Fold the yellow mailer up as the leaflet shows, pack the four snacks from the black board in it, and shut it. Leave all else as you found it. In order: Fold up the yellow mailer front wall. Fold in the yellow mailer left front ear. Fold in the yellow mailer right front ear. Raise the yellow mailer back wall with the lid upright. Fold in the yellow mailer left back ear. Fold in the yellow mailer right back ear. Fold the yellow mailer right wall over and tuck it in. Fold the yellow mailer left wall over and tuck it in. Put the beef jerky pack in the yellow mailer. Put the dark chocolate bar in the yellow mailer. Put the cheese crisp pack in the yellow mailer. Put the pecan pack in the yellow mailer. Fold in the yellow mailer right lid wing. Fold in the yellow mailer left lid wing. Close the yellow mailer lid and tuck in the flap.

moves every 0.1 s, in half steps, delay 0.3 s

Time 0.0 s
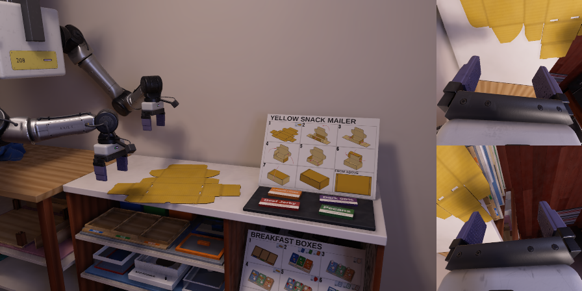C514 R409592515500600500462500408094e329546499 L430570602500600500461500408094e384551664

hold
R500494500 L500494500
R500482500e500482500 L500482500e500482500
R501466498e500464500 L500466500e500464500
R503454499e500456500 L500454500e500456500
R500450500e501458498 L500450500e503458499
R499454502e501460498 L500454500e503458499
R500460500e500460500 L500460500e500460500
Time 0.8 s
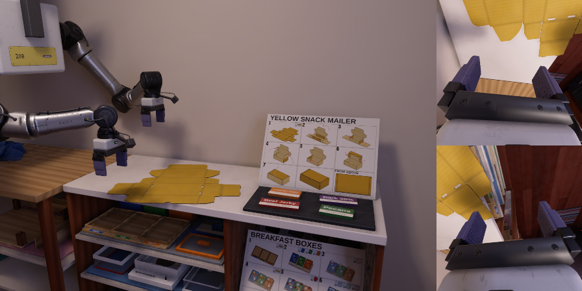C514 R409585515500600500462500408094e329540499 L430563602500600500461500408094e384544664

R500462500e500460500 L500462500e500460500
R500468500e499462502 L500468500e497462501
R500482500e498472504 L500482500e496472500
L500496500
hold
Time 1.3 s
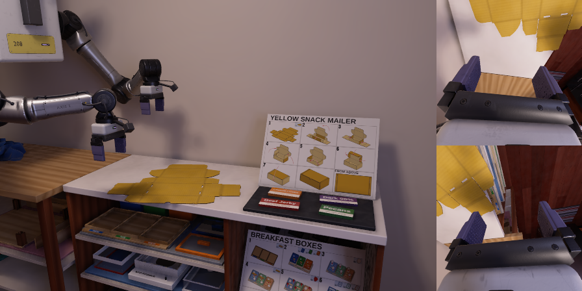C514 R409574515500600500462500408094e329529499 L430552601500600500461500408094e384533664

hold
hold
hold
L497502501
L494508500500504500500
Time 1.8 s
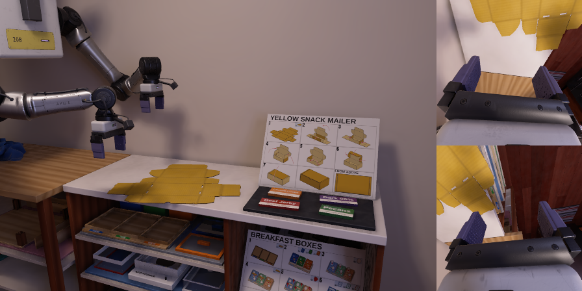C514 R409573515500600500462500408094e329527499 L430551601500600500461500408094e384532664

L485516500500510500500e484510502
L475526498500514500500e473518502
L464538498500518500500e464524503
L453546498499524502500e452528506
L442550500497528501500e441530506
L433554501498532499500e432532509
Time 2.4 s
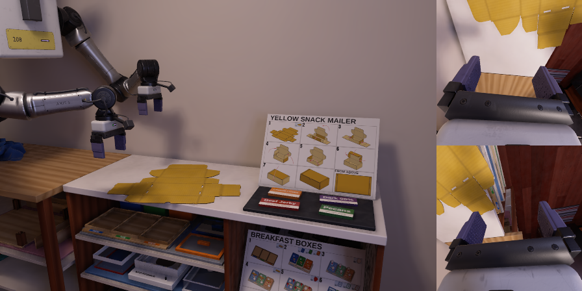C514 R409573515500600500462500408094e329527499 L425556601500600500454500411094e378535664

L425558504498536499500e422532511
L417560503497540501500e413530512
L407558505497542501500e404528513
L401554509498544499500e396524516
L398548512498544499500e390516516
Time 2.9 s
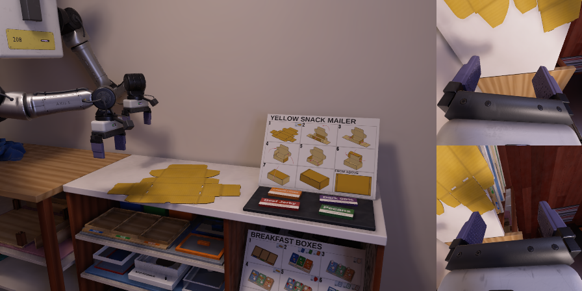C514 R409573515500600500462500408094e329527499 L407571601499600498429498429094e358544667

L395542514498544499500e386508516
L394536517498544499500e383502517
L395528520498544499500e382494519
L396520522499542497500e385484518
L402512523499540497500e389476518
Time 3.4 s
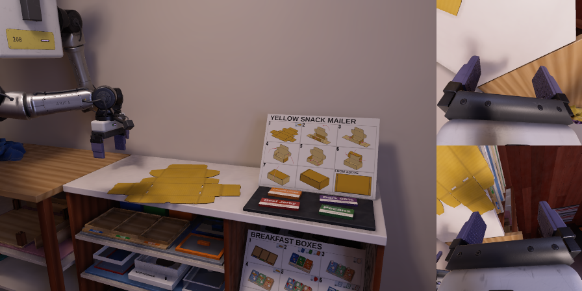C514 R409573515500600500462500408094e329527499 L380584604499600497406498465094e328548671

L408506525501540498500e394470515
L414500526501538498500e402466512
L423496525503534499500e409462511
L432494524503530499500e419460508
L441492523503528499500e430462508
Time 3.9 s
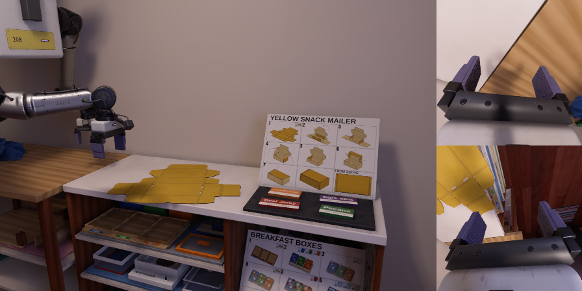C514 R409573515500600500462500408094e329527499 L352588611499600496400499504094e298541676

L448490522503524499500e439464507
L458490519503520499500e448466505
L466490514503516499500e460472503
L476492512503512499500e471478501
L484494508502508501500e480486501
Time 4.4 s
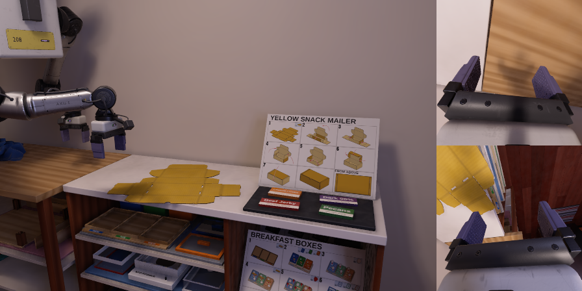C514 R409573515500600500462500408094e329527499 L334586617500600499405500532094e279530678

Le491494501
L497500501500502500500
L500500500
hold
hold
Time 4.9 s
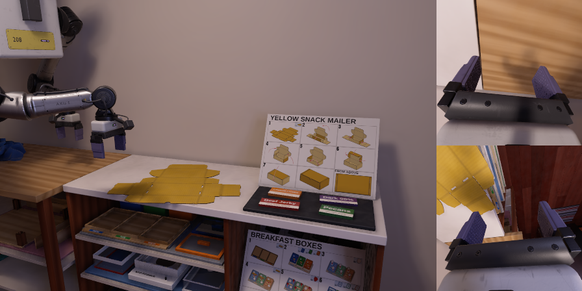C514 R409573515500600500462500408094e329527499 L330584619500600500408500538094e275527678

hold
R493506506
R479518513497498501500
R462530524495498502500
R449540535494498504500
R434546546494496504500e450536521
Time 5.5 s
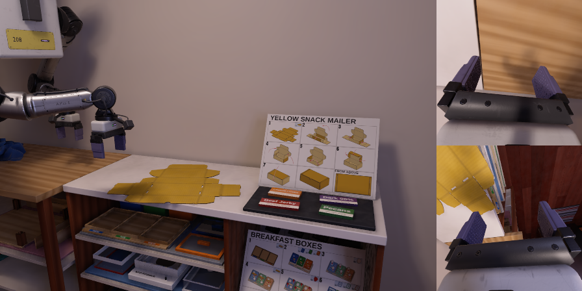C514 R408574516500600500462500408094e327528499 L330584619500600500408500539094e275527678

R419550556494496504500e437542526
R404552567494496504500e426542528
R394550574495494502500e418538531
R386544579e408536534
R380534583497496501500e404532534
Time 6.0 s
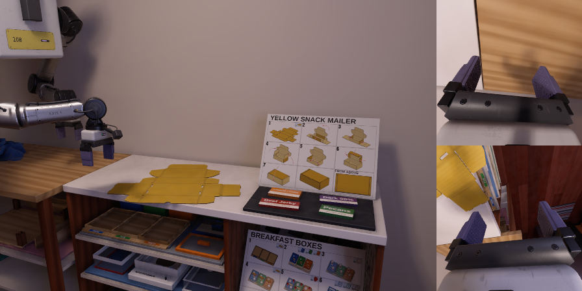C514 R387588530497600493465492407094e312538505 L330584619500600500408500539094e275527678

R377522586e401526537
R377508586503498499500e398518538
R378496582505500498500e399510537
R384488578505502498500e404504534
R395478572505504498500e410498535
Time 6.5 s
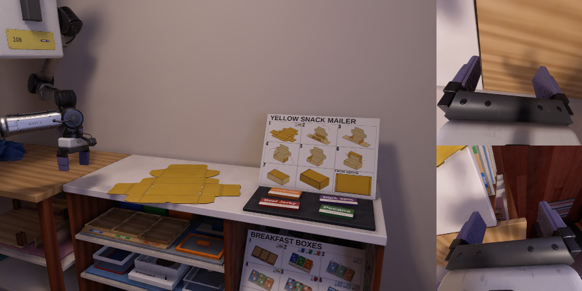C514 R357595550497600491468491406094e285546515 L330584619500600500408500539094e275527678

R408472562505506498500e418492531
R421470552505506498500e429488527
R433472542507506499500e440488521
R449474531e452490517
R463480522504504500500
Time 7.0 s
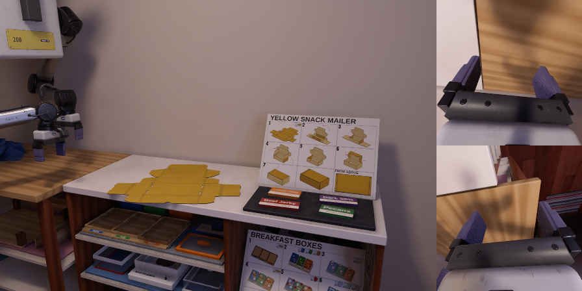C514 R328590569499600496465496406094e261545523 L330584619500600500408500539094e275527678

R479488515
hold
hold
hold
R500500500
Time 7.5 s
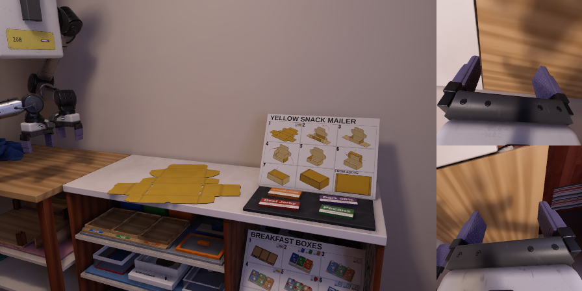C514 R317584576500600500461500408094e252543526 L330584619500600500408500539094e275527678

hold
B500500496
B501500491
B502500486
B502500482
B503500477
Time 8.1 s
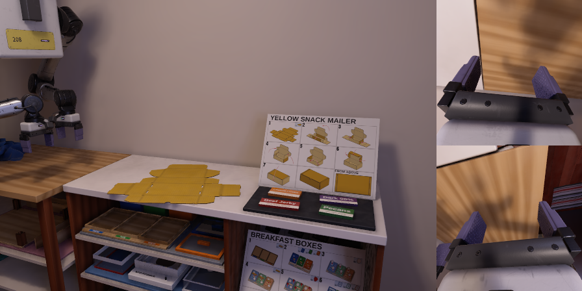C514 R317584576500600500460500408094e252543526 L331584619500600500408500540094e276527679

B504500472
B504500467
B505501463
B506501458
B507501454
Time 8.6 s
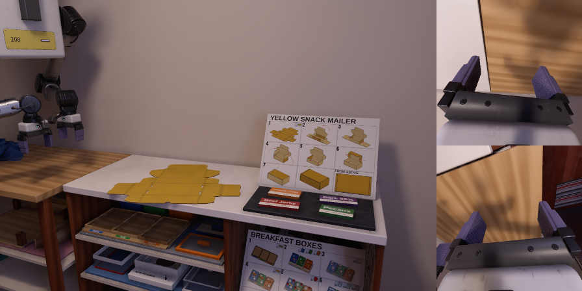C514 R316584573500600500452500412094e247543530 L334584615500600500413500548094e285527679

B508501450
B509502446
B510503442
B511503439
B512504436
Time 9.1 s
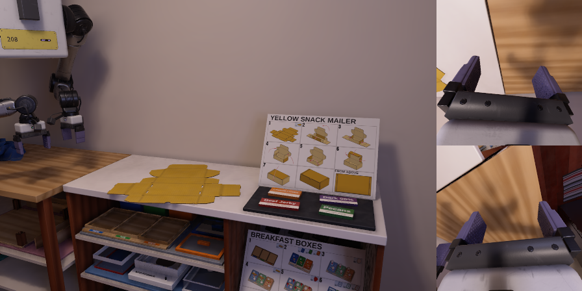C514 R315584569500600500437500423094e239543540 L340584607500600500423500564094e304527679

B513506432
B514507429
B515507427
B515509424
B515511422
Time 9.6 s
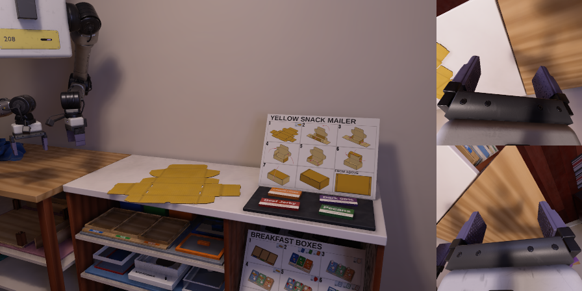C514 R314584565500600500419500441094e233543555 L348584595500600500441500581094e331527674

B515512420
B515514418
B515516417
B515517416
B514518416
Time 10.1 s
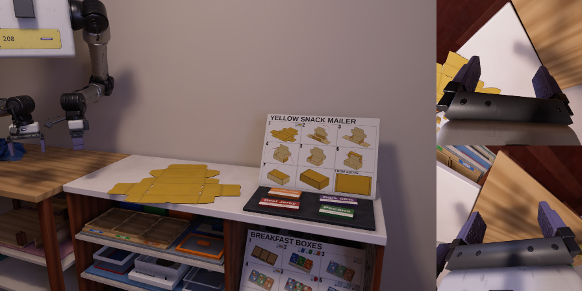C514 R315584561500600500405500468094e234543576 L356584579500600500468500595094e364527660

B513519415
B512520415
B510521415
B508521415
B507522415
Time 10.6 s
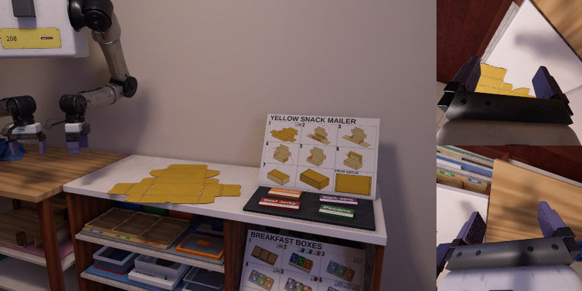C514 R317584559500600500400500500094e246543600 L362584564500600500500500600094e395527638

B506522417
B504521418
B503520420
B502519421
B500519424
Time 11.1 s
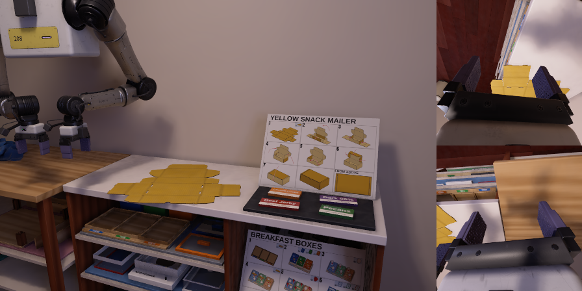C514 R321584561500600500405500532094e266543622 L365584551500600500532500595094e420527610

B498517426
B498516429
B498515431
B497514434
B496512438
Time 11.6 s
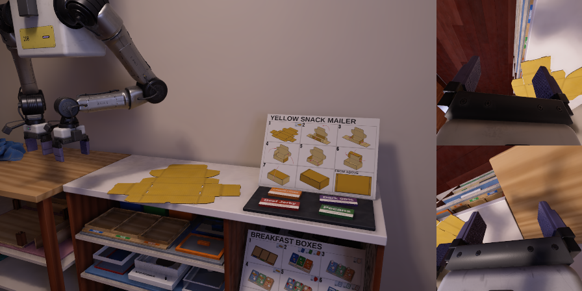C514 R325584565500600500418500558094e290543638 L364584542500600500558500581094e434527583

B496510441
B497509445
B497508449
B496507453
B496506457
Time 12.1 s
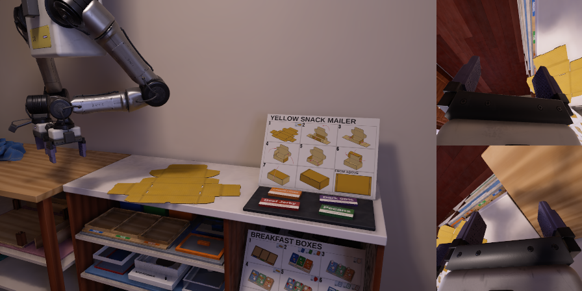C514 R329584569500600500434500575094e313543649 L362584538500600500576500566094e439527561

B497505462
B498504466
B498504471
B498503475
B498502480
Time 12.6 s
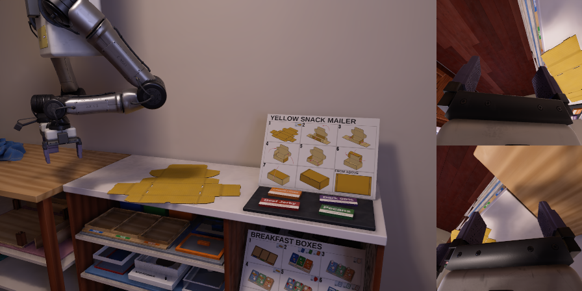C514 R331584572500600500447500585094e328543654 L359584536500600500585500553094e439527547

B499501485
B499501490
hold
B500500498
B500501495
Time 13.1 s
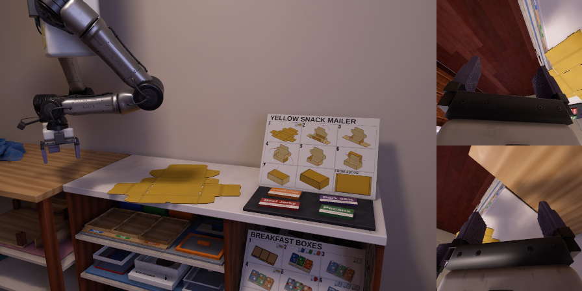C514 R333584574500600500453500588094e335543656 L358584536500600500588500547094e439527541

B499501490
B498502485
B498503480
B497503474
B496504470
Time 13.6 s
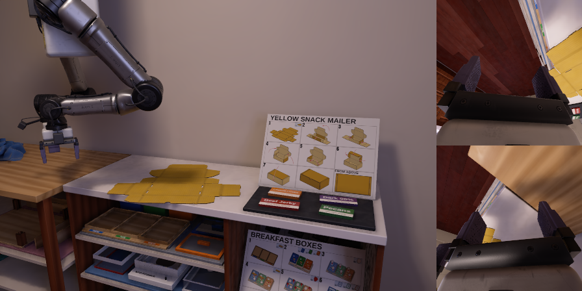C514 R333584575500600500456500590094e338543656 L357584536500600500590500544094e438527539

B495505466
B494505461
B494506456
B493508452
B490508448
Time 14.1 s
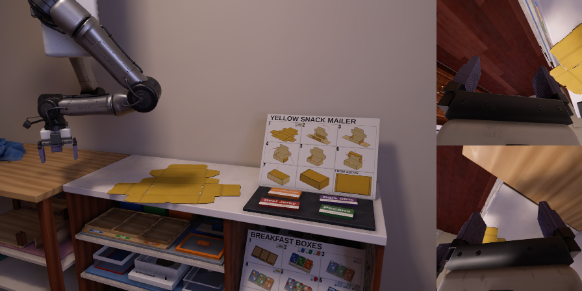C514 R337584577500600500467500594094e352543658 L356584536500600500594500533094e437527529

B488508444
B487509441
B485510437
B483510434
B481509431
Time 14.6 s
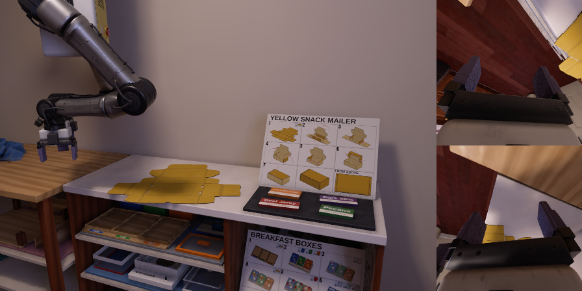C514 R346584581500600500489500599094e376543656 L356584536500600500599500510094e433527513

B479509428
B477509425
B474508423
B472507421
B471506419
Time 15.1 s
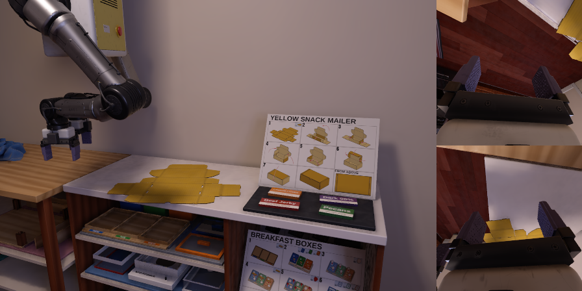C514 R360584583500600500514500599094e411543648 L359584538500600500599500486094e427527495

B469504417
B467502417
B466500416
B466498415
B466495415
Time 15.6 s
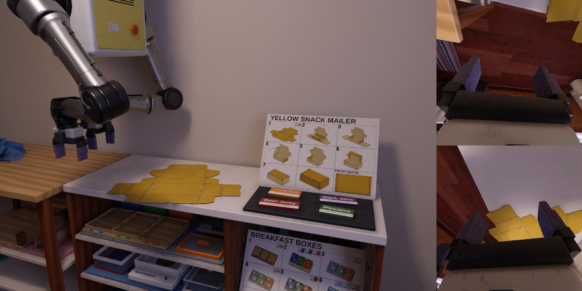C514 R386584583500600500547500588094e451543629 L369584541500600500588500453094e419527479

B466493415
B466491415
B468489416
B469487417
B471485418
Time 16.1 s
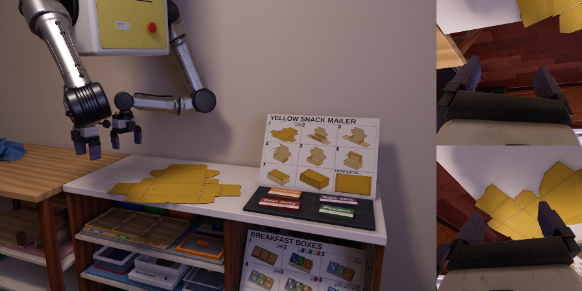C514 R413584580500600500573500568094e489543602 L383584546500600500568500427094e410527470

B473484419
B475484421
B477483423
B479482426
B481482428
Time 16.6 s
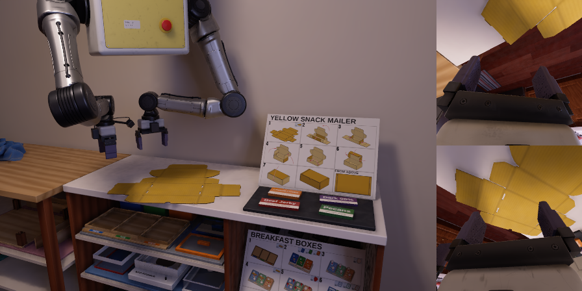C514 R436584575500600500589500545094e518543571 L398584550500600500545500411094e402527469

B484482431
B487483434
B488484438
B490485441
B492486445
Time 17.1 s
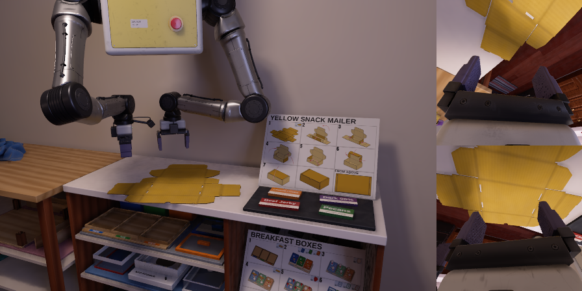C514 R457584568500600500598500519094e535543543 L414584555500600500519500402094e396527476

B493488448
B494489453
B496490457
B497491462
B497492466
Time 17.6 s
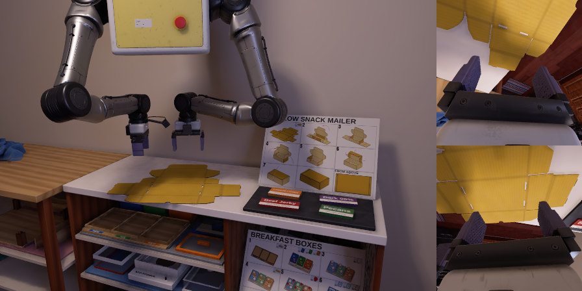C514 R471584562500600500600500499094e542543521 L426584558500600500499500400094e392527485

B497493471
B498495476
B499496480
B500497485
B500498491
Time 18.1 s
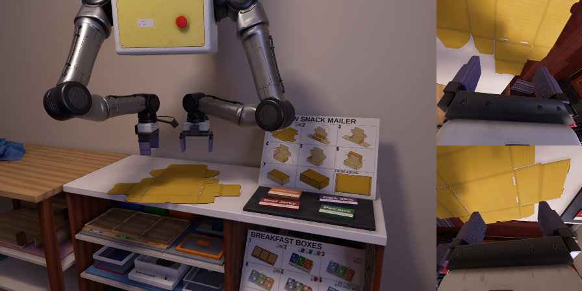C514 R479584558500600500599500486094e543543509 L434584560500600500485500401094e390527491

B499499496
hold
hold
hold
hold
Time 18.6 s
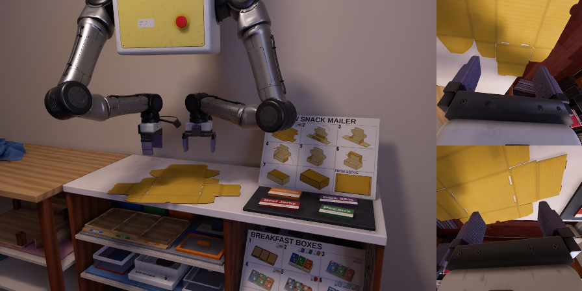C514 R480584557500600500599500483094e543543506 L435584560500600500483500401094e390527493

hold
B500500493
B500500478
B500500463
B500500458
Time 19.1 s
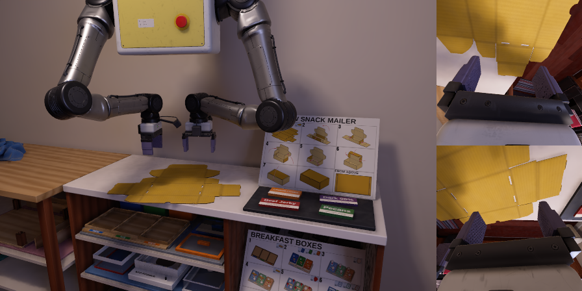C514 R480584557500600500598500483094e543543505 L435584561500600500482500402094e389527494

B500500466
B500500483
hold
hold
R485542509500488500476 L501504449500494500460 B500500500
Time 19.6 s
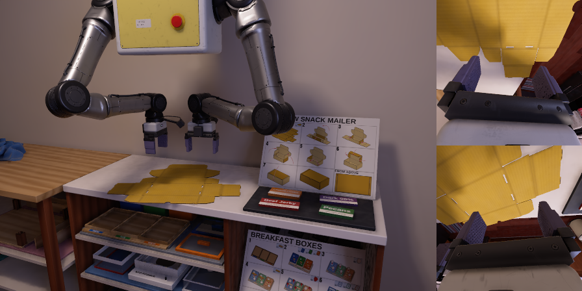C514 R483584555500600500596500471094e539543496 L439584564500600500471500404094e385527503

R473584519500474500500 L505510398500488500460
R472600517500474500500 L505518377500486500460
R479598515500480500500 L506526384500486500500e482436449
R487594512500488500500 L507536386500488500460e457466489
R491586507500492500500 L505546392500488500466e442496522
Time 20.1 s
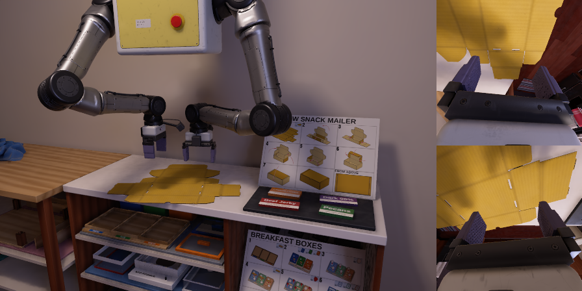C514 R478599558500600500599500485094e537545501 L439587546500600500478500402093e384516492

R497564503 L504560400500488500500e454514533
R500542500501500503500 L502574410498490499500e489514517
R503530499 L503590430498492499500e519518506
R502522501 L503598450
R501512503 L501582477500498500500
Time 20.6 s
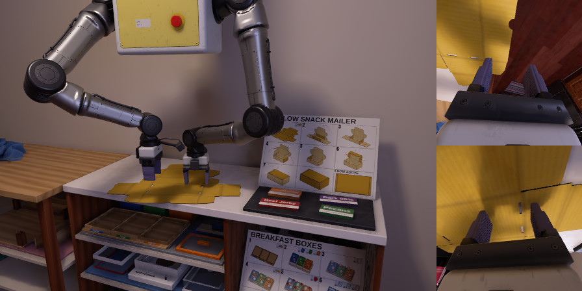C514 R476620559500600500600500491070e533547507 L441604515500600500490500401049e375514493

L498558495
L499536502
L499520502
L499510502
hold
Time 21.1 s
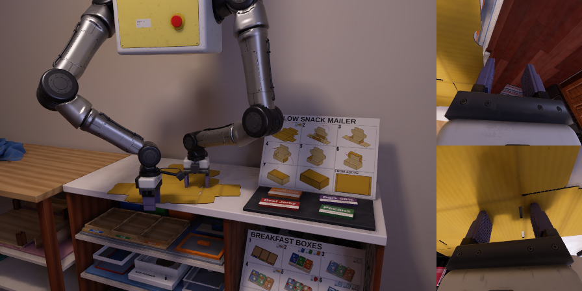C514 R476621559500600500600500491070e533547507 L441621511500600500491500400049e382520497

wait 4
L497498501
hold
hold
L499500502
hold
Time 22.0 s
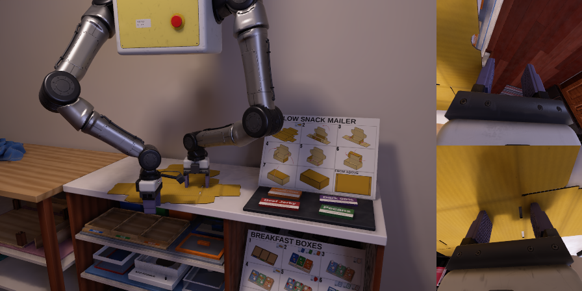C514 R476621559500600500600500491070e533547507 L441622511500600500491500400049e382521497

L498500504
R501514503 L499502508
L500506515
L501506520
L500500522
L500490515
L501482513
L503476514
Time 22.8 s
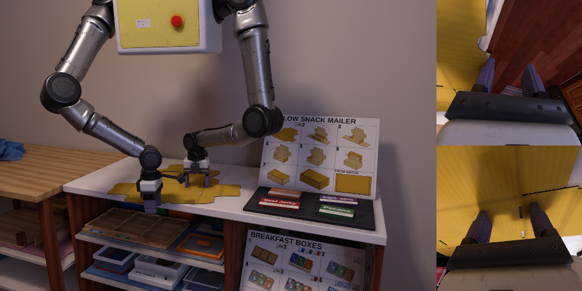C514 R476621559500600500600500491070e533547507 L441623513500600500491500400048e382523499

L503470519
L505464526
R501516498 L506460533
L509460542
L509464551
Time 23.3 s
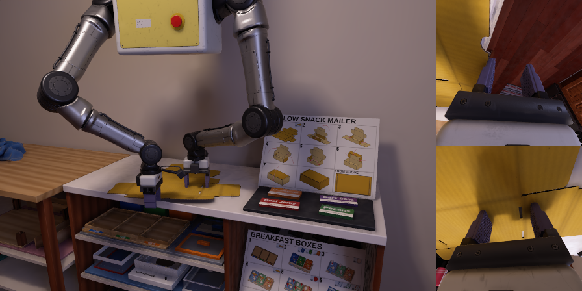C514 R476621560500600500599500490070e533547507 L441617515499600499491499400048e379520498

L509472562
L511482569
L509500573
L506514565
L504524554
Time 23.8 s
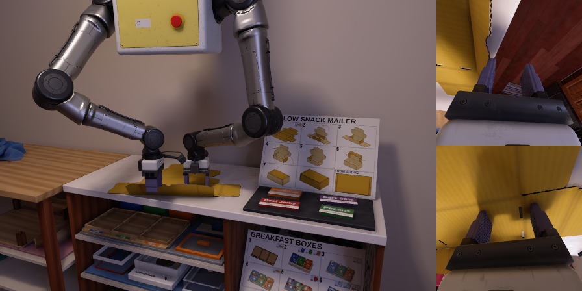C514 R476621560500600500599500490070e533547507 L442607526500600499491499400048e377521499

L502532542
L500534532
L499534523
L497524512
L497518507
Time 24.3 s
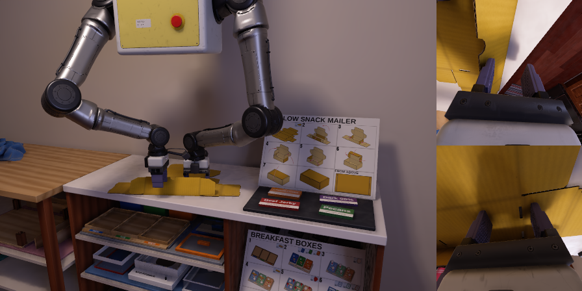C514 R476621560500600500599500490070e533547507 L444612541500600500491500400049e380528507

hold
hold
hold
L492490477497502501500
L485470453497504501500
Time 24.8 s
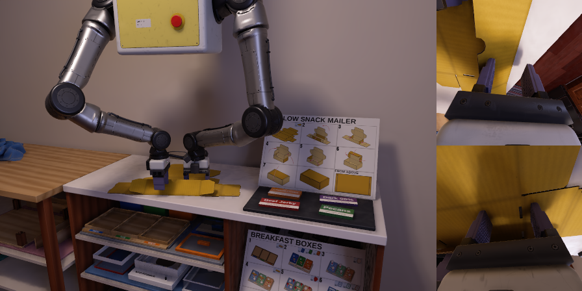C514 R476621560500600500599500490070e533547507 L444614542500600501491501400048e380529508

L468480435
L451502439
L427520455
L411528479
L406528503
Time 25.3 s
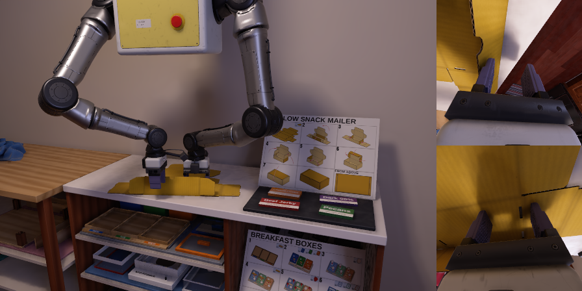C514 R476621560500600500599500490070e533547507 L438611530500600501489501401049e374522502

L412526516
L431518532
L457510543
L492506551
L521502550
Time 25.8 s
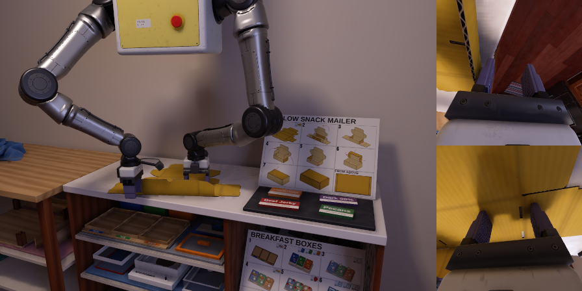C514 R476621560500600500599500490070e533547507 L417617530500600500489500401049e359517508

L541500543
L550500531
L557500508
L557500488
L553500476500502500500
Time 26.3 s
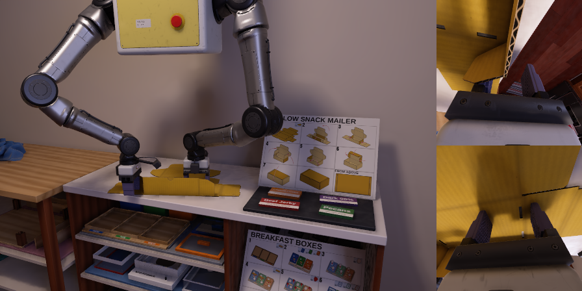C514 R476621560500600500599500490070e533547507 L420618542500600500489500401049e361524514

L548500472
L543498474
L541494480
L547490487
L553488491
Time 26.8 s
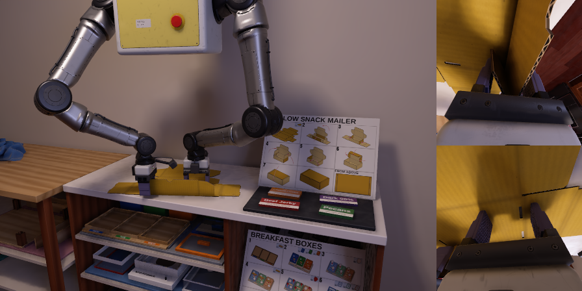C514 R476621560500600500599500490070e533547507 L434618538500600500489500401050e372527510

L545490507
L530494523
L514496519
hold
hold
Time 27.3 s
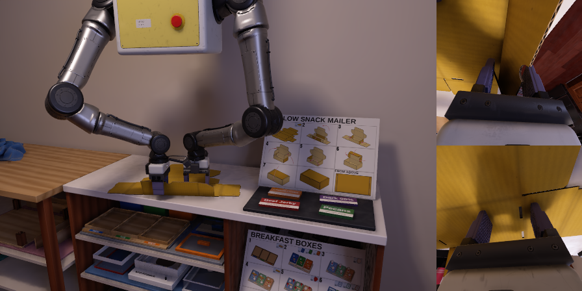C514 R476621560500600500599500490070e533547507 L447616538500600500489500401049e381530509

hold
R508464490500500500494 L497502501500500500460
R518416477500502500500e537486468 L499502502500500500460
R537402457500502500500 L503500499500500500460
R554420436
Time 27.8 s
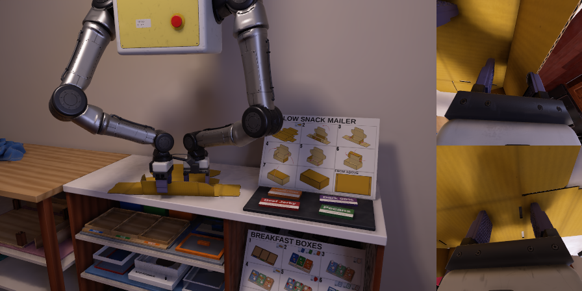C514 R477620559500600500599500490070e534547506 L447615539500600500489500401049e382531509

R555448412
R545470395 L500500500500500500460
R529488387 L499500502500500500467
R514504391e535454441
R510534422
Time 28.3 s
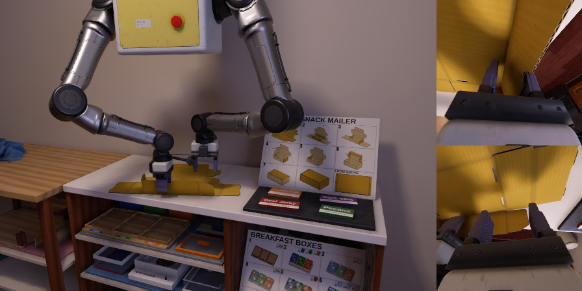C514 R488600543500600500599500489064e551536488 L448615539500600500489500401028e382531509

R514560460 L499504497
R519560506
R523546539
R521526560
R513510568
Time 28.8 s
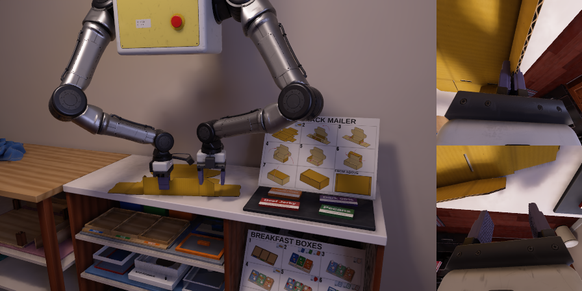C514 R493608523500600500599500489064e555531481 L448615540500600501489501401003e382531509

R494504569
R471502561e472532543
R447498541
R436498519
R430498502
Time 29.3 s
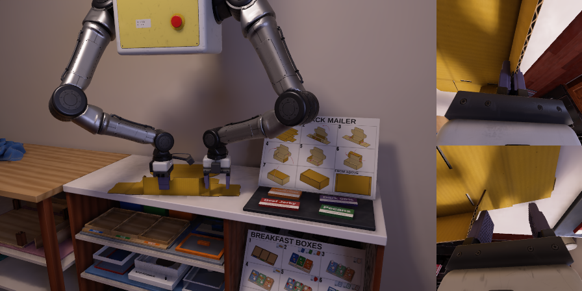C514 R495613539500600500599500489063e552537492 L448615540500600500489500401003e382531509

R440500493
R466500493
hold
hold
hold
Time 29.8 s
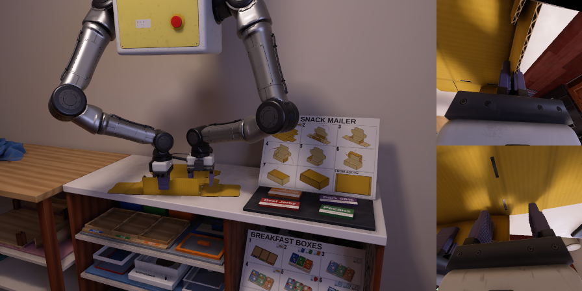C514 R479613543500600500599500489063e540542494 L447615539500600501488501401003e381531509

R482460523499502502500
R466424551502506505500
R480424572509520515500e491508518
R505442578514534525500 L497504503
R519454581518542531500 L481504510500508500500
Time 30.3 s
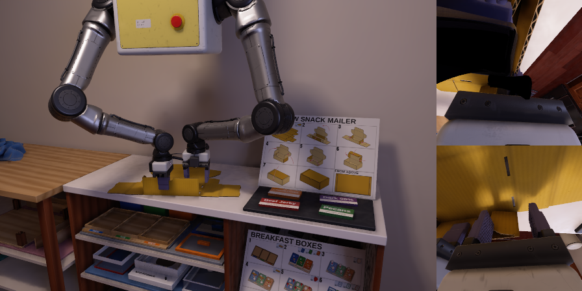C514 R475605548498600501599502486064e537543495 L447615539500600500488500401003e381531509

R519466577518540531500 L460504518500516500500
R516478567517530526500 L450504523500520500500
R515486558515520521500 L452504523500520500500
R515490554514514519500 L454504522500520500500e456494528
R513490553515512517500 L452504523500522500500e456492528
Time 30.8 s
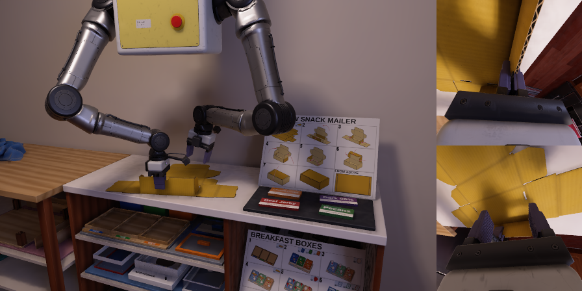C514 R478593568476595519585530458064e540543496 L441615542500600500479500402003e374531513

R514496555517508516500 L452504523500522500500
R517502559518502514500 L451504525500520500500
R520504562518500514500e530502534 L453504526500520500500
R518504561518500514500e529502535 L455504527500522500500
R516506561519500512500 L455502525498520499500
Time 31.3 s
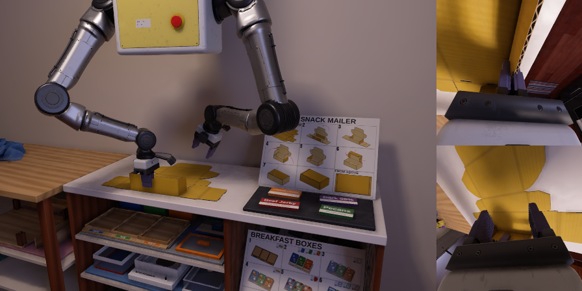C514 R482592583464586535575550456064e544543500 L428615548500600500460500408003e362529521

R517510559518500509500 L459500522497516497500
R517512559518500509500 L472494517492508488500
R515518558518500509500 L485486509486502477500
R508550555514500508500 L491480505482500471500
R495578550510500506500 L494480504482500471500
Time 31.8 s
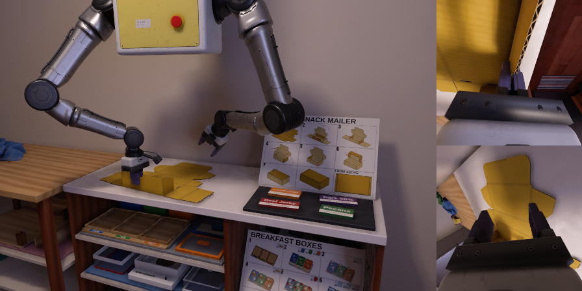C514 R487594600455574549569564466064e550544509 L418614554503600498447500415003e351525531

R481574542 L497488503489500480500
R470554531 L500496500495500491500
R463532526
R462512524501498498500 L503502497498500499500
R475486509504494495500 L505508498502500505500
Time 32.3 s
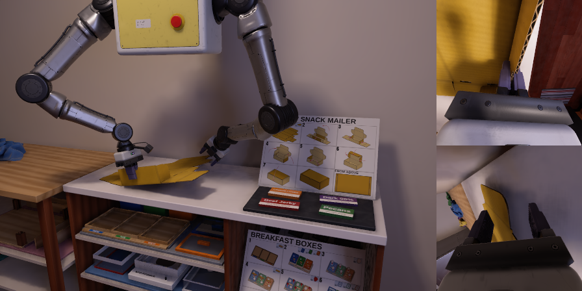C514 R483611614451568555565570472064e545547523 L416610555521597488447501415003e342520539

R489462489507490492500 L506514496507500514500
R495452476510486491500 L509516493510500517500
R490450472512482492500 L509518493510500517500
R481442466511476494500e539488488 L508518497510500517500
R479438457512470492500e548484494 L508516497508502516500
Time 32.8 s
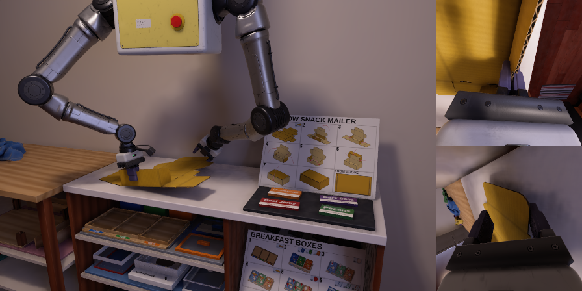C514 R478605613450567555571568480064e543547523 L417612554512599493447500415003e347523534

R476442453512468492500e546484497 L506510496504502510500
R474446453513468495500 L503504497501502503500
R472454452513468495500
R472460452516468493500
R470466451517468494500 L501504503
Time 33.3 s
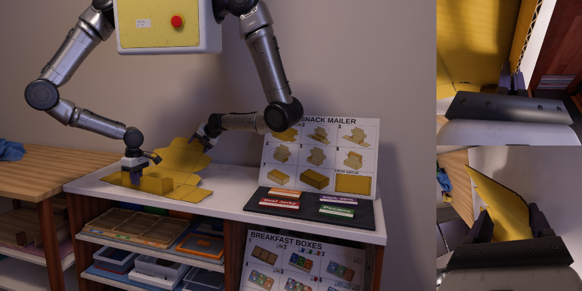C514 R473589602442565548577563508064e554543521 L419615553500600500448500415003e353526529

R469470449517470494500
R470474447518474492500
R472476447522476489500
R472480447524476488500
R472484447526478489500
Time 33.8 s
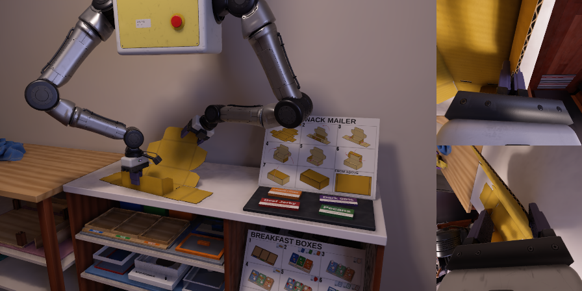C514 R465578588434562542575550543064e560541520 L419615553500600499447500415003e353526530

R472490447526480489500
R471494445524478488500
R472498446524478488500
R474502453524480488500
R483502463525480486500
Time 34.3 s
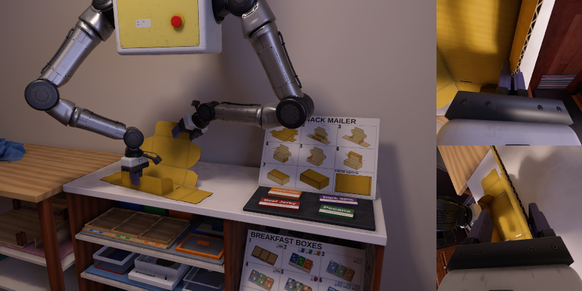C514 R459574575433560543569530566064e560540513 L419615553500600500447500415003e353526530

R490504472525480486500
R495508481526482485500
R497508486525486486500
R499504493516492493500
R501502498505496498500
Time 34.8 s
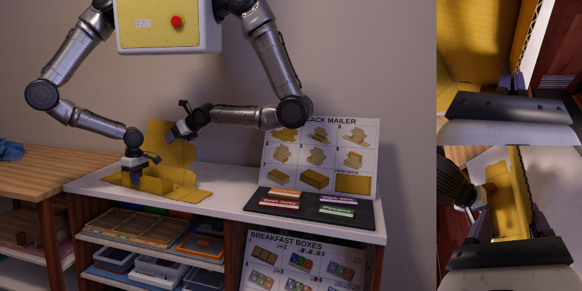C514 R454575566432558545557502582064e559540509 L419615553500600500447500415003e353526530

hold
hold
R502500501498500499460
R502500501498500499460
R500500500500502500460
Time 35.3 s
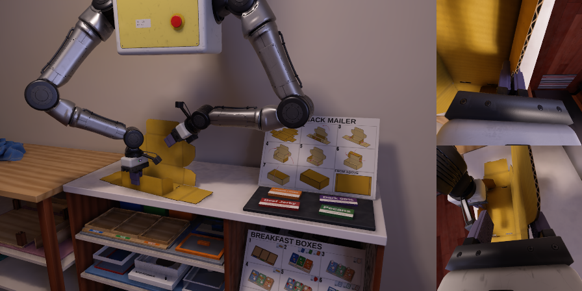C514 R454575565432557546553495585064e559540509 L419615553500600500447500415003e353526530

hold
R500500500500500500460
R502500501500500500460
R500500500500500500463
hold
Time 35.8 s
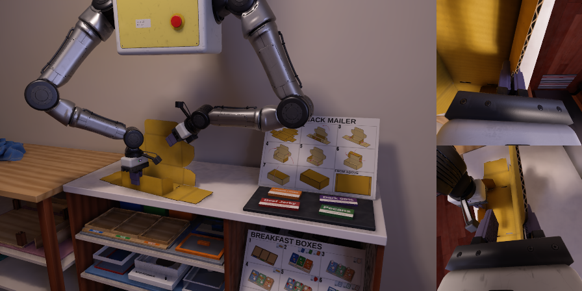C514 R454575565432557546553495584032e559540509 L419615553500600500447500415003e353526530

hold
hold
hold
hold
R501506498
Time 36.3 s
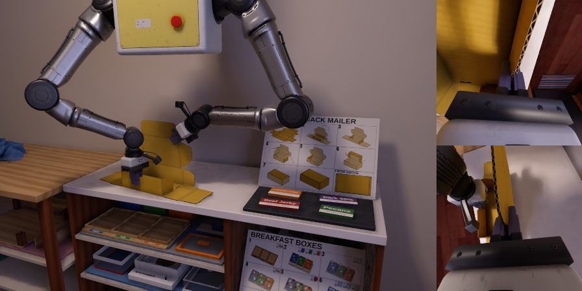C514 R454575565432557546553495584003e559540509 L419615553500600500447500415003e353526530

R503514497
R503514497
R503512497
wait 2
L499504502500500500529
hold
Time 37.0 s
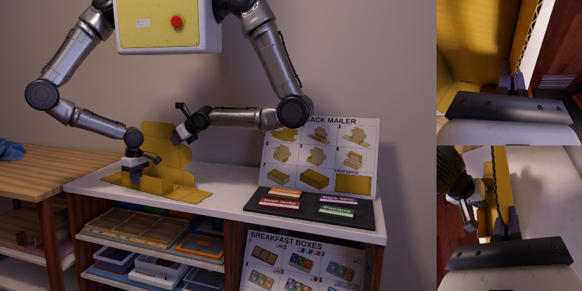C514 R454576565432557547553494584002e559540508 L419615553500600500446500416003e353526530

hold
hold
hold
hold
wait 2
L500472500
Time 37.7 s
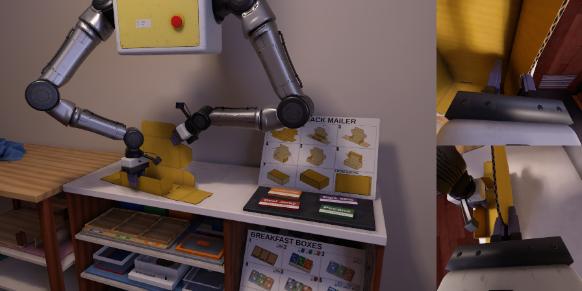C514 R455576565432557547553494584002e559540508 L419616553500600500446500416032e353526530

R501510498 L497422503
L481410514497490497500
L461436532489472489500e448456511
L453464548483458484500
L453482552480454481500
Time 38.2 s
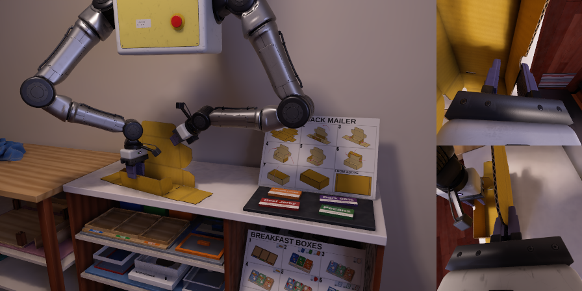C514 R455576565432557547553494584002e559540508 L416601556503600498452499412032e347521530

L457490552480454481500
L459492553479452483500
L461496553476454484500
L467498556474456483500e479482537
L470502557472456484500
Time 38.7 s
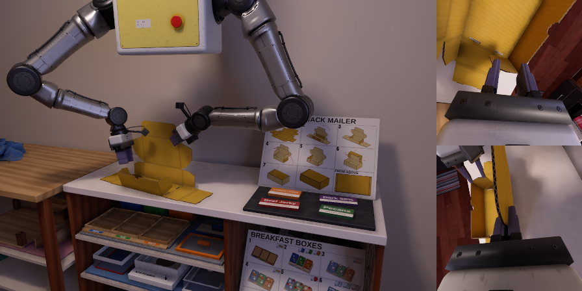C514 R454576565432557547553494584002e559540508 L405597569521597486489488401032e334511539

L474508559467458485500
L476512564465460486500
L481516563465462486500
L488518562464462488500
L498520564461464490500
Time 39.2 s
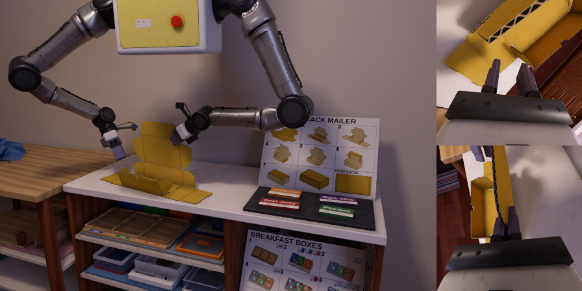C514 R454576565432557547553494584002e559540508 L396599587546584471527456414032e331510550

L515524564458468496500
L532526565456472502500
L552536553459478505500
L567550532469484507500
L555550498480486507500
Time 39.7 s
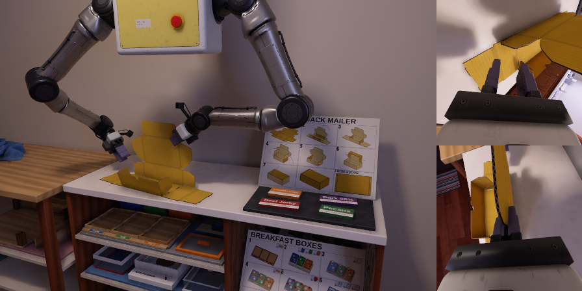C514 R454576565432557547553494584002e559540508 L398604603560569460545430445032e342523563

L519534464492486503500
L487516443502486501500
L478504437508486497500
L481502445515486495500
L489500457523488496500
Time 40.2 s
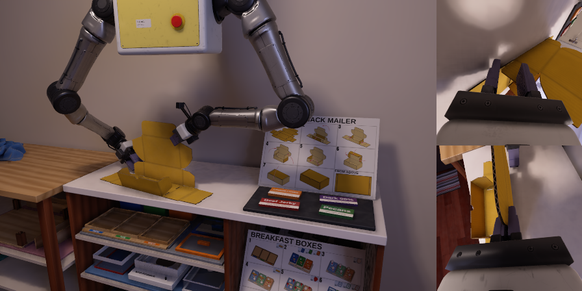C514 R454576565432557547553494584002e559540508 L407614601564565458554424464032e351531564

L496500468528490501500
L501500477528490505500
L506498481528492511500
L510496485526494517500
R503510499 L513494488524494521500
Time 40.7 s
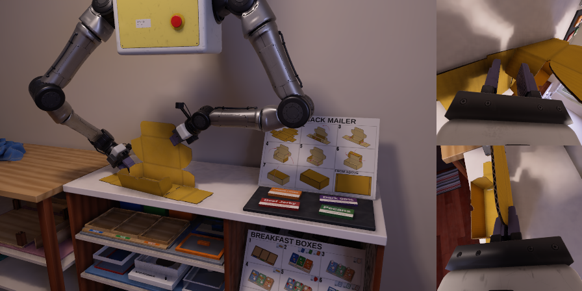C514 R454576565432557546552495585002e559540509 L404614590568571480558432455032e346526546

L515494489524492521500e506492453
L518494488524492521500e518498445
L518494488522492520500e529502440
L520494489522494520500
L520494489524494521500
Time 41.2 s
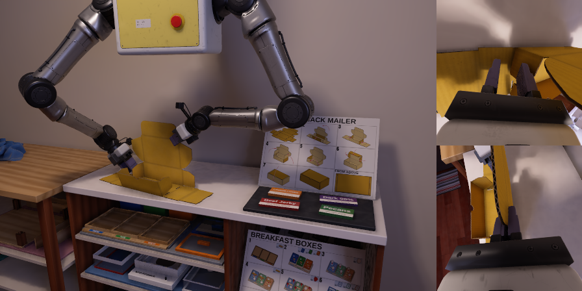C514 R454576565432557546553494585002e559540508 L408613587554584502572456446031e346522534

L523492486524492521500
L526492485521492522500
L533494488521494522500
L541496491521494522500
L525480482508496523500
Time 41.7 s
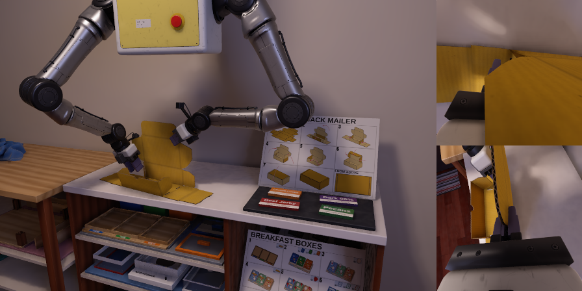C514 R455576565432557547553494584002e559539508 L413611584535591524582484445031e362524514

L489452468483498526500
L453444466471500523500
L432464470474500517500
L439504475484500508500
L467546476496500500500
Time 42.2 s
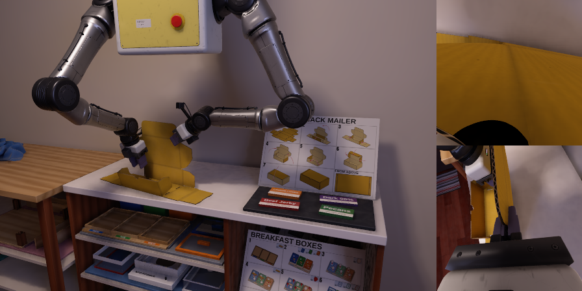C514 R455576565432557547553494584002e559540508 L414602578514596523585501447032e376522501

L490570481503500499500
L502574486503500499500
L508560497
L512540507
L518522518
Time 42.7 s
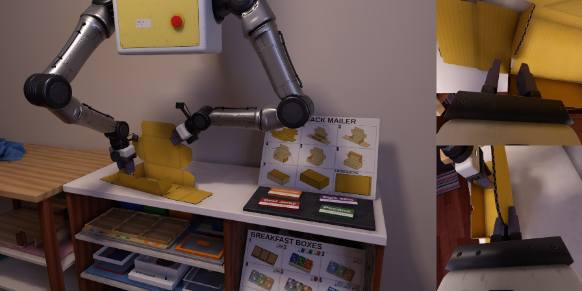C514 R455576565432557547553494584002e559540508 L405613573511598518585500447032e373522503

L518512525
L516512519
hold
hold
hold
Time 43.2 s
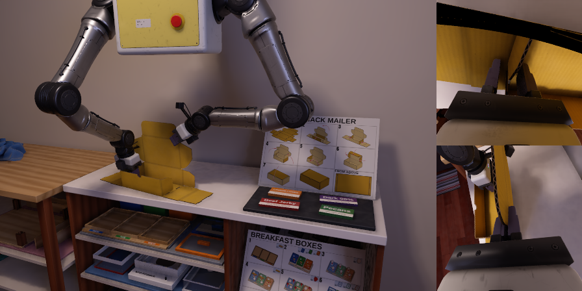C514 R455576565432557547554495584002e559539508 L409619578511598518585500447032e377528508

R502506496 L500500496501500498468
R502504496 L500496496
hold
L501498498
L500498500
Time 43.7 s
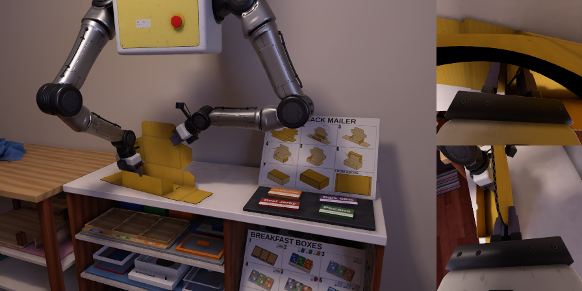C514 R455576565432557547554494584002e559540508 L410619578511598517585500447032e376528508

hold
hold
hold
hold
hold
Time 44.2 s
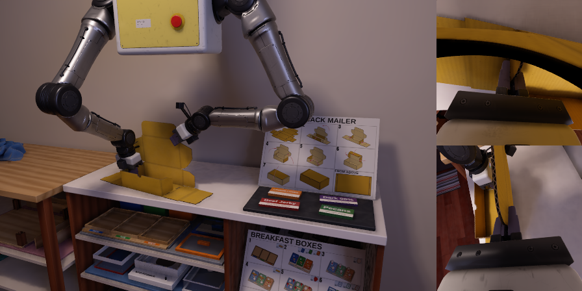C514 R455576565432557547554495584002e559540508 L410618577511598518585500447003e376527508

R501504498500500500529
hold
hold
hold
hold
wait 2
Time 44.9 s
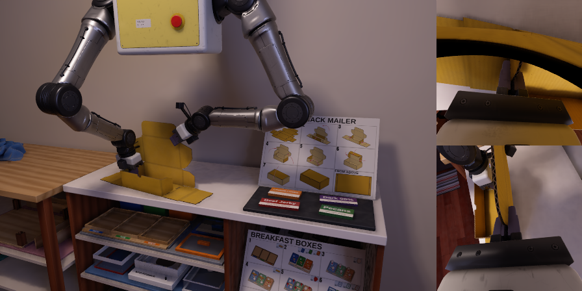C514 R455576565433557547554494584005e559540508 L410618577511598518585500447003e376527508

hold
Re511500522
Re519500544
Re521498554
Re520496556
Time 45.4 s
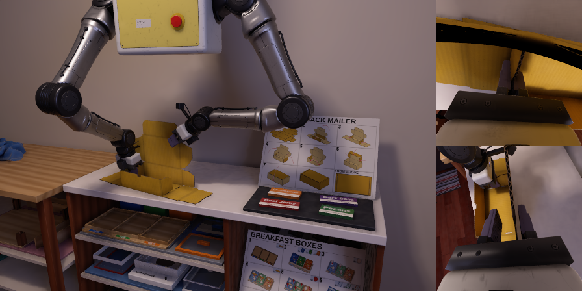C514 R455577564432557547554495584031e560539510 L410618578511598518585500447003e376528508

Re517496559
Re516496561
Re514494562
R520484489e529482540
R556456469
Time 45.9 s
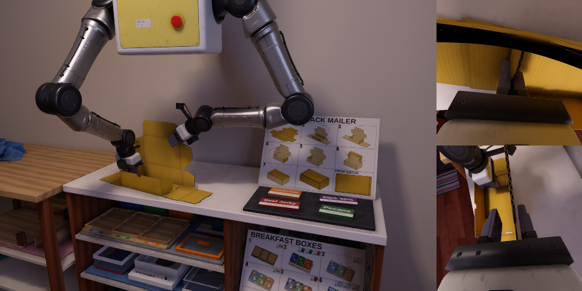C514 R455577565432557547554494584031e565539525 L410618578511598518585500447003e376528508

R583458460490504503500
R591492472478512511500
R580522489467520517500
R564538498461526521500
R549542507458530524500
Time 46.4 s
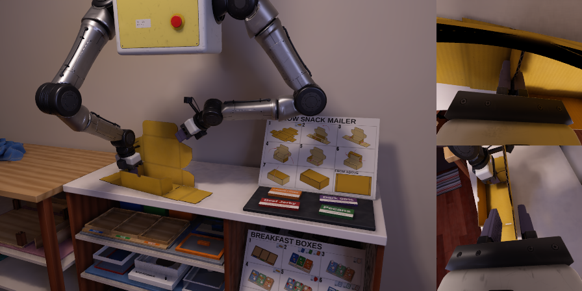C514 R470571558432558545557503582031e580528523 L410618578511598518585500447003e376528508

R538542507456530523500e515484489
R529542508457530521500e506494496
R519544508459530520500e494504493
R509548506459530520500
R502550505459532520500
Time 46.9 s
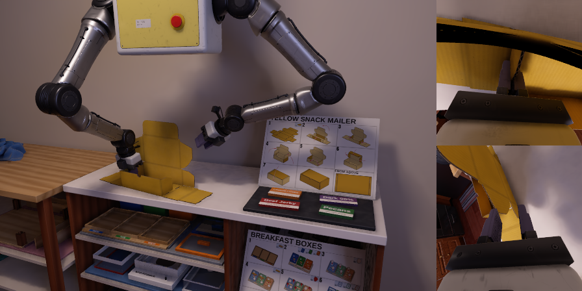C514 R483580559431561540570541558031e586522517 L410618578511598518585500447003e376528508

R500552504458534518500
R499554502458534518500
R498564504460534518500
R495574502460534518500
R483576500465532516500
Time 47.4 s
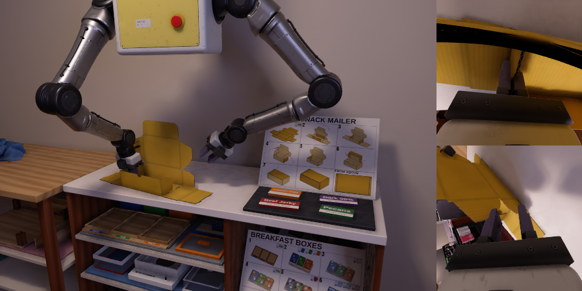C514 R485596561432564536570571508031e581526515 L410618578511598518585500447003e376527508

R468568494476528512500
R453546477486524507500
R452520459495520502500
R455506451505516493500
R462500461511512483500
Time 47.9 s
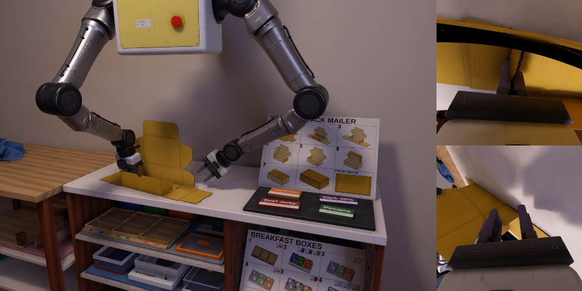C514 R479613560433564537557577471031e566536508 L410618578511598518585500447003e376527508

R468498472515512474500
R477496488515512469500e396490410
R480496496508510469500
R484496508500508468500
R484494508494508467500
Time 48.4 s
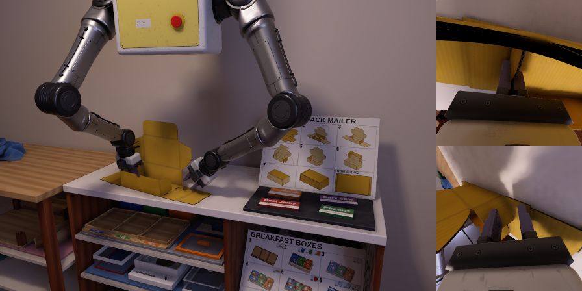C514 R469614550447569550562572467031e541536481 L410618577512598518584500446003e376528508

R485492511492506467500
R485492511489506468500
R485492511489508468500
R482492512489508468500e428498503
R481490514489506468500
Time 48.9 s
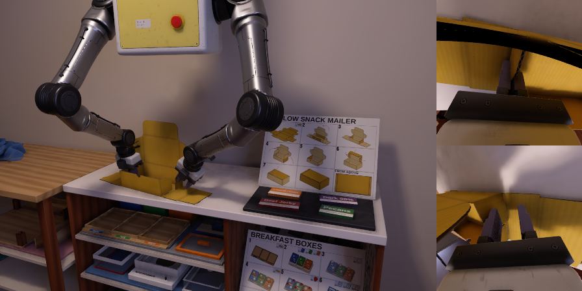C514 R464613551474582551577549460031e521535474 L410618578512598518584500446003e376528508

R480490518491506468500
R476490521491506468500
R476490527489506468500
R475490535489506469500e435508549
R480492533492504477500e460512546
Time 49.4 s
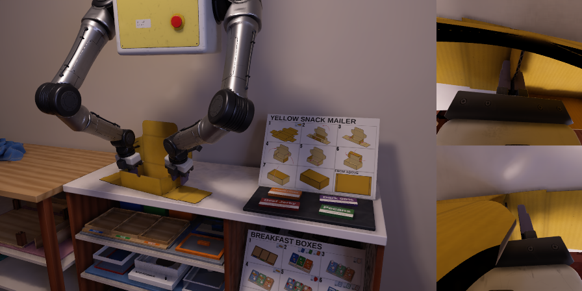C514 R459612554503590543585520451031e500534477 L409618578511598518585500447003e376528508

R492494520496502488500e483508526
hold
hold
hold
hold
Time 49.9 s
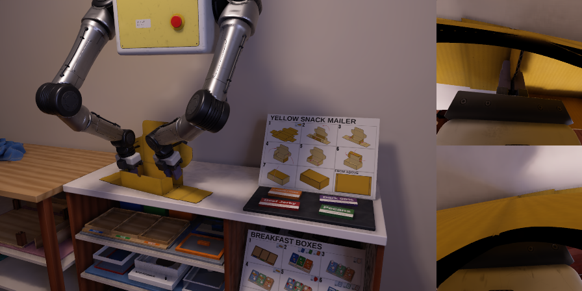C514 R455610560523591535584500446031e491536485 L410618578511598518585500447003e376528507

R494458472487500510524
R495418442472500521500
R523416427473498528500e532460422
R556434432483496532500e573468422 L500502500498500499500
R582456432493496534500e609470423 L502502501496500494500
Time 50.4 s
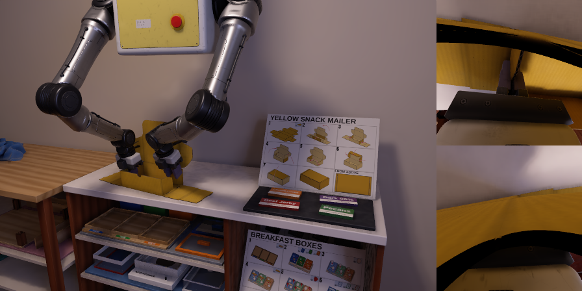C514 R454604556518594529584500446031e490531478 L410618578511598518585500447003e376528508

R590474433502496538500 L500502500492500488500
R591490436509496542500 L499500502488500482500
R591500440513496547500 L497500501485500479500
R589506446518496551500 L497502501485500479500
R580516453520496551500 L499502502487500479500e468500530
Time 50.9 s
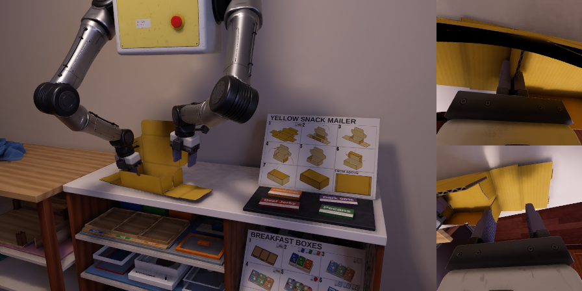C514 R472590538485597520583523449055e522521459 L409618578517597514584492447003e371527511

R553548470519498542500 L499502502489500485500
R523578490519500534500 L499502502493500491500
R496584505515502526500
R484576513510500517500
R468558520
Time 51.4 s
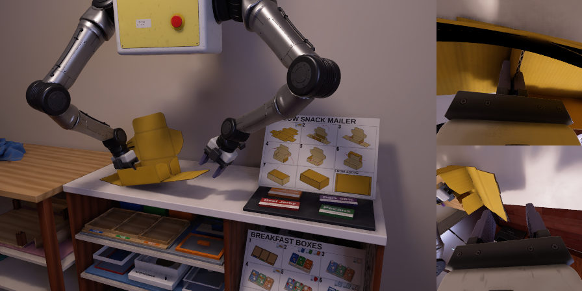C514 R490600526444575535563566460055e563514466 L409618578535594503581472449003e363527518

R461534527
R466492521
R479456513499500497500
R481444510 L503502499503500503500
R472452517 L503502499505500509500
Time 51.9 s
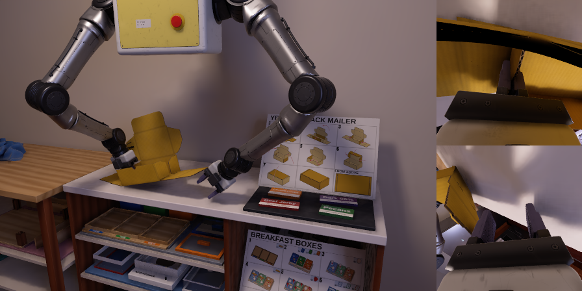C514 R483612531438568539558573463055e560525477 L409618578535594503581471449003e362527518

R465468522e470506488 L503502499509498515500
R460482525e466516499 L503502499512500518500
R453494531501500503500e463526511 L503502497511500520500
R446506536504500506500 L503502497511500520500
R438516540506500507500 L503502497510500517500
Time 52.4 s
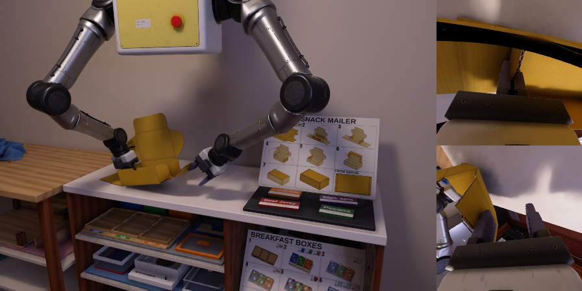C514 R476601535439569538559572463055e553524471 L409618578527596508583481448003e367527514

R433522542504500506500 L503502497507500514500
R428524544502500505500 L503502497503498508500
R430522545498500499500
R453516531491500485500
R477512514485500474500 L501502498
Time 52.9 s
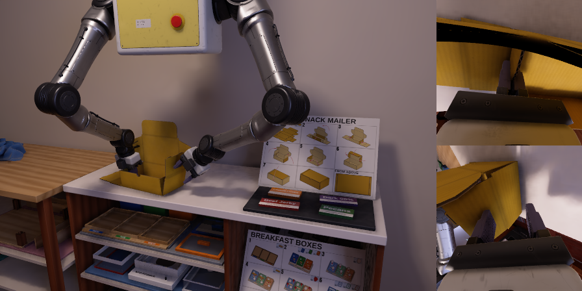C514 R459604546435564541555576466055e539535479 L410618578511598518585500447003e376528507

R495512502480500470500
R497512501479500468500
R497512501479500468500
R498512499480500468500
R500512500479500468500e439500512
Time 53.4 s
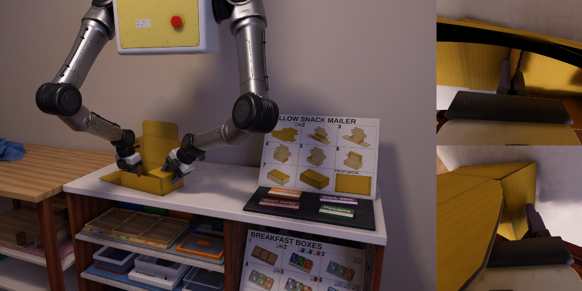C514 R451608552448579533567561458055e518536477 L409618578511598518585500447003e376528508

R500512500479500468500
R500514500479500466500
R501516498479500468500
R503516499479500468500
R503516499482500469500
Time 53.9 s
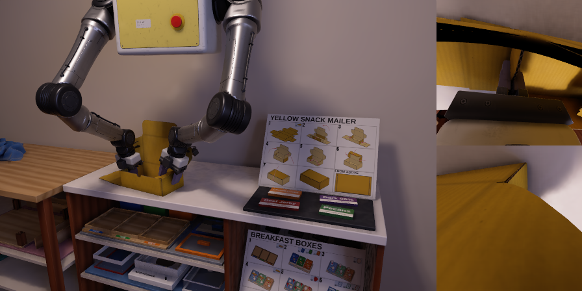C514 R450611552477596514581527449055e500536481 L409618578511598518585500447003e376528507

R500510500489500480500
hold
hold
R508502497497500497480
R511504494496500494500
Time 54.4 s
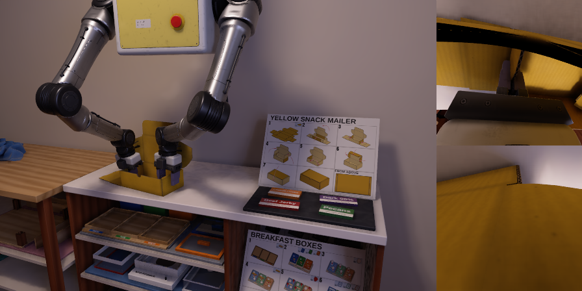C514 R449614552497600502585504447055e491536487 L409618578511598518585500447003e376528507

R511508494496500494500
R509510493496500494500
R506514496
R503518497497500497500
R501518498
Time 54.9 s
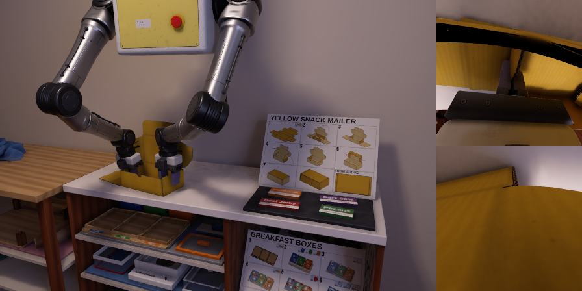C514 R451615551501600500585499447038e490537488 L410618577511598518585500447003e377528507

R500516500499500497500
hold
R501504498
hold
hold
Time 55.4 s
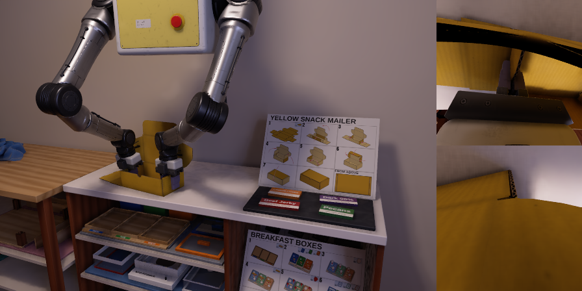C514 R452619551504600498585496447036e490538490 L410618577511598518585500447003e377528507

R505500498500500500464
R509498495
R512496492
R512496492
hold
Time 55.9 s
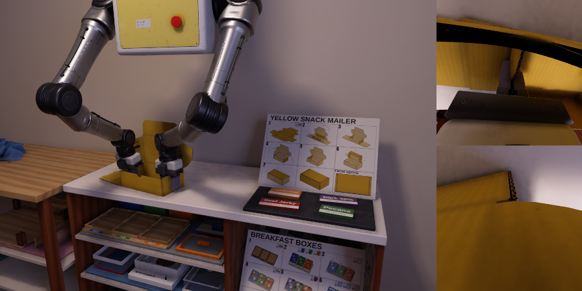C514 R452619550504600498585496447036e491537489 L410618577511598518585500447003e376528507

hold
R503502499
hold
hold
hold
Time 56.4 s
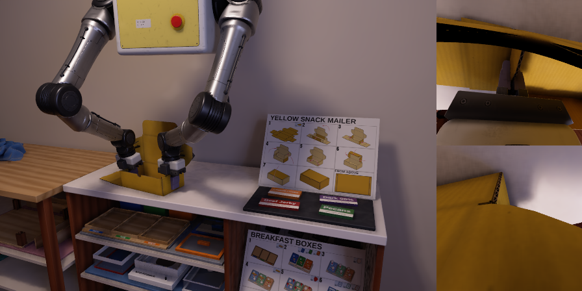C514 R454618549502600499585498447009e492537487 L410618577512598517585499447003e376528507

R500502500500502500509
R500504500503502503500
R502510501
R502514501
R502518501500500500500
R502520501
R502518501
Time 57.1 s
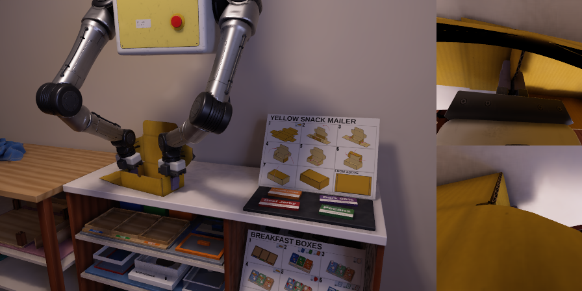C514 R454619549500600500585500447010e493537487 L410618577511598518585500447003e377528507

hold
hold
R502518501500500500490 L500500500500500500540
L500498500500500500540
R502512501 L500496500500500500540
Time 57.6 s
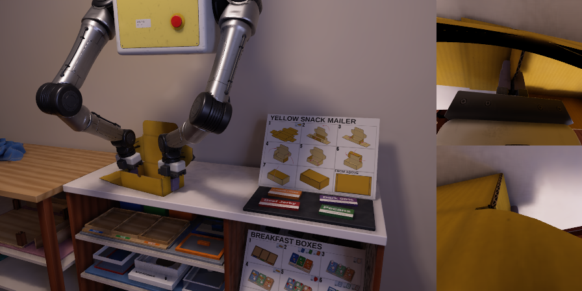C514 R454620549501600500585499447009e493537487 L410618577511598518585500447003e377528507

R502506501 L500492500497500501540
R502504501 L500480500486500507540
L497468501477500514540
L498446504477500514537
L493426508482500512500
L474414517487500501500
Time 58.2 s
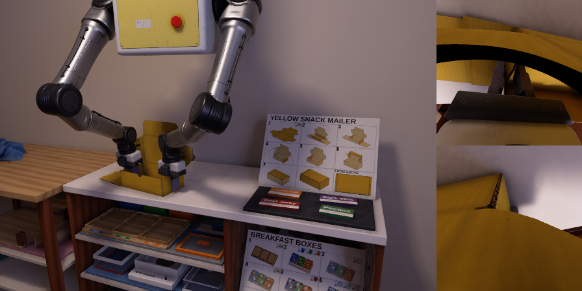C514 R454620549500600500585500447009e493537487 L409614577506599508585500447028e377529508

R502504501501500503500 L453412531489500489500
R502504501503500508500 L433428544484502476500
R502504501507500514500 L421450550476502464500e418488559
R502504501512502518500 L411472559473500459500e426492571
R503504499513502521500 L410492563473500459500e435496581
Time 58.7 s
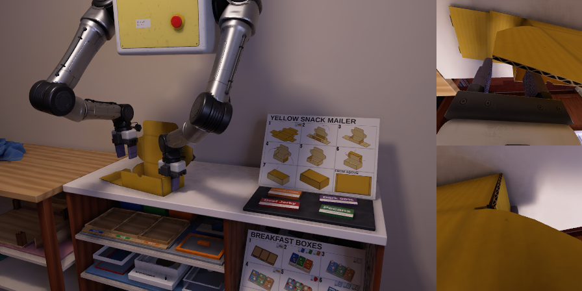C514 R454620549498600502585503447009e494537486 L400593583510599493584488447056e365526513

R503504499513500521500 L407506564475500460500e447502588
R503504499511500520500 L414518558475498460500e463508591
R501504498509500515500 L444548536478498463500e490522582
R501504498507500509500 L481576516480500468500e516532571
L509586495484500476500
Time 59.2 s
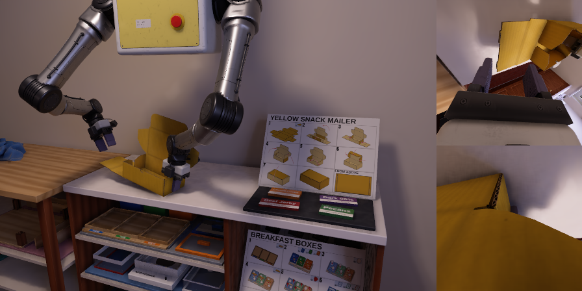C514 R454620549480597513582524448009e502537482 L375591599546584470571445456056e349526535

L521576485489500485500
L534558475
L541534473
L533494477
L521456487501500503500
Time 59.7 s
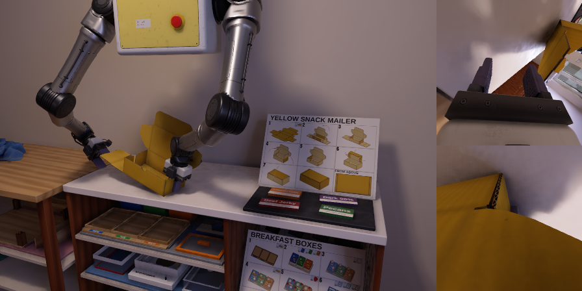C514 R455619549476596516581529449009e505537481 L377611598562568461558427464056e356534548

R500504500497500497500 L519446486501500503500
R500504500493500491500 L526452483
R500504500489500485500 L535468478
R498504499488500482500 L541482473
R498506499487500479500 L549496470497500497500
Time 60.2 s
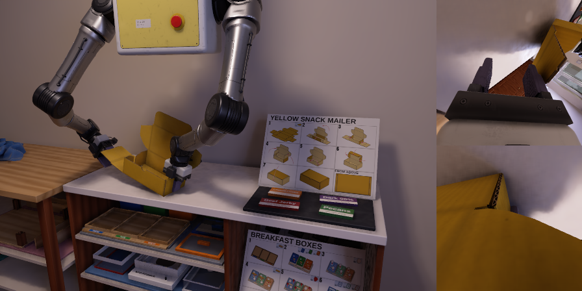C514 R454620549479597514582525448009e503537481 L385602593561570461559428463056e355531539

R498506499487500479500e473504524 L556506464496500494500
R498506499490500483500 L562516460497500492500e537514474
R498506499490500487500 L567522458495500491500
R498506499495500491500 L572524451
L570522455502500501500
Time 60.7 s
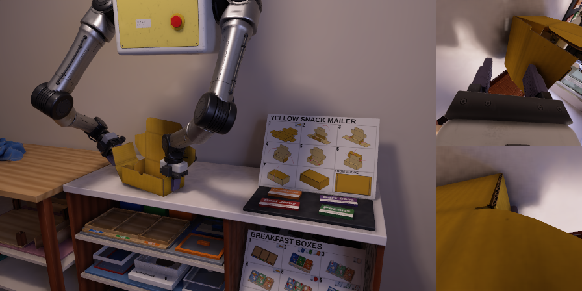C514 R454620549497600502584504447009e495537486 L398601585563566460556425465056e361532531

L548518468508500512500
L522516483515500526500
L507514494520500532500
L504512495520500532500
L503510497520500532500e519494469
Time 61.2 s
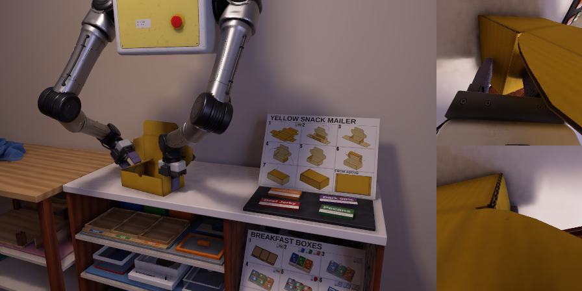C514 R454620549500600500585500447009e493537487 L412607576558573463561431462056e368533523

L503510497520500532500e524494469
L503510499521500532500e525494471
L501512498521500532500e526496474
L501514498520500530500e530498473
L503514499520500530500
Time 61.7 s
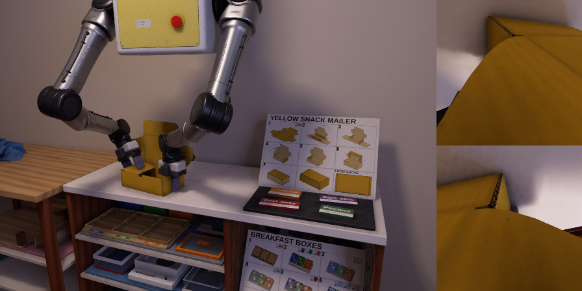C514 R454620549500600500585500447009e493537487 L414610575531593481579464451056e373531515

L501514498520500532500
L501514498518500529500
L500510500512500518500
hold
hold
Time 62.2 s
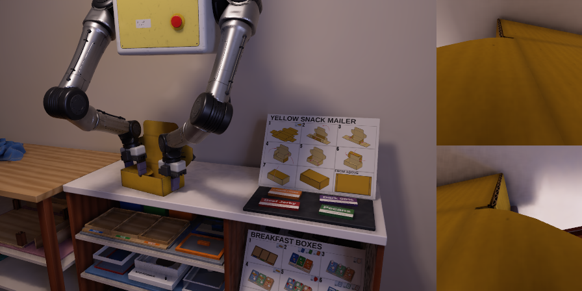C514 R454620549500600500585500447009e493538487 L414613574506600496585493447056e383531509

L494504504502500505479
L491506507503500508500
L489506506504500506500
L489508506504500506500
L491514505
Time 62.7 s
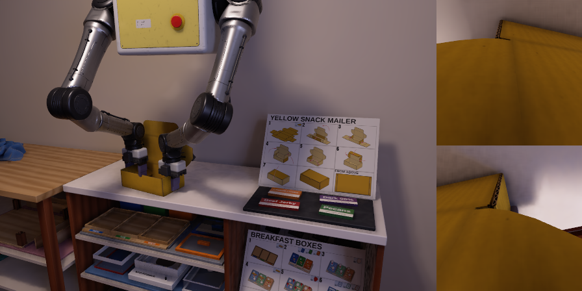C514 R454620549500600500585500447009e493538487 L413614575501600499585499447057e384531508

L497518503503500503500
L497518501503500503500
L500516500501500503500
L500510500
hold
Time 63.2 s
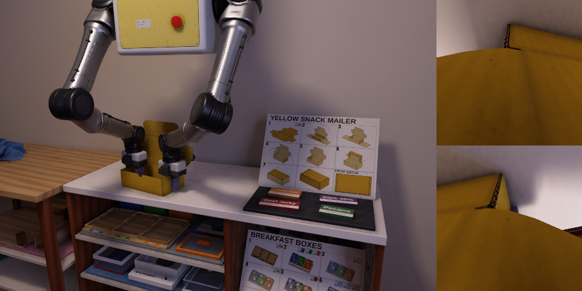C514 R454620549500600500585500447009e493538487 L412618576497600502585504447036e385532509

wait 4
L498502499
hold
hold
hold
L495498502500500500464
L491496505
L488496508
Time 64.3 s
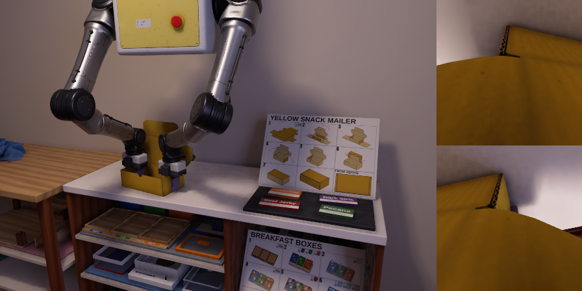C514 R454620549500600500585500447009e493538487 L412619576497600502585504447036e386532509

L488496508
R501506498
hold
hold
hold
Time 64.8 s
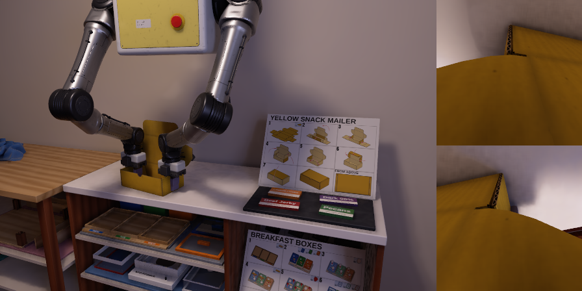C514 R454620550500600500585500447009e493538487 L410618577498600501585503447019e384532510

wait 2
L503504499500500500509
L503506499497500497500
L503512499
L503518499
L503524499
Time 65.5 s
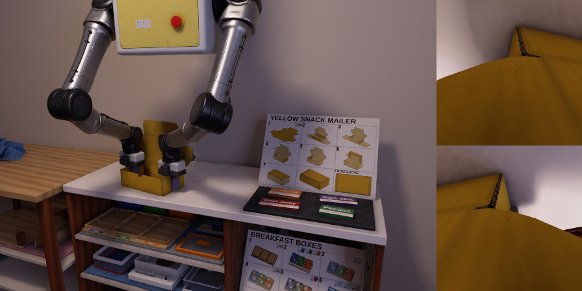C514 R454620550500600500585500447009e493538487 L409618577499600500585501447009e382532511

L503528499
hold
hold
L503518497498500499500
hold
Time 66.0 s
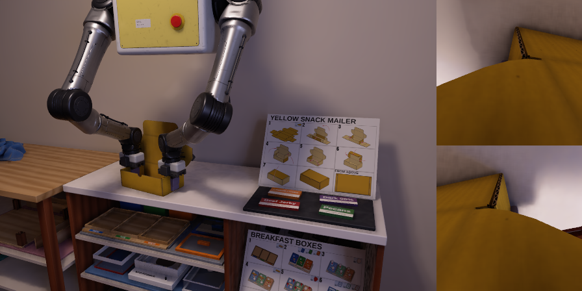C514 R454620550500600500585500447009e493537487 L409620578500600501585501447010e383533512

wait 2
R503504497500500500540 L503518497498500499490
R503502497500500500540 L503516497
R503500497500500500540 L503510497
R503492497500500500540 L503504497
R501460498500500500540 L503502497
R499428497500498500540
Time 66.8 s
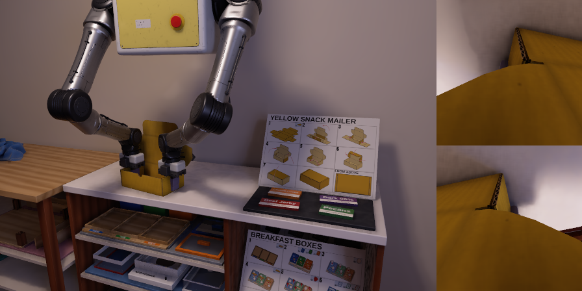C514 R454620550500600500585500447009e493538487 L409620578500600500585500447009e382533512

R500414485500484500540
R506418470498466499533
R516446461498454499500
R525476460500448500500
R532494459500446500500e577508486
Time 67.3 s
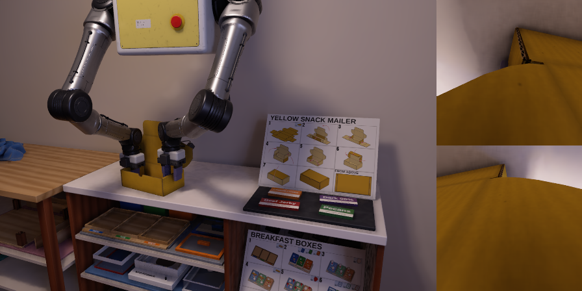C514 R454604547500600500589500454050e495534479 L410620577500600500585500447009e383533512

R536498460500444500500 L500502500
R541498463500444500500
R547498463500446500500
R563500463500446500500
R579502461500446500500
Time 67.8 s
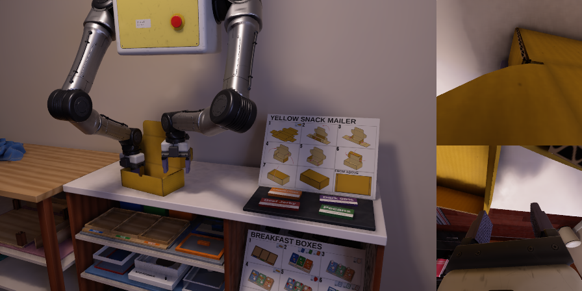C514 R462598536500600500600500503069e515535474 L410620577500600500585500447009e382533512

R589502461500446500500
R596502459500446500500
R603502458500446500500e633460513
R611504456500448500500
R614506458500452500500
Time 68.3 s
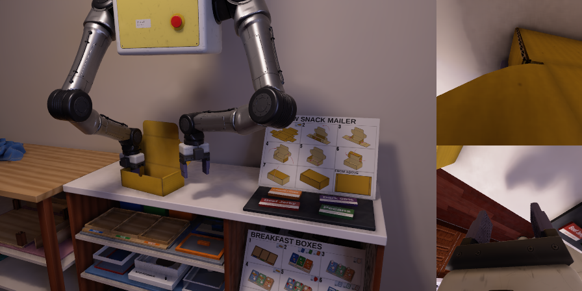C514 R485598525500600500582500557069e545530474 L410620577500600500585500447009e382533512

R614508460500456500500
R613508462498462499500
R614510464498468499500
R616512469500474500500
R617514472500478500500
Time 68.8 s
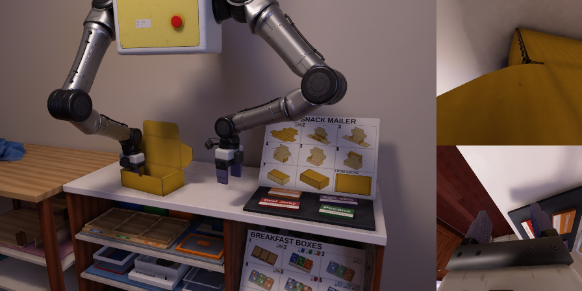C514 R513599515500600500552500585069e578513479 L410620577500600500585500447009e382533512

R618516475500484500500
R608516479500492500500
R567510488
R521502496
R500500500
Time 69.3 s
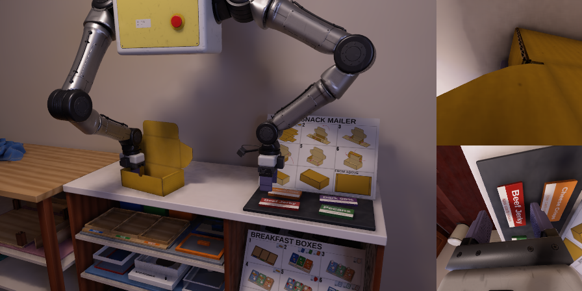C514 R545603507500600500533500594069e596494486 L410620577500600500585500447009e382533512

hold
R500506500
R500540496
R500570494
R498568495
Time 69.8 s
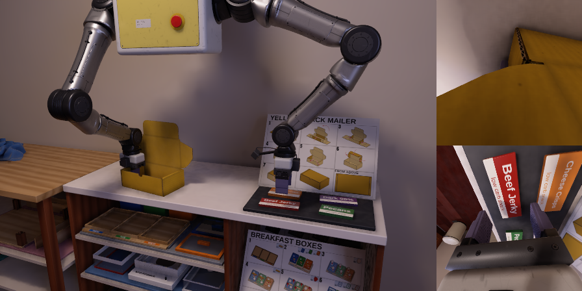C514 R551604506500600500533500594069e596493486 L410620577500600500585500447009e382533512

R501546498
R500522500
R500506500
hold
hold
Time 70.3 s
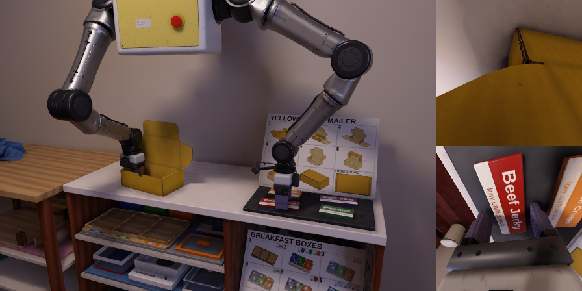C514 R551618505500600500533500594069e590503485 L410620577500600500584500446009e382533512

R500500500500500500472
hold
hold
hold
hold
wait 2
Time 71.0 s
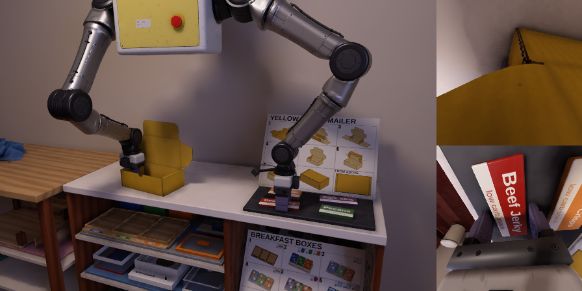C514 R551618505500600500533500594052e590503485 L410620577500600500585500447009e382533512

hold
R499492502
R490450504
R475410509
R442414520
R409442532
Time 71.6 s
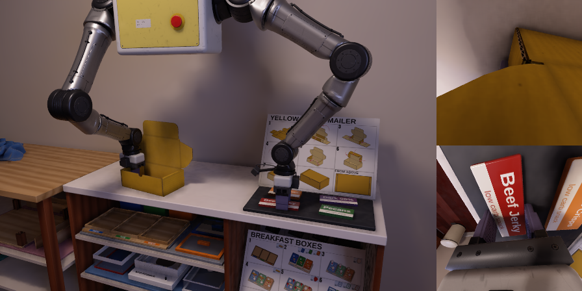C514 R550616505500600500533500594050e592500485 L410620577500600500585500447009e382533512

R388468543500502500500
R385486548500506500500
R384494552502510501500e426588496
R384494552503514499500e416588498
R385496550503516499500
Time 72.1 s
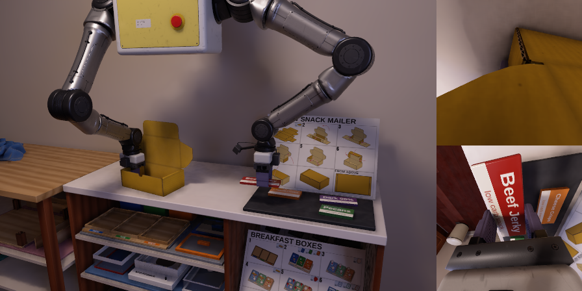C514 R529599513500600500534500594050e586507483 L410620577500600500585500447009e382533512

R385496550503516499500
R386498551502516501500
R386498553502514501500
R388498554503510499500
R388498554503508499500
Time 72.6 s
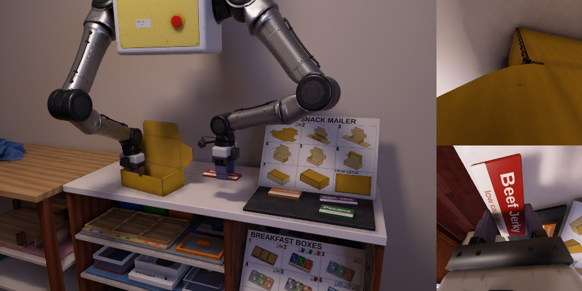C514 R497598527501600502547498588050e559530483 L410620577500600500585500447009e382533512

R388500554
R387500555503502499500
R390500559503500497500e394530558
R393502560503500497500
R400512570505500498500
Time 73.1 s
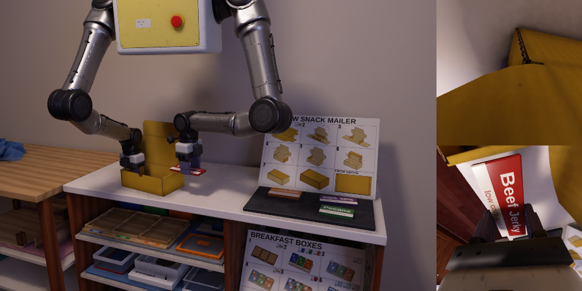C514 R466598542502600503553496585050e527544492 L410620577500600500584500447009e382533512

R411528570504500500500
R442564552
R472596525502500501500
R493588508
R497558501
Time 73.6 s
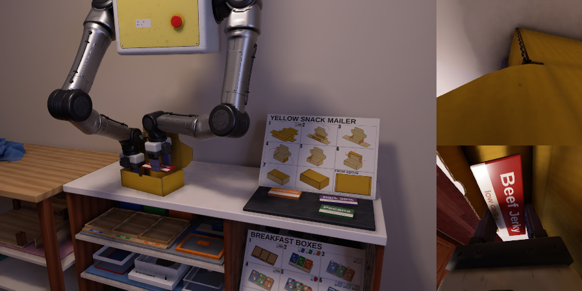C514 R438606560505600507553492584050e502547510 L409620577500600500584500446009e382533512

R503530499
R503510499
hold
hold
R501500498500500500516
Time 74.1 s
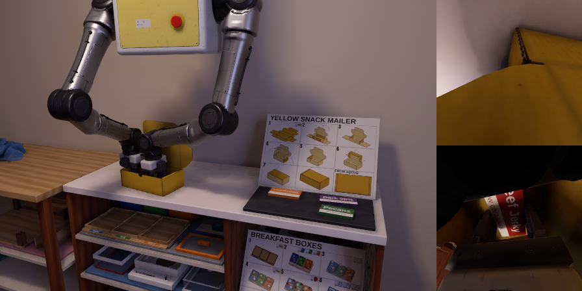C514 R436620561504600508553491584050e499547515 L410620577500600500585500447009e382533512

hold
hold
hold
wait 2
R500472500
R498420499
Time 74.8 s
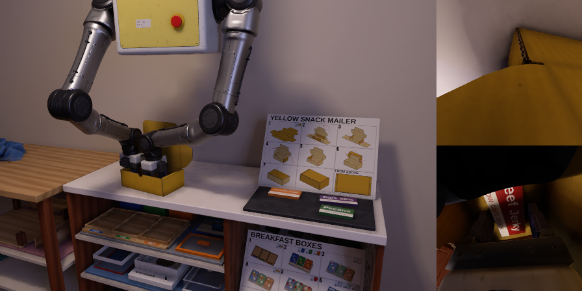C514 R436620561504600508553491584066e499547515 L410620577500600500585500447009e382533512

R510398480498500499500
R533414451496500500500e543498446
R563444431
R588474428497500501500
R604494430495500502500
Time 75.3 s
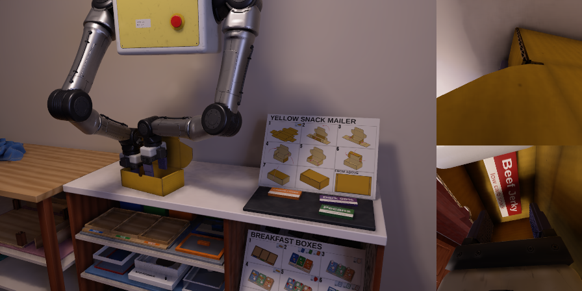C514 R439602556504600506553493584066e504547506 L410620577500600500585500447009e382533512

R611500435
R613500440497500501500
R617500446
R617500451
R618502453497498501500
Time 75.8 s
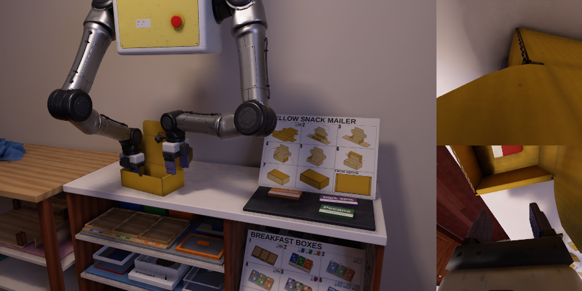C514 R467598538502600503553496584066e532542489 L410620577500600500585500447009e382533512

R618502455e618442481
R621502458498498499500
R620502460498496499500
R620504465500494500500
R621504467500494500500
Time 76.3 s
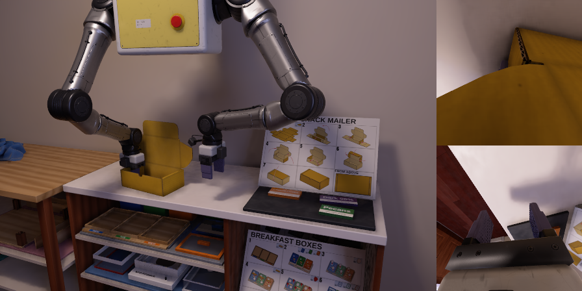C514 R500598526501600502552498585066e564526482 L410620577500600500585500447009e382533512

R621504467497494501500
R622504470497494501500
R625506475500492500500
R624506477500492500500
R623506479498492499500
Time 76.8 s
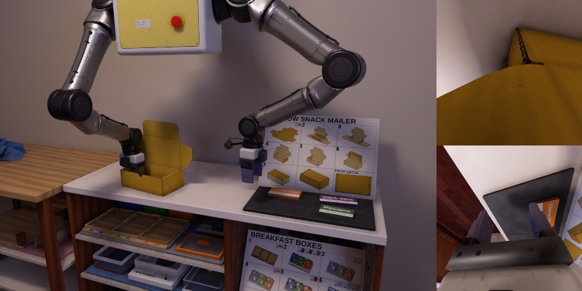C514 R537599516500600501547499588066e589503484 L410620577500600500585500447009e382533512

R624506481498490499500
R626508487500490500500
R627508491500490500500
R624508492500490500500
R625510495500490500500
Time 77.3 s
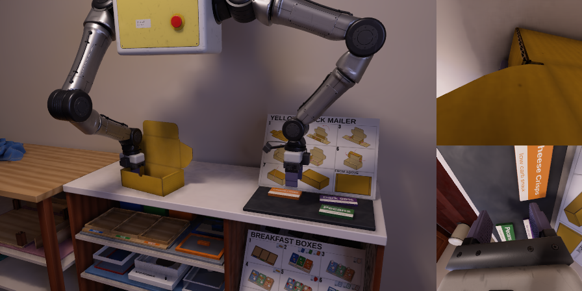C514 R568601512500600500539500592066e602484491 L410620577500600500585500447009e382533512

R624510498500488500500
R598506503500490500500
R545502501
R509502499
hold
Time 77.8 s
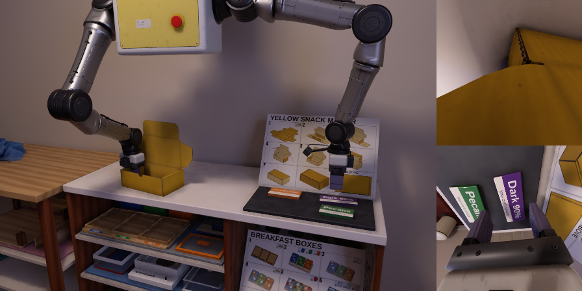C514 R601604511500600501530499595066e607477497 L410620577500600500585500447009e382533512

hold
R502538494
R506574491
R500572494
R503546499
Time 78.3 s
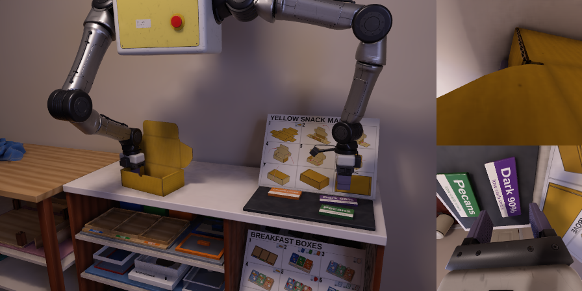C514 R602607511500600500530500595066e606480497 L410620577500600500585500447009e382533512

R502522501
hold
hold
hold
hold
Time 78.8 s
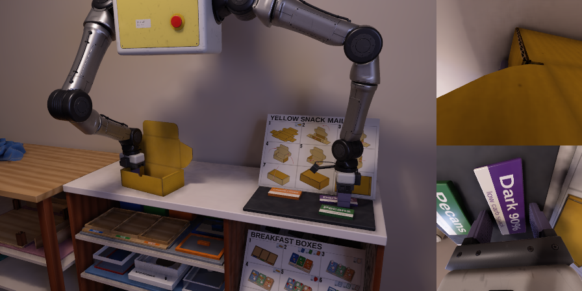C514 R602618510500600500530500595066e603491499 L410620577500600500585500447009e382533512

R500500500500500500474
hold
hold
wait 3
R498492499
R491452501
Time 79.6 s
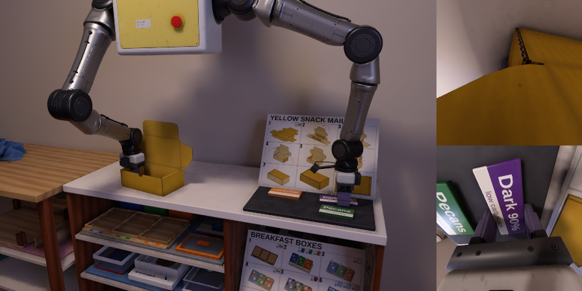C514 R602618510500600500530500595049e603491499 L410620577500600500585500447009e382533512

R481412505
R448414516
R413440529
R392468532500502500500
R386486531
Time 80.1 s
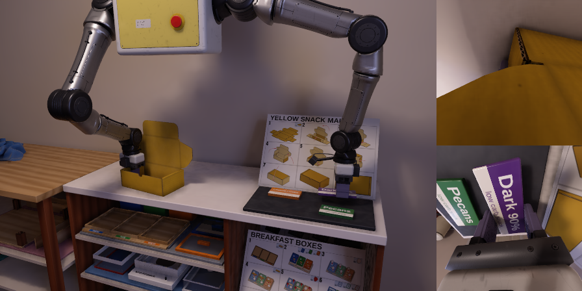C514 R596604512500600500530500595049e606478496 L410620577500600500585500447009e382533512

R381496527500504500500
R383498523500506500500
R383496522502508501500
R382496519502510501500
R382498519500510500500
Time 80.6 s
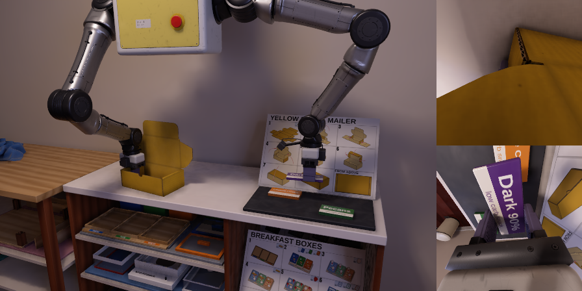C514 R568599519501600500532500595049e603485493 L410620577500600500585500447009e382533512

R382498519500510500500
R382498519502510501500
R381498516502510501500e430582487
R382500519502510501500
R383498522502510501500
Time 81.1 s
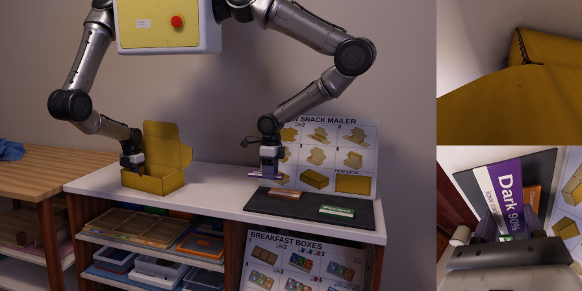C514 R536598524501600501541499591049e589506486 L410620577500600500585500447009e382533512

R383498522500510500500
R384500524501508498500
R385500529503508499500
R386498531502506501500
R386498536500504500500
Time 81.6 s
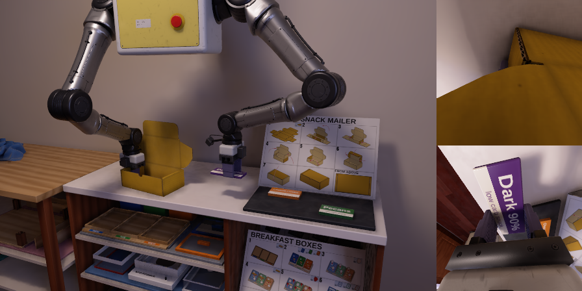C514 R503598529501600502549498587049e564528484 L410620577500600500585500447009e382533512

R388500541
R391500546503502499500
R393500551
R394500554503500499500
R399502558504500500500e403522562
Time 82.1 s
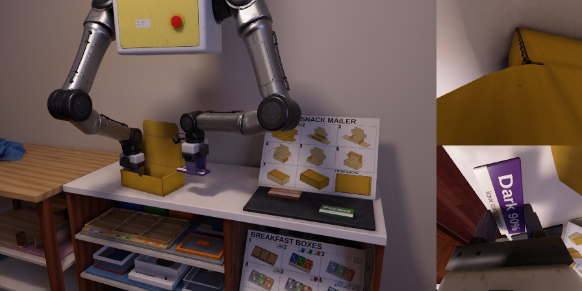C514 R469598540502600503553496585049e533542491 L410620577500600500585500447009e382533512

R405508565505500498500
R414520569505500498500
R438556552
R466586531
R488578513
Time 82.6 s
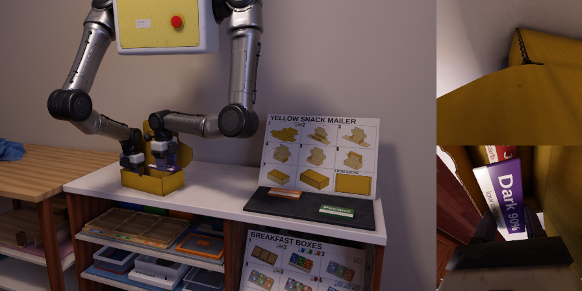C514 R444600555504600506553492584049e506547507 L410620577500600500584500447009e382533512

R497552503
R503528499500500500500
hold
hold
hold
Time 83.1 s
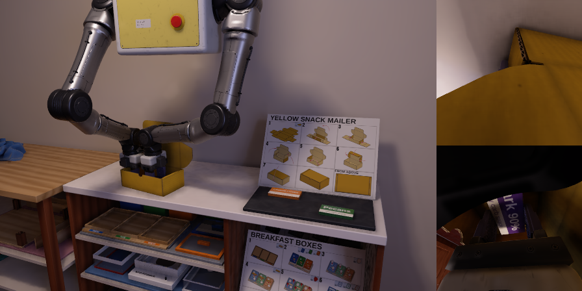C514 R436617561504600507553492584049e500547515 L410620577500600500585500447009e382533512

R501500498500500500527
hold
R500500500
hold
hold
hold
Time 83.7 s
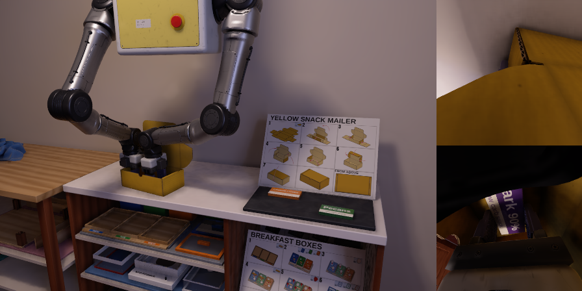C514 R437617561505600507553491584053e500547515 L410620577500600500585500447009e382533512

hold
hold
R500492500
R499448497
R502406490
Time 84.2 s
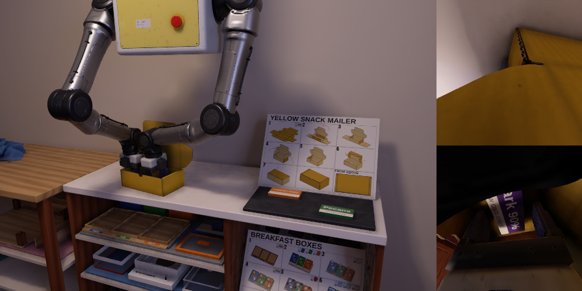C514 R437617561505600507553491584076e500547515 L410620577500600500585500447009e382533512

R527414459497500501500
R558444433
R584472422496500500500
R598488428495500502500e603488438
R608498436
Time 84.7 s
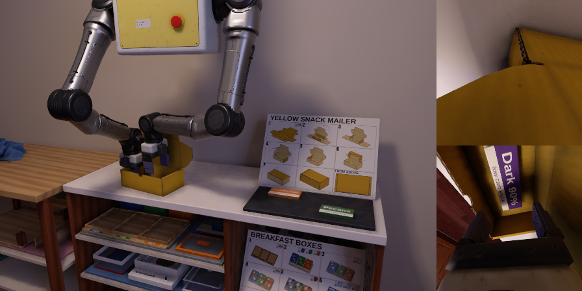C514 R442600554504600506553493584076e507547504 L409620577500600500585500447009e382533512

R610500441497500501500
R611500446497500501500
R615502452
R617504457498498499500
R616504463497498501500
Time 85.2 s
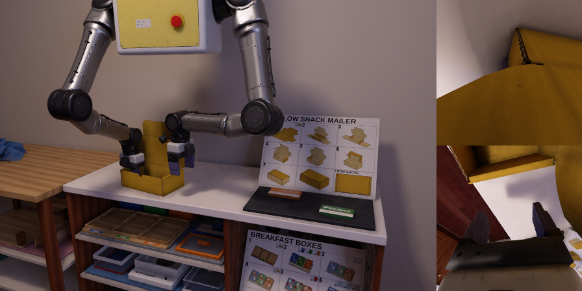C514 R474598535502600503553497585076e537540488 L410620577500600500585500447009e382533512

R618504470497496501500
R620506475
R620506480498496499500
R621508484497494501500
R622510491497492501500
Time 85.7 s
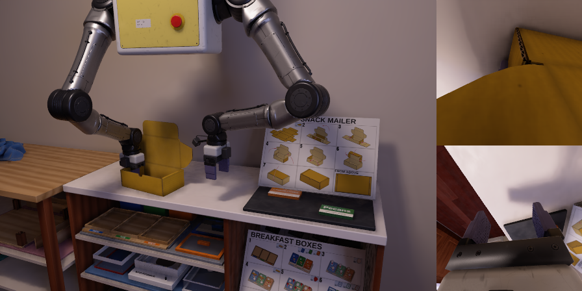C514 R504599527501600502551498586076e567525483 L410620577500600500585500447009e382533512

R623510496500492500500
R622510502500494500500
R623510507500492500500
R622512513500492500500
R611512513500492500500
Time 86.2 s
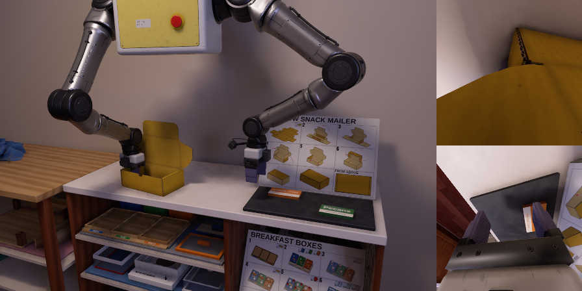C514 R537602525500600500546500589076e590505488 L410620577500600500585500447009e382533512

R570506509
R523502503
hold
R498500499
R501506498
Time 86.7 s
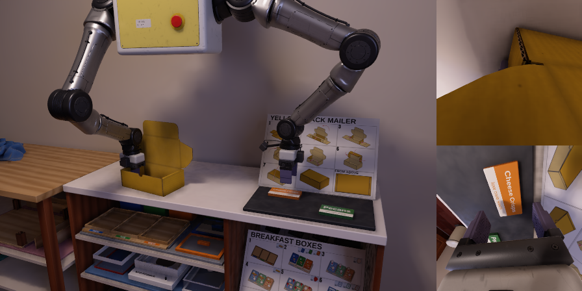C514 R560604528500600501541500591076e599495493 L410620577500600500585500447009e382533512

R502538496
R500570494
R498568495
R501546498
R503522499
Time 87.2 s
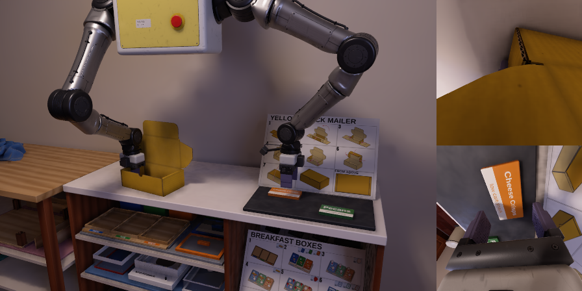C514 R560612527500600500541500591076e595501493 L410620577500600500585500447009e383533512

hold
R500500500
hold
R500500500500500500475
hold
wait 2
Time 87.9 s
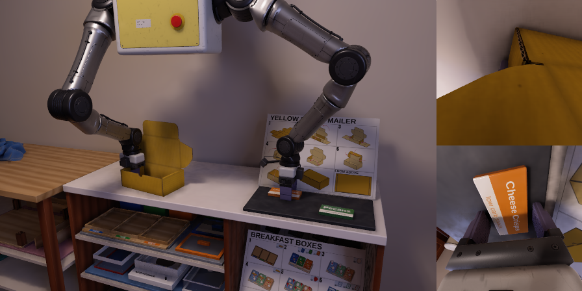C514 R560618527500600500541500591076e592505493 L410620577500600500585500447009e382533512

hold
hold
R499492502
R491450505500500500492
R478410511
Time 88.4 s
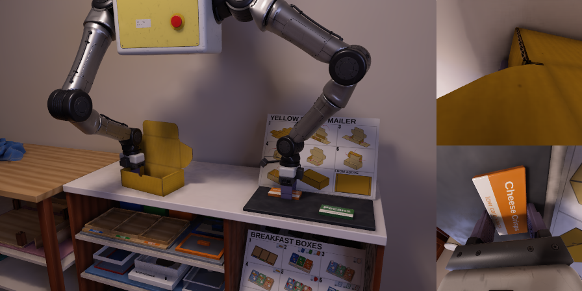C514 R560618527500600500541500591056e593505493 L410620577500600500585500447009e382533512

R445414525
R409442538
R387470538e465560505
R380486529500504500504
R377492517500506500500
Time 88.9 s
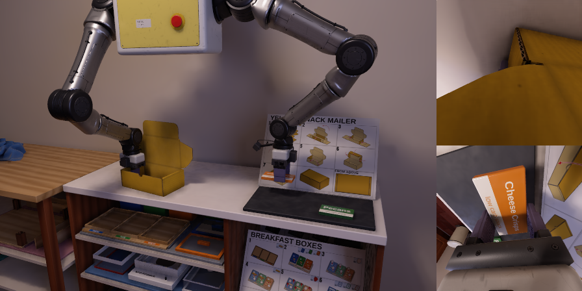C514 R545600533500600500541499591056e595501492 L410620577500600500585500447009e382533512

R375494505500508500500
R375496499502508501500
R375498494503510499500
R377498495503510499500
R377498500503508499500
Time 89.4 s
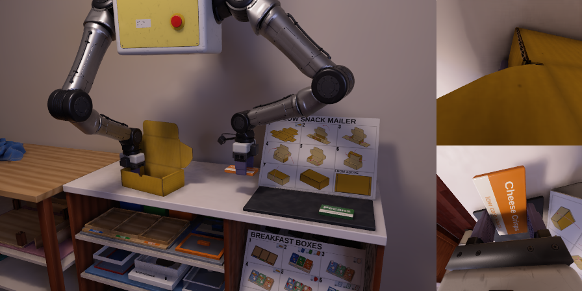C514 R514598536500600501546499589056e576522491 L410620577500600500585500447009e383533512

R379498507501506498500
R377498515500506500500
R380498529502504501500
R383500543503502499500
R388500554503500499500
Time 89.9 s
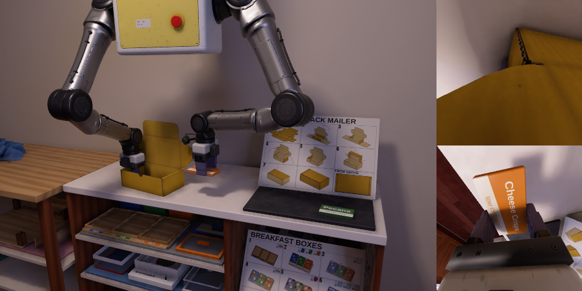C514 R480598536502600502553497585056e546539489 L410620577500600500585500447009e383533512

R392500558503500499500
R396504564505500498500
R402512566505500498500e405512569
R424542560
R448572548503500499500
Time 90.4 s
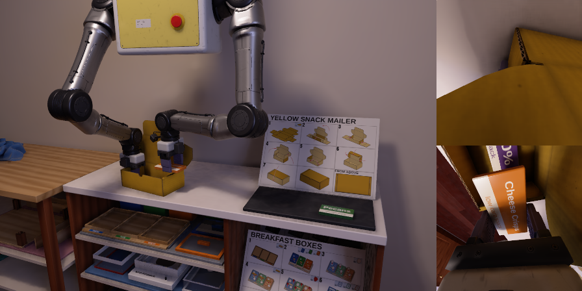C514 R449599551504600505553494584056e515547502 L410620577500600500585500447009e383533512

R473572528
R492552510
R501528498
hold
hold
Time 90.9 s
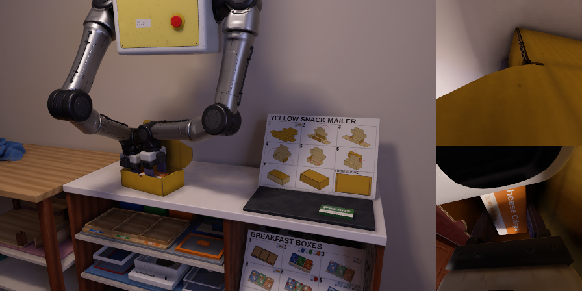C514 R436613561505600507553491584056e501547515 L410620577500600500584500447009e383533512

hold
hold
R502500501
hold
hold
R502500501
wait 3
R500500500500500500517
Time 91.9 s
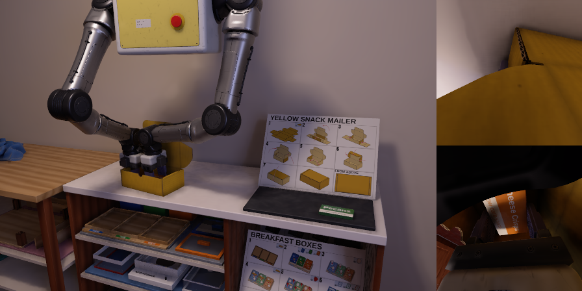C514 R437614561505600507553491584056e501547515 L410620577500600500585500447009e382533512

hold
hold
hold
hold
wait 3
R502474496
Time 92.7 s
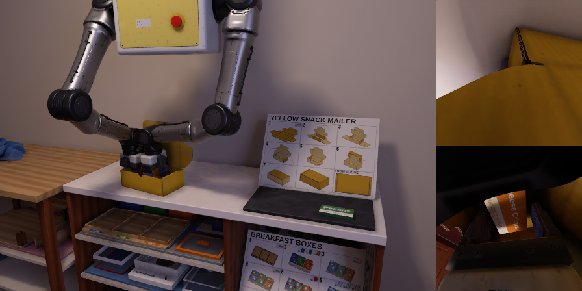C514 R437614561505600507553491584073e501547515 L410620577500600500585500447009e382533512

R503428488
R520416467497500501500
R550442440497500503500
R580470425497500503500
R595488426495500502500e599490437
R602496436e604484447
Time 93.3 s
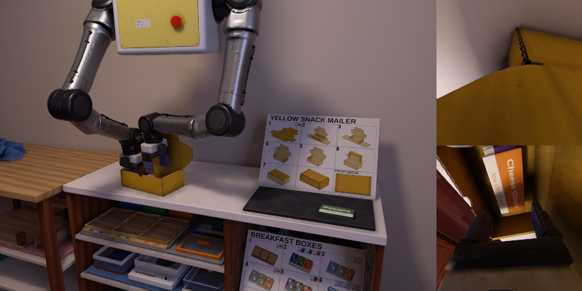C514 R442600555503600506554493584073e508547506 L410620577500600500585500447009e383533512

R606500442497500501500
R609502445
R611502450498500499500
R610500452498498499500
R610500452
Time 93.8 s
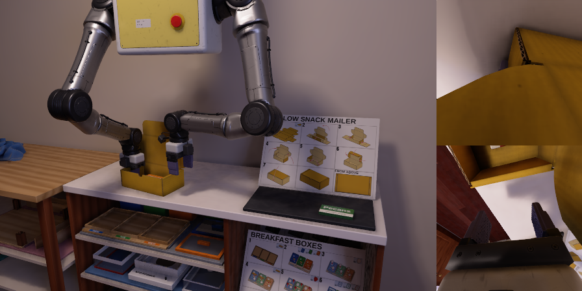C514 R470598537502600503554496584073e537541491 L410620577500600500585500447009e382533512

R612502453497500501500
R612504453
R609504454498498499500
R609502454
R611504455500498500500e591418505
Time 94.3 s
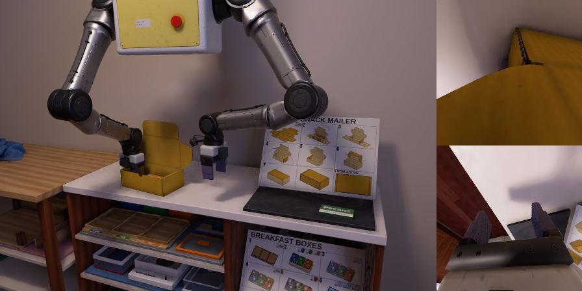C514 R501598524501600502553498585073e566525482 L410620577500600500585500447009e382533512

R612504453499496502500
R611504455
R611506455498498499500
R612506457500496500500
R611506456
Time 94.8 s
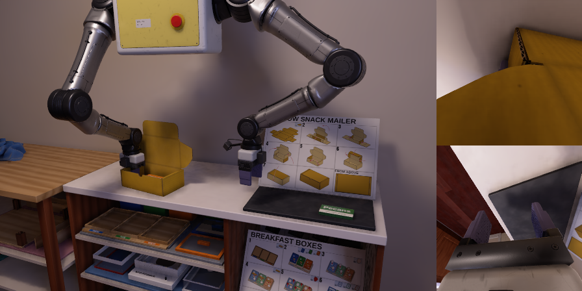C514 R531599512500600501551499586073e589503483 L410620577500600500585500447009e382533512

R612506457498496499500
R611508456498496499500
R612508457500496500500
R612508457500496500500
R612508459500496500500
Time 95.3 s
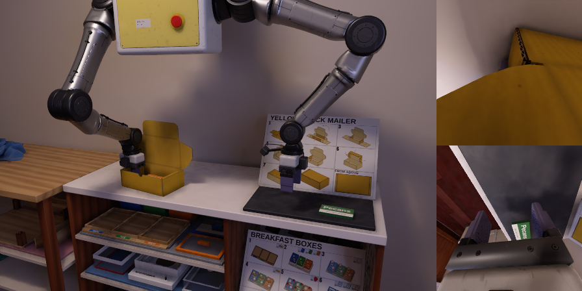C514 R562601500500600500548500588073e601484488 L410620577500600500585500447009e382533512

R612510459500496500500
R586508468500496500500
R541502484
hold
hold
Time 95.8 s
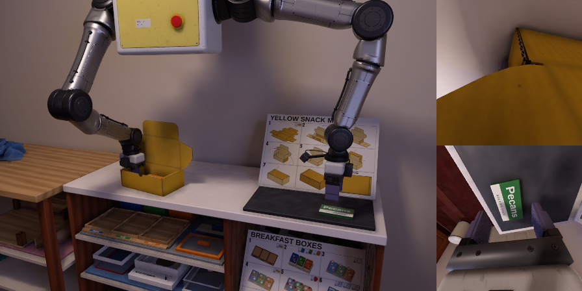C514 R591604489500600501544500590073e604477490 L410620577500600500585500447009e382533512

hold
hold
hold
R498500499
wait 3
R502538494
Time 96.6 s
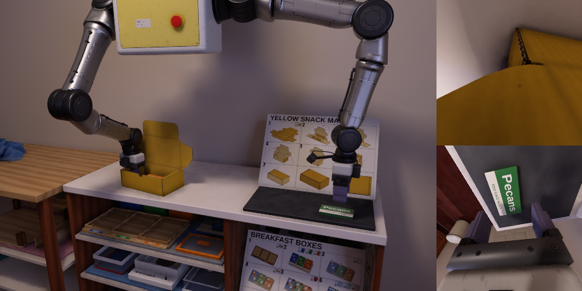C514 R592604489500600501544500590073e604477490 L410620577500600500585500447009e383533512

R505574489
R500572494
R503546499
R502522501
hold
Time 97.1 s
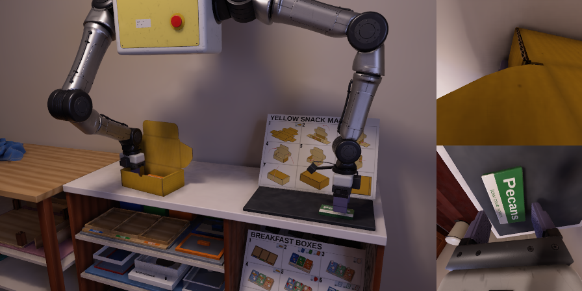C514 R592615488500600501544500590073e599488487 L410620577500600500585500447009e383533512

R501500498
hold
R500500500
hold
R500500500500500500474
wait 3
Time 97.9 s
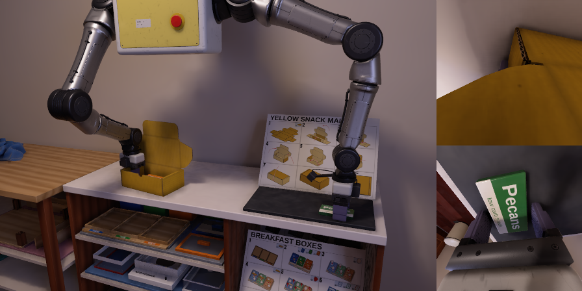C514 R592618488500600501544500590073e598491487 L410620577500600500585500447009e382533512

hold
hold
hold
hold
R497472503
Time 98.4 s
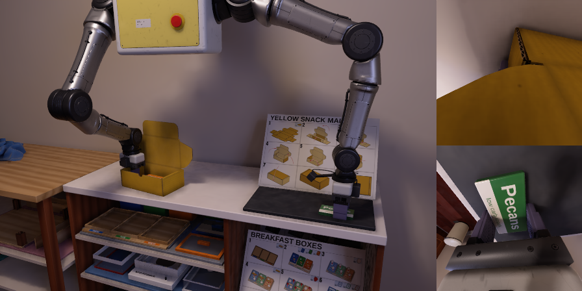C514 R592618488500600501544500590055e598491487 L410620577500600500585500447009e382533512

R489426506498500499490
R466408519
R429428536
R401456546
R392480549
R387494549502502501500
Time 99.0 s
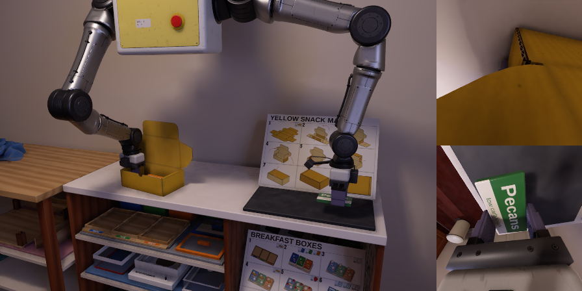C514 R587604491501600499544500590055e604477490 L410620577500600500585500447009e382533512

R385496548
R385496548502504501500
R385496548
R388498547500504500500
R388498547500504500500
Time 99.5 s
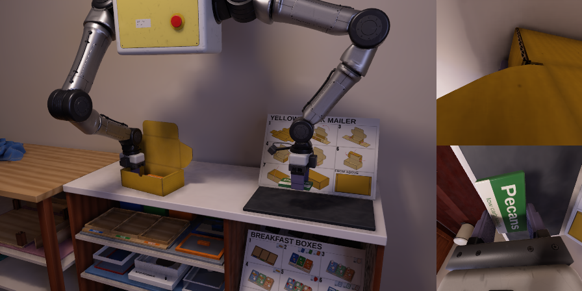C514 R557599504501600500545499589055e599487487 L410620577500600500585500447009e382533512

R387498549502504501500
R388498547502506501500
R388498547
R388498547501504498500e413590506
R387500549501504498500
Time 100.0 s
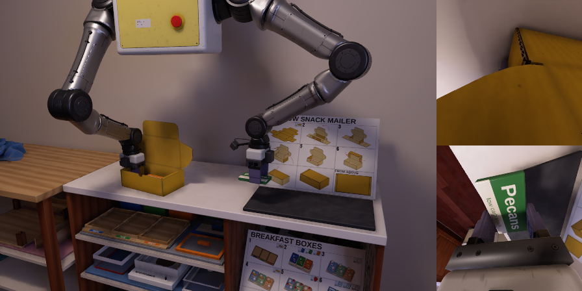C514 R525598517500600501549499587055e583510483 L410620577500600500585500447009e382533512

R387500549502504501500
R388498547502504501500
R389498545
R388500547503502499500
R389500550
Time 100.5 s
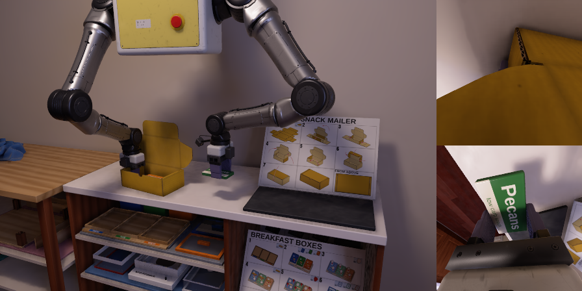C514 R491598531501600502553498585055e556533486 L410620577500600500585500447009e382533512

R389500550503500499500
R391500555
R394500558503500499500e398524560
R396502564503500497500
R407518564503500497500
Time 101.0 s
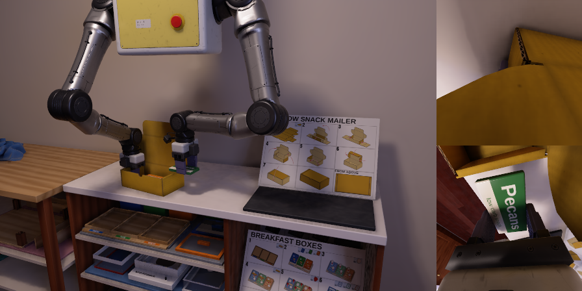C514 R463598543502600504553495584055e525545496 L410620577500600500585500447009e382533512

R426546560504500500500
R453560548504500500500
R480556522
R496538505
R503518499
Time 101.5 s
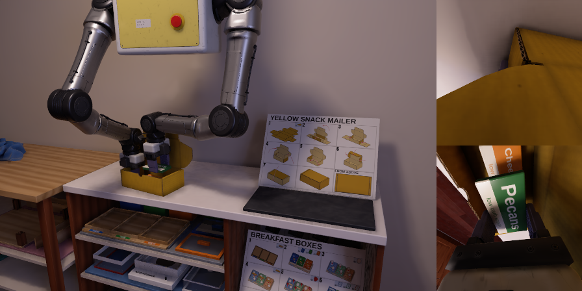C514 R438605560505600507553491584055e502547513 L410620577500600500584500447009e382533512

R503504499
hold
hold
hold
R500500500500500500515
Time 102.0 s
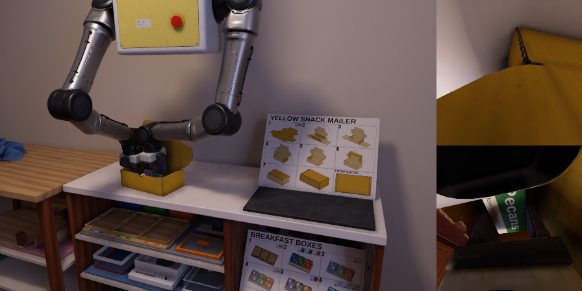C514 R436612561505600508553491584055e501547515 L410620577500600500585500447009e382533512

hold
hold
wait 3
R502494496
R502456484
R507422466502500505500
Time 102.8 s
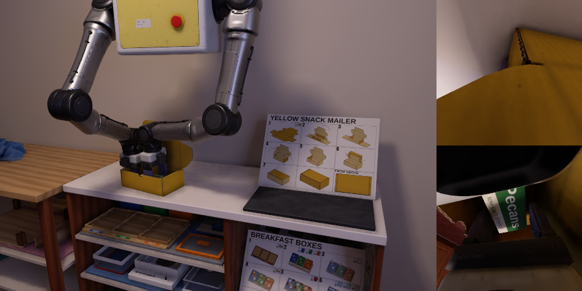C514 R436612561505600508553491584070e501547515 L410620577500600500585500447009e382533512

R527430440507498514500
R553458422515498521500
R572476430519498534500e639484423
R582484447522498546500e665472440
R582486462523498550500
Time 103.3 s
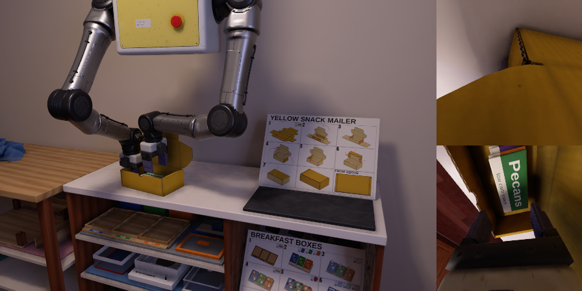C514 R441598552497599512553491584070e514546500 L409620577500600500585500447009e382533512

R574486466522496552500
R567486473525496551500
R563484483525498551500
R567482516525498549500
R572482555526500543500
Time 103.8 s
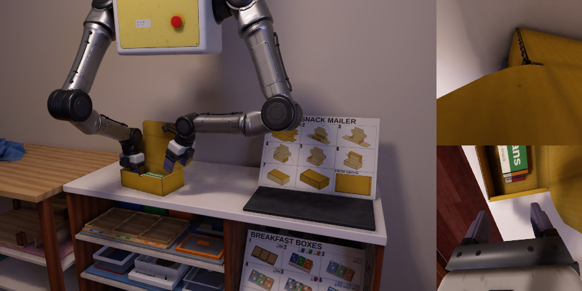C514 R461594539456585530554498584070e556534488 L410620577500600500585500447009e382533512

R570486587523500533500
R561490600516500524500
R540494609508500512500
R511498601
R469500565
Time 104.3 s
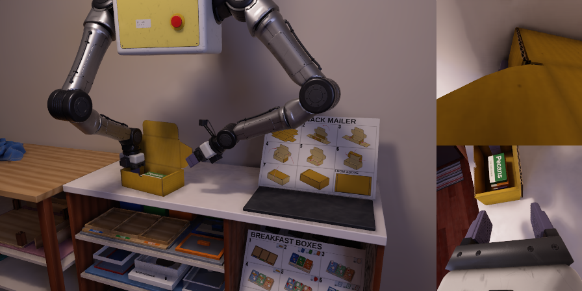C514 R479589552428553545553500585070e576526497 L410620577500600500585500447009e382533512

R438500520500500500500
R433500475
R443500453
R442500461
R430498487
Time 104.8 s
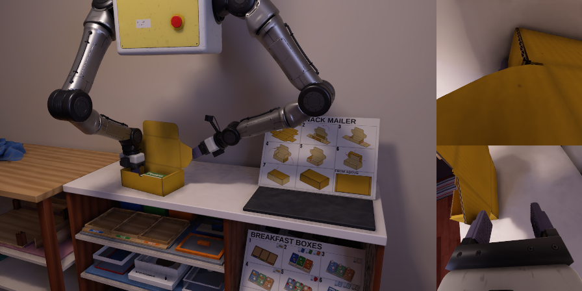C514 R474589569427550546553500585070e571533509 L410620577500600500584500446009e382533512

R429496516499496502500
R439498529499494502500
R468500526500496500500
R489500506
hold
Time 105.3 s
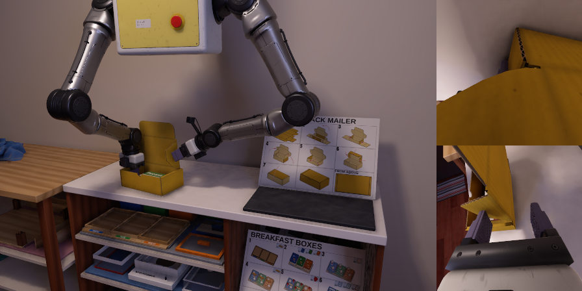C514 R457589564426550544551500586070e559540509 L409620577500600500585499447009e382533512

L503502499500500500500
hold
R501500503500500500460
R501500503500500500460
R500500500500500500460
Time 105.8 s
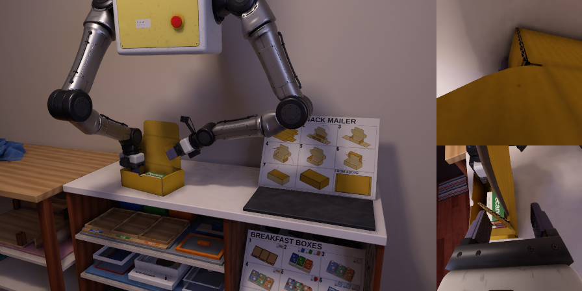C514 R455589566425550543550500587070e559540511 L409620577500600500585500447009e383533512

hold
hold
hold
hold
hold
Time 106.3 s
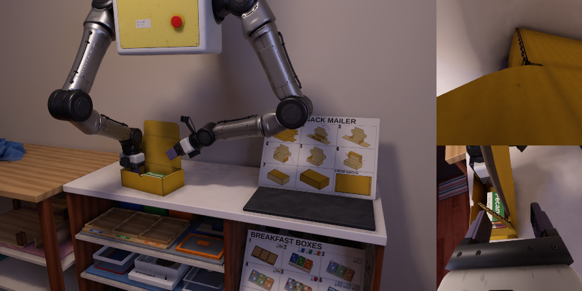C514 R455589566425550543550500587070e559540511 L410620577500600500585500447009e383533512

R500500500500500500460
R502500501500500500460
R501500503500500500460
R501500503501500498467
hold
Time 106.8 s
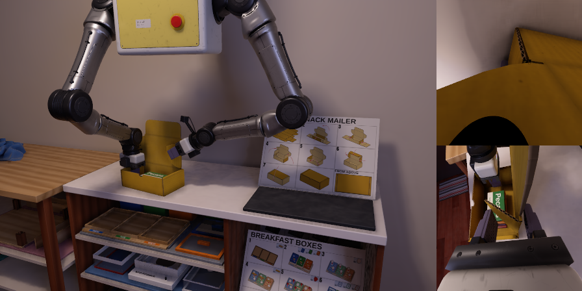C514 R455589566425550543550500587039e559540511 L410620577500600500585500447009e383533512

hold
hold
R499502497
hold
R499502497499500502497
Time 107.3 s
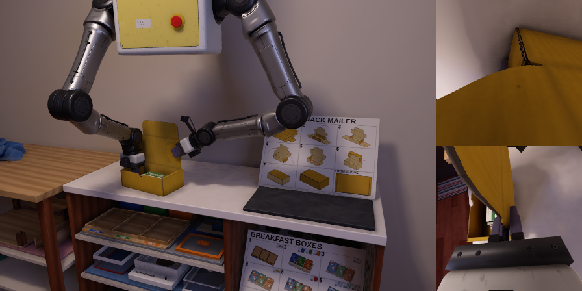C514 R455589567425550543550500587007e559540511 L410620577500600500585500447009e383533512

hold
R500502500500500500504
hold
hold
hold
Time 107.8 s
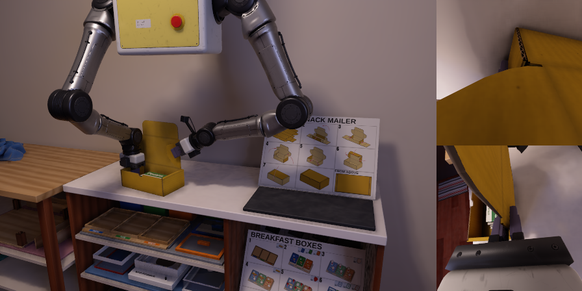C514 R455589566425550543550500587006e559540511 L410619577500600500585500447009e383533512

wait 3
L500500500500500500540
L500500500500500500540
L500498500500500500540
L500488500500500500540
L499454502500500500540
L495422502501502498540
L480408502496512490540
L466410504490524481535
L457436515491536475500
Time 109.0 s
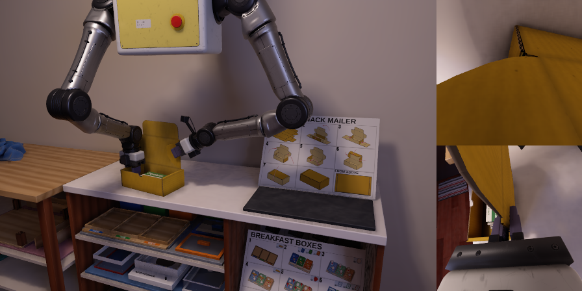C514 R455589566425550543550500587006e559540511 L410613578500600500584500447030e380530509

L458466524491544468500e398472554
L458480528494548467500e407472564
Re501500507 L463484528494548467500e414472569
L471488525494546467500e428474570
L479490524496546466500e443480565
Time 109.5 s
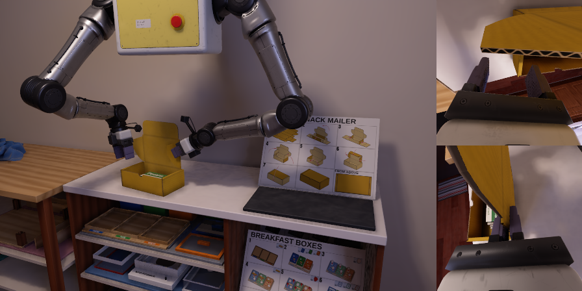C514 R455589566425550543550500587006e559540511 L400595581520597490562479425070e355522518

L492490520500544463500e460486557
L502490522502542462500e473494550
L506492522508538460500
L509492525510536459500
L510492528511534457500
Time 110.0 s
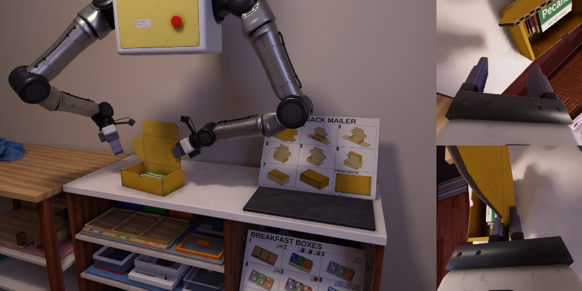C514 R455589566425550543550500587006e559540512 L394592587543587474515465408070e340517535

L511492531512534455500
L513494531514534456500
L515494536514532456500
L520492551513530458500
L531492562511528461500
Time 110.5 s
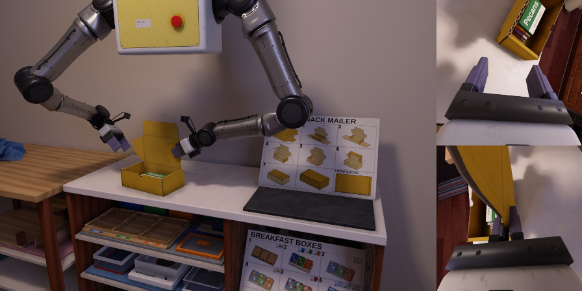C514 R455589566425550543550500587006e559540512 L397590595564568463470478407070e340520547

L558496565508516475500
L582500553
L580500505
L557500454
L515502426
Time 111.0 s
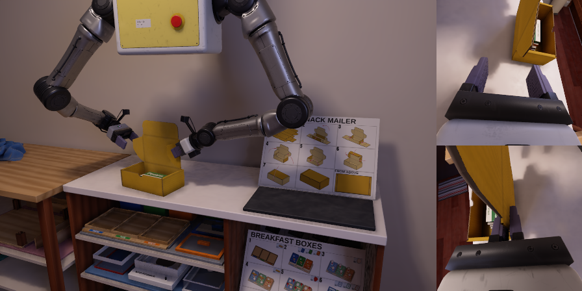C514 R455589566425550543550500587006e559540512 L408589610574550454447500415070e351531563

L485500425500500500500e480482438
L489500426
L515500426
L542500439500504500500
L552500456500508500500
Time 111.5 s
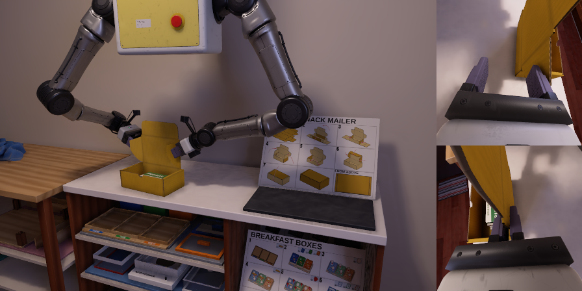C514 R454589566424549542548500587008e560540513 L415589597573550454447500415069e350529551

L539500479
hold
hold
L500500500
L500500500500500500460
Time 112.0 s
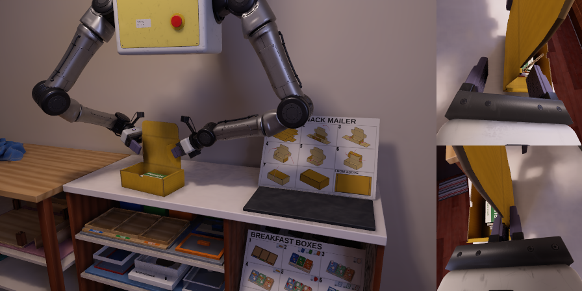C514 R455589566425550543549500587006e559540512 L424589586571550451443500418070e352530546

L500500500500500500460
L500500500500500500460
hold
L500500500500500500460
L500500500500498500460
L500500500500498500460
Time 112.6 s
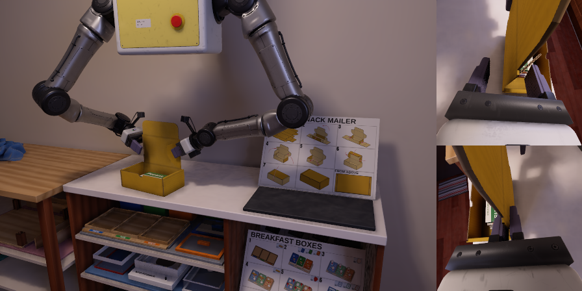C514 R455589566425550544550500587006e559540512 L424589585571550451443500418055e352530546

hold
L501500503
hold
hold
hold
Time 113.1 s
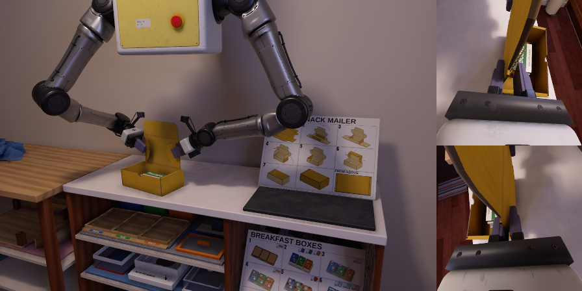C514 R455589566425550543550500587006e559540512 L424589586572550452444501417007e352530546

hold
L501500498500500500497
hold
hold
hold
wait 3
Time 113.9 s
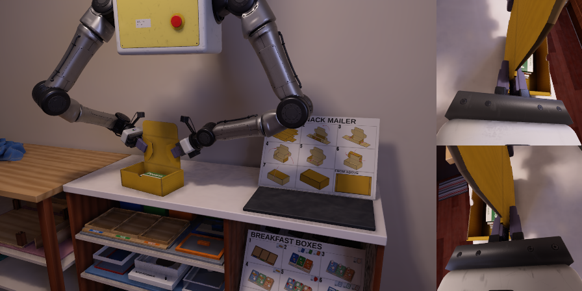C514 R455589566425550543550500587006e559540512 L424589586572550452444501417006e352530546

L500500500500500500540
L500500500500500500540
L500500500500500500540
L500500500500500500540
L500500500500500500539
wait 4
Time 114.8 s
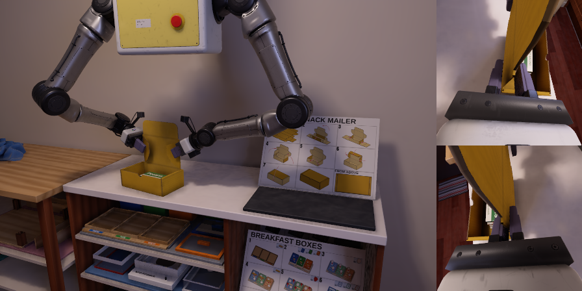C514 R455589566425550543550500587006e559540512 L424589586572550451444501417033e352530546

hold
L481490514500498500500
L444470542500494500500
L437440561499494502500
L468414563498496499500
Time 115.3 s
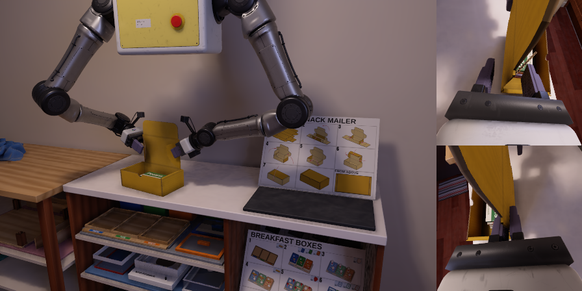C514 R455589566425550543550500587006e559540512 L423588587572550452444501417050e351529546

L504410554498500504500e480488537
L524420542500506517500e490496550
L535444525499512530500
L541472506498516542500
L545488490499516549500
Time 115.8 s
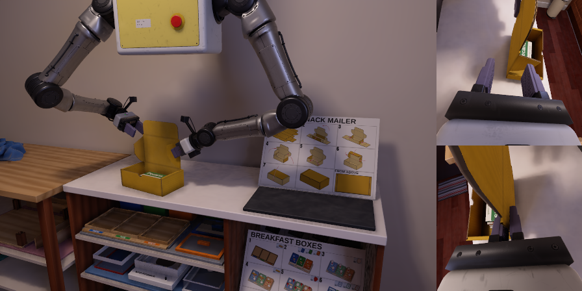C514 R455589566425550544550500587006e559540512 L416570600571553453446498416049e342524556

L543494485502516553500
L545496484504516554500e545526575
L548496483507514552500e549518591
L552500478514512551500e553510597
L557504471522510548500e568512592
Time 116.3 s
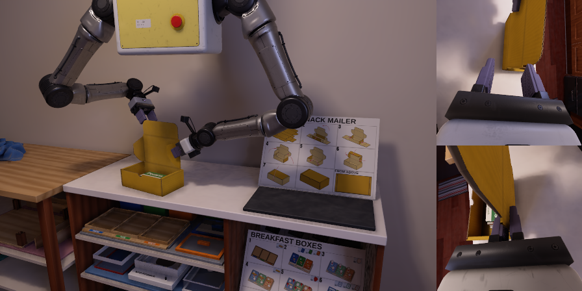C514 R455589566425550543550500587006e559540512 L427563600535576445441473424049e349528576

L562508458528510544500e583516581
L559512446531510541500e595520569
L535512441525508529500e571510553
L496508440512504513500e519490534
L471514445e480478522
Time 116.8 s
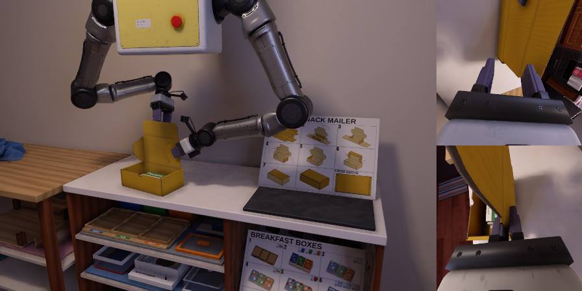C514 R455589566425550543550500587006e559540512 L443564592490591461449461423049e370532599

L466526450e472476517
R501500503 L471538456e474484505
L475550462
L483554474492500503500
L493550491483500510500
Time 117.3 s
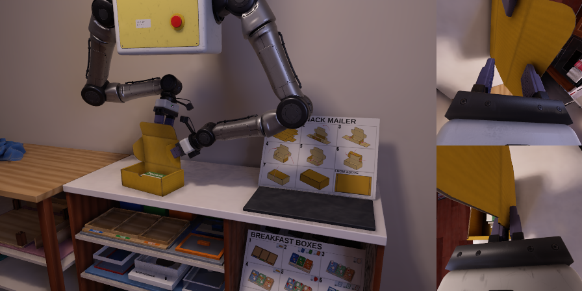C514 R454589566425550543549499587006e559540512 L441569577480593469451463421050e369528606

L500536500480500511500
L500518500
hold
hold
hold
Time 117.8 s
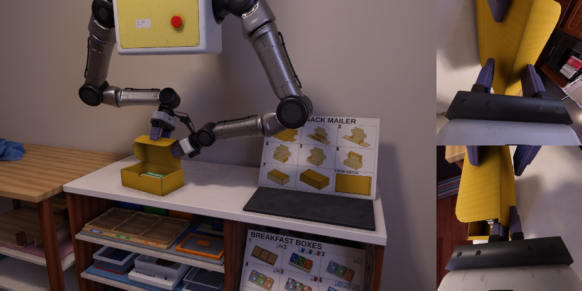C514 R454589566425550543549499587006e559540512 L438580574474587459454452426050e370530604

R501500503497502501540 L498506499500500500485
R501500503497502501540
R501500503500502500540
R502500501500502500540 L500504500
R500500500498502499540
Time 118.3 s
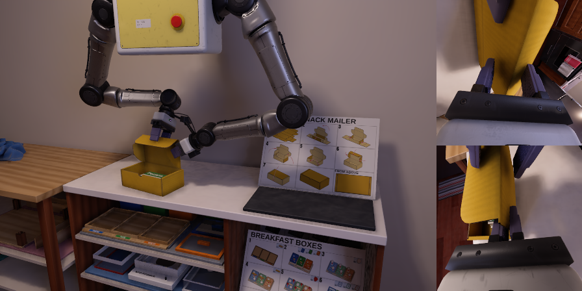C514 R455589566425550543549500587006e559540512 L438580574474587459453451426045e370530604

R499500502500500500540
R497500501500500500540
R500500500500500500535
R500498500
hold
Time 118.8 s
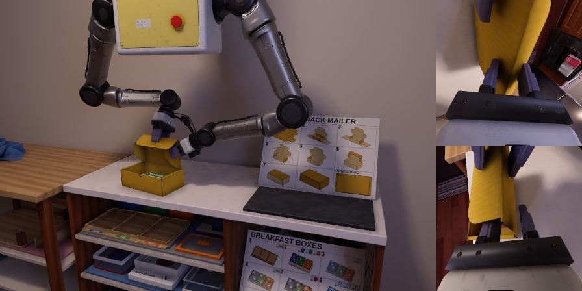C514 R455589566425550543550500587044e559540512 L438580574474587459453451426036e370530604

hold
hold
R522498487500502500500
R567496462500506500500
R591506472495506496500
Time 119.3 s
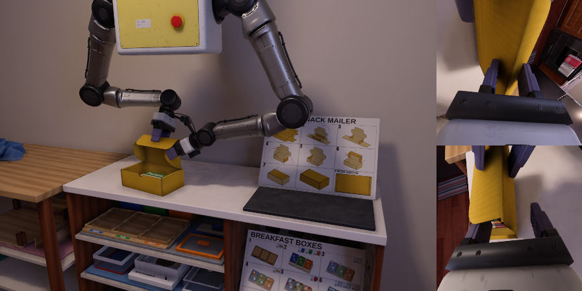C514 R455589566425550543550500587070e559540512 L438580574474587459453451426036e370530604

R587526520489502491500
R557550562480496485500
R519572566469494476500
R474576559466492471500
R438568552470492473500
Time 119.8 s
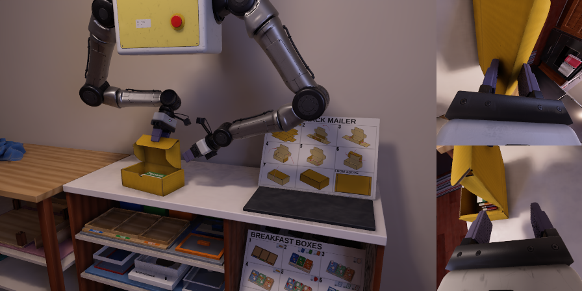C514 R474594568429559540552504586070e573533516 L438580573474587459453451426036e370530604

R422550544479496478500
R424530532489498485500e420526565
R434516525494498489500 L496506494507498494500
R436508524497500492500 L489508485518500488500
R449502514 L486512477526500483500
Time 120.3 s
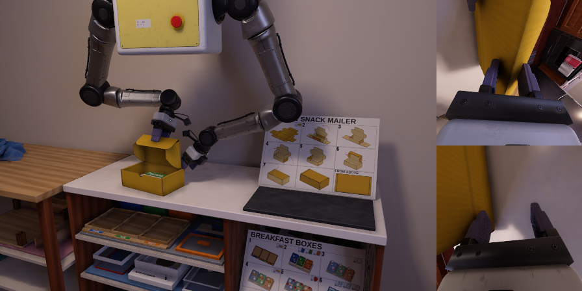C514 R457610581444580521549513586070e556541545 L438580573474588460453452426036e370530604

R475500503499500497500 L484514476530500480500
L486516477530498480500
R493498495 L487518478530498480500
L487520478530500480500
L489522480530500480500
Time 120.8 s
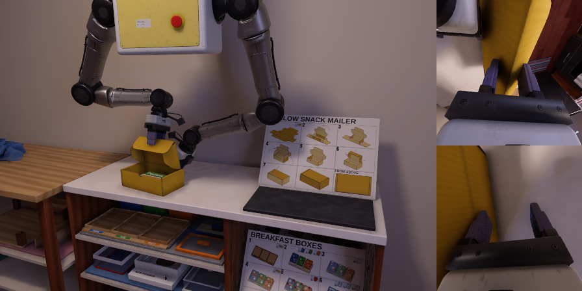C514 R449611584447583519549512586069e546543550 L434582568487597480448476418036e362529598

L490522483532500480500
L492524484532498480500
L492526484530498480500
L493526486530500480500
L494526489532500480500
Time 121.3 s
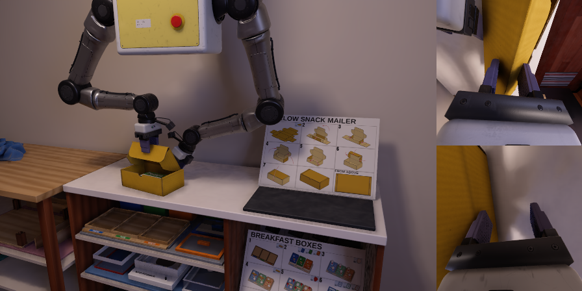C514 R449611584447583519549511586068e546543551 L431586562505600508447509416036e354528588

L494528489532500480500
L495530491529500482500e494504472
L496528494529500482500e497506475
L498528495530500480500e501508472
L497530497530500480500
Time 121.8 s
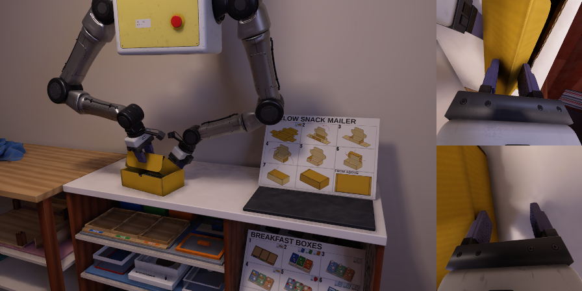C514 R449611584447583519549511586068e545543551 L428593558522591535451541423036e349527579

L501524498523500486500
L502514501511500494500
hold
hold
L502506501488500508514
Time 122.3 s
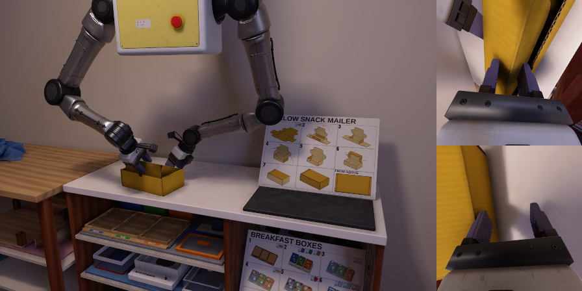C514 R449611585447583519549511586068e546543550 L427598556533578553458563434036e349529573

L499510497474500515500
L497512497468500520500
L495512496468500521500
L496510498468500521500
R499500497 L497508497468500521500e515502528
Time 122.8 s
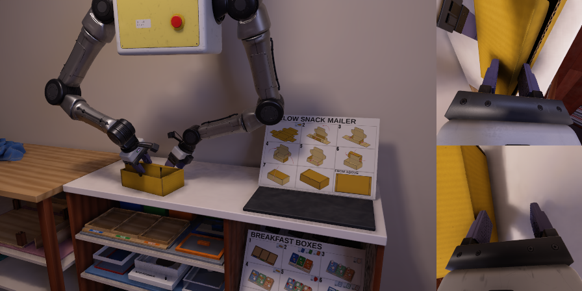C514 R449611584447583519549511586069e545543550 L427599555526588540453548426037e349528575

L498508495468500521500e516504530
L498510495468500521500e517504526
L497516497471500518500e517506522
L499520497474500515500e518506520
L499516497485500509500
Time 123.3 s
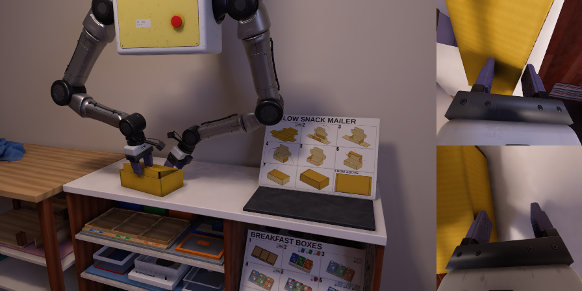C514 R448611584446582520550512586070e545543550 L426601554507599512447514416050e353529582

L500506500
hold
hold
R530468499500500500524 L495460502499500502540
R561434494 L489420506499500502540
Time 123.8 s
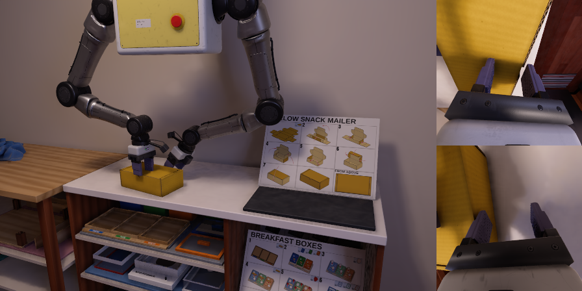C514 R449611584446582520550512586070e545543550 L426604554500600501446501416050e355530585

R570424483503500499500 L476412516500500500540
R560424468503500497500 L453424526500500500540
R553426455503502493500 L434438536500500500540
R552428448505504489500 L432454539500500500532
R545434436506504485500e541484452 L456474523
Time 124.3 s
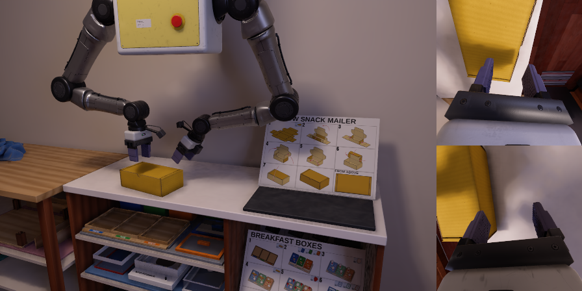C514 R462596580447583521550510586086e562538545 L420587557500600500446500416062e346522588

R537440435508504486500 L484492507
R522464457506502491500
hold
R498500499
hold
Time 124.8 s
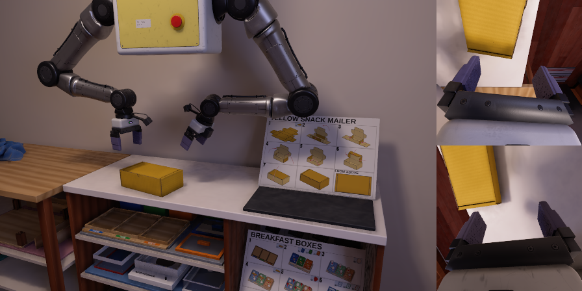C514 R473579566457586527553500585094e572534534 L411580562500600500446500416094e337510590

hold
hold
hold
hold
hold
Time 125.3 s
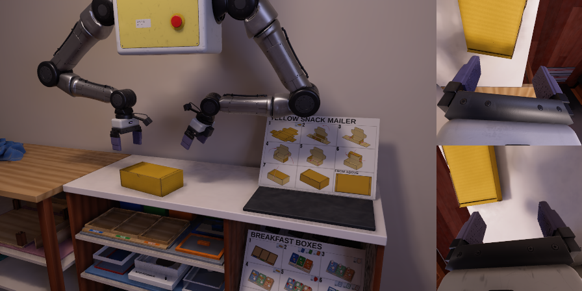C514 R473579566457586527553500585094e572534533 L410580562500600500446500416094e337511590

hold
hold
hold
hold
hold
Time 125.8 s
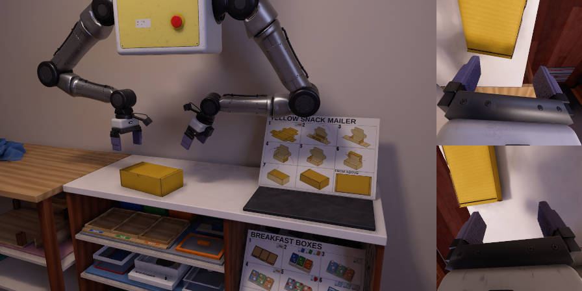C514 R473579566457586527553500585094e572534533 L410580562500600500446500416094e337511590

done
